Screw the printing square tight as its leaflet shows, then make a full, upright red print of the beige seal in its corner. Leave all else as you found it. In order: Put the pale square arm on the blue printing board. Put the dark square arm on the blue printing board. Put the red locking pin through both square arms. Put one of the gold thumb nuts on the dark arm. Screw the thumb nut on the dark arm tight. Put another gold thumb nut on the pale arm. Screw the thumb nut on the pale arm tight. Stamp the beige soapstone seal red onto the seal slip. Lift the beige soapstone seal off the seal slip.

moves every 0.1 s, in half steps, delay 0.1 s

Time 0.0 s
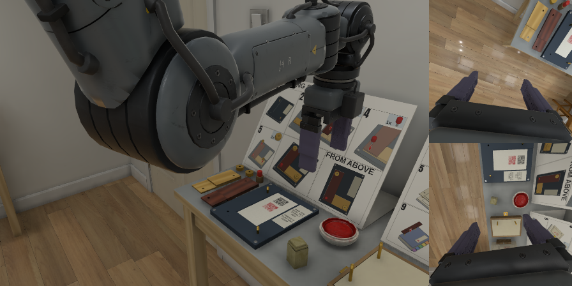C524 R543569389498600505571498570094e488518316 L442573456508600501576494435094e367478457

hold
B501503500
B505509500
B510518500
B514528500
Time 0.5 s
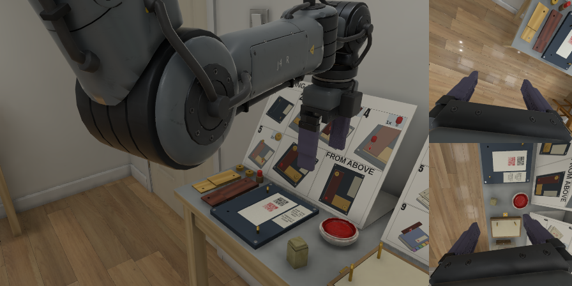C524 R542569391498600505571498570094e487518318 L441574459508600501576494435094e366478458

B518536499
B522543499
B525549499
B527553500
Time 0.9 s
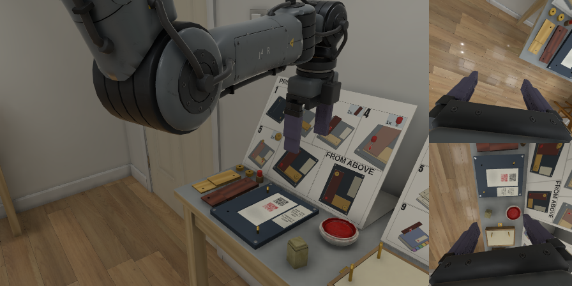C524 R540569410498600505571498570094e485518335 L439573478508600501576494435094e364478475

B528556500
B530558499
B530559499
B529558499
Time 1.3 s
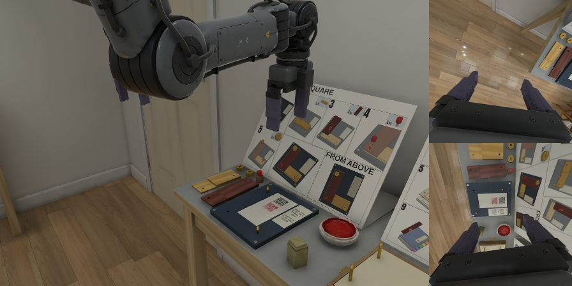C524 R535569439498600505572498570094e480518362 L434573506508600501575494435094e360478503

B528555499
B526550499
B523545500
B520539500
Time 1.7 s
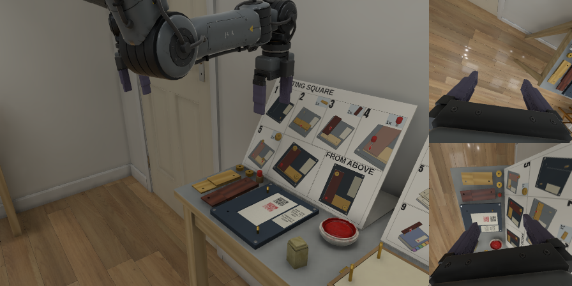C524 R531569465498600505572498570094e476518389 L431573533508600501575494434094e356478531

B516532500
B512523500
B507514500
hold
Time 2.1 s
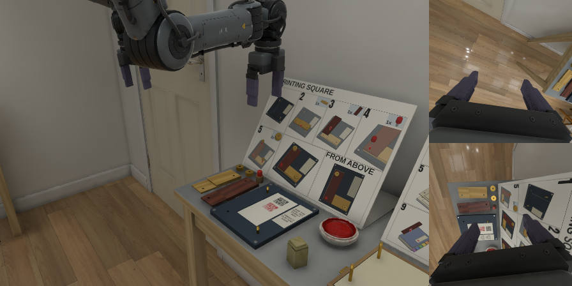C524 R529569480498600505572498570094e474518406 L428573547508600501575494434094e353478547

hold
hold
hold
hold
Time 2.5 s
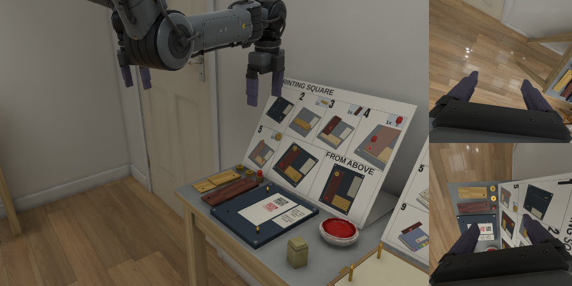C524 R529569479498600505572498570094e474518407 L428573547508600501575494434094e353478548

hold
hold
R482496488 L512514491497502495500
R463494474500498500500 L528530479494504491500
R448500466500486500500 L539546465490506486500
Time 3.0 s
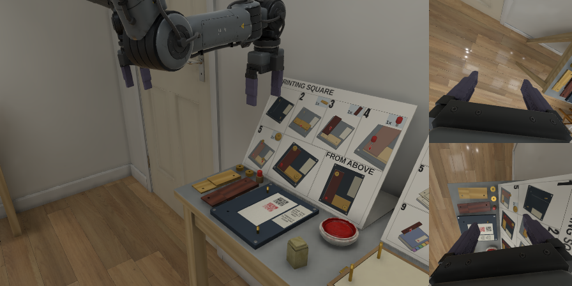C524 R528568479498600505572498570094e472519406 L430574547510599500575492434094e353479548

R447502468500470500497 L552554460489508482500
R455506478498444500500 L555560457487510481500
R470508487498420499494 L560564454484510479500
R475510490500408500500 L563566455484510477500
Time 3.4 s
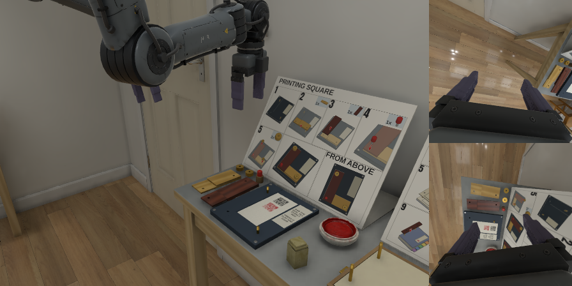C524 R517569472497600504552498585094e465523397 L440586538521597490569478431094e357488544

R475512490500408500500 L560566454484510477500
R473514492498408500500 L557562455484510479500
R473514492498408500496 L555558457485508481500
R476516494500408500500 L550550462487506483500
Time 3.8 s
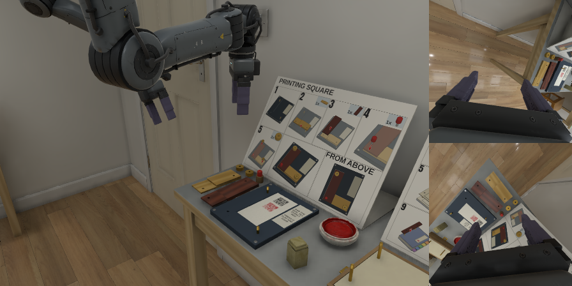C524 R511571470496600501483499599088e461524396 L453601528535590476558458430094e365499537

R476516494501408498497 L541544467488506486500
R474516494500408498500 L532536473491506490500
R475516492500408500500 L526526481494504491500
R476516494500408500500 L515518486494502493500
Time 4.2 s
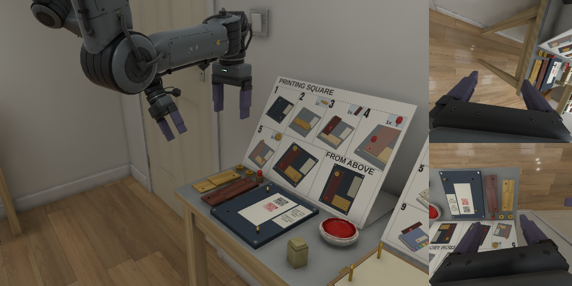C524 R505575469498600498423499563081e459524394 L463611521543583466550446432094e376506531

R474516494500408500496 L508510492497502497500
R474518494500408500500 L505504497
R476516494500410500497 L504502499
R476516494500408500500
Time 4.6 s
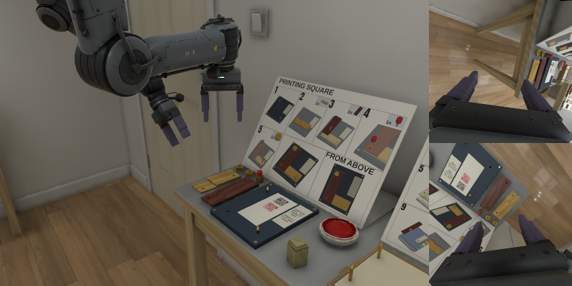C524 R500578467500600498400500496077e457525393 L466614518545581463547443433094e379508530

R474516494500408502500
R474516496500408502500e501498506
R474516496502408501495e506498507
R476516496502410501500e507500496
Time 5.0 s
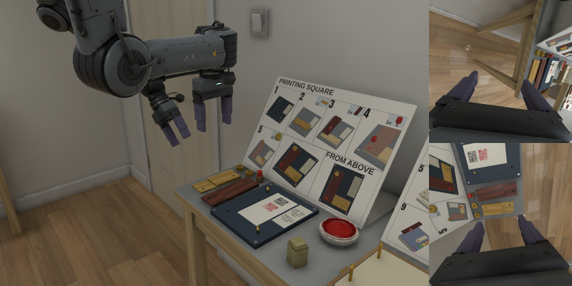C524 R494582466501600498427499431074e457525393 L466614518545581463547443432094e379508529

R478516493500410502500e507502488
R480518495498408500500e511502485
R483518498500408500496e515502486
R485518500500408502500e517500487
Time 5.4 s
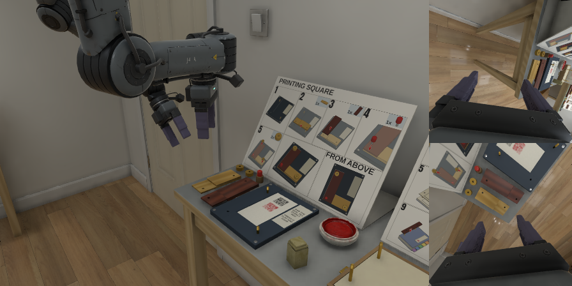C524 R489586465501600499490500401069e459525390 L466614518545581463547443432094e379508529

R490518502500414500500e529498484
R500520506507442486500e569494454 L500500500
R506522509514472476500e606486428
R505524505517484471500e613472432
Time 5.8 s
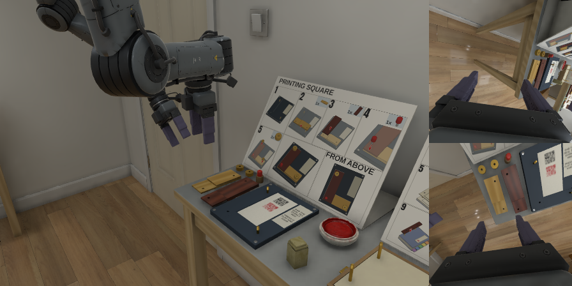C524 R487590466505600502548500412065e468525385 L465614519545581463547443432094e379508530

R507522511521490470500e609460452
R512524514523496469500e602456478
R518524512523500467500e588456505
R519520512523502469500e571458527
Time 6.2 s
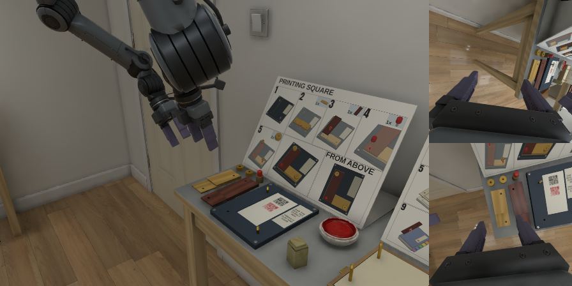C524 R489595468527595517556499417065e492517375 L466614518545581463547443433094e379508529

R519518512522502472500e557462545
R519512510517500477500e536472545
R512506505509500487500e516484529
R502504501505500495500e506494515
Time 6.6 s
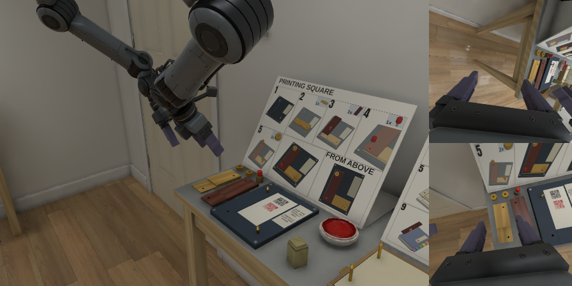C524 R493599470546583531555500417065e504509383 L466614518545581463547443432094e379508530

hold
hold
hold
hold
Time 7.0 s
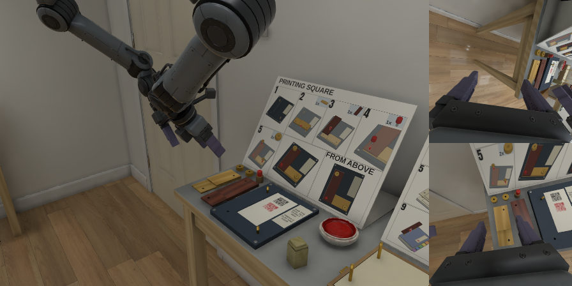C524 R493600471548581532555500417065e505509385 L466614518545581463547443432094e379508530

R500506500e500506500 L500506500e500508498
R500520500e500520500 L500520500e500522498
R500536500e498536500 L500538498e502536500
R500548500e497544503 L500548498e504542499
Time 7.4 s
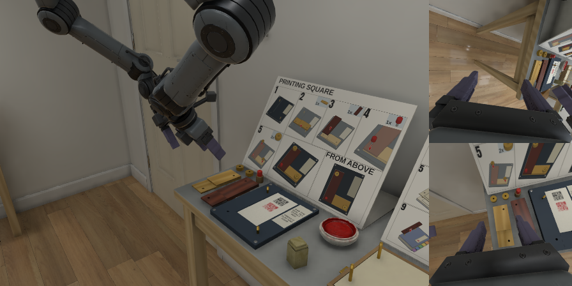C524 R494603471548581532555500417065e505511385 L466617518545581463547443432094e379511529

R500550500e497544503 L500550500e505544497
R500544500e499542502 L500544502e503542497
R500536500e502538500 L500536500e498538500
R500522500e505532497 L500522500e491532504
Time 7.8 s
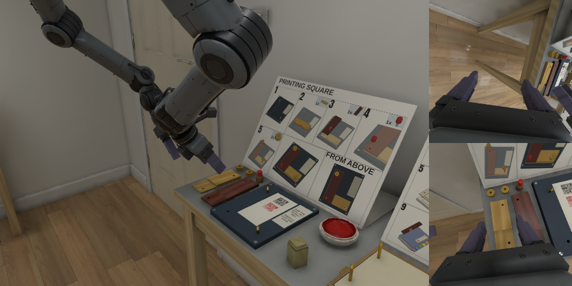C524 R493614471548581532555500417065e504520386 L466628518545581463547443432094e381520529

Le493516504
hold
hold
hold
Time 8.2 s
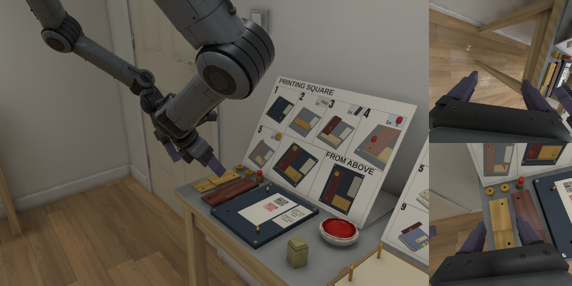C524 R494615471548581532555500417065e505524385 L466629519545581463547443433094e379524529

hold
R508520506
R516536513500498500500
R518538516
R518532514
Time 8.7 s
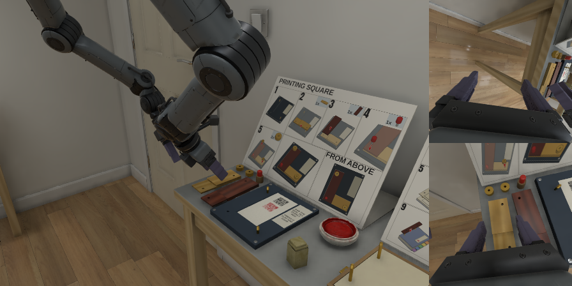C524 R495620472548581533556500417065e503525387 L466629518545581463547443432094e379524529

R515524509
R507514504
R504506501
hold
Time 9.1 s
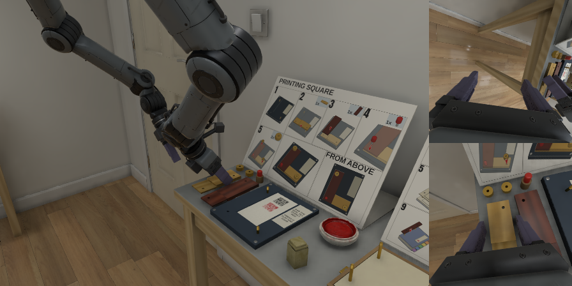C524 R498625474548581533556500417065e501526389 L466629518545581463547443432094e379524529

hold
R500500500500500500475
hold
hold
hold
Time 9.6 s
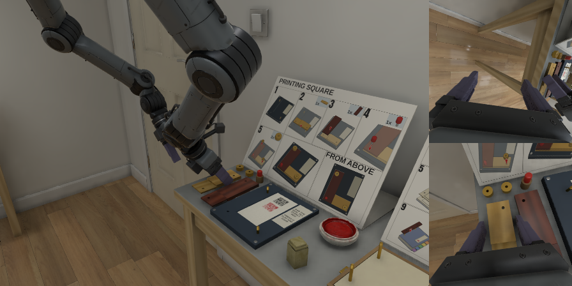C524 R498625474548581533556500417062e501526389 L466629518545581463547443432094e379524529

hold
hold
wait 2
R500476500
R501452498500502500500
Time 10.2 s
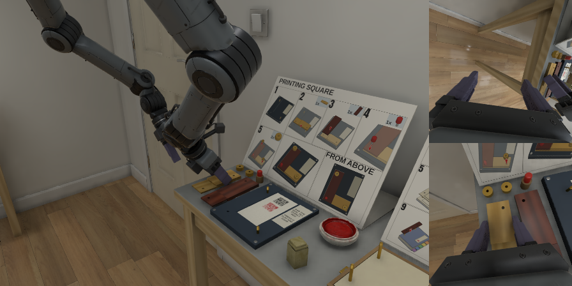C524 R498625474548582533556500417050e501527389 L466629518545581463547443432094e379524529

R508446482500514500500
R513450464500528500500
R519470444500544500500
R524490430500554500500
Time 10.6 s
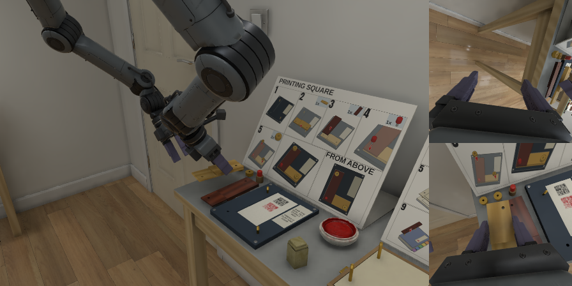C524 R501613467553582523538501408050e504525381 L466629518545581463547443433094e379524529

R524500424500560498500
R524500422500560498500
R524500422500560500500
R523500420498560500500
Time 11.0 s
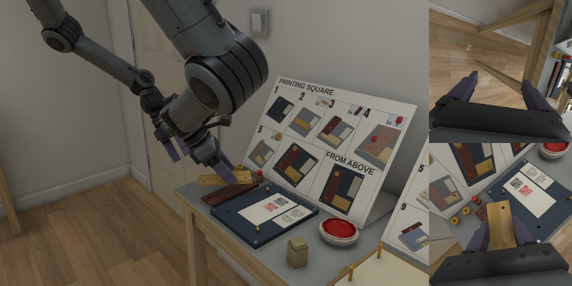C524 R506613452558582500499501400050e501527376 L466629519545581463547443432094e379524529

R521500420498560500500
R522502422500560498500
R520500423500560498500
R517500428500558500500
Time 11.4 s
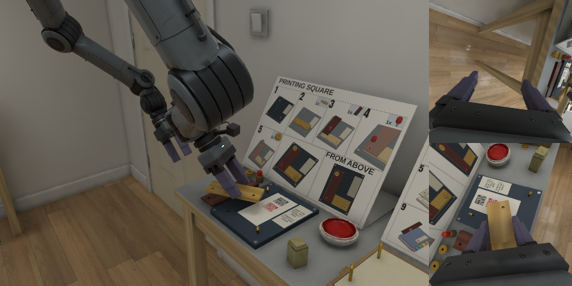C524 R511613434551582474454500411050e495530369 L466629518545581463547443433094e379524529

R513502437500552500500
R511504448498546500500
R509506461498534500500
R505510472500522498500
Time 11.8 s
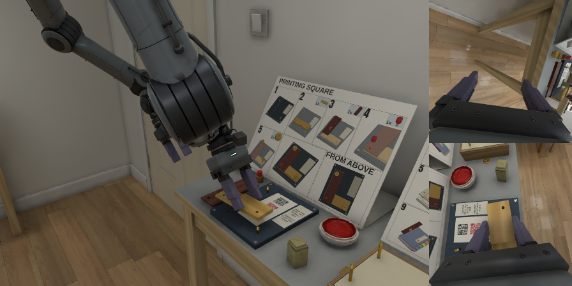C524 R514614420537582456424500435050e489533364 L466629518545581463547443433094e379524529

R502512485500510498500
R502512493
R502508500
hold
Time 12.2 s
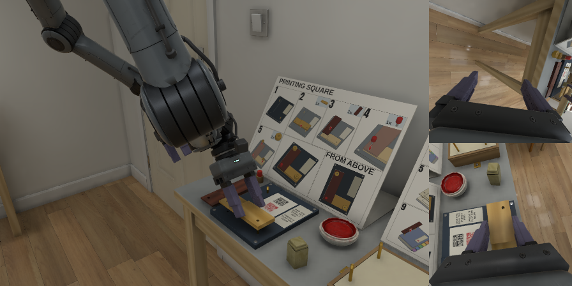C524 R514616417534581453419500441050e487534363 L466629518545581463547443432094e379524529

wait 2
R500500498
hold
R501502498
R502504500
R500506500
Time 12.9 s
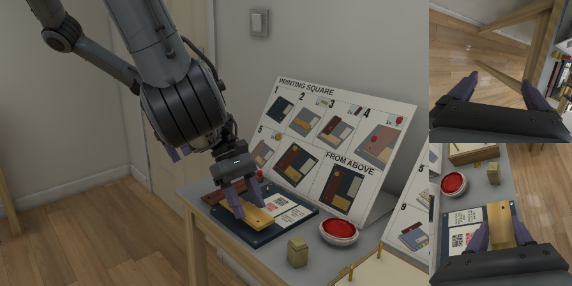C524 R514616417535581453419500441050e487534363 L466629518545581463547443432094e379524529

R498508500
R500508500
R500510500
R500510500
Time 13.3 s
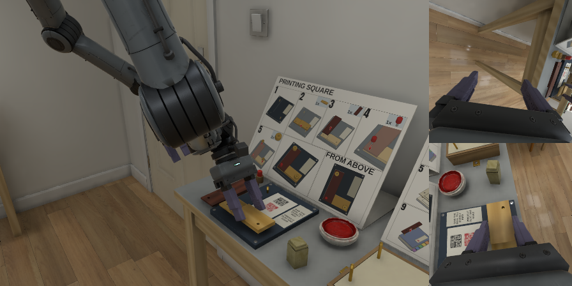C524 R514618417535581453420500441050e486534364 L466629518545581463547443432094e379524529

R500512500
R500510500
R500508500
R500508500
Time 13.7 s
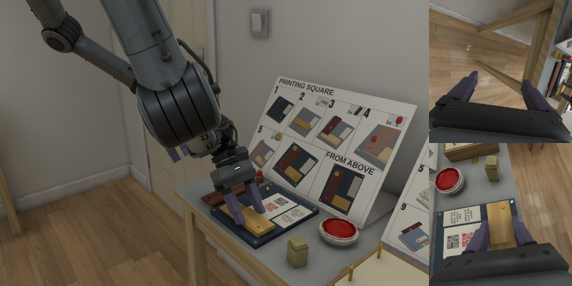C524 R514621417534581453420500441050e485535365 L466629518545581463547443432094e379524529

R500506500
hold
hold
R500500500500500500510
R500500500500500500508
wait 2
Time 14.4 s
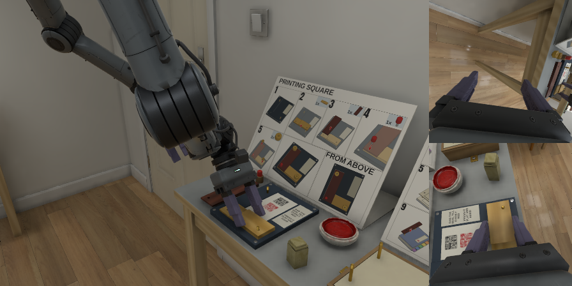C524 R514622417534581453419500441050e484535365 L466629518545581463547443432094e379524529

hold
hold
hold
hold
R500480500
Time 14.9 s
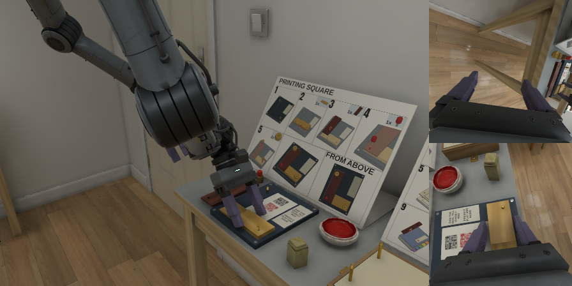C524 R514622417535581453419500441058e484535365 L466629518545581463547443432094e379524529

R499458502
R499450513500490500500
R494454524500476502500
R494468533500462502500
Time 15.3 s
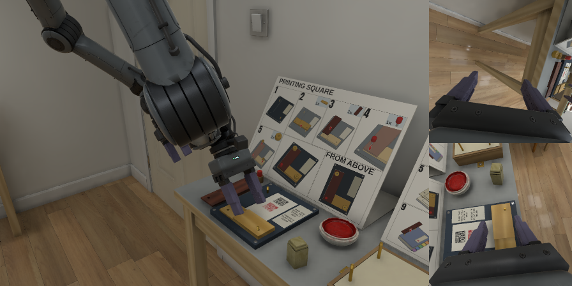C524 R514613419537582456423500436058e488533362 L466629518545581463547443433094e379524529

R495484536500450500500
R492494541500444500500
R491498546500442500500
R489500548500442500500
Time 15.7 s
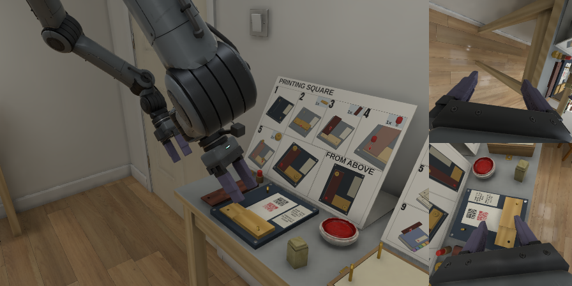C524 R512610429552582476459500409058e498528362 L466629518545581463547443433094e379524529

R487500547500442502500
R485500547500442502500e534480510
R486500549500442502500
R484500550500442502500
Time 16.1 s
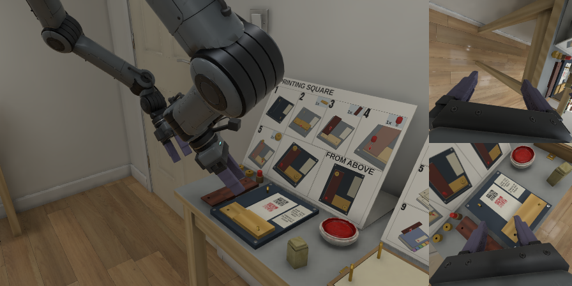C524 R509610438557582498497500400058e504524364 L466629518545581463547443432094e379524529

R483500548500442502500
R484502543500444500500
R485504539500448500500
R487506532500454502500
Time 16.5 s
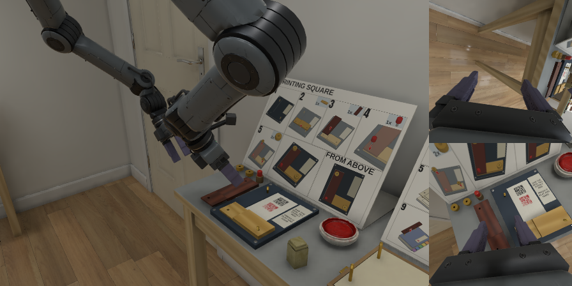C524 R506610449552582522540500408058e512518368 L466629518545581463547443432094e379524529

R489508523500460502500
R492516518500476502500
R494522518500492502500
R493520512500498500500
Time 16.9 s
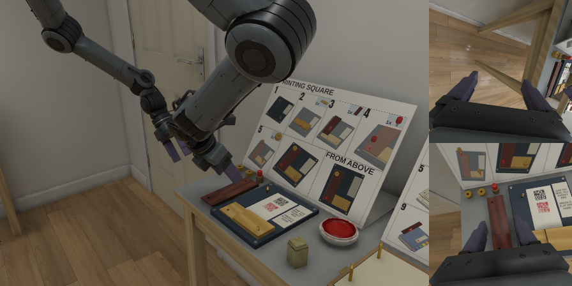C524 R504613454545583534561500421058e516515370 L466629518545581463547443433094e379524529

R497514505
R502508500
hold
hold
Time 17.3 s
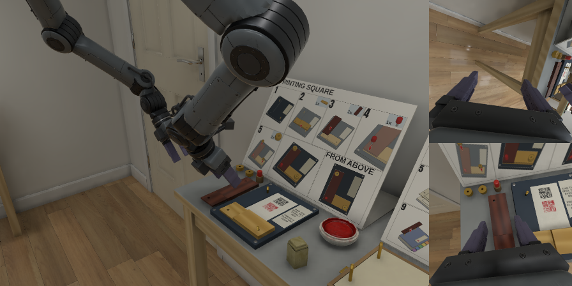C524 R503616455545583535561500421058e514516373 L466629518545581463547443432094e379524529

R508516508
R518534516
R519538518
R516532514
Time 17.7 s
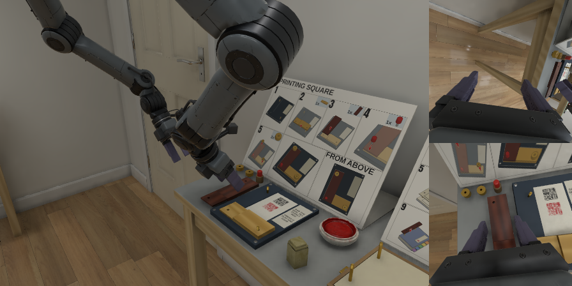C524 R506620457545582534561500421058e513518375 L466629518545581463547443432094e379524529

R513522509
R508514506
hold
hold
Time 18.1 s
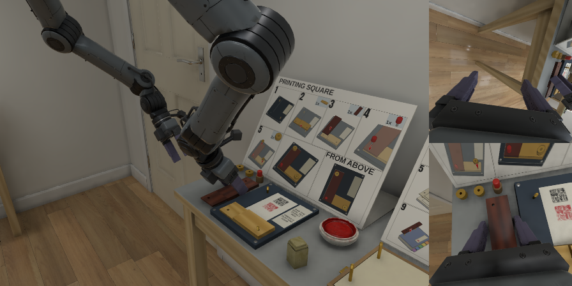C524 R508625459545582534561500421058e510520377 L466629518545581463547443432094e379524529

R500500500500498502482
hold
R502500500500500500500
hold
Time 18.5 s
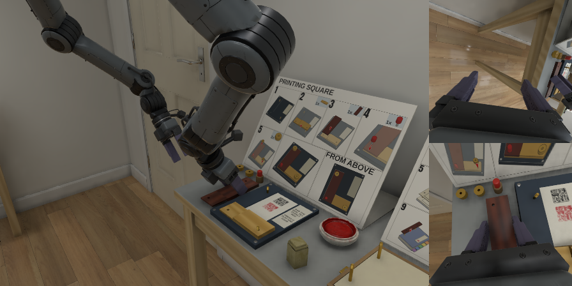C524 R508625459544583535562501421051e511520377 L466629518545581463547443432094e379524529

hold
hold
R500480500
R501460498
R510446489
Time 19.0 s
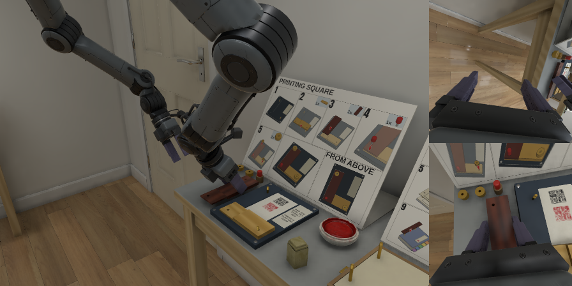C524 R508622459544583535562501421051e511519377 L465629518545581463547443432094e379524529

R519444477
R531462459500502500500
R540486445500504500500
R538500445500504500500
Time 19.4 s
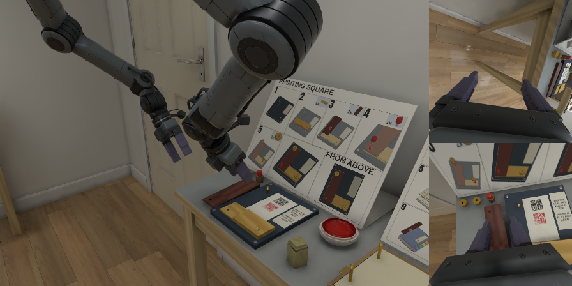C524 R513612452544583534561500420040e517513368 L466629518545581463547443433094e379524529

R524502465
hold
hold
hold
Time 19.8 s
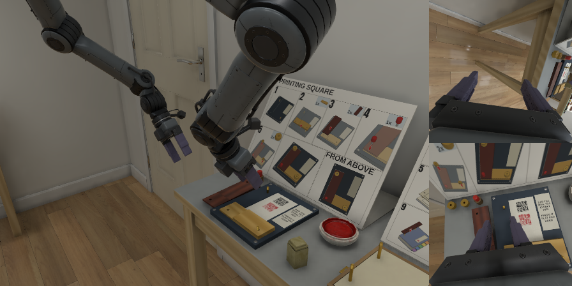C524 R517613446545583534560501420040e518510362 L466629518545581463547443432094e379524529

hold
R487510516500498500493
R475520531500496500486
R469526539500496500500
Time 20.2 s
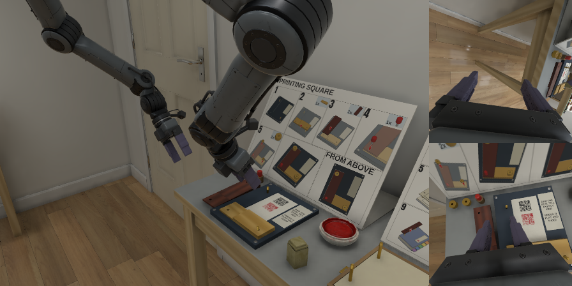C524 R516614449544583534561501420040e518511364 L466629518545581463547443433094e379524529

R469526539500496500482
R475524531500496500500
R483520521
R490516511500498500500
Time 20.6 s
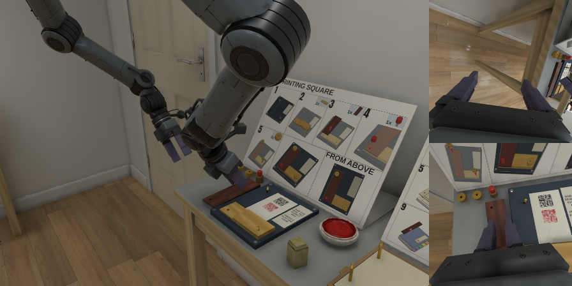C524 R510620456544583536563500422022e514516372 L466629519545581463547443432094e379524529

R495516505
R498514500
R500512500
R500506500
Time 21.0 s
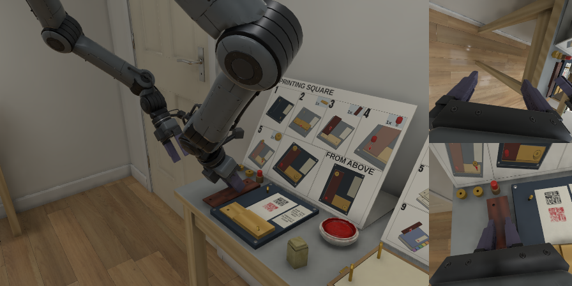C524 R509623457543583536563500423022e512518375 L466629518545581463547443432094e379524529

hold
R497504505
R494504508
R490504511
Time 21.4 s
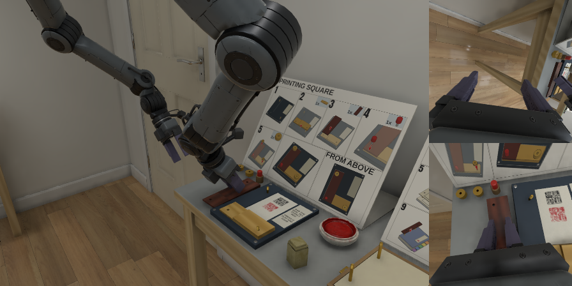C524 R508623457544583536563500423022e512518375 L466629518545581463547443433094e379524529

R490504511500500500500
R492504508
R494504508
hold
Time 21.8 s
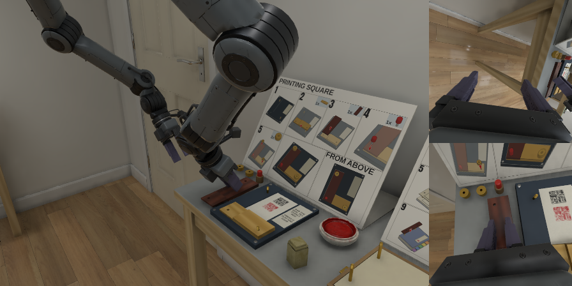C524 R507623459544582536563500422022e511519376 L466629518545581463547443433094e379524529

R497502503500500500512
R493492498
R488482495500500500530
R489478490500500500500
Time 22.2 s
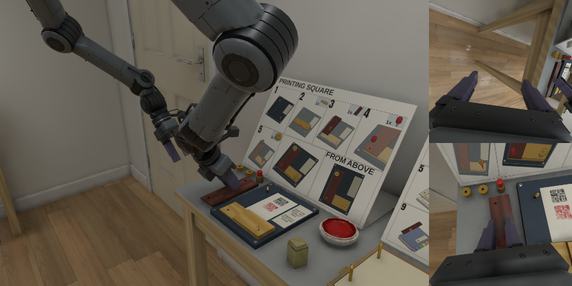C524 R506622459544583536563500422024e511519376 L465629519545581463547443432094e379524529

R489482490500500500527
R492488492
R493494496
hold
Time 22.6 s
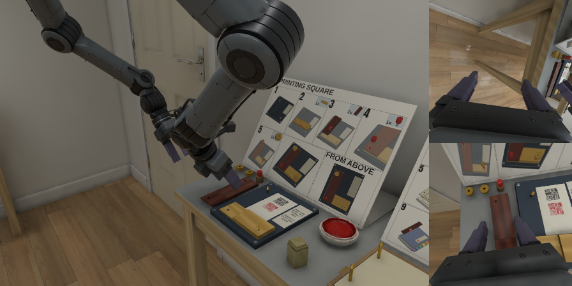C524 R503618457544583536563500422058e513518374 L466629518545581463547443433094e379524529

hold
R500498500
hold
R502502500
R509514502
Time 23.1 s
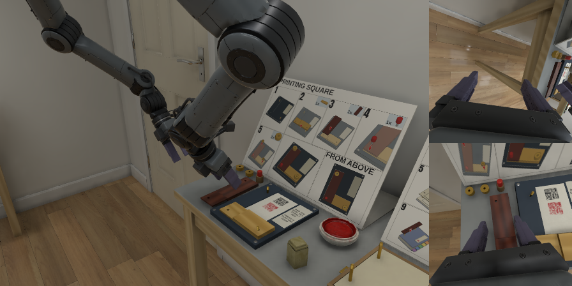C524 R503618457544583536563500422058e513517374 L466629518545581463547443432094e379524529

R516524506500500502500
R517526510
R515524509
R510518508
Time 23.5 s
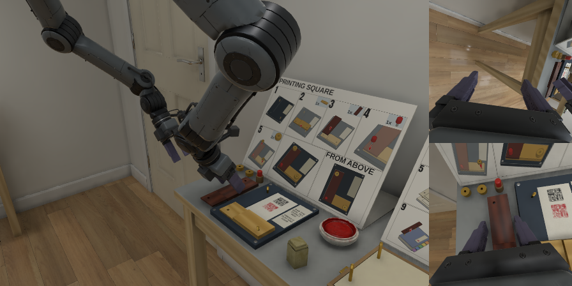C524 R506622458543583536563501422058e512519376 L466629518545581463547443432094e379524529

R505510505
R502504501
hold
hold
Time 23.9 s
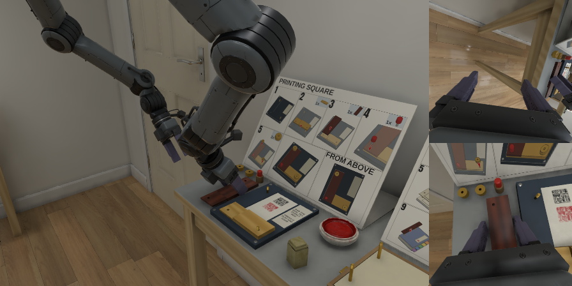C524 R508625460543583536563501422058e511520377 L466629518545581463547443432094e379524529

R500500500500502500482
hold
hold
hold
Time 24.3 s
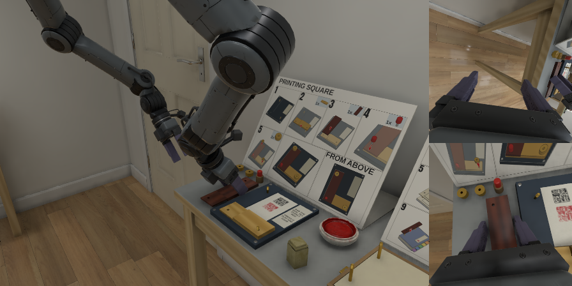C524 R508625460543583535562501422054e511520377 L466629518545581463547443432094e379524529

hold
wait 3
R500482500
R501460498
R510446489
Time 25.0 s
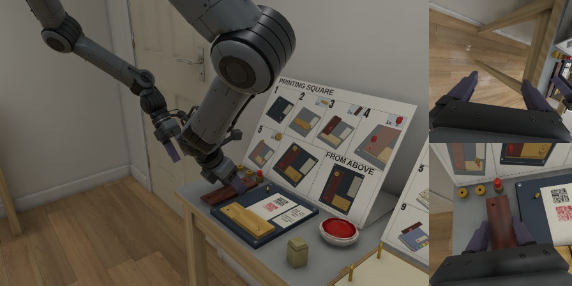C524 R507623459543583535562501422050e511519376 L465629518545581463547443432094e379524529

R519442477
R531462459500504500500
R542486444500506500500
R540498445500504500500
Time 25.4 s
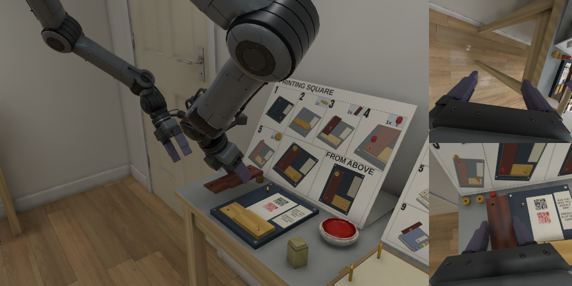C524 R512613454544583535561501421050e517513368 L466629518545581463547443433094e379524529

R535502452500504500500
R526508465
R516514475500502500500
R509514485
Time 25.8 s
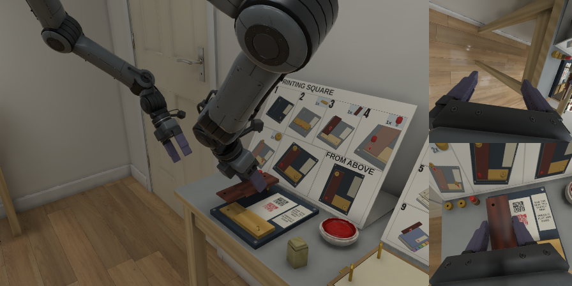C524 R519613443545583534559501419050e518509360 L466629518545581463547443433094e379524529

R502512493
R502508500
R500502500
hold
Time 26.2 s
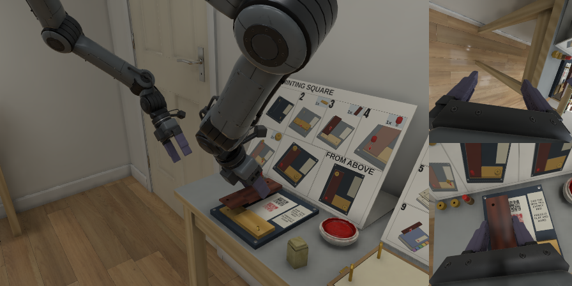C524 R521616441545583533559501419050e518509360 L466629518545581463547443432094e379524529

hold
hold
R500502502
R500504502500502500500
R500506500
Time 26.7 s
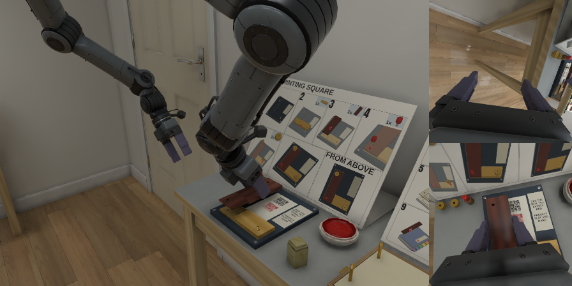C524 R521616442545583533559501419050e518510360 L466629518545581463547443432094e379524529

R502506500
R502506500
R500508500
R500512500
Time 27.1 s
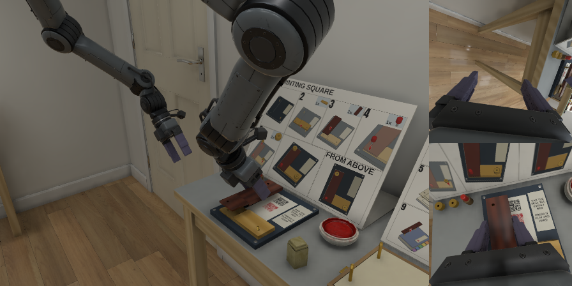C524 R521617442545583533558501419050e518510360 L466629518545581463547443432094e379524529

R500510502
R500510500
R500510500
R500510500
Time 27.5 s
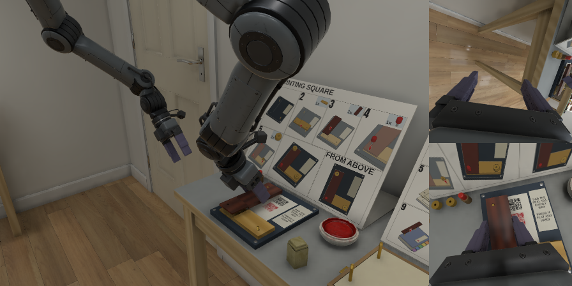C524 R521620442545583533558501418050e517511361 L466629518545581463547443432094e379524529

R500508500
R500506500
R500504498500498500500
hold
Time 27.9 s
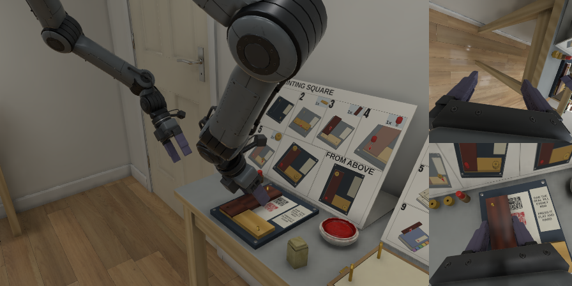C524 R521622442545583533558501418050e516512362 L466629518545581463547443432094e379524529

hold
hold
R500500500500500500510
R500500500500500500507
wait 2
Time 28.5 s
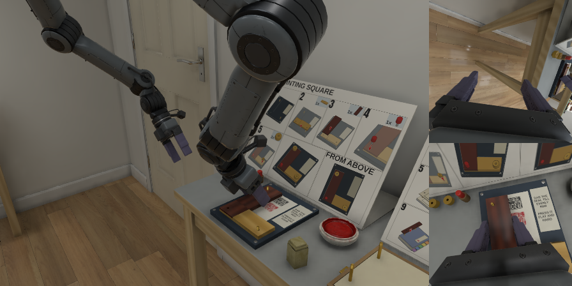C524 R521622441545583533559501419050e516512362 L466629518545581463547443432094e379524529

hold
hold
hold
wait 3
R500480500
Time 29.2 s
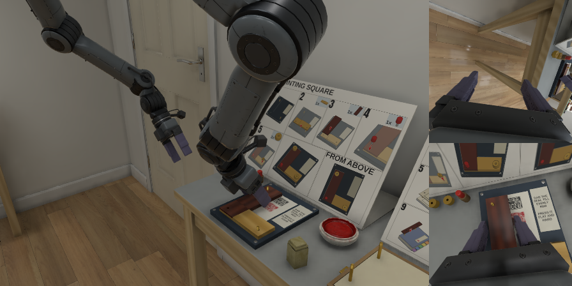C524 R521622441545583533559501419057e516512362 L466629518545581463547443432094e379524529

R500458506500500500494
R504448526
R503450553501500498486
R504468573503500497500
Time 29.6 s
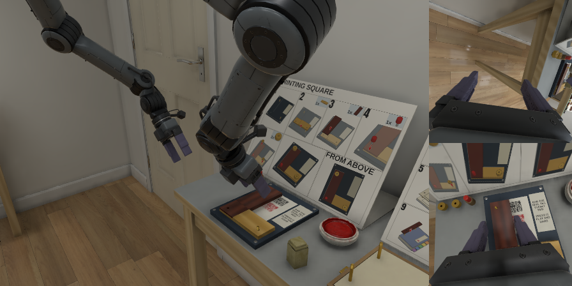C524 R521614444545583533559501419057e518510360 L466629518545581463547443433094e379524529

R504492580503500497493
R504502571501500496500
R501502560501500496497
R501500545
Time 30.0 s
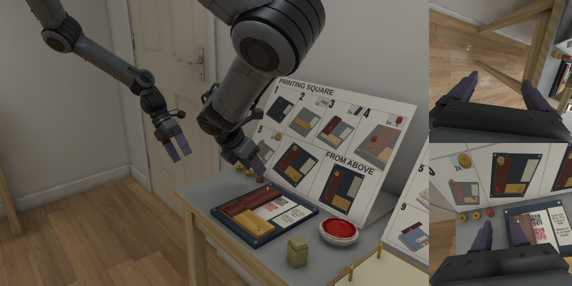C524 R522610460547581535559500419038e517513370 L466629519545581463547443432094e379524529

R502500532
R501500518
R501500510502500500500
hold
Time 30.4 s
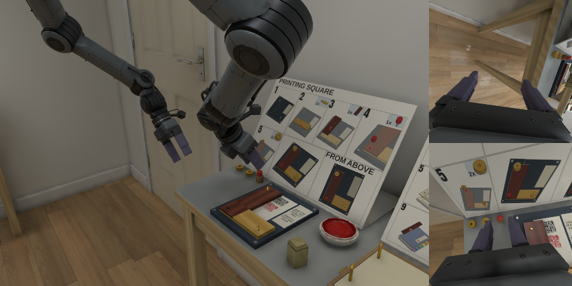C524 R522610468548580535559500419035e516515376 L466629518545581463547443432094e379524529

hold
hold
R510516508
R520532515
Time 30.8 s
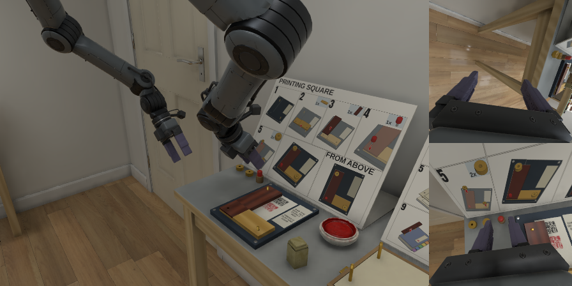C524 R522611468548580536559501419035e516515377 L466629518545581463547443432094e379524529

R521536517
R518532516
R515522509
R507512504
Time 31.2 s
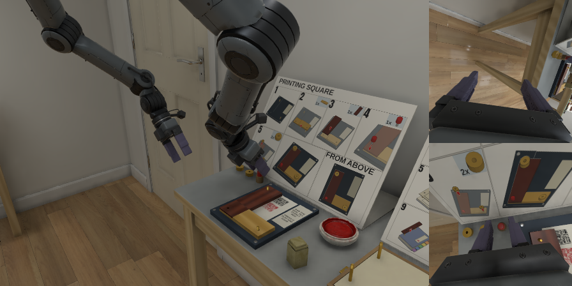C524 R527618472548580536559501419035e513517382 L466629518545581463547443432094e379524529

hold
R500502502
R500500502500500500465
hold
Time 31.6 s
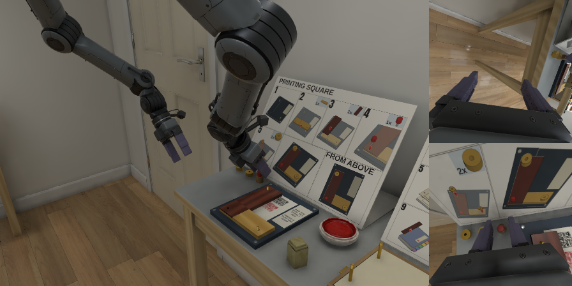C524 R528620472548580536559501419035e512518384 L466629518545581463547443432094e379524529

hold
hold
hold
hold
hold
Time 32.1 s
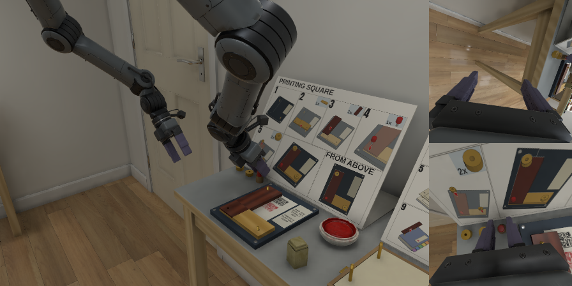C524 R528619473548580536559501419019e512518384 L466629518545581463547443432094e379524529

hold
hold
hold
R500484500
R500470500
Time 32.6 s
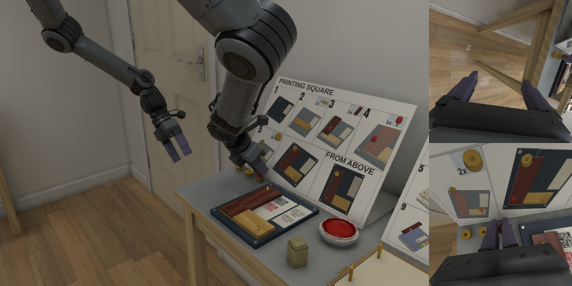C524 R527619472548580536559501419013e512518384 L466629518545581463547443432094e379524529

R500464500
R497462497
R489462482
R478470462
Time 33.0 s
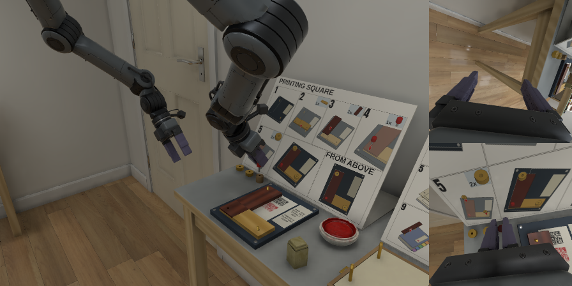C524 R527611472548580536559501419013e515515380 L466629519545581463547443432094e379524529

R464486439
R456498423
R450504418
R450504418
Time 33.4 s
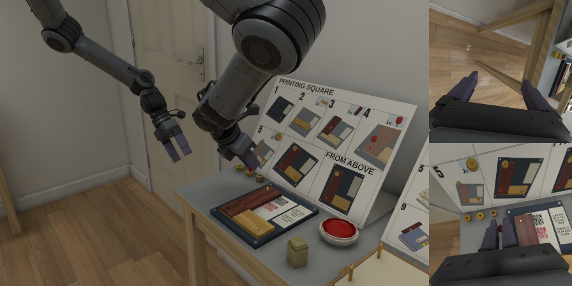C524 R519608457548580536559501419013e518512370 L466629518545581463547443433094e379524529

R453504421
R456504424
R460502434
R467504444
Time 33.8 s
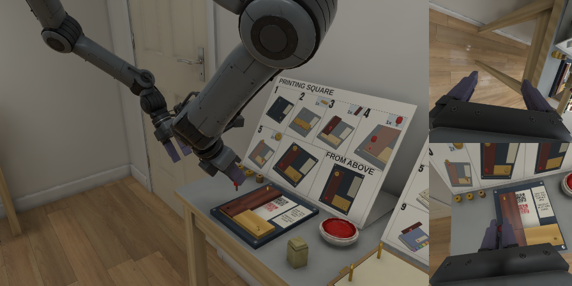C524 R508608440548580536559501419013e520508363 L466629518545581463547443433094e379524529

R476514461e488512485
R483522475e482518488
R490522486
R497514497
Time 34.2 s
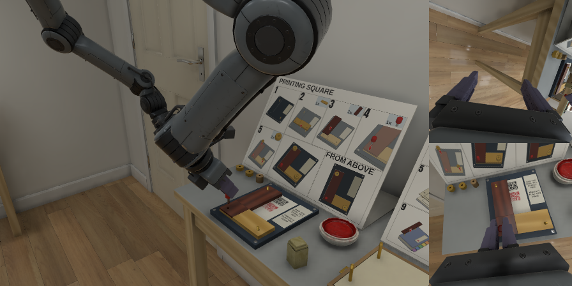C524 R503612432548580536559501419013e518510360 L465629518545581463547443433094e379524529

R500508500
hold
hold
hold
R502500500
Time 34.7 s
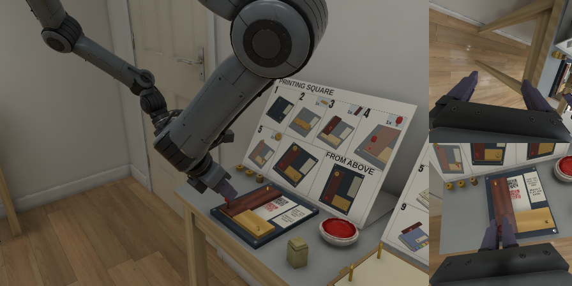C524 R503613432548580536559501419013e517511361 L466629518545581463547443432094e379524529

R502502500
R502506500
R500508500
R500508500
R500508500
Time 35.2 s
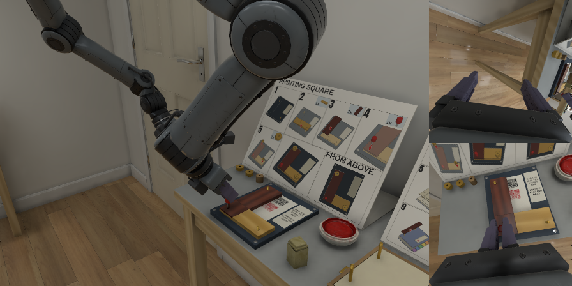C524 R503614432548580536559501419013e516512361 L466629518545581463547443432094e379524529

R500508500
R500510500
R500510502
R500510500
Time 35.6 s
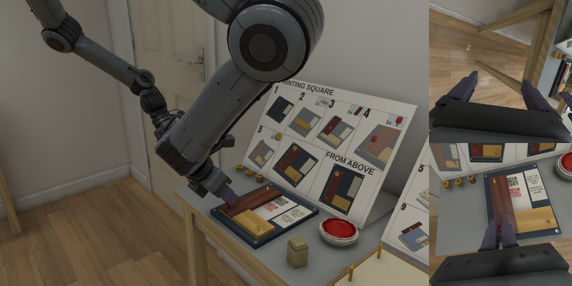C524 R503616432548580536559501419013e516512361 L466629518545581463547443432094e379524529

R500508500
R502508500
R502506500
R502504500
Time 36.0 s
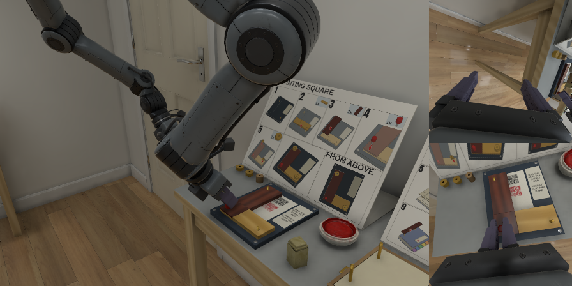C524 R503618432548580536559501419013e515513362 L465629518545581463547443432094e379524529

R500504500
hold
R500506500
hold
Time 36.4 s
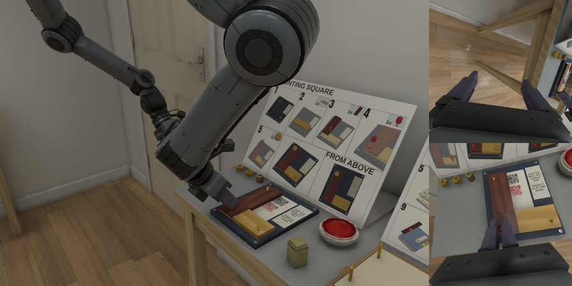C524 R503619432549580536559501419013e515514362 L466629518545581463547443433094e379524529

hold
hold
R500500500
hold
hold
hold
R500500500500500500519
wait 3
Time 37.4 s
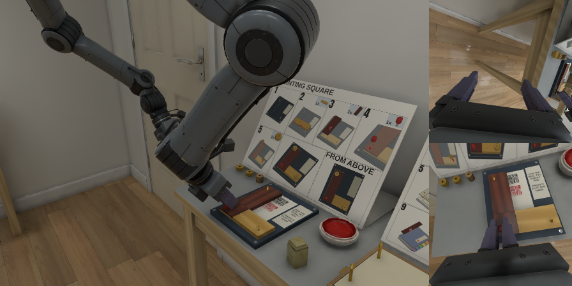C524 R503619432548580536559501419013e515514362 L466629518545581463547443432094e379524529

hold
hold
hold
hold
R501480504
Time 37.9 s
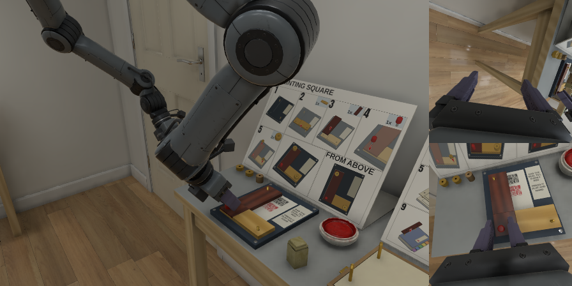C524 R503619432548580536559501419032e515514362 L466629518545581463547443432094e379524529

R505462511499500502500
R512462530494500510500e505484472
R516470547489500515500e494496467
R519484557486498518500
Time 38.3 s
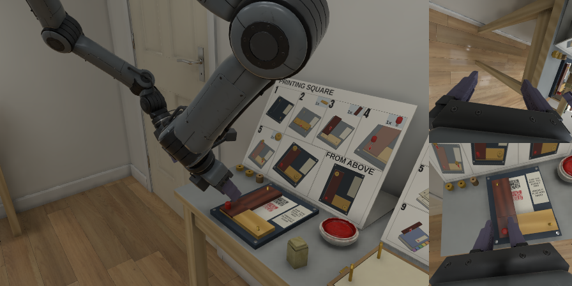C524 R504613435546582534559501419032e516511359 L466629518545581463547443433094e379524529

R520496561485498520500
R522502563485500520503
R524504570483500523500
R529504581480500526500
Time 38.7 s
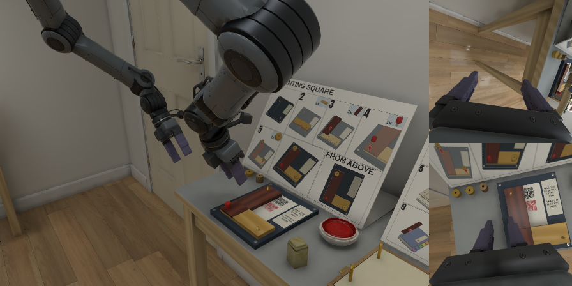C524 R509611449533591525559501419032e512516360 L466629518545581463547443432094e379524529

R530502587478500528500
R529502590479500530500
R522504579480500528500
R517506566481498523500
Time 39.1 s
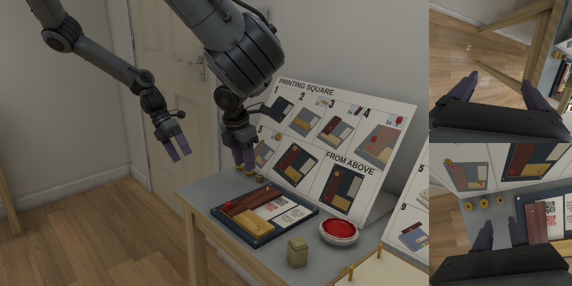C524 R516612468513599511558501419035e507522386 L466629519545581463547443432094e379524529

R514512546486498518500
R510522531492500510500
R508526515
R503520505
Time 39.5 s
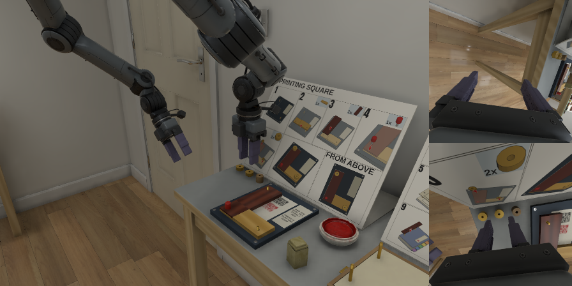C524 R518615479499600500559501419035e504516411 L466629519545581463547443432094e379524529

R502512500
hold
R502502500
hold
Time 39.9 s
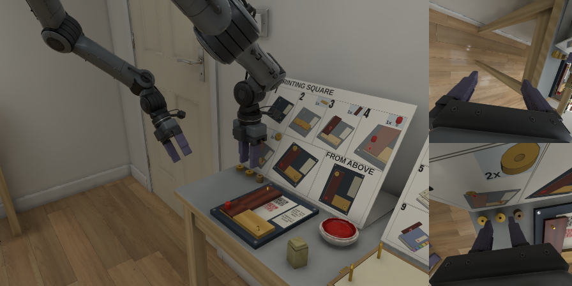C524 R519618480499600500559501419035e503516413 L466629518545581463547443432094e379524529

hold
R500510500
R502526501
R501534504
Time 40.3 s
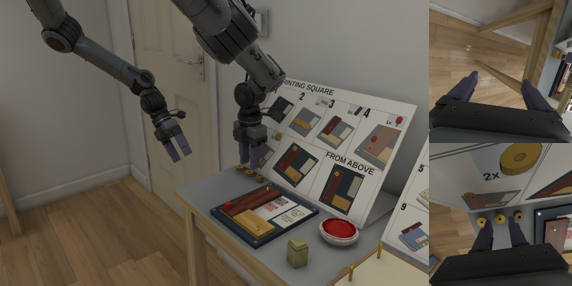C524 R519620480500600500559500419035e502516414 L466629518545581463547443432094e379524529

R501532504
R500524500
R500516500
R500510500
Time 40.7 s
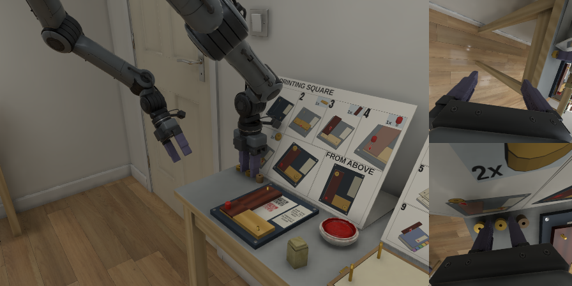C524 R519626480499600500559500419035e498515420 L466629518545581463547443432094e379524529

hold
hold
R500500500500500500475
hold
hold
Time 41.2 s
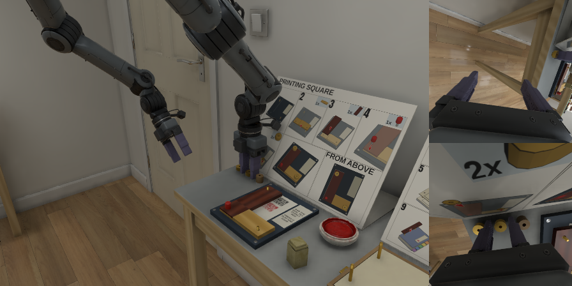C524 R519627480500600500559500419035e497515421 L466629518545581463547443432094e379524529

hold
hold
hold
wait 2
R500478500
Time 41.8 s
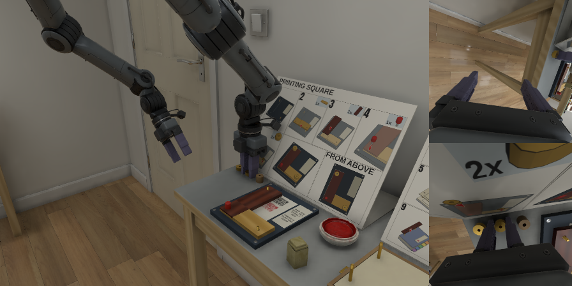C524 R519627480500600500559500419024e497515421 L466629518545581463547443432094e379524529

R501454498
R508442483500492500500
R511442468500480500500
R515462447498462500500
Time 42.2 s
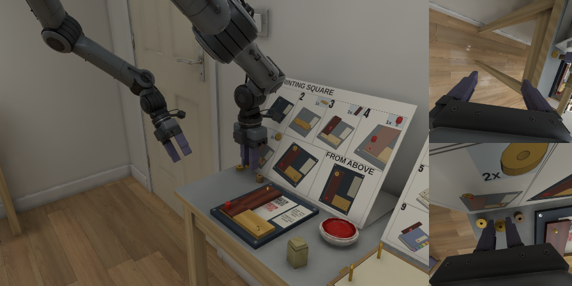C524 R520618479500600501561501421024e503516413 L466629518545581463547443432094e379524529

R523486426498446500500
R524498417500442502500
R523500420500444502500
R520502431499450502500
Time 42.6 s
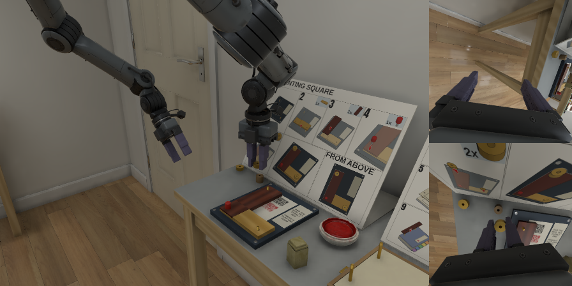C524 R524613465500600501585500448024e513515397 L466629518545581463547443432094e379524529

R517506446499456502500
R513512462500470500500
R510516473500484500500
R503516487500492500500
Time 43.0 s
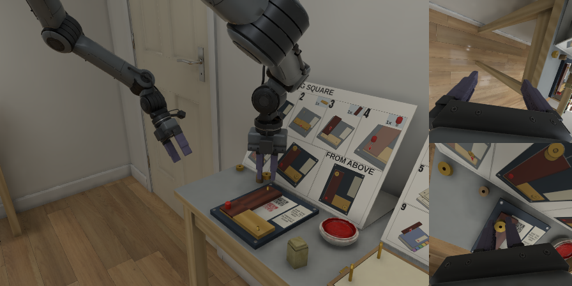C524 R528614452499600500597501478024e517513386 L466629518545581463547443432094e379524529

R503514495
hold
hold
R500500500
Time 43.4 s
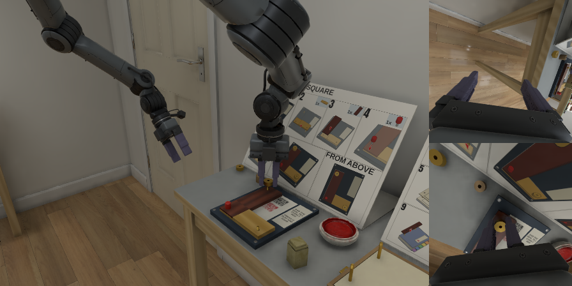C524 R529617450499600500598501481024e517513386 L466629518545581463547443432094e379524529

hold
hold
R498504500
R498506500
R498506500
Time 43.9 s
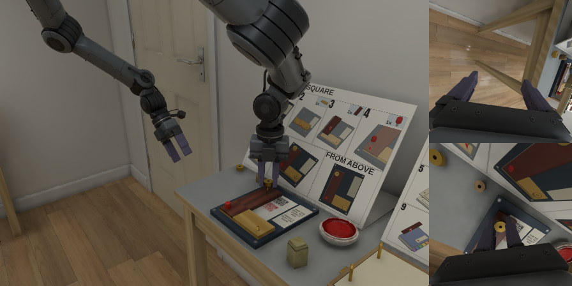C524 R528618450499600500598501481024e517513386 L466629518545581463547443432094e379524529

R500506502
R500506502
R500506500
R500506500
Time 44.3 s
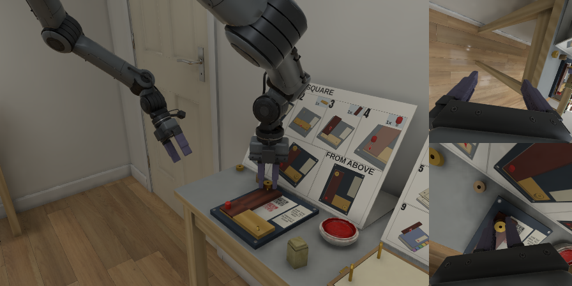C524 R528619450499600500598501481024e516514387 L466629518545581463547443432094e379524529

R500506500
hold
hold
R500502500500546498500
R500504500500592498500
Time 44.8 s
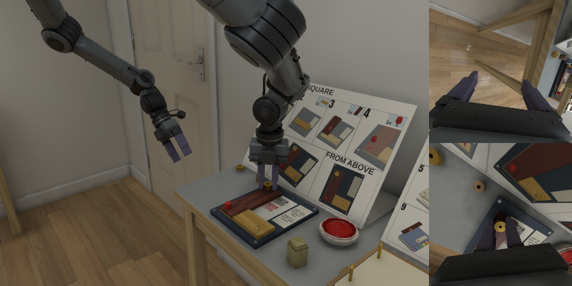C524 R528620450499600500598501481024e516514387 L466629518545581463547443432094e379524529

R500504500500606500500e472530487
R500502500500608500500
R500502500500610500500
R500504500500610500500
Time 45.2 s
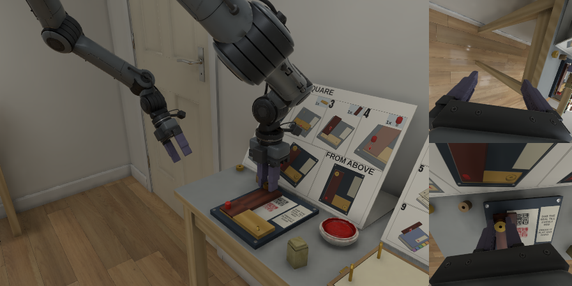C524 R529620450500600500559500419024e511519384 L466629518545581463547443432094e379524529

R500504500500610500500
R500504500500610500500
R500504500500608500500
R500502502500610500500e456530499
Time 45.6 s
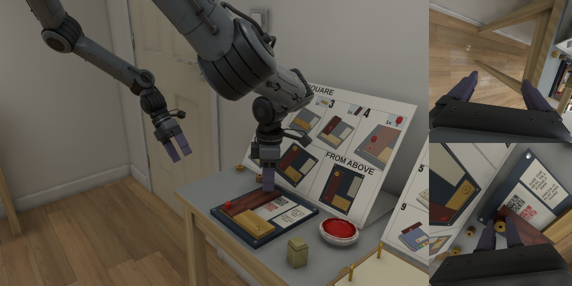C524 R529620450500600500479500402024e505525383 L466629518545581463547443432094e379524529

R499502502500610500500
R499504502500610500500
R500504502500610500500
R500504502500610500500
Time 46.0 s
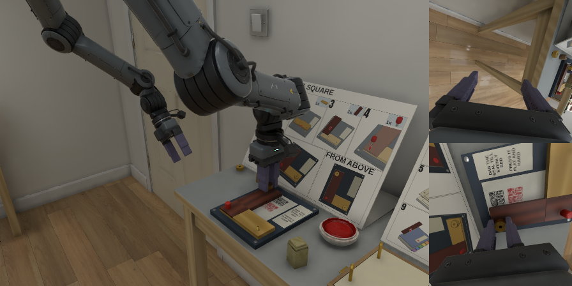C524 R529620450500600500414500449024e495531382 L466629518545581463547443433094e379524529

R500504502500610500500
R500504502500610500500
R500504502500608500500
R500504502500608500500
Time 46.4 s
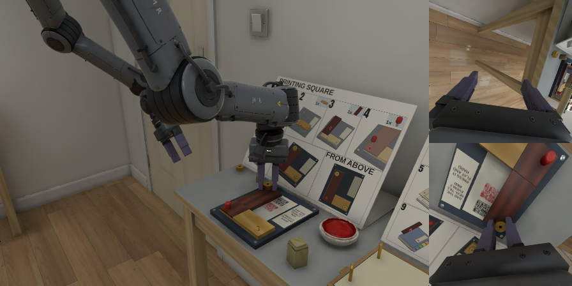C524 R528620450500600500405500530024e484536383 L466629518545581463547443433094e379524529

R500504502500610500500
R500504502502610500500
R500504502502610500500
R500504502500610500500
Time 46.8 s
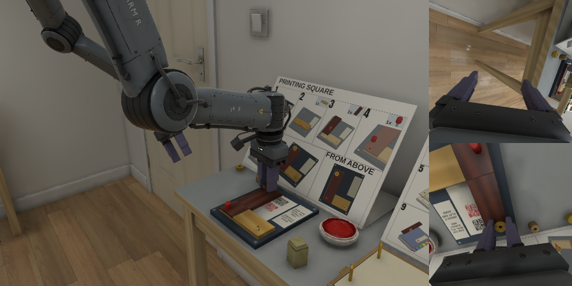C524 R528620450500600500458500591024e474539385 L466629518545581463547443432094e379524529

R500504502500610500500
R500504502502610500500
R500504502502608500500
R500504502500610500500
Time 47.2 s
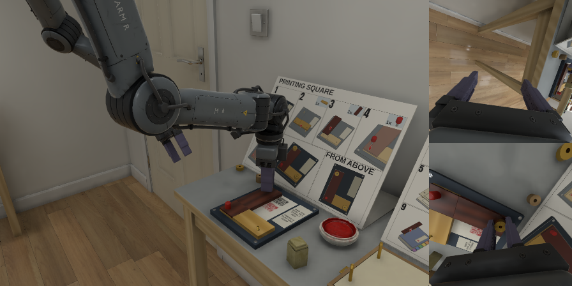C524 R528620450500600500539500592024e467540389 L466629518545581463547443432094e379524529

R500504502502610500500
R500504502502610500500
R500502502502610500500
R500502502502610500500e490492534
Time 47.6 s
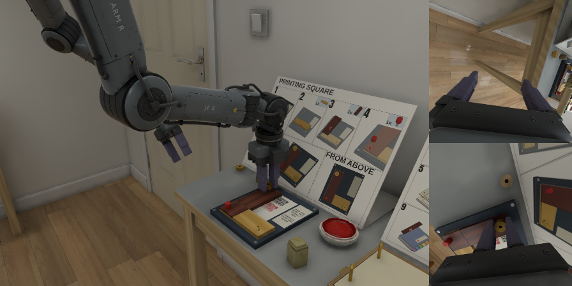C524 R528620450500600500594500533024e463540395 L466629518545581463547443432094e379524529

R500502502500608500500
R500504502500600500500e493490537
R500504502502564500500
hold
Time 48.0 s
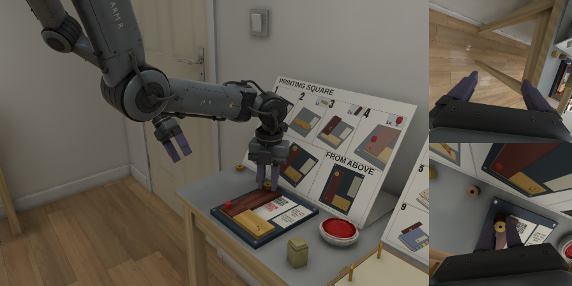C524 R529620450500600500590500455024e462538402 L466629518545581463547443432094e379524529

hold
R500500500500500500500
hold
hold
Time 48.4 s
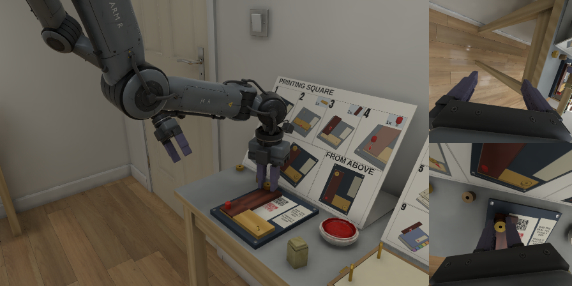C524 R529620450500600500585500447024e461538403 L466629518545581463547443433094e379524529

hold
R500500500500500500510
R500500500500500500507
hold
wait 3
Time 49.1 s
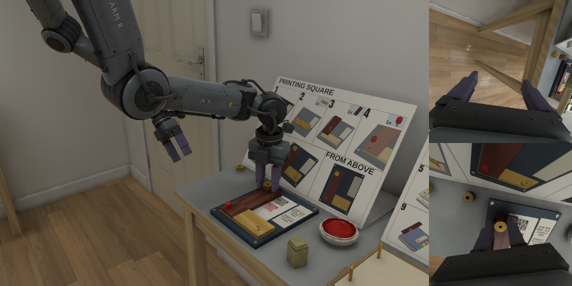C524 R529620450500600500585500447031e461538403 L466629518545581463547443432094e379524529

R500500500500498500500
R500500502500466500500
R500502502500424500500
R500502498500402500500
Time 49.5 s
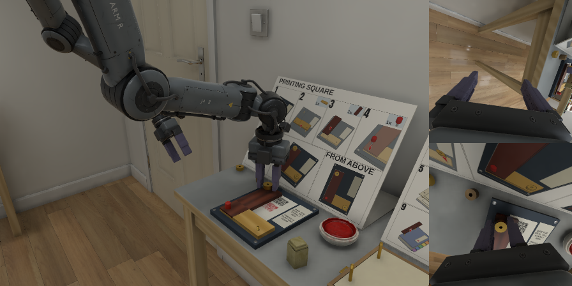C524 R529620451500600500593500464031e462538402 L466629519545581463547443432094e379524529

R500502498502398500500
R500500500502398501500
R500500500500398500500
R500500500500398500500
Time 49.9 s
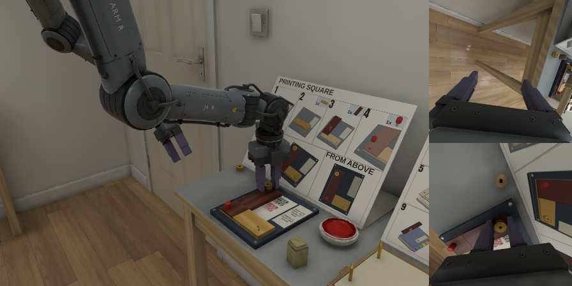C524 R529620450500600500591500541031e463540395 L466629518545581463547443432094e379524529

R500500498500398502500
R500500500500400502500
R500500502502400500500e525498477
R500500500502398500500
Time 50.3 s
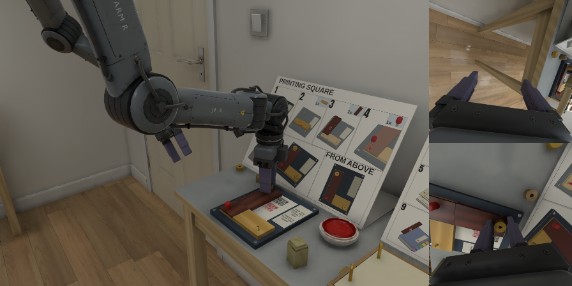C524 R528620451500600500535500594031e467540390 L466629518545581463547443432094e379524529

R500500498500398500500
R500500500500400502500
R502500501500400502500
R502500501500398500500
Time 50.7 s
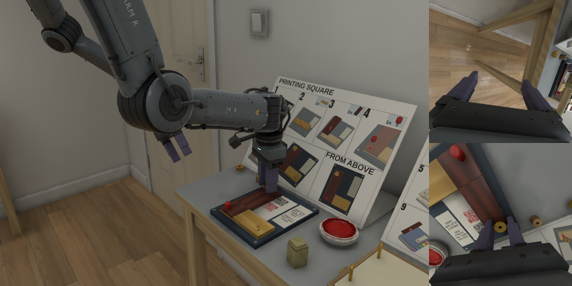C524 R528620450500600500458500591031e473539385 L466629518545581463547443432094e379524529

R500500500500398500500
R500500498500400502500
R500500500500400502500
R500500500500398500500
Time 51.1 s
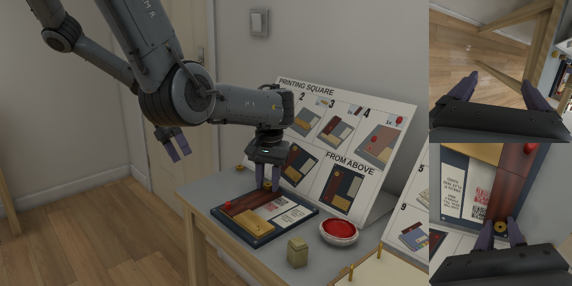C524 R529620450500600500406500533031e482537384 L466629518545581463547443432094e379524529

R500500500500398500500
R500500500500400500500
R502500500500400500500
R500500500499398502500
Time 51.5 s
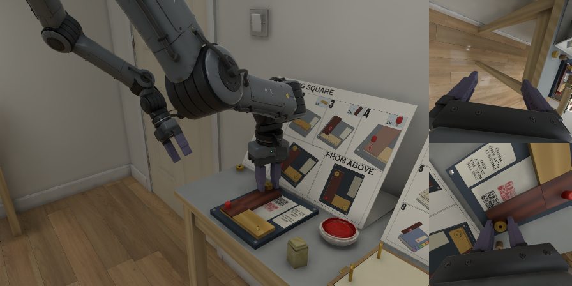C524 R528620450501600500410501456031e493532382 L466629518545581463547443432094e379524529

R500498500499398502500
R500498502500400500500
R500500498500400500500
R500500498500398502500
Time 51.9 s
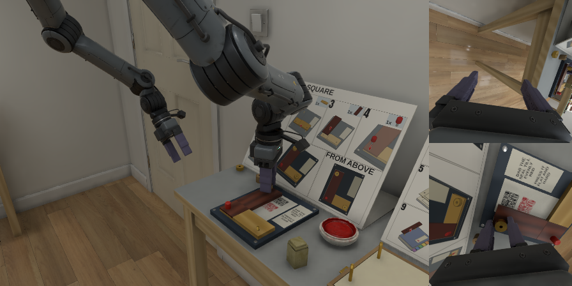C524 R528620450500600500468500405031e502526383 L466629518545581463547443432094e379524529

R502500500500398502500
R500500502500398500500
R500500500500398500500
R500500500500398500500
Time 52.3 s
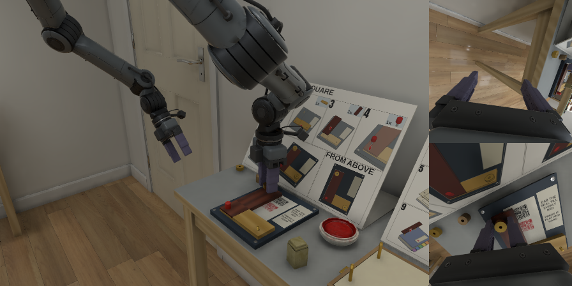C524 R528620450500600500545500411031e509520384 L466629518545581463547443432094e379524529

R500500500500398500500
R500500500500400502500
R500498500500402502500
R500498500500434500500e511490503
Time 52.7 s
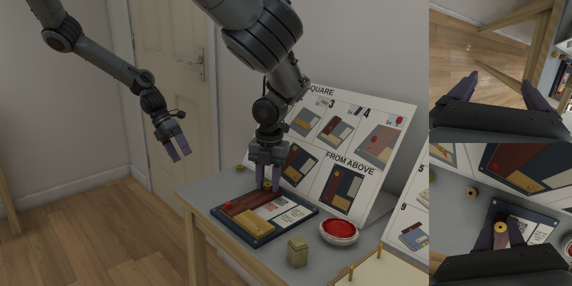C524 R529621450500600500595500468031e515515387 L466629518545581463547443432094e379524529

R500500500500474500500
hold
R500500502500500500479
hold
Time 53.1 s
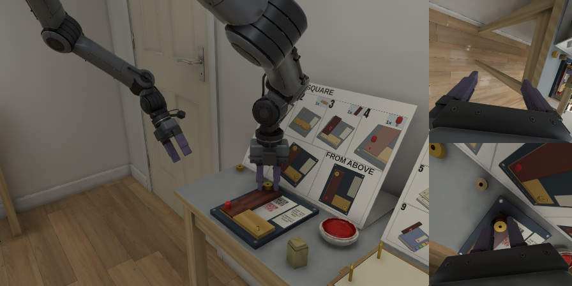C524 R529620450500600500599500489031e516513387 L466629518545581463547443432094e379524529

hold
hold
hold
hold
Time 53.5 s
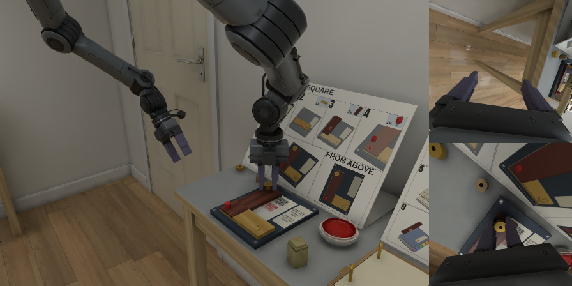C524 R528620450500600500599500489023e516513387 L466629518545581463547443432094e379524529

R500500500500504500500
R500500500500536500500
R500500500500578500500
R500500500500598500500
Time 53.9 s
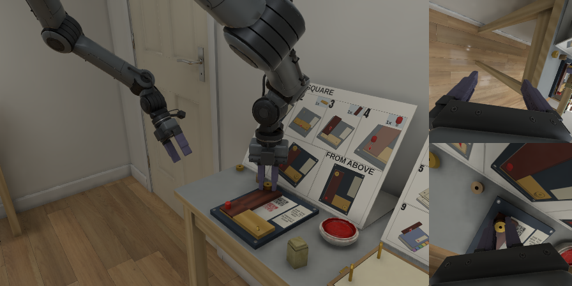C524 R528620450500600500595500469022e516514387 L466629518545581463547443432094e379524529

R500500500500602500500
R500500500500602500500
R500500500500602500500
R500500500500602500500
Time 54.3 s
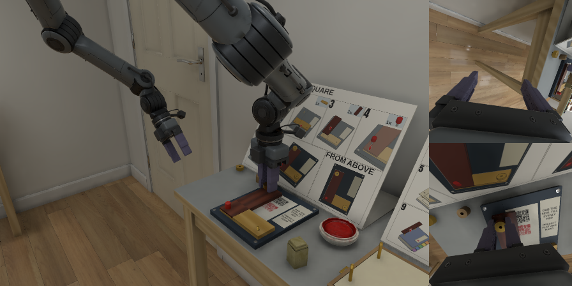C524 R529621450500600500545500411022e511519385 L466629518545581463547443432094e379524529

R500500500500602500500e467528492
R500500500500602500500
R500500500500602500500
R500500502500602500500
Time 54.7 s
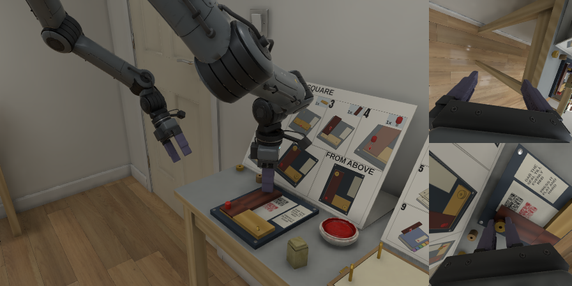C524 R529621450500600500468500405022e504525383 L465629518545581463547443432094e379524529

R499500502500602500500
R500500502500602500500
R500500502500602500500
R500500502500602500500
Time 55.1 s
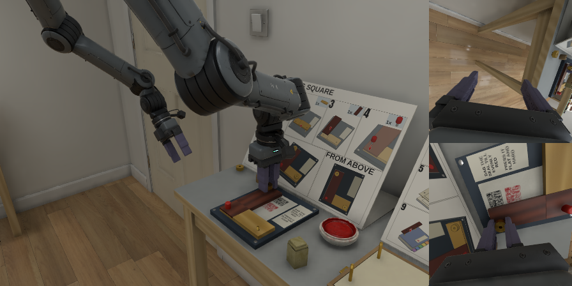C524 R529621450500600500410500456022e497530382 L465629518545581463547443432094e379524529

R500500502500602500500
R500500502500602500500
R500500502500602500500
R500500502500602500500
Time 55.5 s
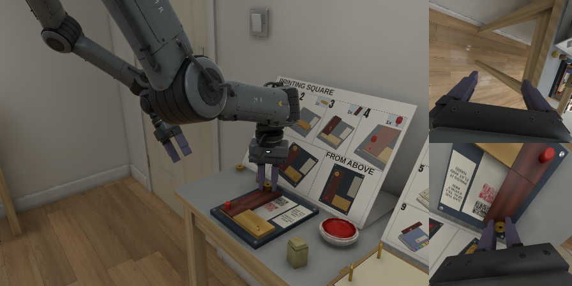C524 R528621450500600500406500533022e487535383 L465629518545581463547443433094e379524529

R500500502500602500500
R500500502500602500500
R500500502500602500500
R500500502500600500500
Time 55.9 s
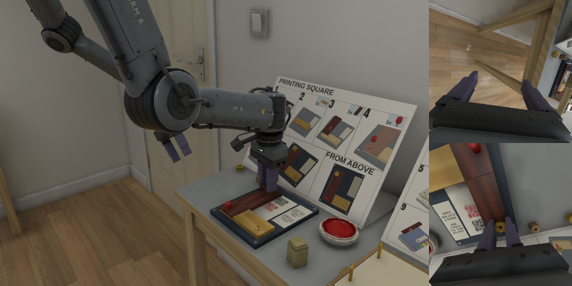C524 R528621450500600500458500591022e476539385 L465629518545581463547443432094e379524529

R500500502500600500500
R500500502500602500500
R500500502500602500500
R500500502500602500500
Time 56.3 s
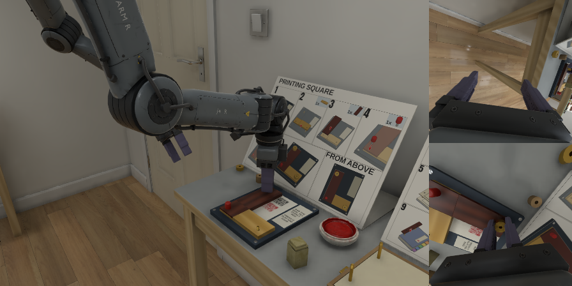C524 R528621450500600500534500594022e469540388 L465629518545581463547443432094e379524529

R500500502500602500500
R500500502500602500500
R500500502500602500500
R500500502500600500500
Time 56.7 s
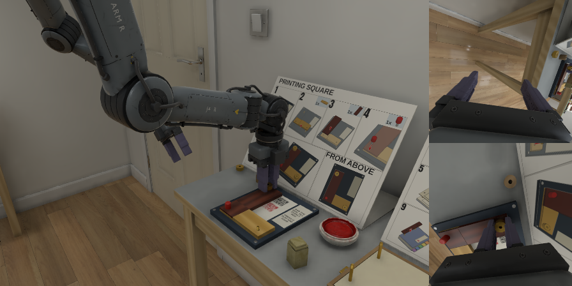C524 R528621450500600500591500541022e464540392 L466629518545581463547443432094e379524529

R500500502500602500500
R500500502500602500500
R500500502500598500500e493490531
R500500502500566500500
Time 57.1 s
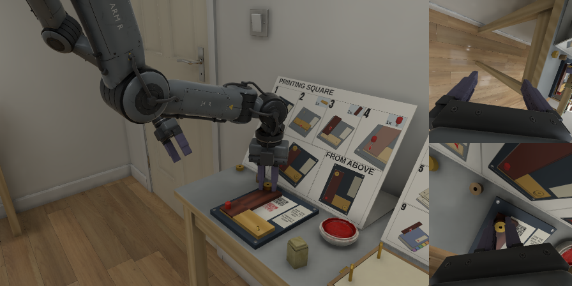C524 R529621450500600500593500464022e462539400 L466629519545581463547443432094e379524529

R500500502500524500500
hold
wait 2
R500500500500500500510
R500500500500500500509
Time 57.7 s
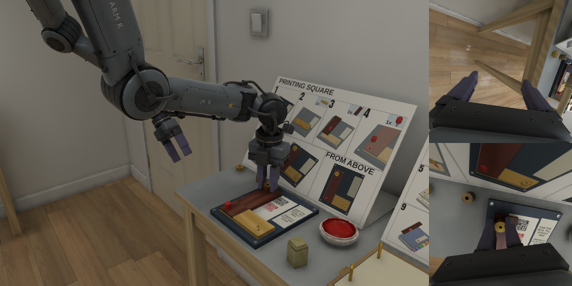C524 R529621450500600500584500446022e461538403 L466629518545581463547443433094e379524529

hold
hold
R500500502500496500500
R500500502500464500500
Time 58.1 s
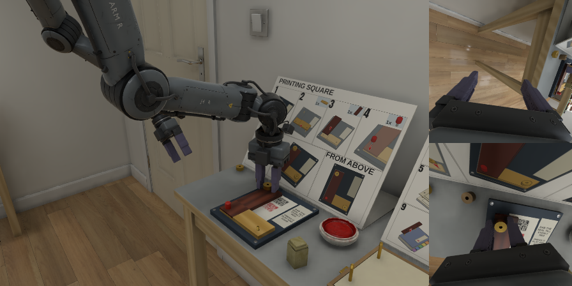C524 R528621450500600500585500447031e461538403 L466629518545581463547443432094e379524529

R500500500500422500500
R499500496500402500500
R500500498502398500500
R500500502502398500500
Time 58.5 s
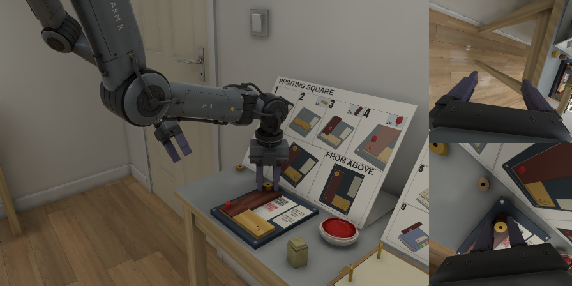C524 R528621450500600500600500503031e463539398 L466629518545581463547443433094e379524529

R500500500500398500500
R500500500500400500500e517504471
R500500500500400502500
R500500498500398502500
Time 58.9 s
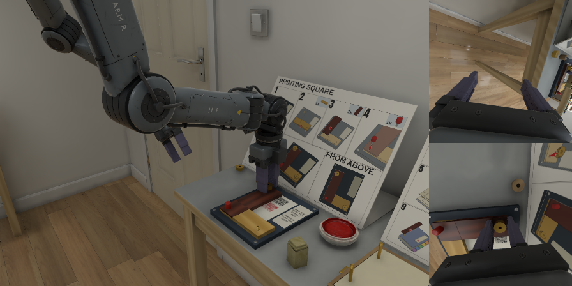C524 R528621450500600500568500573031e465540391 L466629518545581463547443432094e379524529

R500500500500398502500
R500500500500400500500
R502500500502400500500
R500500500500398502500e536492489
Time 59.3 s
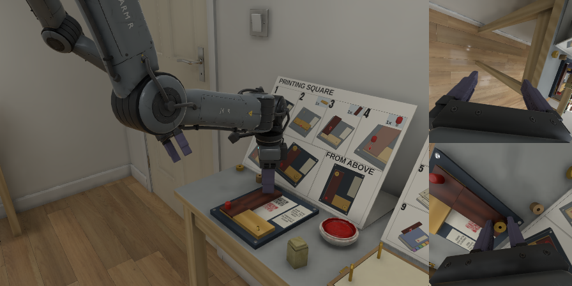C524 R528621450500600500496500600031e470540387 L466629518545581463547443432094e379524529

R500500500500398502500
R502498500500400502500
R500500502500400500500
R500500500500400500500
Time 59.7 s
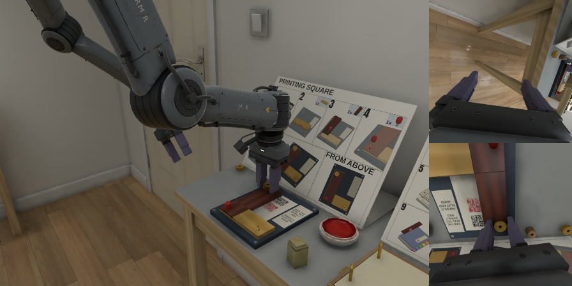C524 R529621450500600500426500567031e479538384 L466629518545581463547443432094e379524529

R500500500500398502500
R502500500500398502500
R502500500500400500500
R500500500500400500500
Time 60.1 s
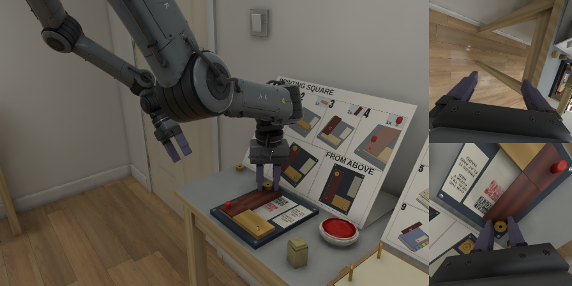C524 R529621450500600500400500494031e489534383 L466629518545581463547443432094e379524529

R500500500500398500500
R500498500500398500500
R500498500500400502500
R500500500500398502500
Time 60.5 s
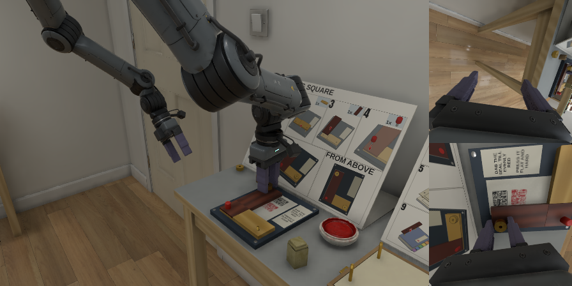C524 R528621450500600500434500425031e499528382 L466629518545581463547443433094e379524529

R500500500500398500500
R500500500500400500500
R500500500500398500500
R500500500500398500500
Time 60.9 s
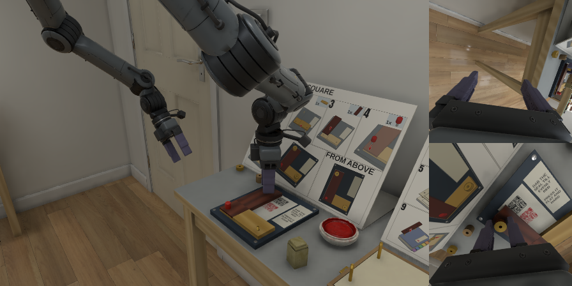C524 R528621450500600500507500400031e507523383 L466629518545581463547443432094e379524529

R502498500500398500500
R500498502500398500500
R500500502500398500500
R500500500500400500500
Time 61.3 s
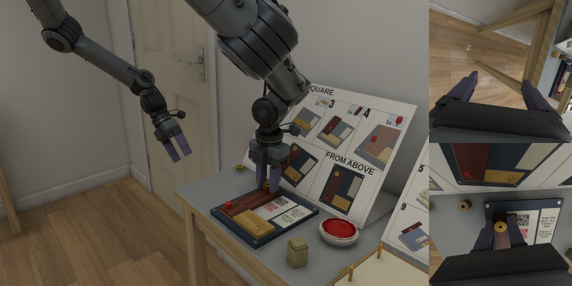C524 R528621450500600500576500435031e513517385 L466629518545581463547443432094e379524529

R500500500500402500500
R500500500500432500500
hold
R500500500500496502500
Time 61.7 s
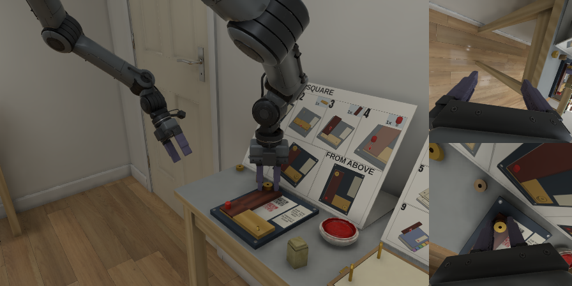C524 R529621450500600500599500488031e517512388 L466629518545581463547443432094e379524529

R500500500500500502479
hold
hold
hold
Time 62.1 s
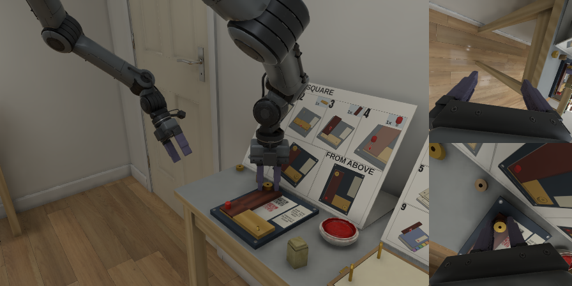C524 R529621450499600500599501489029e517512388 L466629518545581463547443432094e379524529

hold
hold
R500500500500504498500
R500500500500536498500
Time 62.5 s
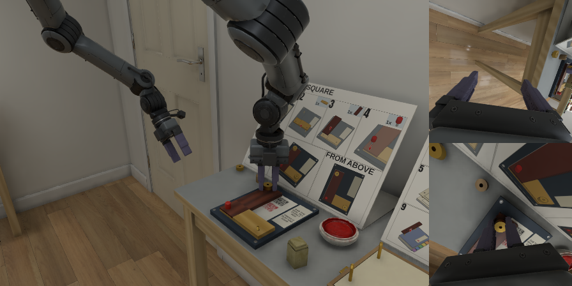C524 R528621450499600500599501488024e517512388 L466629518545581463547443432094e379524529

R500500500500576500500
R500500500500598500500e477528489
R500500500500602500500
R500500500500602500500
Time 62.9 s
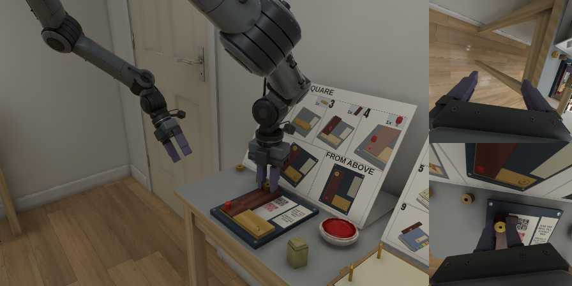C524 R529621450500600500576500435024e514516386 L466629518545581463547443432094e379524529

R500500500500602500500
R500500500500602500500
R500500500500602500500
R500500500500602500500
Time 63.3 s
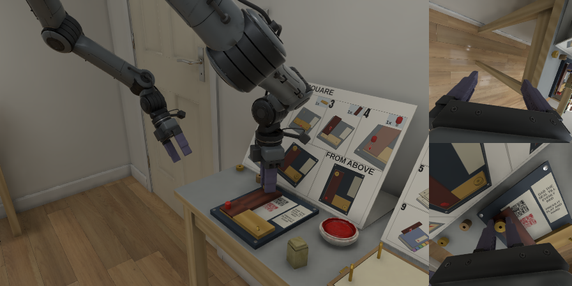C524 R529621450500600500498500400024e507522383 L466629518545581463547443432094e379524529

R498500500500602500500
R499500502500602500500
R499500502500602502500e461528500
R499500502500602502500
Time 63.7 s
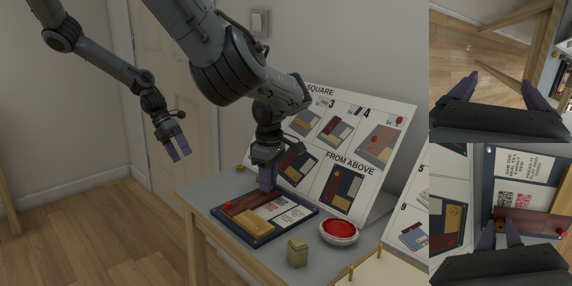C524 R529621450500600500434500425024e502526383 L466629518545581463547443433094e379524529

R499500502500602500500
R500500502500602500500
R500500502500602500500
R500500502500602500500
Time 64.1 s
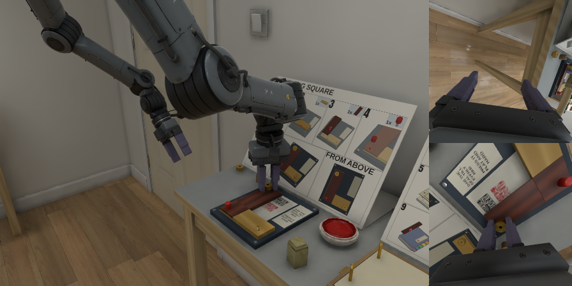C524 R529621450500600500400500494024e493532383 L465629518545581463547443433094e379524529

R500500502502602500500
R500500502502602500500
R500500502500602500500
R500500502500602500500
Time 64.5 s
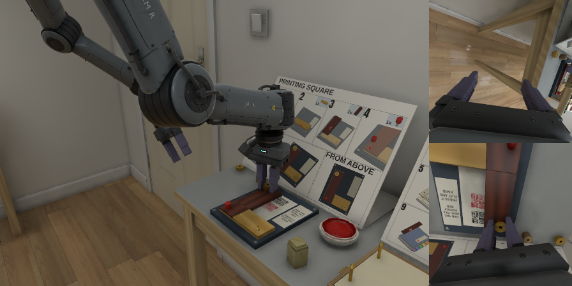C524 R528621450500600500426500567024e482537384 L465629518545581463547443433094e379524529

R500500502500602500500
R500500502500602500500
R500500502500602500500
R500500502500602500500
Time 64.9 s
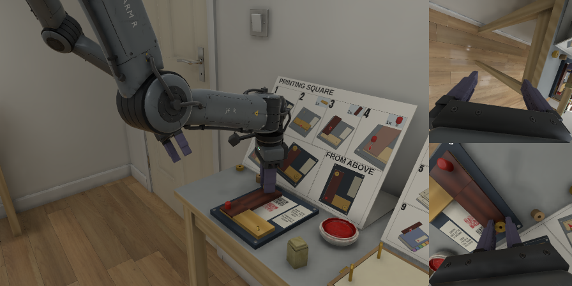C524 R528621450500600500496500600024e473539386 L465629518545581463547443432094e379524529

R500500502500600500500
R500500502500600500500
R500500502500602500500
R500500502500602500500
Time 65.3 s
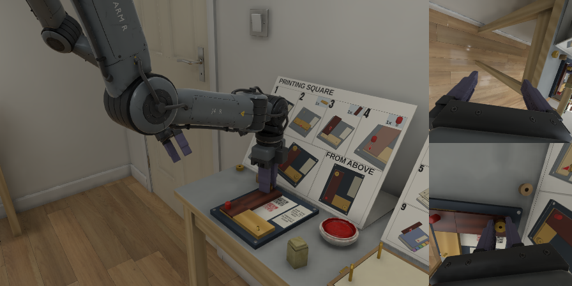C524 R528621450500600500568500574024e467540389 L466629518545581463547443432094e379524529

R500500502500602500500
R500500502500602500500
R500500502500602500500e491494529
R500500502500602500500
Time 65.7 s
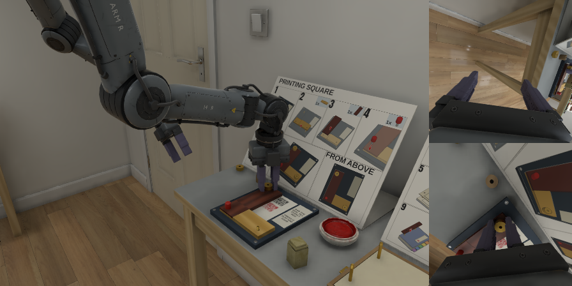C524 R529621450500600500600500503024e463540395 L466629519545581463547443432094e379524529

R500500502500598500500
R500500500500566500500
R500500500500524500500
R500500500500504500500
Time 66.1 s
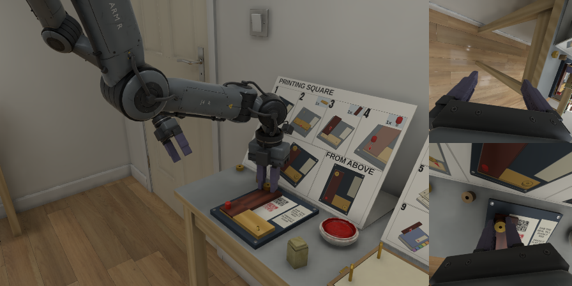C524 R529621450500600500584500446024e461538402 L466629519545581463547443432094e379524529

hold
R500500502500498500510
R500500500500498500507
hold
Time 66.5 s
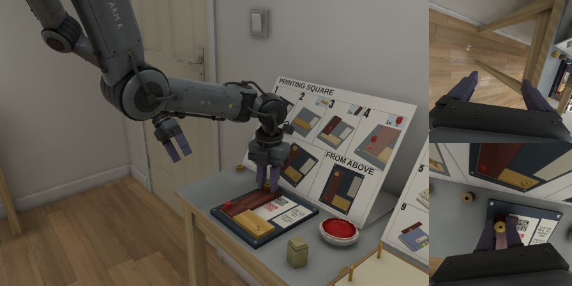C524 R529621450500600500584500446024e461538403 L466629518545581463547443432094e379524529

hold
hold
hold
R500500502500498500500
R500500502500464500500
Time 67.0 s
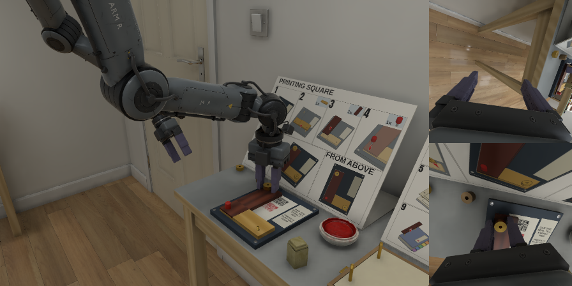C524 R529621450500600500585500447031e461538402 L466629518545581463547443432094e379524529

R500500500500422500500
R500500498500402500500
R500500498500398500500
R500500500500398500500
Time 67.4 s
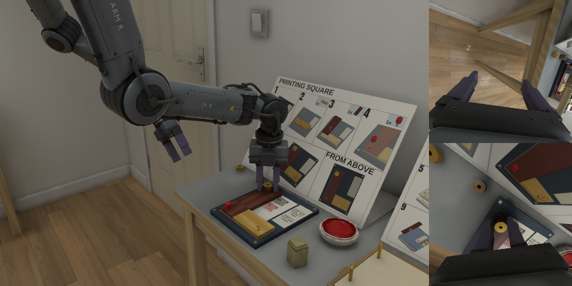C524 R528621450500600500600500493031e463539397 L466629518545581463547443433094e379524529

R500500500500400500500e514504467
R500500500502400501500
R500500500502398501500
R500500500500398502500
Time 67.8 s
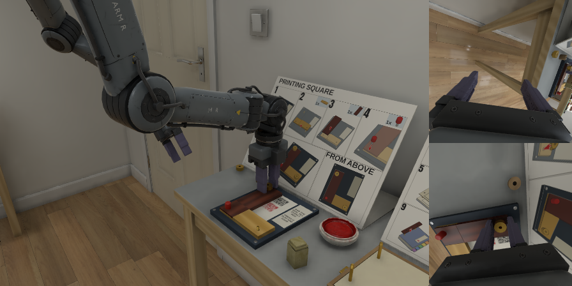C524 R528621450500600500575500566031e466540391 L466629518545581463547443433094e379524529

R502500500500400500500
R502500500500400500500
R500500500500398502500e533494485
R500498502500398502500
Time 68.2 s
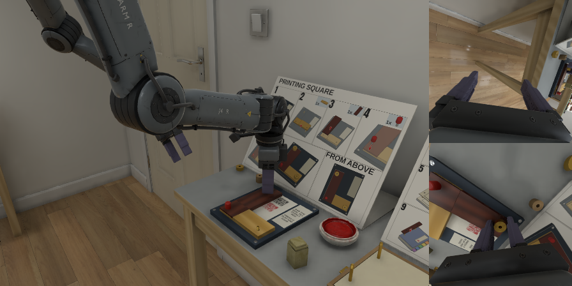C524 R529621450500600500506500600031e471540387 L466629518545581463547443432094e379524529

R502498500500400500500
R500500500500400500500
R500500500500398502500
R500500500500398502500
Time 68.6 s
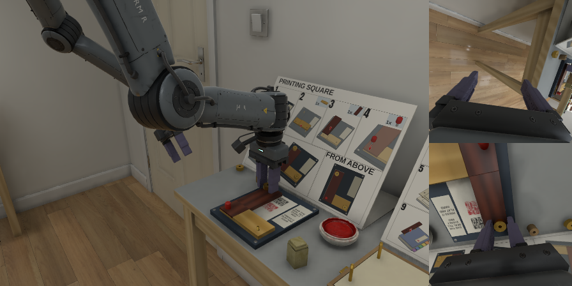C524 R528621450501600500433501574031e479538384 L466629518545581463547443432094e379524529

R500500500500400502500
R500500500500400502500
R502500501500400500500
R502500500500398500500
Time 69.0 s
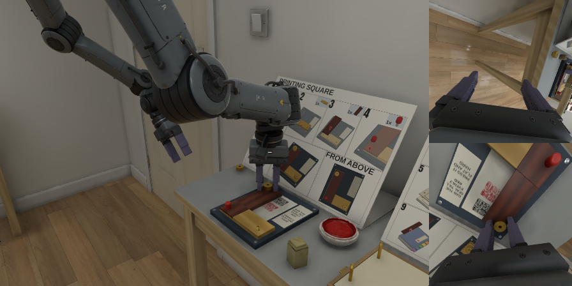C524 R528621450500600500400500504031e489534383 L466629518545581463547443432094e379524529

R500500500500398502500
R500500500500400502500
R500498500500400500500
R500500500500398500500
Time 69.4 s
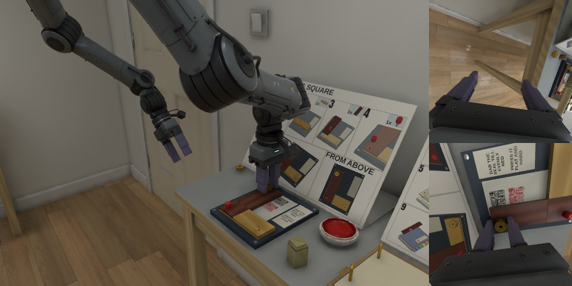C524 R529621450500600500427500432031e500528383 L466629518545581463547443432094e379524529

R500500500500398500500
R500500500500398500500
R500500500500398500500
R500498500500398500500
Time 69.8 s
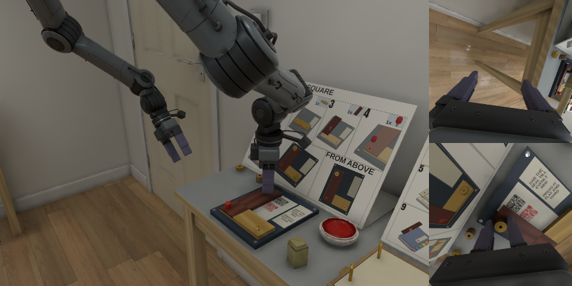C524 R529621450500600500497500400031e507522384 L466629518545581463547443432094e379524529

R500498500500398500500
R500500500500398502500
R500500502500400502500
R502500500500400500500
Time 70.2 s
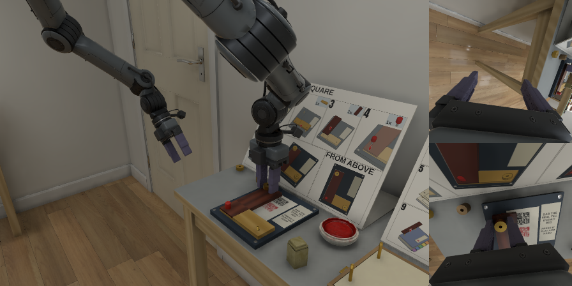C524 R528621450500600500569500428031e513517386 L466629518545581463547443432094e379524529

R500500500500400500500
R500500500500432500500
hold
hold
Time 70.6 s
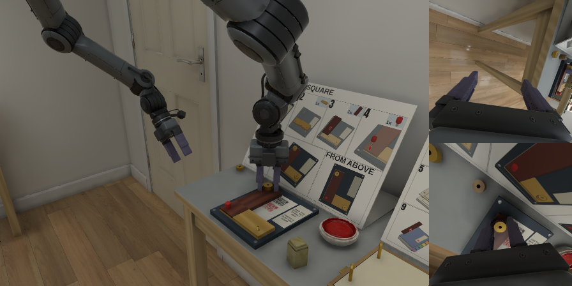C524 R529621450500600500599500487031e517512388 L466629518545581463547443432094e379524529

R500498500500500500479
hold
R500500500
hold
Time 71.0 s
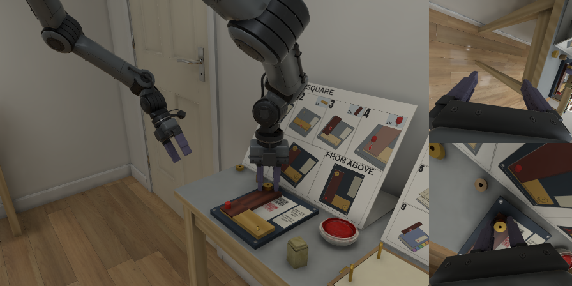C524 R529621450500600500599500489031e517512388 L466629518545581463547443432094e379524529

hold
hold
R500500500500504500500
R500500500500536500500
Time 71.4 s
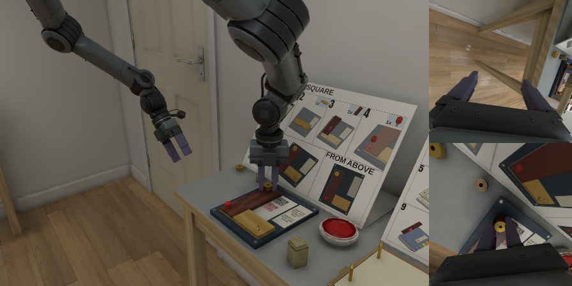C524 R528621450500600500599500488023e517512388 L466629518545581463547443432094e379524529

R500500500500576500500
R500502500500598500500
R500500500500602500500
R500500500500602500500e473528490
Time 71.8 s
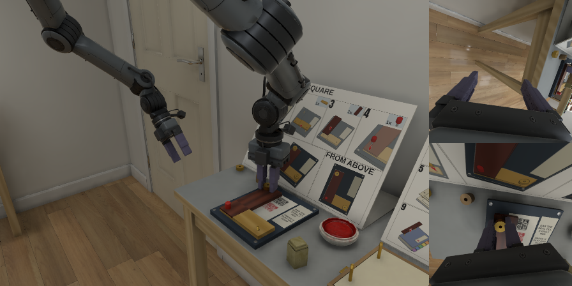C524 R528621450500600500576500435022e515515386 L466629518545581463547443432094e379524529

R500502500500602500500
R500500500500602500500
R500500500500602500500
R500500502500602500500
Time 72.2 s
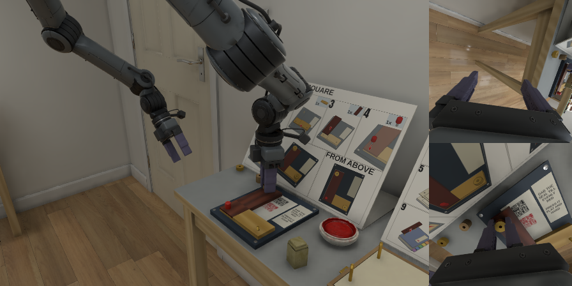C524 R528621450500600500507500400022e509521384 L466629518545581463547443432094e379524529

R500502502500602500500
R500500502500602500500
R500500502500602500500
R500500502500602500500
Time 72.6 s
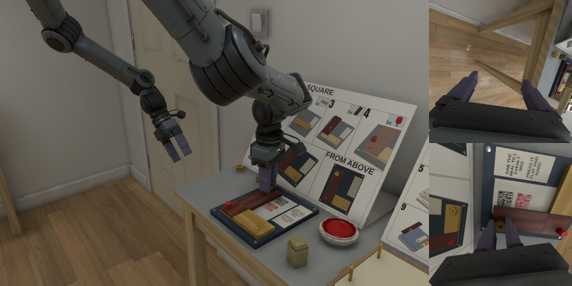C524 R529621450500600500434500425022e502526383 L466629518545581463547443432094e379524529

R500500502500602500500e456528499
R500500502500602500500
R500500502500602500500
R500500502500600500500
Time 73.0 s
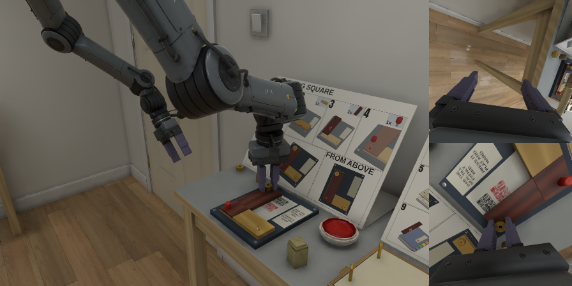C524 R529621450500600500400500494022e493532383 L465629518545581463547443433094e379524529

R500500502500602500500
R500500502500602500500
R500500502502600500500
R500500502502602500500
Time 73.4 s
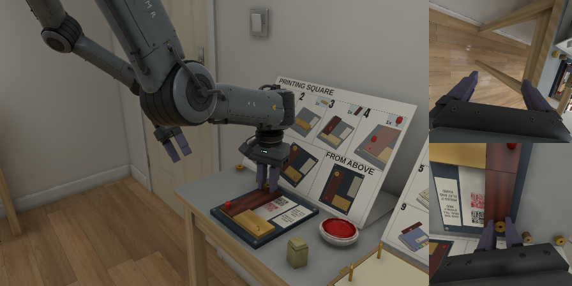C524 R529621450500600500426500567022e483537384 L465629518545581463547443432094e379524529

R500502502500602500500
R500500502500600500500
R500500502500602500500
R500500502500602500500
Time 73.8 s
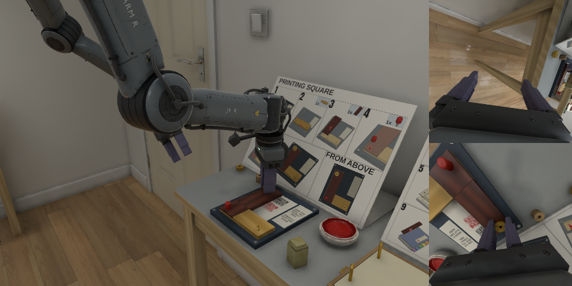C524 R528621450500600500495500600022e473539386 L465629518545581463547443432094e379524529

R500500502500602500500
R500500502500602500500
R500500502500602500500
R500500502500602500500
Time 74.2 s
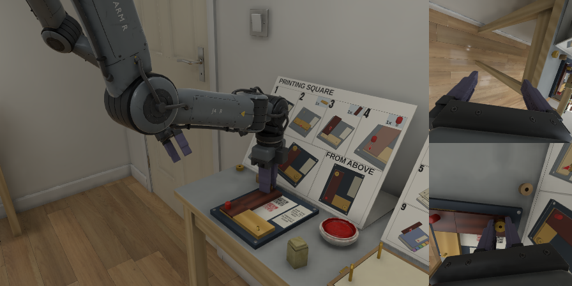C524 R528621450500600500568500573022e467540389 L466629518545581463547443432094e379524529

R500500502500602500500
R500500502500602500500
R500500502500604498500e490494527
R500500502500606498500
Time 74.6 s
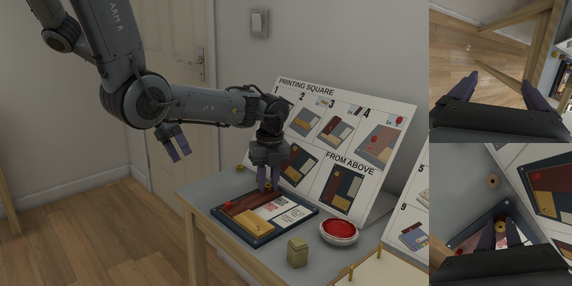C524 R528621450499600501600501505024e463540395 L466629518545581463547443432094e379524529

R500500502500602500500
R500500502498568500500
R500500502498526500500
hold
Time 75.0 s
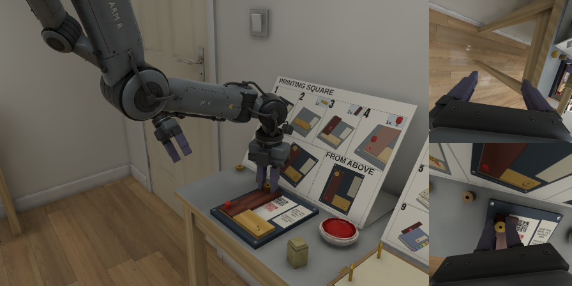C524 R529621450499600500585500447023e461538402 L466629518545581463547443432094e379524529

hold
R500500500500502500512
hold
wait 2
R500500500500500500500
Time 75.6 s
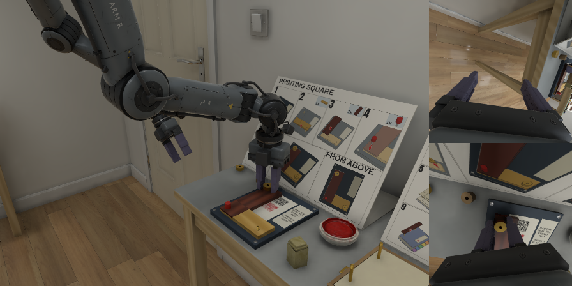C524 R529621450500600500585500447035e462538403 L466629518545581463547443432094e379524529

hold
hold
R500498500500480500500
R500496500500458500500
R500492500500438500500e504510466
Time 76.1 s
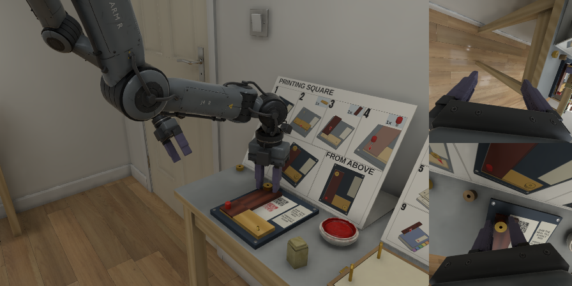C524 R529621450500600500590500456035e462538402 L466629519545581463547443432094e379524529

R500490500500422500500
R500490500500412500500
R499490502502408500500
R498492500500406500500
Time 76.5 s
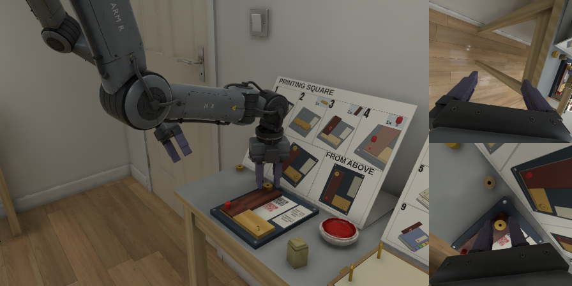C524 R529619451500600500599500516035e463540395 L466629518545581463547443433094e379524529

R500492500500406500500
R500490502500406502500
R499490504500406502500
R499492504500408500500
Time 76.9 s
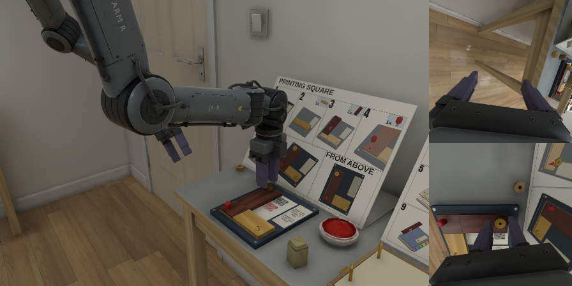C524 R528617451500600500562500578035e465540390 L466629518545581463547443433094e379524529

R499492502500408500500
R499492502500406502500
R499494504500406502500e525496494
R500494506500408502500
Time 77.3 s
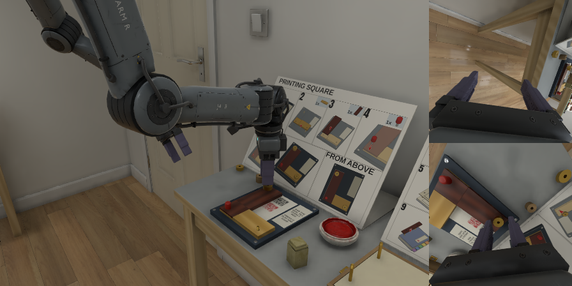C524 R528615452500600500494500600035e469540387 L466629518545581463547443432094e379524529

R498492507500408502500
R494490516500406500500
R489490523500406500500
R487492532500408502500
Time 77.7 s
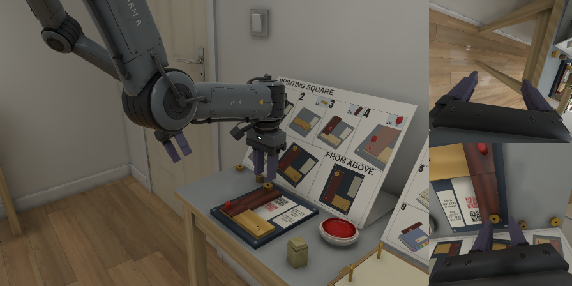C524 R527613454501600500429501570035e475539387 L466629518545581463547443433094e379524529

R486494534500408502500
R485498537500406500500
R485500537500406500500
R485500539500408502500
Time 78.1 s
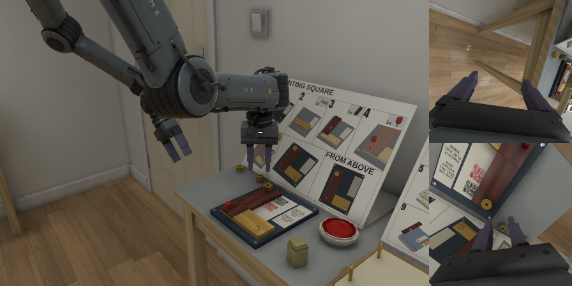C524 R523612462500600500400500505035e483536391 L466629518545581463547443432094e379524529

R485500539500408502500
R483498539500406500500
R483498539500406500500
R485500539500408500500
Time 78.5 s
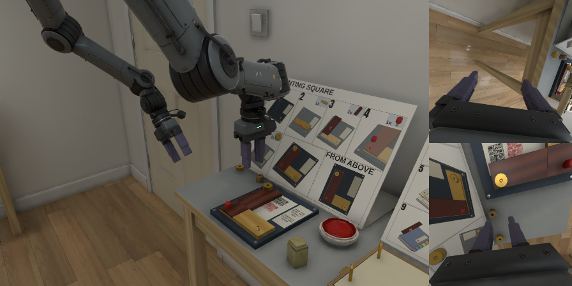C524 R520612471500600500422500437035e493530397 L466629518545581463547443432094e379524529

R485500539500408500500
R483498539500406502500
R483498539500406502500
R487502536500408500500
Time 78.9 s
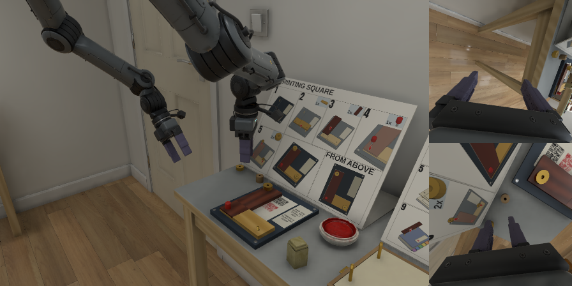C524 R516612479500600500484500401035e499522407 L466629518545581463547443432094e379524529

R487504532500410500500
R490504525500420500500
R491506521500434500500
R492516518500458500500
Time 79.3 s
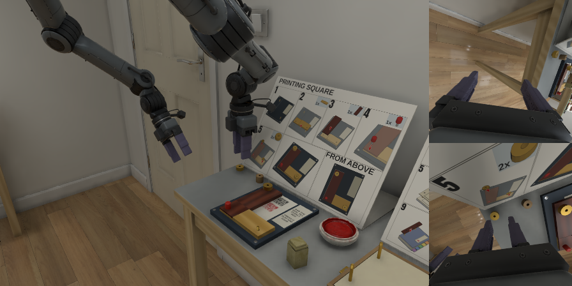C524 R514613486500600500547500412035e501516417 L466629518545581463547443432094e379524529

R494522516500482500500
R494522510
R499516504
R500508500500500500500
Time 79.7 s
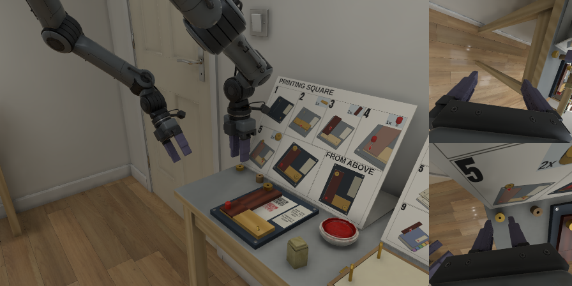C524 R512617489500600500558500419035e498513423 L465629519545581463547443432094e379524529

hold
hold
hold
R500516502
R501532504
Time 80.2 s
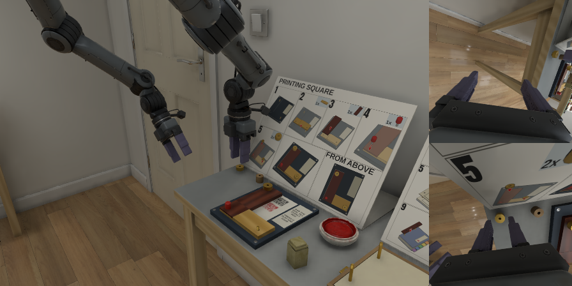C524 R512618489500600500559500419035e497513424 L466629518545581463547443432094e379524529

R499534504
R500528502502500500500e471492530
R500522500e481498515
R500514498e487500507
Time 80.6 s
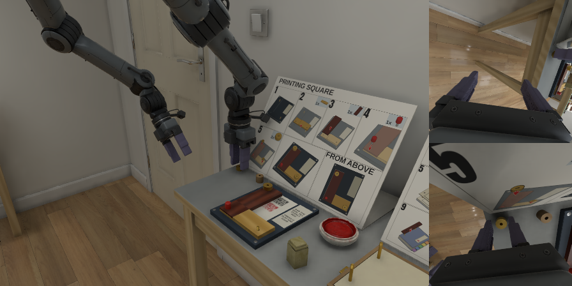C524 R512625490500600500559500419035e490511432 L465629519545581463547443432094e379524529

R500506500e495500503
Re498500500
hold
R500500500500500500475
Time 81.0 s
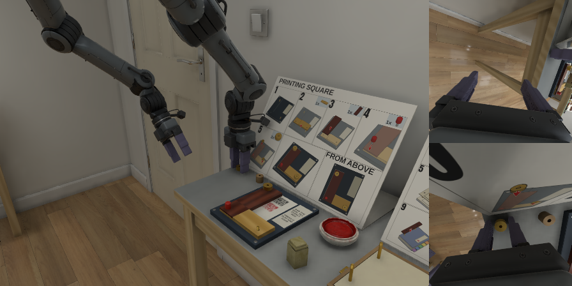C524 R512627489500600500559500419035e489510433 L466629518545581463547443432094e379524529

hold
hold
hold
hold
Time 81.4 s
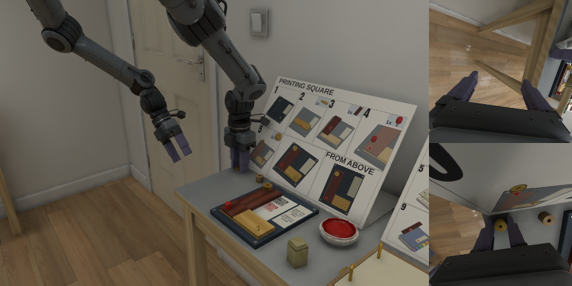C524 R512627489500600500559500419024e489510433 L466629518545581463547443432094e379524529

hold
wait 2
R502478501e524512471
R502456500e547522443
R501444481498494500500
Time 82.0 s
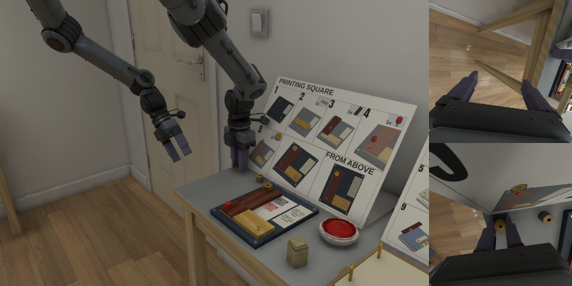C524 R512625490500600501559501419024e491512430 L465629519545581463547443432094e379524529

R498440461499490502500
R502460435500480502500
R506484412500472500500
R505498398498470500500
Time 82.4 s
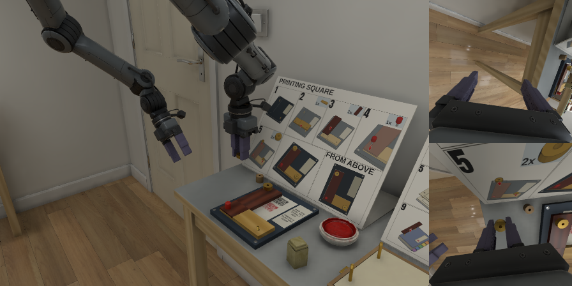C524 R513613482500600501566501424024e503517412 L466629519545581463547443432094e379524529

R505500398499468502500
R506502402500468502500
R506502402500468500500
R504500402498468500500
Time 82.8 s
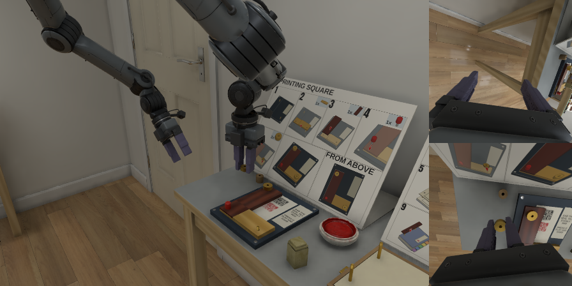C524 R514613460500600501582500442024e511519389 L466629518545581463547443432094e379524529

R504500402499468502500
R506500402500470502500
R506500402500470500500e503482406
R505502404500470500500
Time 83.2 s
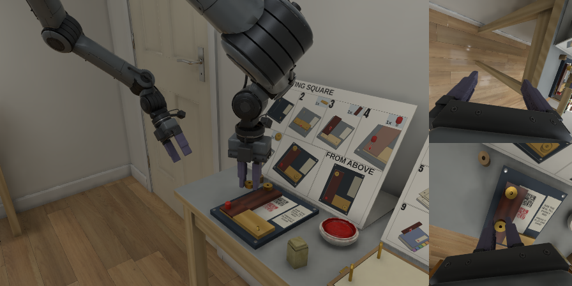C524 R516613435499600500594501467024e515514363 L466629518545581463547443433094e379524529

R504502410500470500500
R506500418500472500500
R505502429500476502500
R503510448500484502500
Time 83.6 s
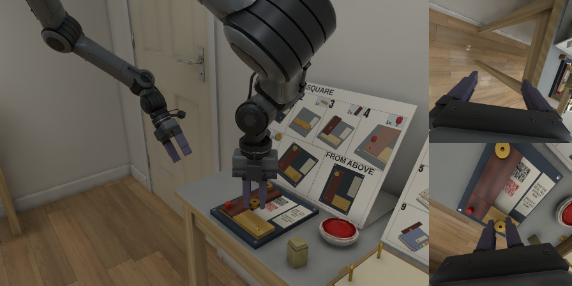C524 R517613418500600500599500486024e515509351 L466629518545581463547443433094e379524529

R501518465500490500500
R501520481500494500500
R500514492
R500508498
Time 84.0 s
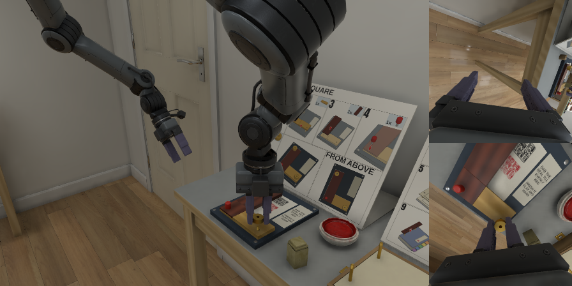C524 R517616409499600500600501496024e514507345 L465629518545581463547443433094e379524529

hold
hold
hold
R500502502500500498500
R501504504
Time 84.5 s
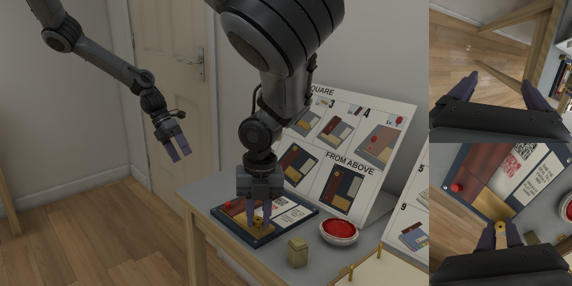C524 R517617408499600500600501496024e514507345 L466629518545581463547443432094e379524529

R500506502
R500506500
R498506500
R498506500
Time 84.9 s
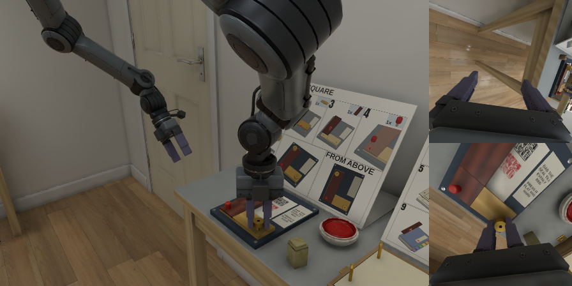C524 R517619409500600500600500496024e514508346 L466629518545581463547443432094e379524529

R500506500
R500504500
hold
hold
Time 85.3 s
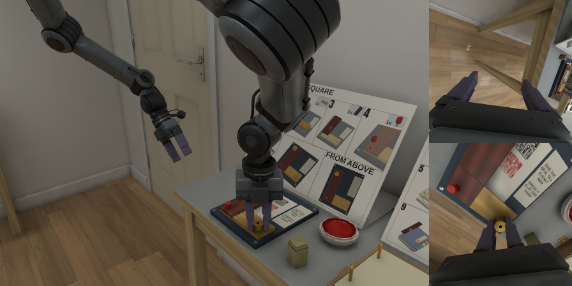C524 R517620409500600500600500496024e514508346 L466629518545581463547443432094e379524529

R500502500500546500500
R500502502500592500500
R500502502500606500500
R500502502500608500500
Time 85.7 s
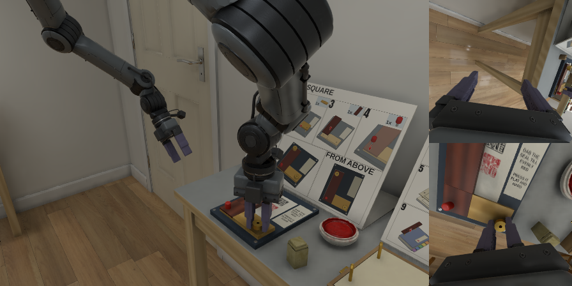C524 R517620409500600500588500453024e512510345 L466629518545581463547443433094e379524529

R500502500500610500500
R500502502500610500500
R500502502500608500500
R500502502500608500500
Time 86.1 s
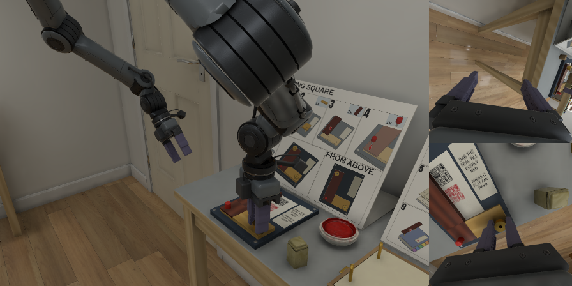C524 R517620409500600500525500403024e507514343 L466629518545581463547443433094e379524529

R500502502500610500500
R500502502500610500500
R500502502500610500500e460528498
R500502502500610500500
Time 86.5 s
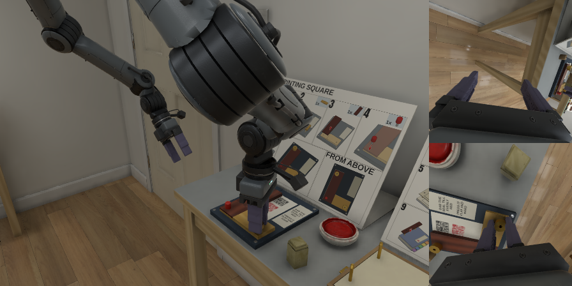C524 R517620409500600500445500416024e501518342 L466629518545581463547443433094e379524529

R500502502500608500500
R500502502500608500500
R500502502500610500500
R500502502500610500500
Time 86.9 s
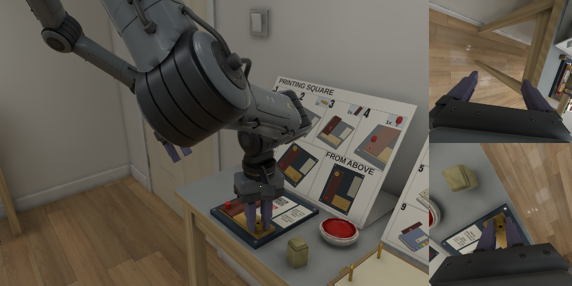C524 R517620409500600500401500484024e492524342 L466629518545581463547443433094e379524529

R500502502500610500500
R500502502500608500500
R501502504500608500500
R501502504500610500500
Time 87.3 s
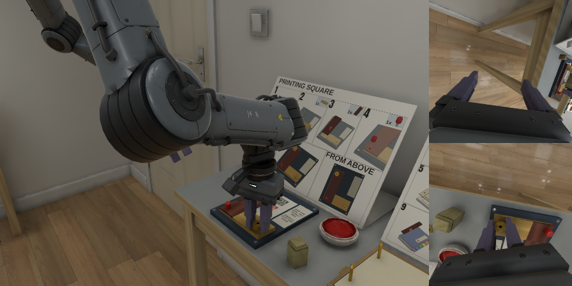C524 R517620409500600500422500562024e481530344 L466629518545581463547443433094e379524529

R501502504500610500500
R501502504500610500500
R501502504500608500500
R501502504500608500500
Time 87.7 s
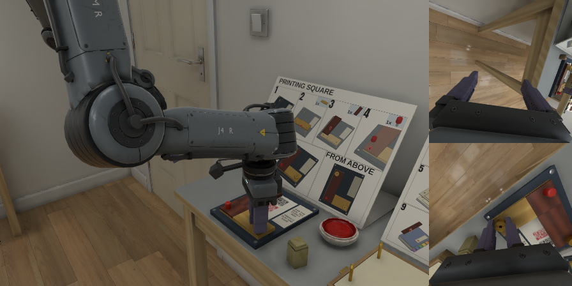C524 R517620409500600500494500600024e467537350 L465629518545581463547443433094e379524529

R501502504500610500500
R501502504500610500500
R501502504500608500500
R500502502500608500500
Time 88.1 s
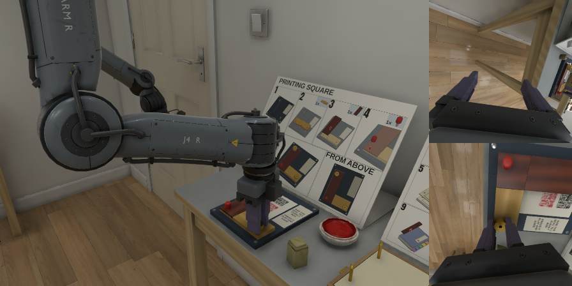C524 R517620409500600500570501572024e453540359 L465629518545581463547443433094e379524529

R500502502500610500500
R500502502500610500500
R500502502502610500500e475502523
R500502502502602500500
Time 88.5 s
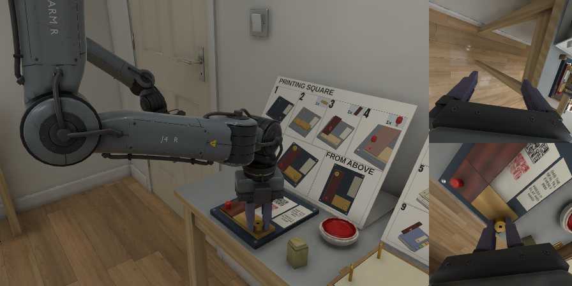C524 R517620409500600500600500497024e444541365 L466629518545581463547443432094e379524529

R500502502500562500500
R500502502500522500500
hold
hold
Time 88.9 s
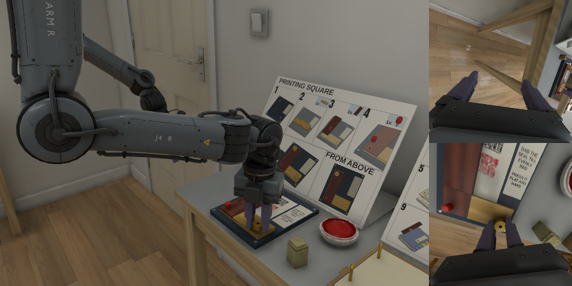C524 R517620409499600500591500459024e441541368 L466629518545581463547443433094e379524529

R500500500
hold
hold
hold
R500500502500500500510
R500500502500500500507
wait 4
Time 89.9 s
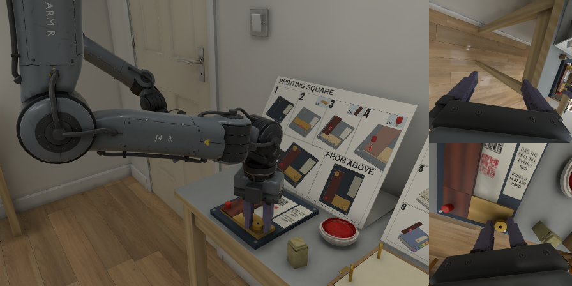C524 R517620409500600500591500459031e441541368 L466629518545581463547443432094e379524529

R500500498500498500500
R500500500500464500500
R500500500500422500500
R500500500500402500500
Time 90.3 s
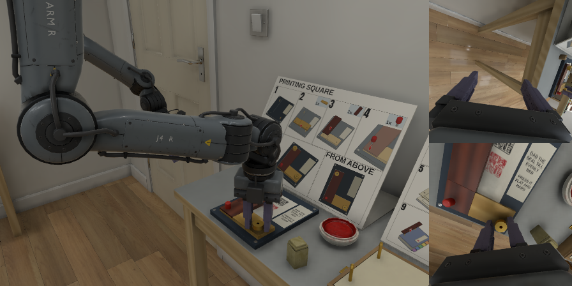C524 R517620409500600500598500479031e441541367 L465629519545581463547443432094e379524529

R500500500500398500500
R500500500500398500500e533500477
R500500500500398502500
R502500500502398501500e544496477
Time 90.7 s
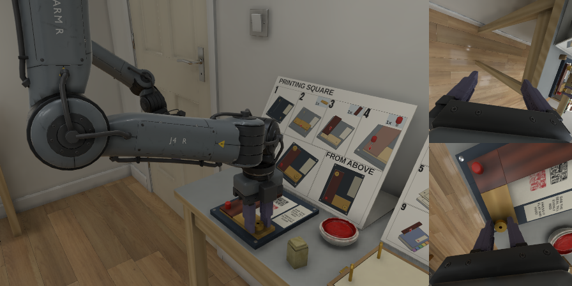C524 R517620409500600499584500554031e447541362 L466629518545581463547443432094e379524529

R500500502502400501500
R500500500500400500500
R500500500500400500500
R500500498500400502500
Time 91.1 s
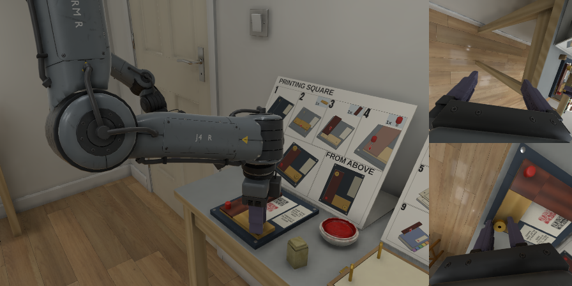C524 R517620409500600500520500598031e458539355 L466629518545581463547443432094e379524529

R502500500500398502500e570480468
R500500500500398500500
R500500500500400500500
R498500500500400502500
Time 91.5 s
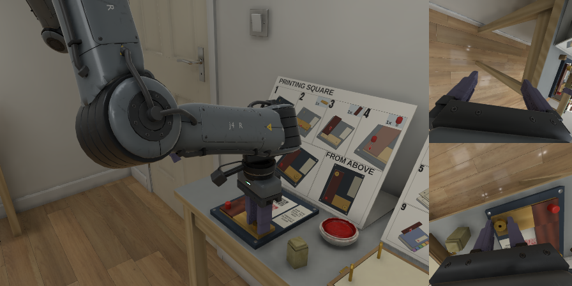C524 R517620409501600500445500583031e472535347 L466629518545581463547443432094e379524529

R500500500500398502500
R502500500500398500500
R502500500500400500500
R500500500500400502500
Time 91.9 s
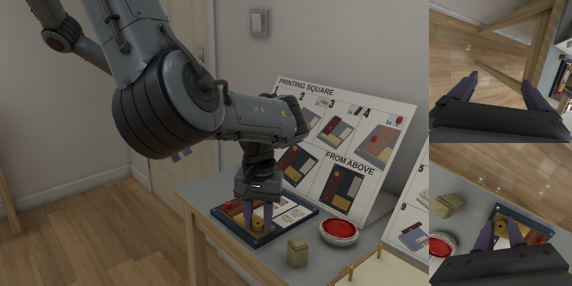C524 R517620409500600500402500519031e485528343 L466629518545581463547443433094e379524529

R500500500500398502500
R500500500500396500500
R500500500500398500500
R500500500500398500500
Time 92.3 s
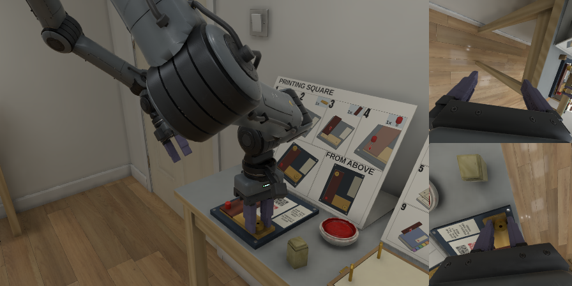C524 R517620409500600500417500444031e495523342 L466629518545581463547443432094e379524529

R500500500500398500500
R500500500500398502500
R500500500500398502500
R500500500502398500500
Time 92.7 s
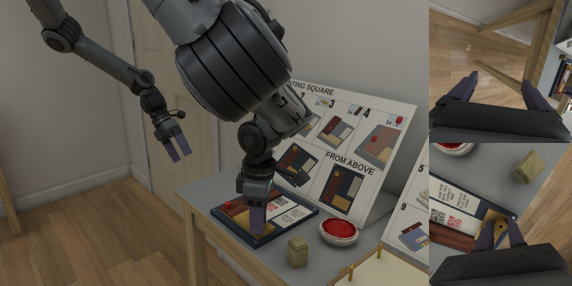C524 R517620409499600500492499400031e504516343 L466629518545581463547443432094e379524529

R500500500502398500500
R500498500500398500500
R500498502500398500500
R500500500500398500500
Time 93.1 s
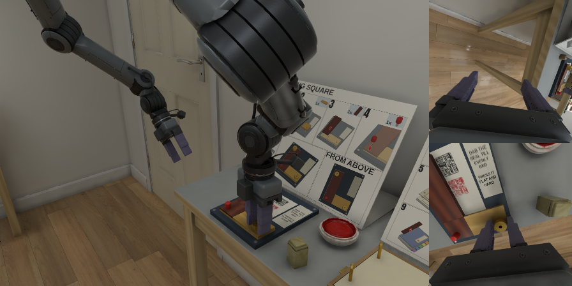C524 R517620409500600500557500418031e508513344 L466629518545581463547443432094e379524529

R500500498500398500500
R500500500500398500500
R500500500500400502500
R500500500500434502500
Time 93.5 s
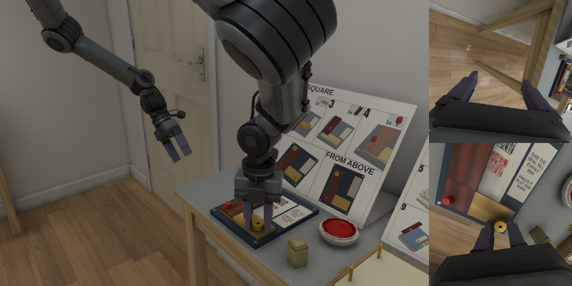C524 R517620409500600500599500483031e513509346 L466629518545581463547443432094e379524529

R500500500500476500500
R498500500500496500500
R498500500500500500479
hold
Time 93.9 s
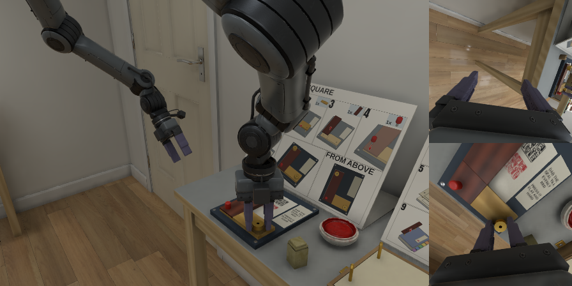C524 R517620409500600500600500503031e514508346 L466629518545581463547443432094e379524529

hold
hold
hold
hold
R500500500500502500500
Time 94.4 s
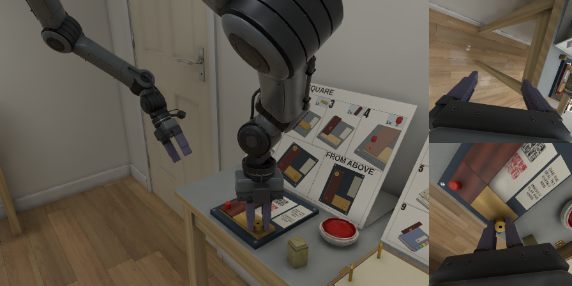C524 R517620409500600500600500503022e514508346 L466629518545581463547443432094e379524529

R500500500500536500500
R500500500500578500500
R500500500500598500500
R500500500500600500500
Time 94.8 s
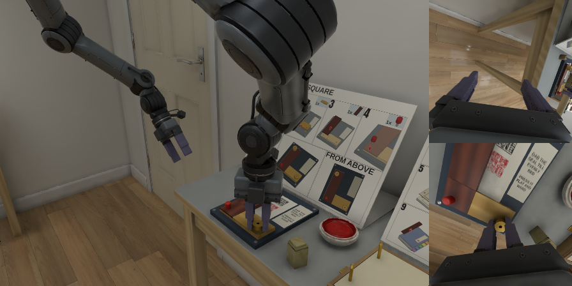C524 R517620409500600500593500464022e513509346 L466629518545581463547443432094e379524529

R500500500500602500500
R500500500500604500500
R500500500500602500500e471522493
R500500500500602500500
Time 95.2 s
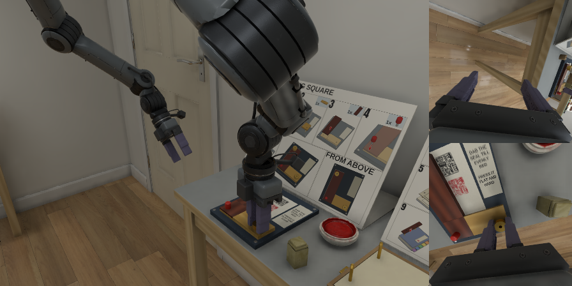C524 R517620409500600500540500409022e508513344 L466629518545581463547443432094e379524529

R498500500500602500500
R499500502500602500500
R499500502500602500500
R499500502500602500500
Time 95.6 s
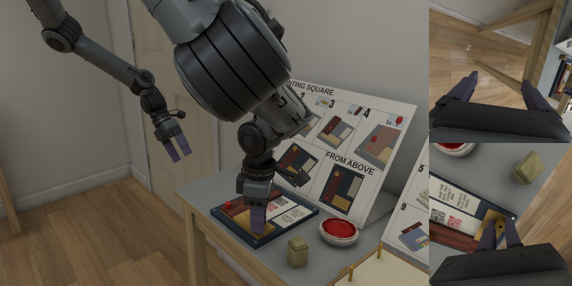C524 R517620409500600500463500407022e502517342 L466629518545581463547443433094e379524529

R499500502500602500500
R499500502500602500500
R499500502500602500500
R499500502500602500500
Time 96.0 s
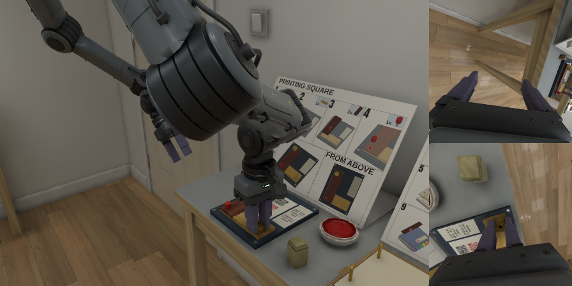C524 R517620409500600500408500460022e495522342 L466629518545581463547443433094e379524529

R499500502500602500500
R501500504500602500500
R501500504500602500500
R501500504500604500500e443532519
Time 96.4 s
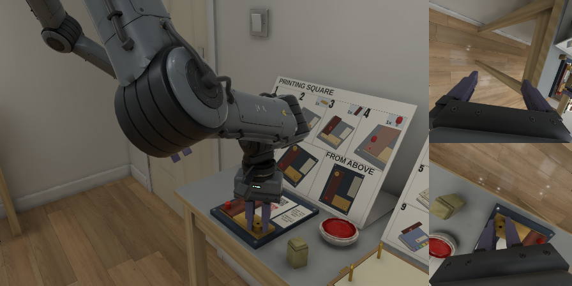C524 R517620409500600500407500538022e486528343 L465629518545581463547443433094e379524529

R501500504500602500500
R501500504500602500500
R501500504500602500500
R501500504500602500500
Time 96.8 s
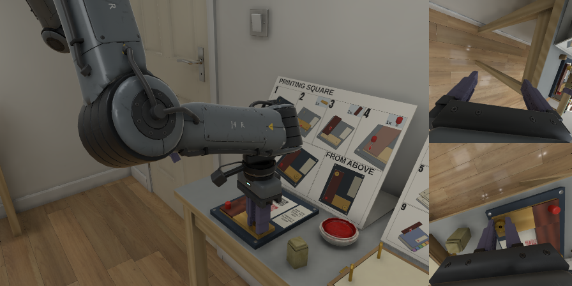C524 R517620409500600500462500592022e473534347 L466629518545581463547443432094e379524529

R501500504500602500500
R501500504500602500500
R501500504500602500500
R501500504500604500500
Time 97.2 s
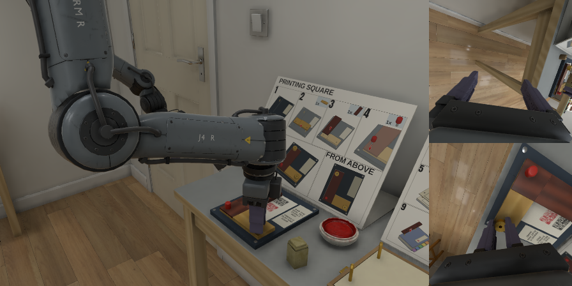C524 R517620409499600500539500592022e459539355 L465629518545581463547443432094e379524529

R500500502500604500500
R500500502500602500500
R500500502500602500500e469502522
R500500502500602500500
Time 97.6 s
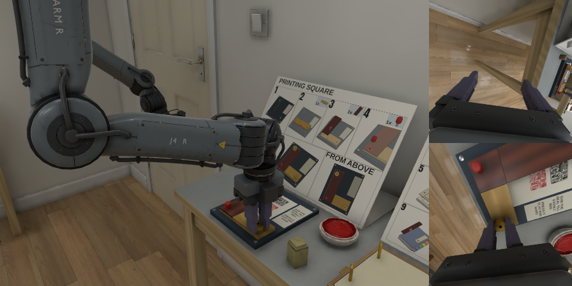C524 R517620409500600500593500537022e447541362 L466629519545581463547443432094e379524529

R500500502500602500500
R500500502500598500500
R500500502500566500500
R499500502500526500500
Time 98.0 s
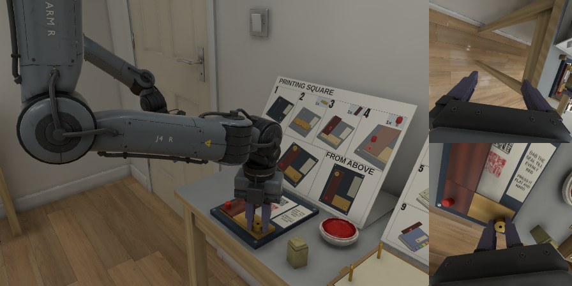C524 R517620409500600500593500464022e441541367 L466629519545581463547443432094e379524529

hold
hold
R499500502500498500510
R499500502500498500509
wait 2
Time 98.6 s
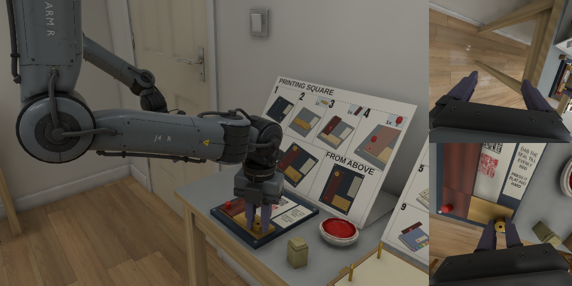C524 R517620409500600500591500459022e441541368 L466629518545581463547443433094e379524529

hold
R502500500
R502500500500496500500
R502500500500464500500
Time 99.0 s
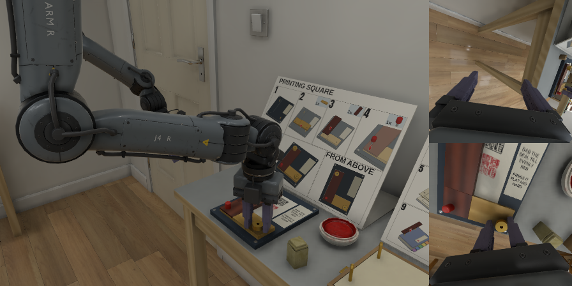C524 R517620409500600500591500459031e441541368 L466629518545581463547443432094e379524529

R500500500500424500500
R502500500500404500500
R500500500500398500500
R500500500500398500500e533500475
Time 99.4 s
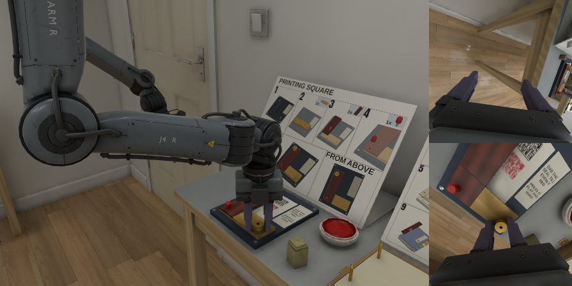C524 R517620409500600500600500507031e444541365 L466629518545581463547443433094e379524529

R500500500500398500500
R502498500500398502500
R500500500500398502500e547494476
R500500502502400501500
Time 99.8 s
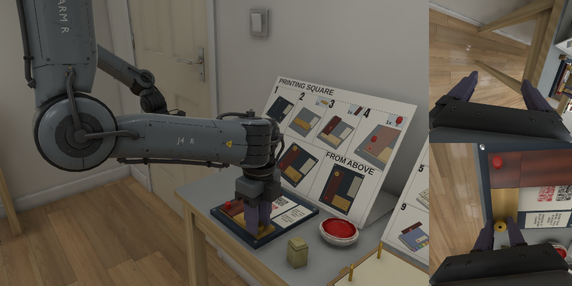C524 R517620409500600499564500577031e451540359 L466629518545581463547443433094e379524529

R501500498500400502500
R500500500500400500500e565484465
R500500502500398500500
R500500498500398502500
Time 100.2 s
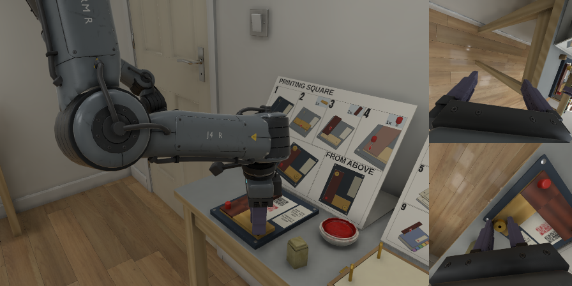C524 R517620409500600500491500600031e464538351 L466629518545581463547443432094e379524529

R500500500500400502500
R500500500500400502500
R500500500500398502500
R500500500500398500500
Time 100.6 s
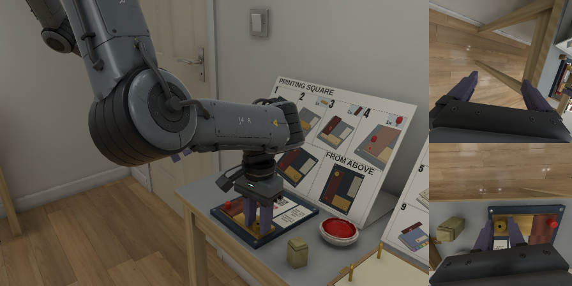C524 R517620409500600500423500564031e479532345 L466629518545581463547443432094e379524529

R500500500500398500500
R500500500500400502500
R500500500500398502500
R500500500502398500500
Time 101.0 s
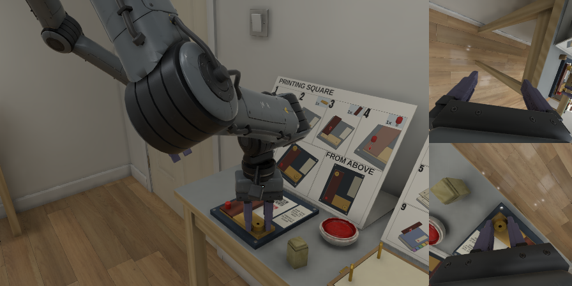C524 R517620409500600500400500490031e490526343 L466629518545581463547443432094e379524529

R500500500502398500500
R500500500500398500500
R502498500500398500500
R500498500500398500500
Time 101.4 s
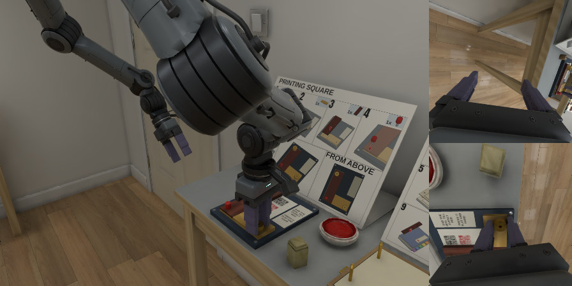C524 R517620409500600500438500422031e498520342 L466629518545581463547443433094e379524529

R500500500500398500500
R500500500500398502500
R500500500500398502500
R500500500500398500500
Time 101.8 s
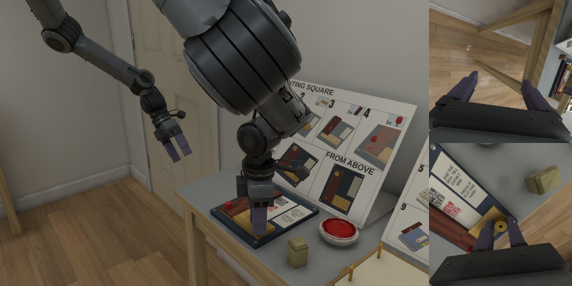C524 R517620409500600500512500401031e505515343 L466629518545581463547443432094e379524529

R500500500500398500500
R500500500500398500500
R500500500500398500500
R500500500500398500500
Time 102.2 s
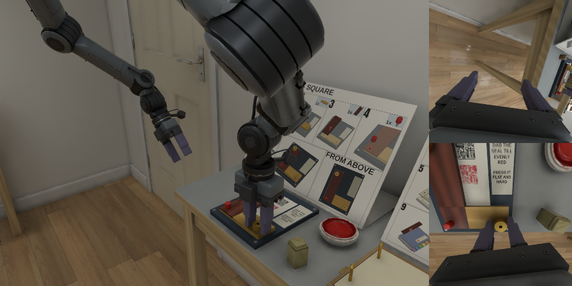C524 R517620409500600500579500438031e510511345 L466629518545581463547443432094e379524529

R500500500500402502500
R500500500500434502500
R500500500500474500500
hold
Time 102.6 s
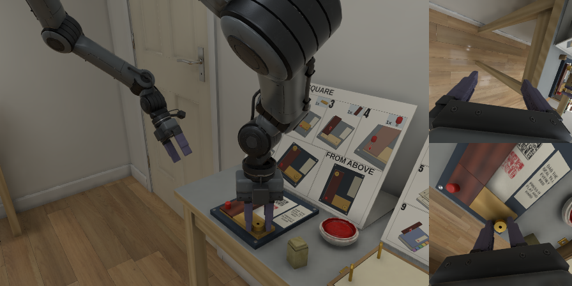C524 R517620409500600500600500501031e514508347 L466629518545581463547443432094e379524529

R500500500500500500479
hold
hold
hold
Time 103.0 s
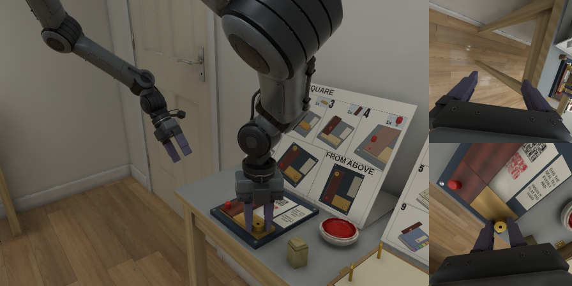C524 R517620409500600500600500504029e514508347 L466629518545581463547443432094e379524529

R500500500500504500500
R500500500500536500500
R500500500500578500500
R500500500500598500500
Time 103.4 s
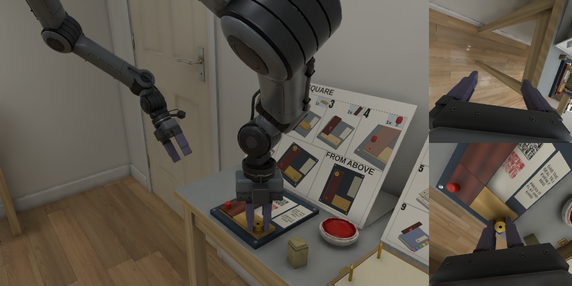C524 R517620409500600500600500492024e514509346 L466629518545581463547443432094e379524529

R500500500500602500500
R500500500500602500500
R500500500500602500500
R500500500500602498500
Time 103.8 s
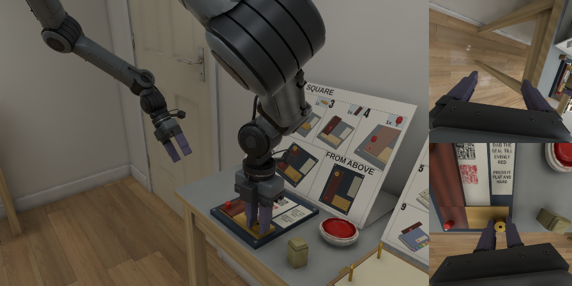C524 R517620409499600500566500425024e509512344 L466629518545581463547443432094e379524529

R500500500500602498500e469522493
R500500502500602500500
R499500502500602500500
R499500502500602500500
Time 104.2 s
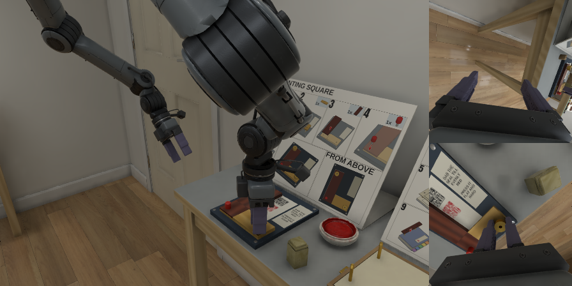C524 R517621409500600500492500400024e503516343 L466629518545581463547443432094e379524529

R499500502500602500500
R499500502500602500500
R499500502500602500500
R499500502500602500500
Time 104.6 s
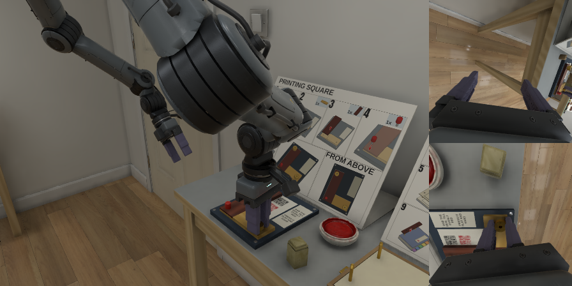C524 R517621409500600500424500435024e497521342 L466629518545581463547443433094e379524529

R499500502500602500500
R499500502500602500500
R501500504500602500500
R501500504500602500500
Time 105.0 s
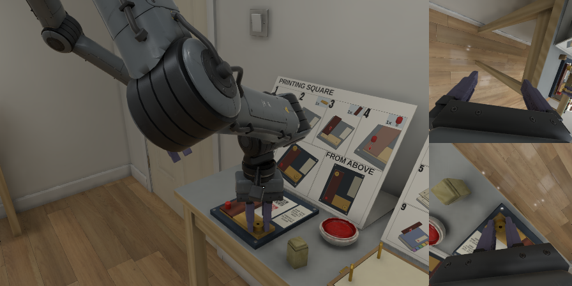C524 R517621409500600500400500509024e488526342 L466629518545581463547443433094e379524529

R501500504500604500500
R501500504500602500500e437532522
R501500504500602500500
R501500504500602500500
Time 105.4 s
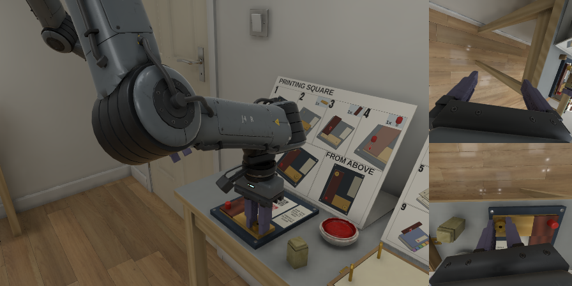C524 R517621409499600500444500583024e472535348 L466629518545581463547443432094e379524529

R501500504500602500500
R501500504500602498500
R501500504500602498500
R501500504500602500500
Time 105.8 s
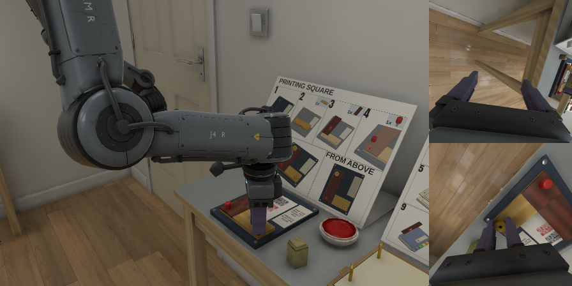C524 R517621409500600500510500599024e462538353 L465629518545581463547443432094e379524529

R501500504500602500500
R500500502500602500500e456506530
R500500502500602500500
R500500502500604500500
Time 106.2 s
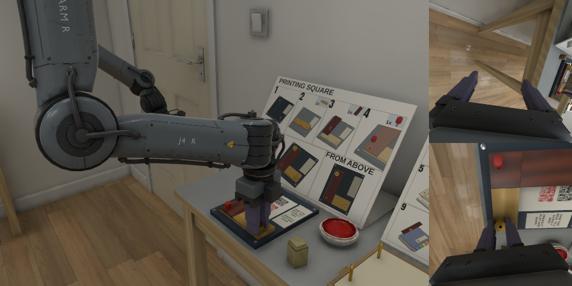C524 R517621409500600500578501563024e450540360 L466629519545581463547443432094e379524529

R500500502500602500500
R500500502500602500500
R500500502500600500500
R500500502500566500500
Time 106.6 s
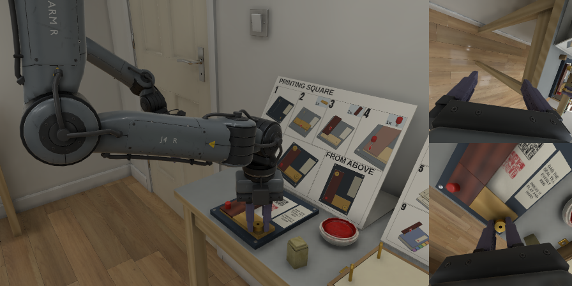C524 R517621409499600500599501488024e442541366 L466629519545581463547443432094e379524529

R499500502500524500500
hold
hold
R499500502500500500510
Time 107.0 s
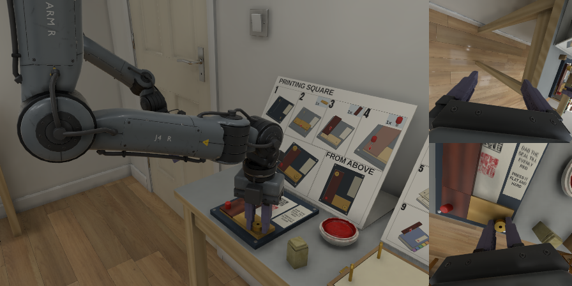C524 R517621409499600500591501459024e441541369 L466629518545581463547443432094e379524529

R499500502500500500507
hold
hold
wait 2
R502498500500496498500
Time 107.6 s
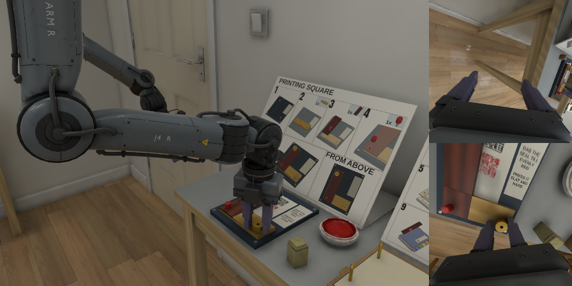C524 R517621409499600500591501459031e441541369 L465629518545581463547443432094e379524529

R502498500502464500500
R500500500500424500500
R500500500500402500500e526500473
R501500498500398500500
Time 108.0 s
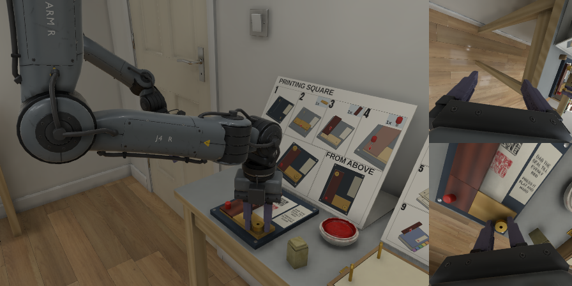C524 R517621409500600500599500487031e442541367 L465629519545581463547443432094e379524529

R502500500500398500500
R500500502500398502500
R500500502500398502500
R500500500500398502500e546496472
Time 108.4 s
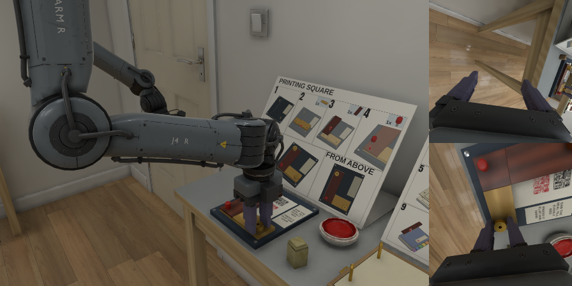C524 R517621409500600499578500562031e449540361 L466629518545581463547443432094e379524529

R500500500500398502500
R501500498500398502500
R500500500502400501500
R500500500500400502500e567480464
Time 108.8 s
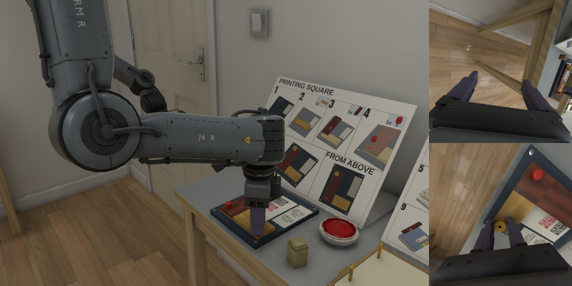C524 R517621409500600500510500599031e460539354 L466629518545581463547443432094e379524529

R500500500500400500500
R502500500500398500500
R500500500500398502500
R500500500500400502500
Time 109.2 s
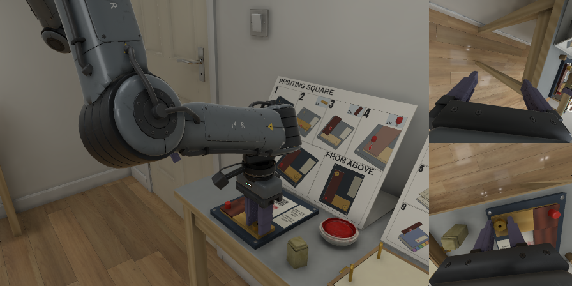C524 R517621409500600500436500577031e475533346 L466629518545581463547443433094e379524529

R500500500500400500500
R500500500500398500500
R500500500500398502500
R500500500500398502500
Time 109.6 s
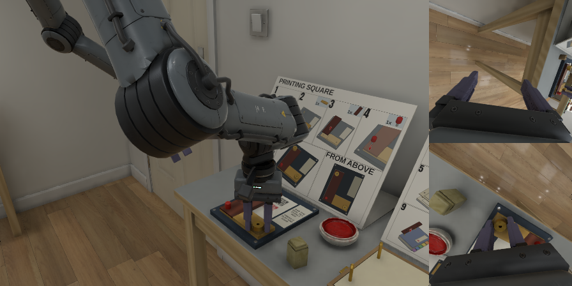C524 R517621409500600500400500510031e487527343 L466629518545581463547443433094e379524529

R500500500500398500500
R500498500500398500500
R500498500500398502500
R500500500500398502500
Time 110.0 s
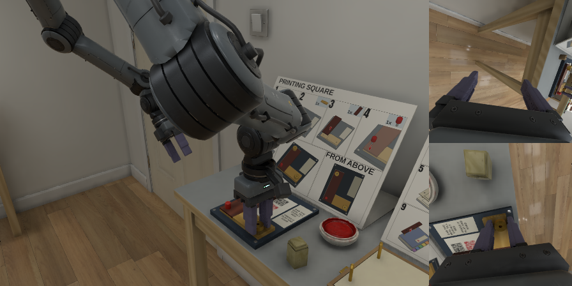C524 R517621409500600499423500436031e497521342 L466629518545581463547443432094e379524529

R500500500502398500500
R500500500502398500500
R500500500500400500500
R500500500500398500500
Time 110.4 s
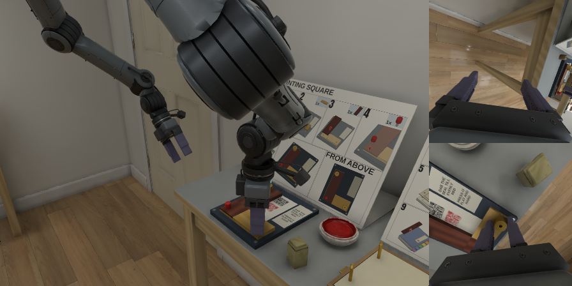C524 R517621409500600500492500400031e504516343 L466629518545581463547443433094e379524529

R500500500500398500500
R500500500500398500500
R500500500500398502500
R500500500500398502500
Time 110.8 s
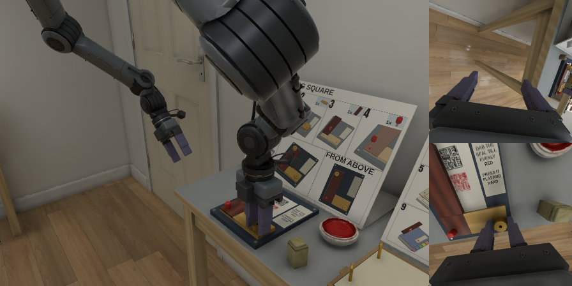C524 R517621409500600500565500424031e509512344 L466629518545581463547443432094e379524529

R502500500500398500500
R500500500500400500500
R500500500500432500500
hold
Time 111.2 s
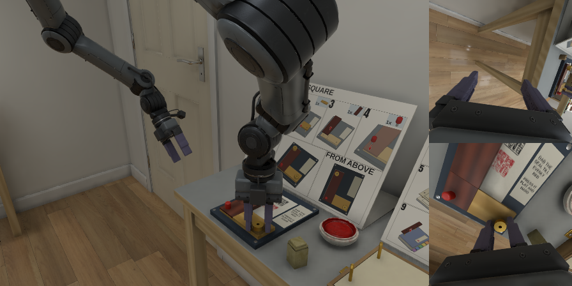C524 R517621409500600500600500492031e514508347 L466629518545581463547443432094e379524529

hold
R498500500500500500479
hold
hold
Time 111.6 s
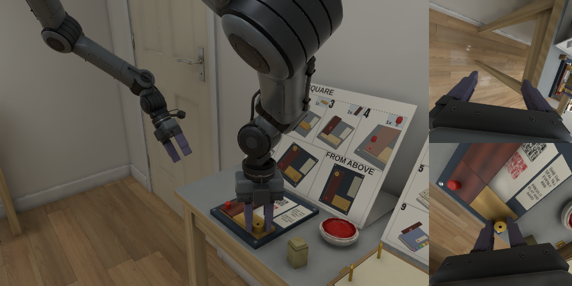C524 R517621409500600500600500503031e514508347 L466629518545581463547443432094e379524529

hold
hold
hold
R500500500500504500500
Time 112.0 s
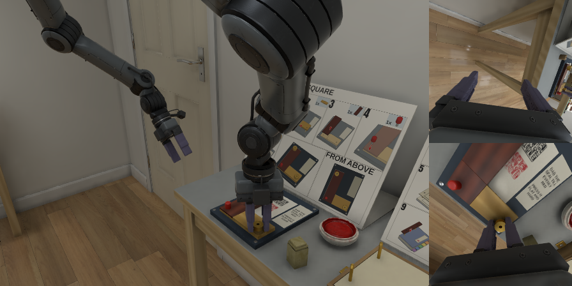C524 R517621409500600500600500503023e514508347 L466629518545581463547443432094e379524529

R500500500500536500500
R500500500500576500500
R500500500500598500500
R500500500500602500500
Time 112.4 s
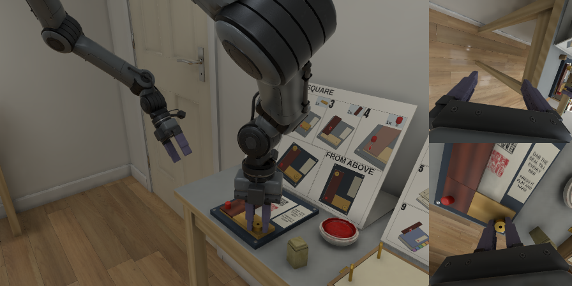C524 R517621409500600500594500465022e513509346 L466629518545581463547443432094e379524529

R500500500500602500500
R500500500500602500500
R500500500500602500500e471522491
R500500500500602500500
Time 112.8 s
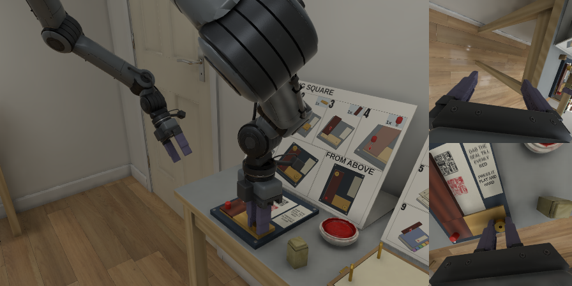C524 R517621409499600500541500409022e508513344 L466629518545581463547443432094e379524529

R498500500500602500500
R499500502500604500500
R499500502500604500500
R499500502500602500500
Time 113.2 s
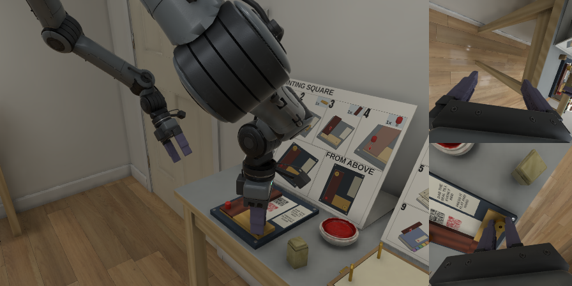C524 R517621409500600500463500407022e502518342 L466629518545581463547443433094e379524529

R499500502500602500500
R499500502498602500500
R499500502498602500500
R499500502500602500500
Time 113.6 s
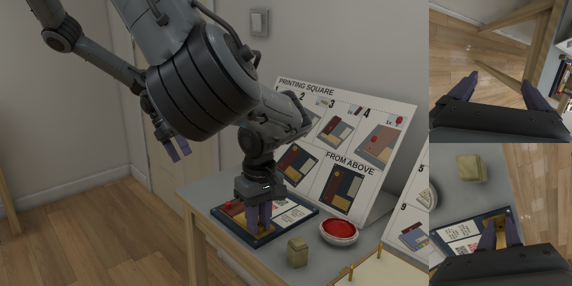C524 R517621409500600500408500461022e495522342 L466629518545581463547443433094e379524529

R499500502500602500500
R501500504500602500500e449530511
R501500504500602500500
R501500504500602500500
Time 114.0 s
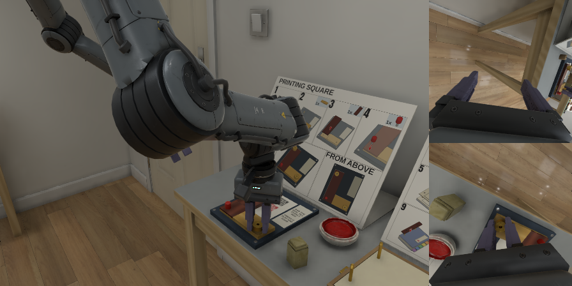C524 R517621408500600500407500538022e485528343 L465629518545581463547443433094e379524529

R501500504500602500500
R501500504500602500500
R501500504500602500500
R501500504500602500500
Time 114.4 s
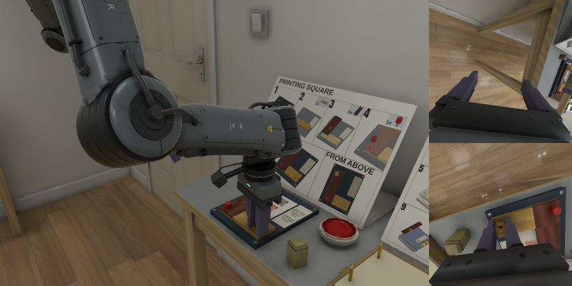C524 R517621409499600500462500592022e472534348 L465629518545581463547443433094e379524529

R501500504500602500500
R501500504500602500500
R501500504500602500500
R501500504500602500500
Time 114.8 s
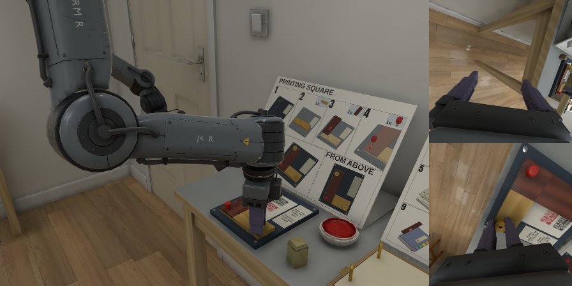C524 R517621409499600500538500592022e458539355 L466629518545581463547443432094e379524529

R500500502500604500500
R500500502500604500500
R500500502500604500500e469502524
R500500502500606500500
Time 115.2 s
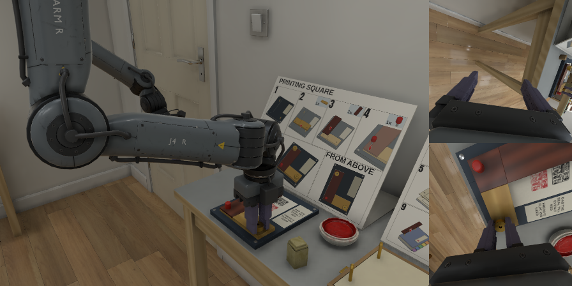C524 R517621409500600500592500539023e447541362 L466629519545581463547443432094e379524529

R500500502500606500500
R499500504500602500500
R500498502498568500500
R500498502498526500500
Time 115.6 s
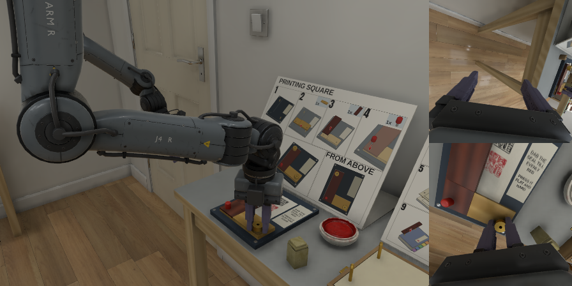C524 R517621409499600501594501465023e441541368 L466629519545581463547443432094e379524529

hold
hold
R499498502500502500512
hold
hold
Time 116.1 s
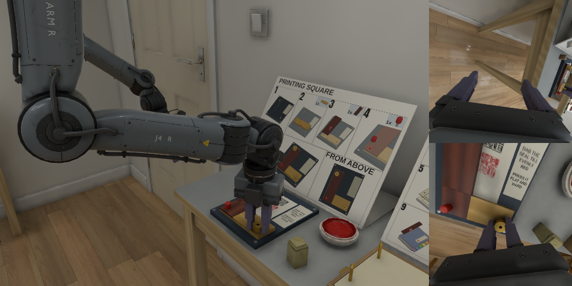C524 R517621409499600500592501460023e441541369 L466629518545581463547443433094e379524529

hold
R500500500
hold
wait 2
R500492500500482498500
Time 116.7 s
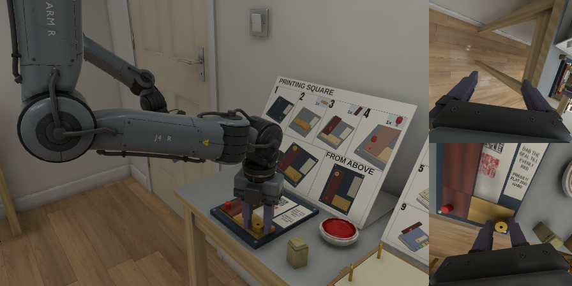C524 R517621409499600500591501460035e441541369 L466629518545581463547443432094e379524529

R500480500500460498500
R501472498500440500500
R501468498500426502500
R503466495500418502500
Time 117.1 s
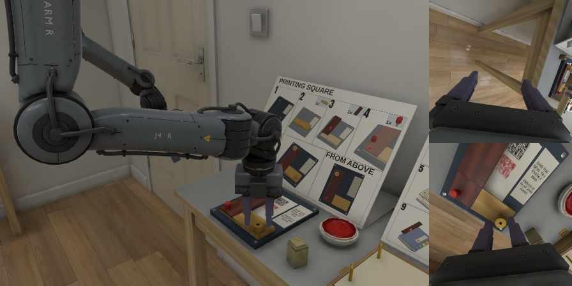C524 R517616409500600500600500494035e441541367 L466629518545581463547443433094e379524529

R506468492500416500503
R513474486500414500500e516504514
R519478479500412500507
R529484470500412500500
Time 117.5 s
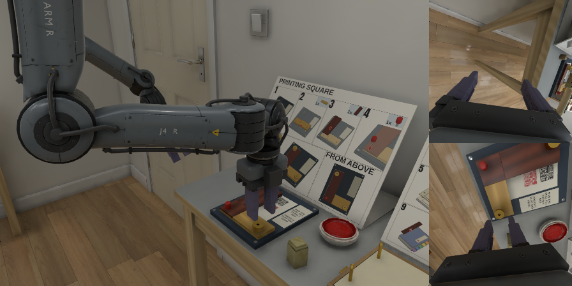C524 R519609406500600500582500557035e442541368 L465629518545581463547443432094e379524529

R532492463500414502507
R535498460500414502500
R535500460500416500503
R533498461500422500500
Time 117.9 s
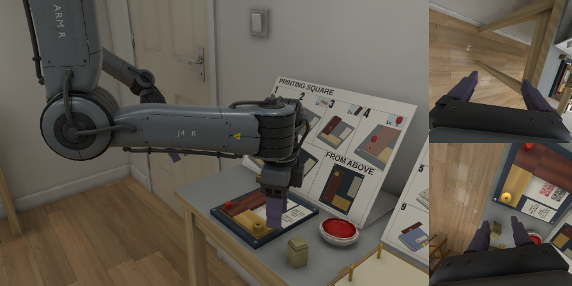C524 R527608398500600500529500596049e448542372 L466629519545581463547443432094e379524529

R530498464498432500500e532500502
R526500473498444500500e519500503
R519502479500454500503e515498500
R512500482500466500500e512498497
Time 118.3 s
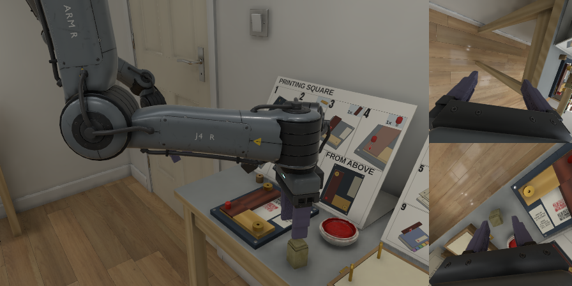C524 R533608391500600500480500598052e456542372 L466629518545581463547443432094e379524529

R509498487500478500500e508498498
R507500494500488500500e500500502
hold
hold
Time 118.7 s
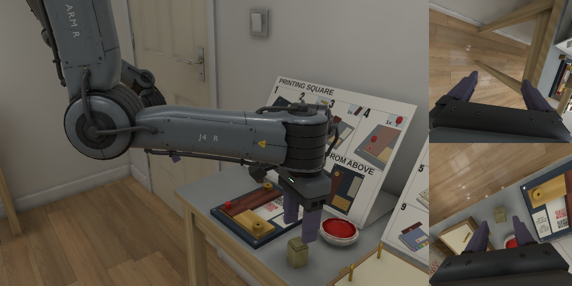C524 R535608389500600500465500594052e457542372 L466629518545581463547443432094e379524529

hold
hold
R500516500
R500534500
R500542498
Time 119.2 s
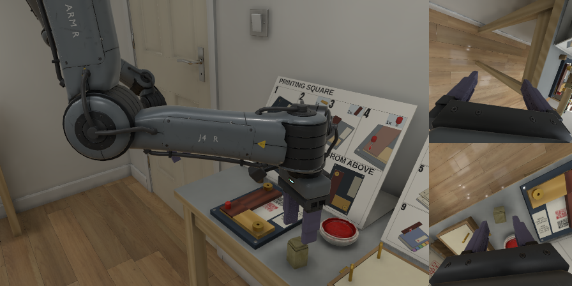C524 R535609389500600500465500594052e457542370 L466629519545581463547443432094e379524529

R500544498
R498538500
R498528500500502500500
R500516500
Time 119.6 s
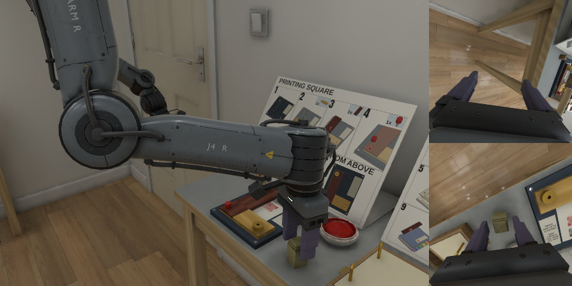C524 R535618389499600500465500594052e460540360 L466629518545581463547443433094e379524529

R500508500
R500504500
hold
hold
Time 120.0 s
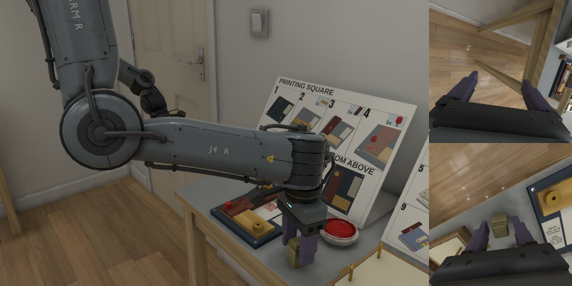C524 R535621389499600500466500594052e461540358 L466629518545581463547443432094e379524529

R500500500500500500460
R500500500500500500460
R500500500500500500460
hold
R500500500500500500469
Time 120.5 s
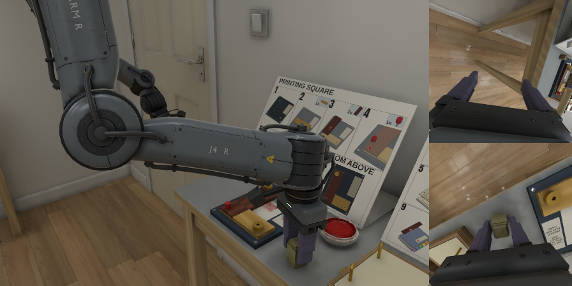C524 R535621389499600500466500594033e461540358 L466629518545581463547443432094e379524529

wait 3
R500500500
hold
hold
R500480500
R502458501
R515446511
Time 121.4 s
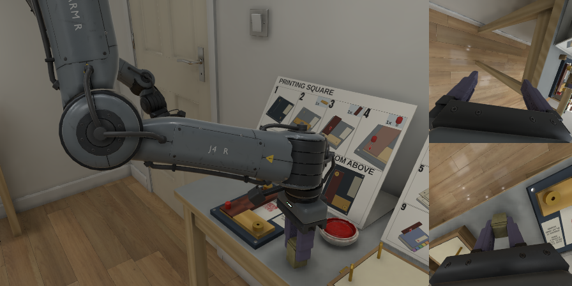C524 R535619388499600500466500594029e460540359 L466629518545581463547443433094e379524529

R533446523500500500500
R555466538
R571488546
R573496543
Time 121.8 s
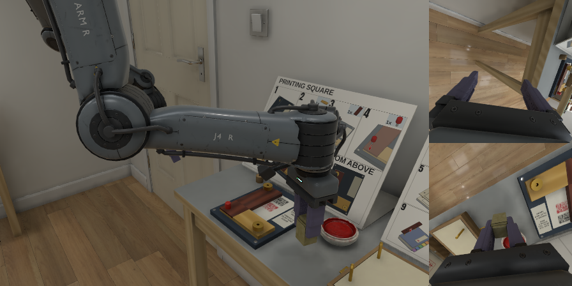C524 R541609394500600500466499594029e464541371 L465629519545581463547443432094e379524529

R566498541
R553500536
R542498528
R532498521
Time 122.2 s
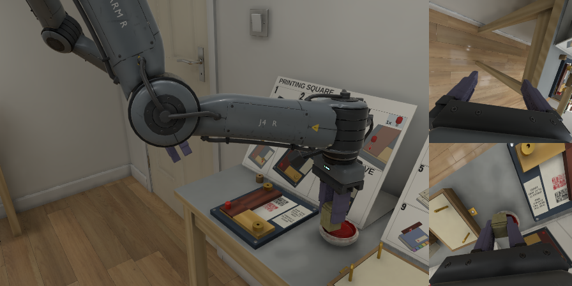C524 R556609403499600500466500594029e480538373 L466629518545581463547443432094e379524529

R522498515
R515498509
R507500504
hold
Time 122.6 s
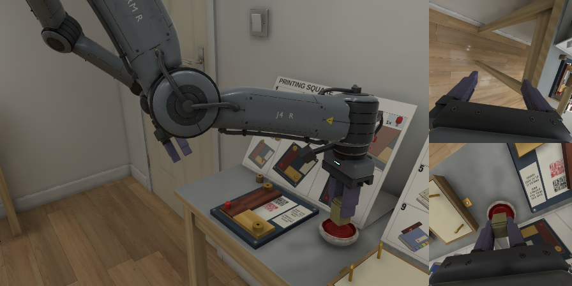C524 R561609406500600500466500594029e485536374 L466629518545581463547443432094e379524529

hold
hold
R499508502
R499518502
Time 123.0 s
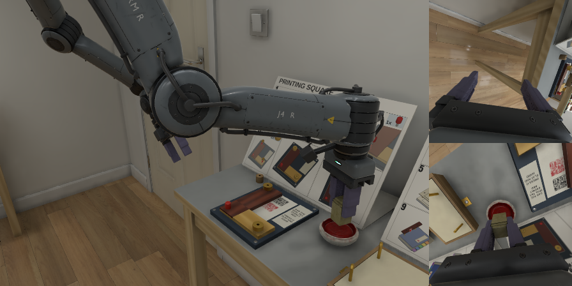C524 R561609406500600500466500594029e486536374 L466629518545581463547443432094e379524529

R500520500
R501516498
R500512500
R500510500
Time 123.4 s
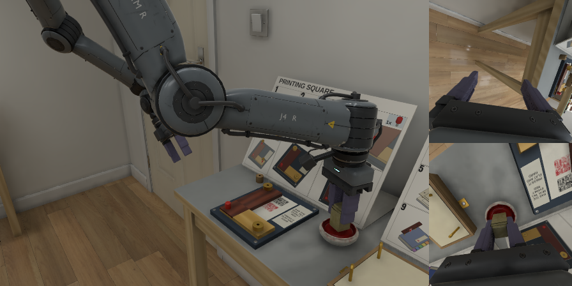C524 R561614406500600500466500594029e487535373 L466629518545581463547443432094e379524529

R498512500
R496510501
R496508499
hold
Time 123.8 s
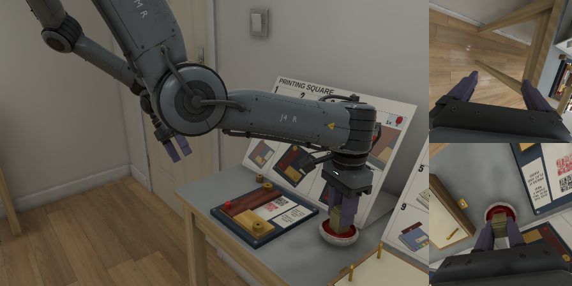C524 R561615407500600500466500594029e487535372 L466629518545581463547443433094e379524529

R498498500
R500492500
R502494500
R502502501
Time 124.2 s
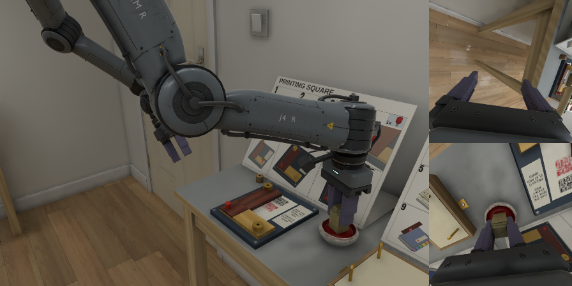C524 R561614406500600500466500594029e487535373 L465629518545581463547443432094e379524529

R498508500
R496510499
hold
hold
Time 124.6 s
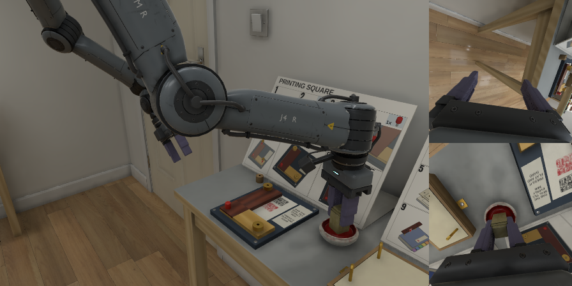C524 R561615407500600500466500594029e487535372 L466629518545581463547443433094e379524529

R498498500
R500492500
R502494500
R502502500
R500510500
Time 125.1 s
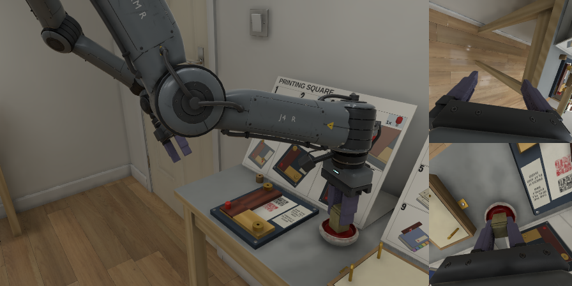C524 R561614407500600500466500594029e487535373 L466629518545581463547443432094e379524529

R498510500
R496508499
hold
R498498500
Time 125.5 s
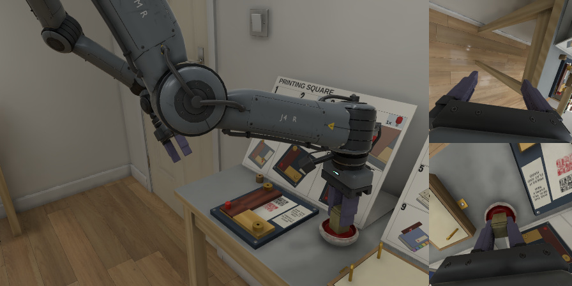C524 R561615407500600500466500594029e487535372 L466629518545581463547443433094e379524529

R500492500
R502494500
R502502501
R500508500
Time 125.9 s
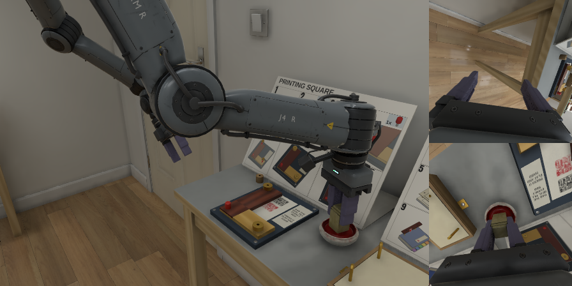C524 R561614406500600500466500594029e487535373 L466629518545581463547443432094e379524529

R498510499
R496508499
hold
hold
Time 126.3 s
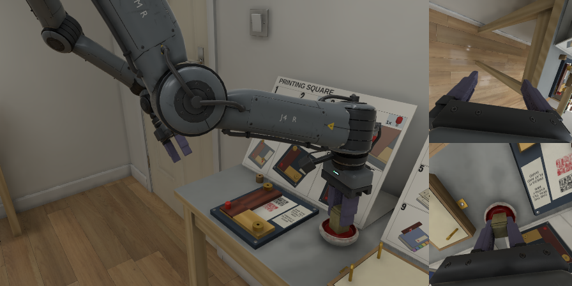C524 R561615407500600500466500594029e487535372 L466629518545581463547443433094e379524529

hold
hold
R498486500
R495466503500500502500
R480454519508500500500e470512522
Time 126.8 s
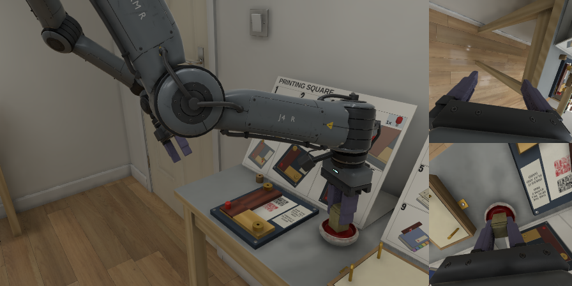C524 R561613407500600500466500594029e486535373 L465629518545581463547443432094e379524529

R460456537518500498500
R436472549524500496500
R422488557528500497500
R417492562530500497500
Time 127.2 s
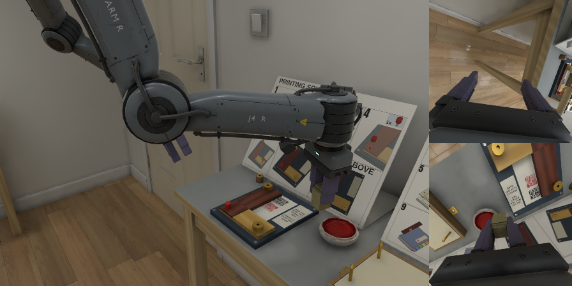C524 R550605416502599515466487593029e475539379 L466629518545581463547443432094e379524529

R419490564530500497500
R419490564532500496500
R419492564532500494500e416500503
R421490561530500495500e419498492
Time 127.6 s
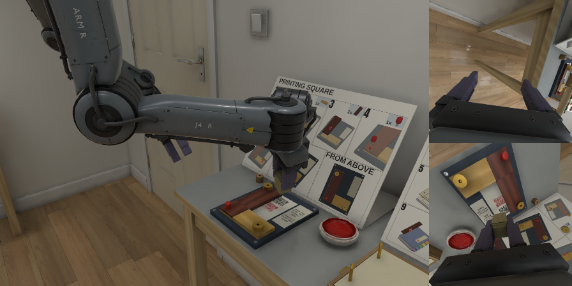C524 R532603430505592538465466588029e455542386 L466629519545581463547443432094e379524529

R425490556528500495500e432496474
R437490551526500497500e446494456
R445492543524500498500e455492462
R455494534518500498500e464494470
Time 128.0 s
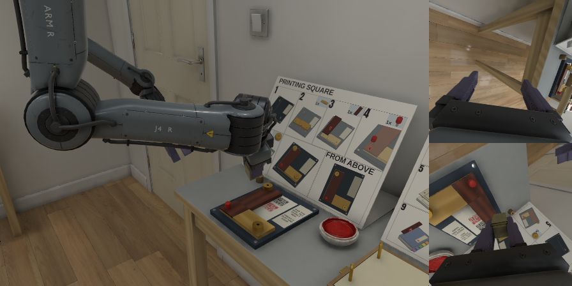C524 R516600442508583555464450579029e439541380 L465629518545581463547443433094e379524529

R464496528514498497500e474496471
R478496518510498498500e485496481
R488498509506500500500
R495498503
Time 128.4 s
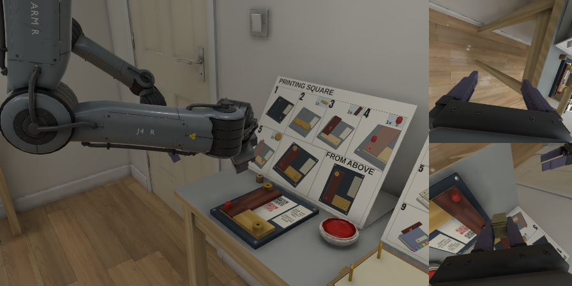C524 R509600447509577563463444574029e433540375 L465629518545581463547443433094e379524529

hold
R500500500
hold
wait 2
R512506481482500502500
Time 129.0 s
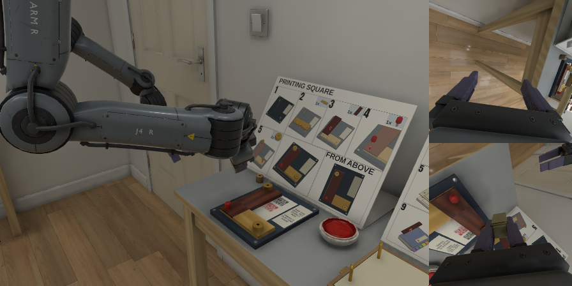C524 R509599447509577564463443574029e432539375 L466629518545581463547443432094e379524529

R525514459460500506500
R539518441438500509500
R544522429426502510500
R540522436431516513500
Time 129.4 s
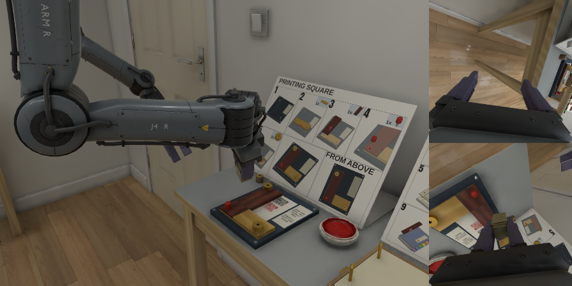C524 R514602439505592540465464587029e440541375 L465629518545581463547443433094e379524529

R527520452446536514500
R513514472469560510500
R505508488489582505500
R501506496498590500500
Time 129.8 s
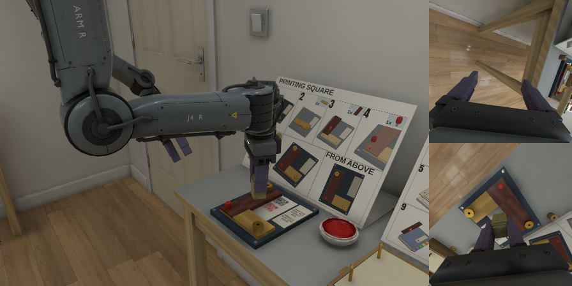C524 R520607429499600501493499600029e452542376 L466629519545581463547443432094e379524529

R502504500500592498500
R503504497500592498500
R502504500500590500500
R500506500500590500500
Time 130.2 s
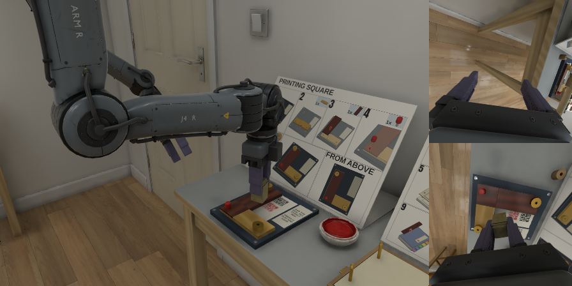C524 R520608428499600500560500580029e450542374 L466629518545581463547443432094e379524529

R501508498500590500500
R501506498500590498500
R502506500500590498500
R502506500500590500500
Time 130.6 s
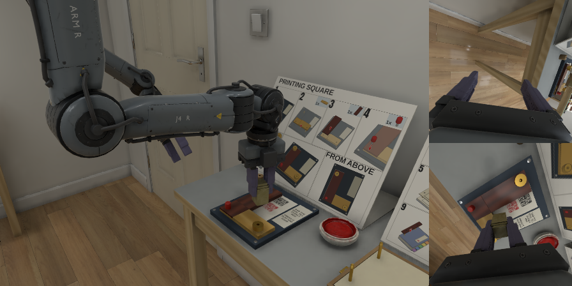C524 R521610427500600501598500522029e449542374 L466629518545581463547443432094e379524529

R500506500500590500500
R500506500500584500500
R500506498498574500500e503500503
R502504500498562500500
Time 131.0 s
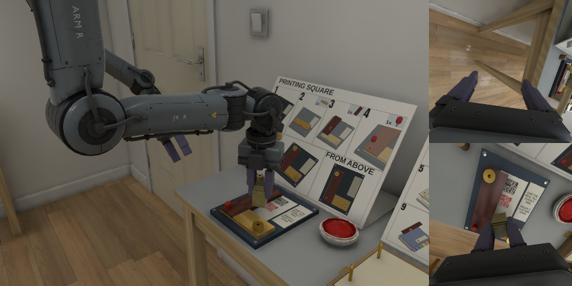C524 R521611427500600501589501455029e448542377 L466629518545581463547443432094e379524529

R502504500500550498500
R500502502500538500500
R498502500500526500500
R502500500500516500500
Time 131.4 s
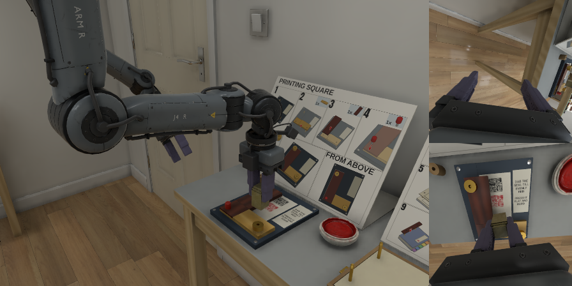C524 R521612427500600500564500424029e449542378 L465629518545581463547443432094e379524529

R500500500
R500500500500502500500
R500500500
hold
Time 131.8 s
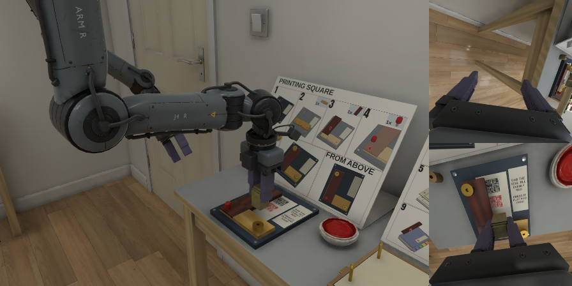C524 R521612427500600500558500419029e449542379 L466629518545581463547443432094e379524529

hold
R498506500
R496514501e498500515
R496516501e496500517
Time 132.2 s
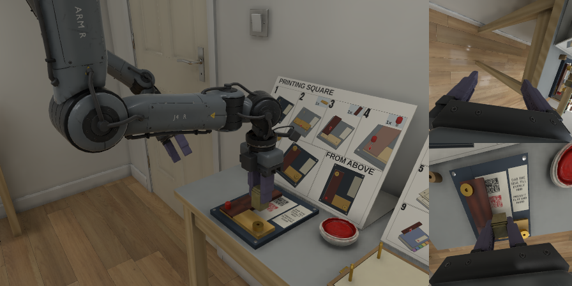C524 R521614427500600500558500419029e448542379 L466629518545581463547443432094e379524529

R497512503e497500513
R498510500
R498508500
R498506500
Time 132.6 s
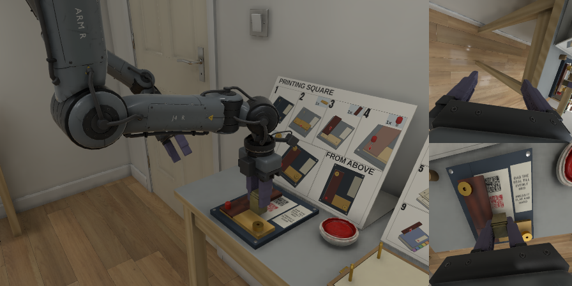C524 R520617428500600500558500419029e447542382 L466629518545581463547443432094e379524529

R496504501
R496502499
R494500501
R496500501500502500500
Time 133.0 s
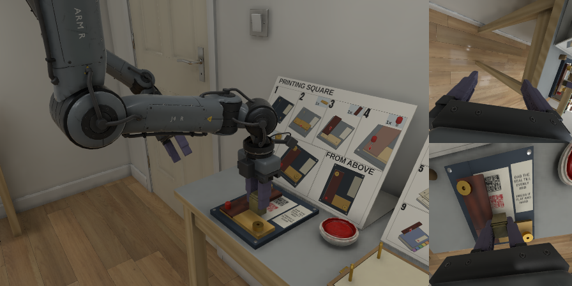C524 R519617428501600500558500419029e447542382 L466629518545581463547443432094e379524529

hold
hold
R498502500
R498504500
R498506500
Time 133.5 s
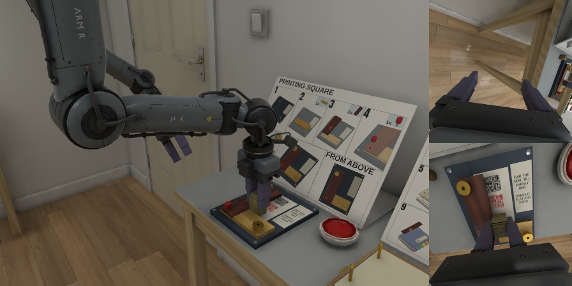C524 R519617428501600500558500418029e447542382 L466629518545581463547443432094e379524529

R498508499
R496508499
R495512497
R493516496
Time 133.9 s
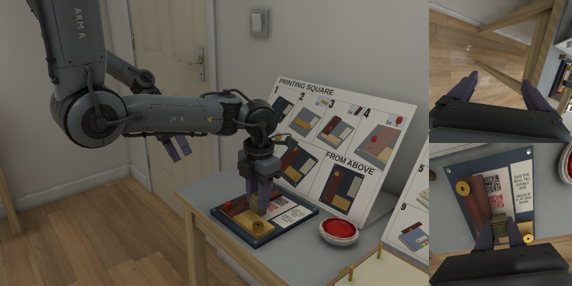C524 R520618428500600500558500418029e447542383 L466629518545581463547443432094e379524529

R493518496
R492520494
R490520494
R490520494498500500500
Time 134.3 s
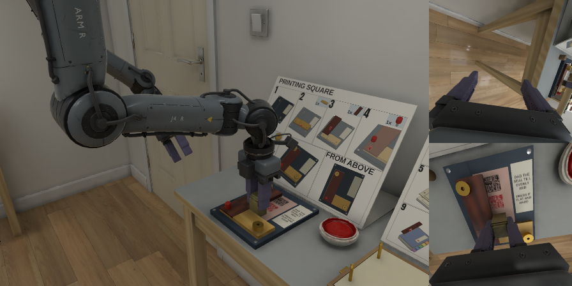C524 R520618428500600500558500418029e447542383 L466629518545581463547443432094e379524529

hold
hold
hold
hold
R490522494
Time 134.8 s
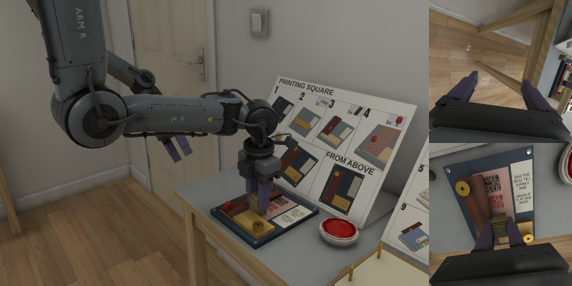C524 R520618428500600500558500418029e447542383 L466629518545581463547443432094e379524529

R492524494
hold
hold
hold
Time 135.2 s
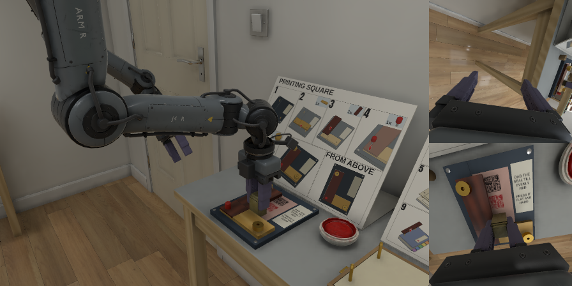C524 R520618428500600500558500418029e447542383 L466629518545581463547443432094e379524529

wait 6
R493520496
R495516495500500500500
R495512497
R498508499
R500502500
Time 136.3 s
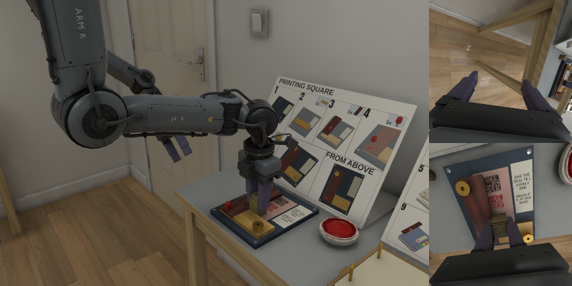C524 R520618428500600500558500419029e447542383 L466629519545581463547443432094e379524529

R500498500
R502496500
R504486501500498500500
R508476500500492500500
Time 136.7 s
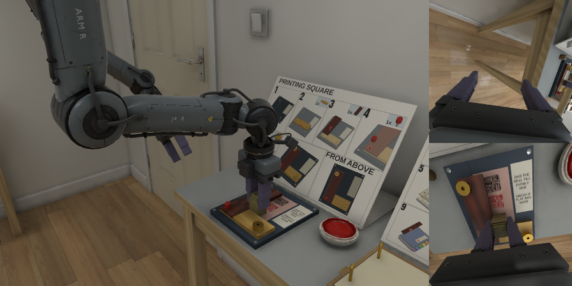C524 R520617428500600500558500419029e447542383 L465629518545581463547443432094e379524529

R510468498500480500500
R505464497500452500500
R503466495500428500500
R504474484500416500500
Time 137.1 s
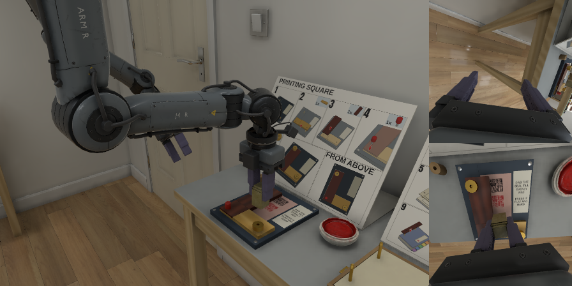C524 R521611427500600500573500432029e449542378 L466629518545581463547443432094e379524529

R511480470502412500500
R515488455502410501500
R521496443500410500500
R523500436500412500500
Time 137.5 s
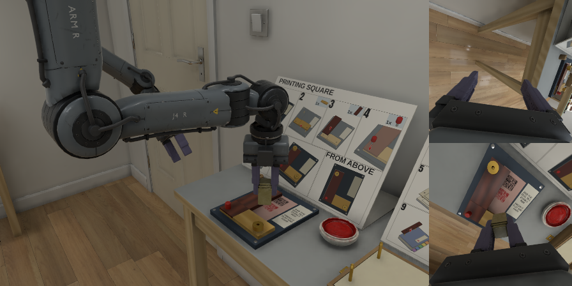C524 R523606421500600501600500492029e447542374 L466629518545581463547443433094e379524529

R523500434500412500500
R523500434500410500500
R523500434500408500500
R525500434500410500500
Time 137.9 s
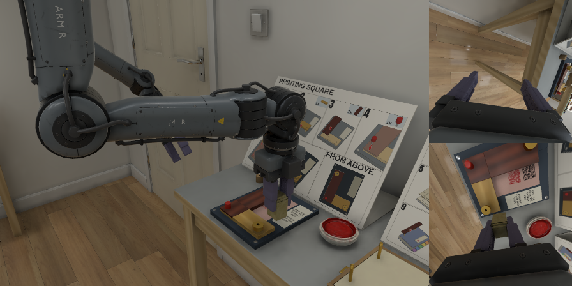C524 R528606407500600501582500558029e444542374 L465629518545581463547443432094e379524529

R523502436498412500500
R519508446498414500500
R516516457500418500500e529500491
R511530470500428500500
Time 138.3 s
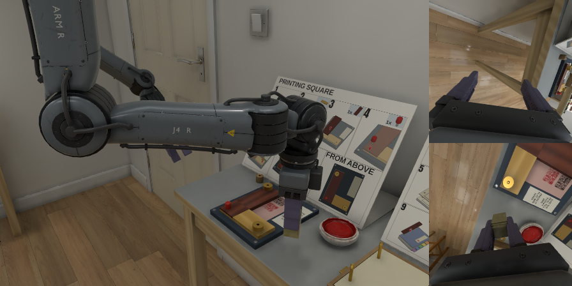C524 R533607393499600500526500596029e447542376 L466629518545581463547443433094e379524529

R506540484500438500500
R500540494500452500500
R500532498500464500500
R500520502500476500500
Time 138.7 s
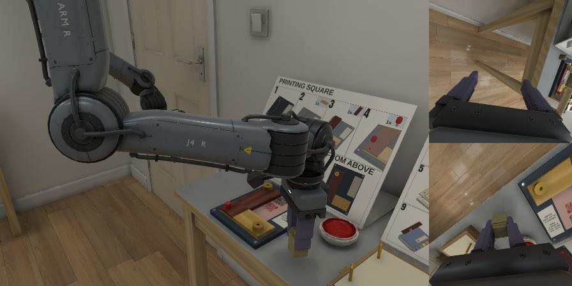C524 R535615388499600499479500598029e453542369 L466629518545581463547443432094e379524529

R500512502502488500500
hold
R500500498500498500500
hold
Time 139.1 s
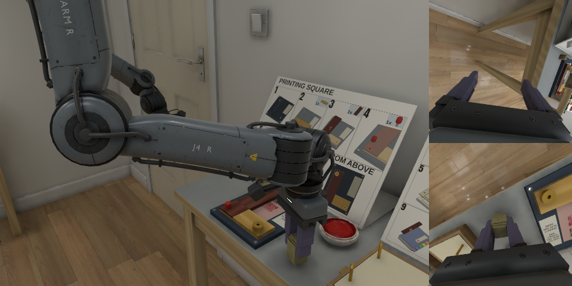C524 R535618389499600500467500594029e455541366 L466629518545581463547443432094e379524529

hold
R500504500
R500508500
R502510500
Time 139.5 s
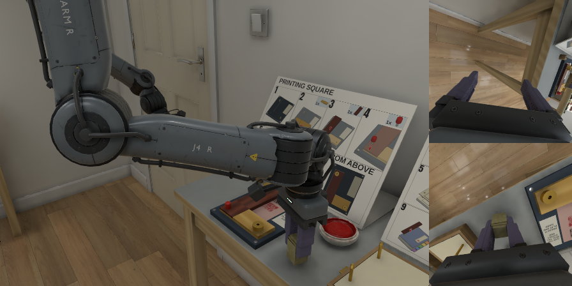C524 R535619389499600500466500594029e455541365 L466629518545581463547443432094e379524529

R500508500
R500506502
R500504500
R500502500
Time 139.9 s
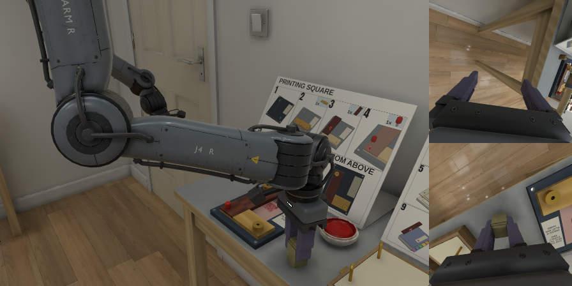C524 R535621389499600500466500594029e456541364 L466629518545581463547443432094e379524529

hold
R500500500
hold
hold
R500500500500500500523
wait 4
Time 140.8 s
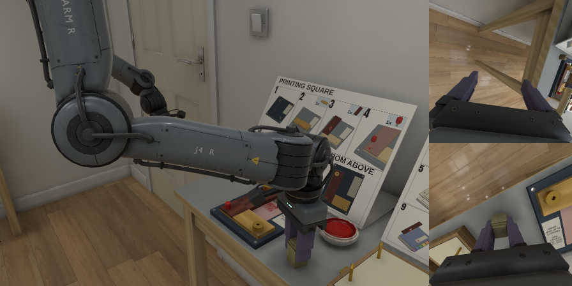C524 R535621389499600500466500594029e456541364 L466629518545581463547443432094e379524529

hold
hold
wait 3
R500476500
R500452500
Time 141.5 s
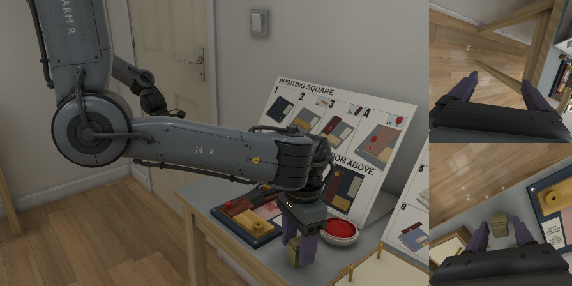C524 R535621389499600500466500594052e456541364 L466629518545581463547443432094e379524529

R496440501502500493500
R491438498502500485506
R488448495502500475500
R489456497504500468510
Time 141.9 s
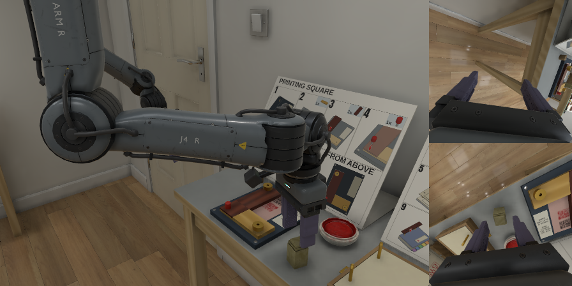C524 R534609388505600501466501594052e449542369 L466629519545581463547443432094e379524529

R487460497505500464500
R485462500505500464514
R484466500506500467500
R486468502507500469500
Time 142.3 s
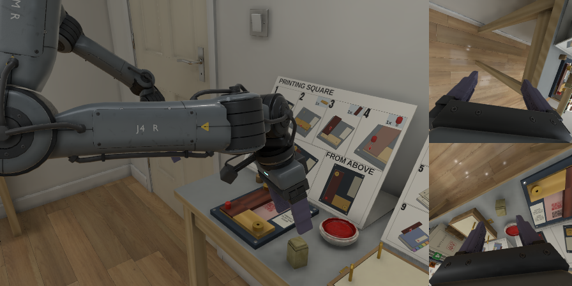C524 R531599388531595504468507594066e438534344 L466629518545581463547443433094e379524529

R488472501504498474500e509442407
R489478499503498479503
R493484498502500485500
R494490500501500489500
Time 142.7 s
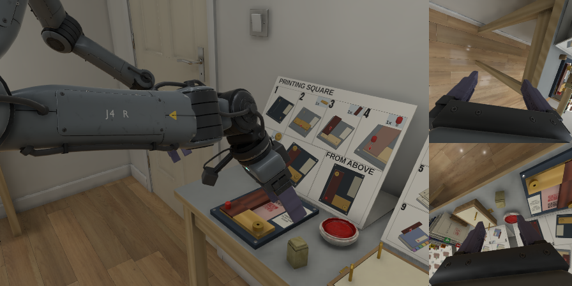C524 R529593388549587507469510594069e438522324 L466629518545581463547443433094e379524529

R498492500
hold
R500500500
hold
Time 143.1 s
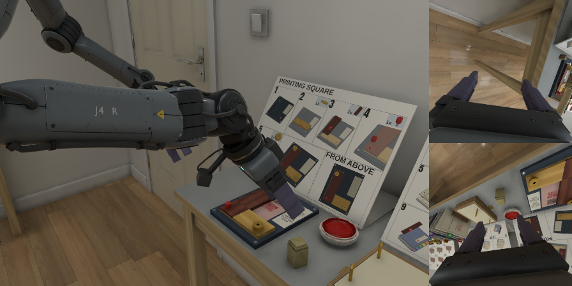C524 R528591387553584508469511595069e438519321 L466629518545581463547443433094e379524529

hold
hold
hold
hold
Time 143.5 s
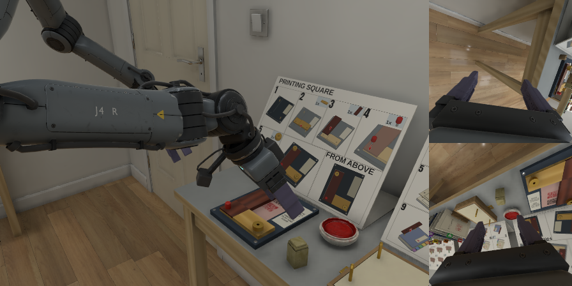C524 R528591388553584508469511594069e438519321 L466629518545581463547443432094e379524529

hold
hold
hold
hold
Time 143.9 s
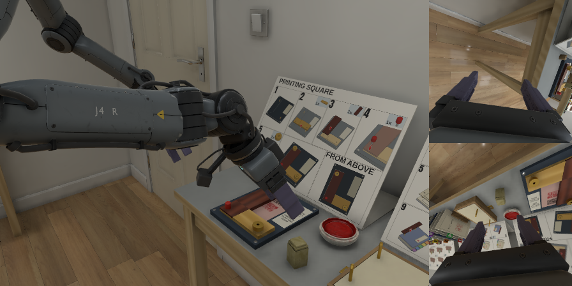C524 R528591388553584508469511595069e438519321 L466629518545581463547443432094e379524529

done
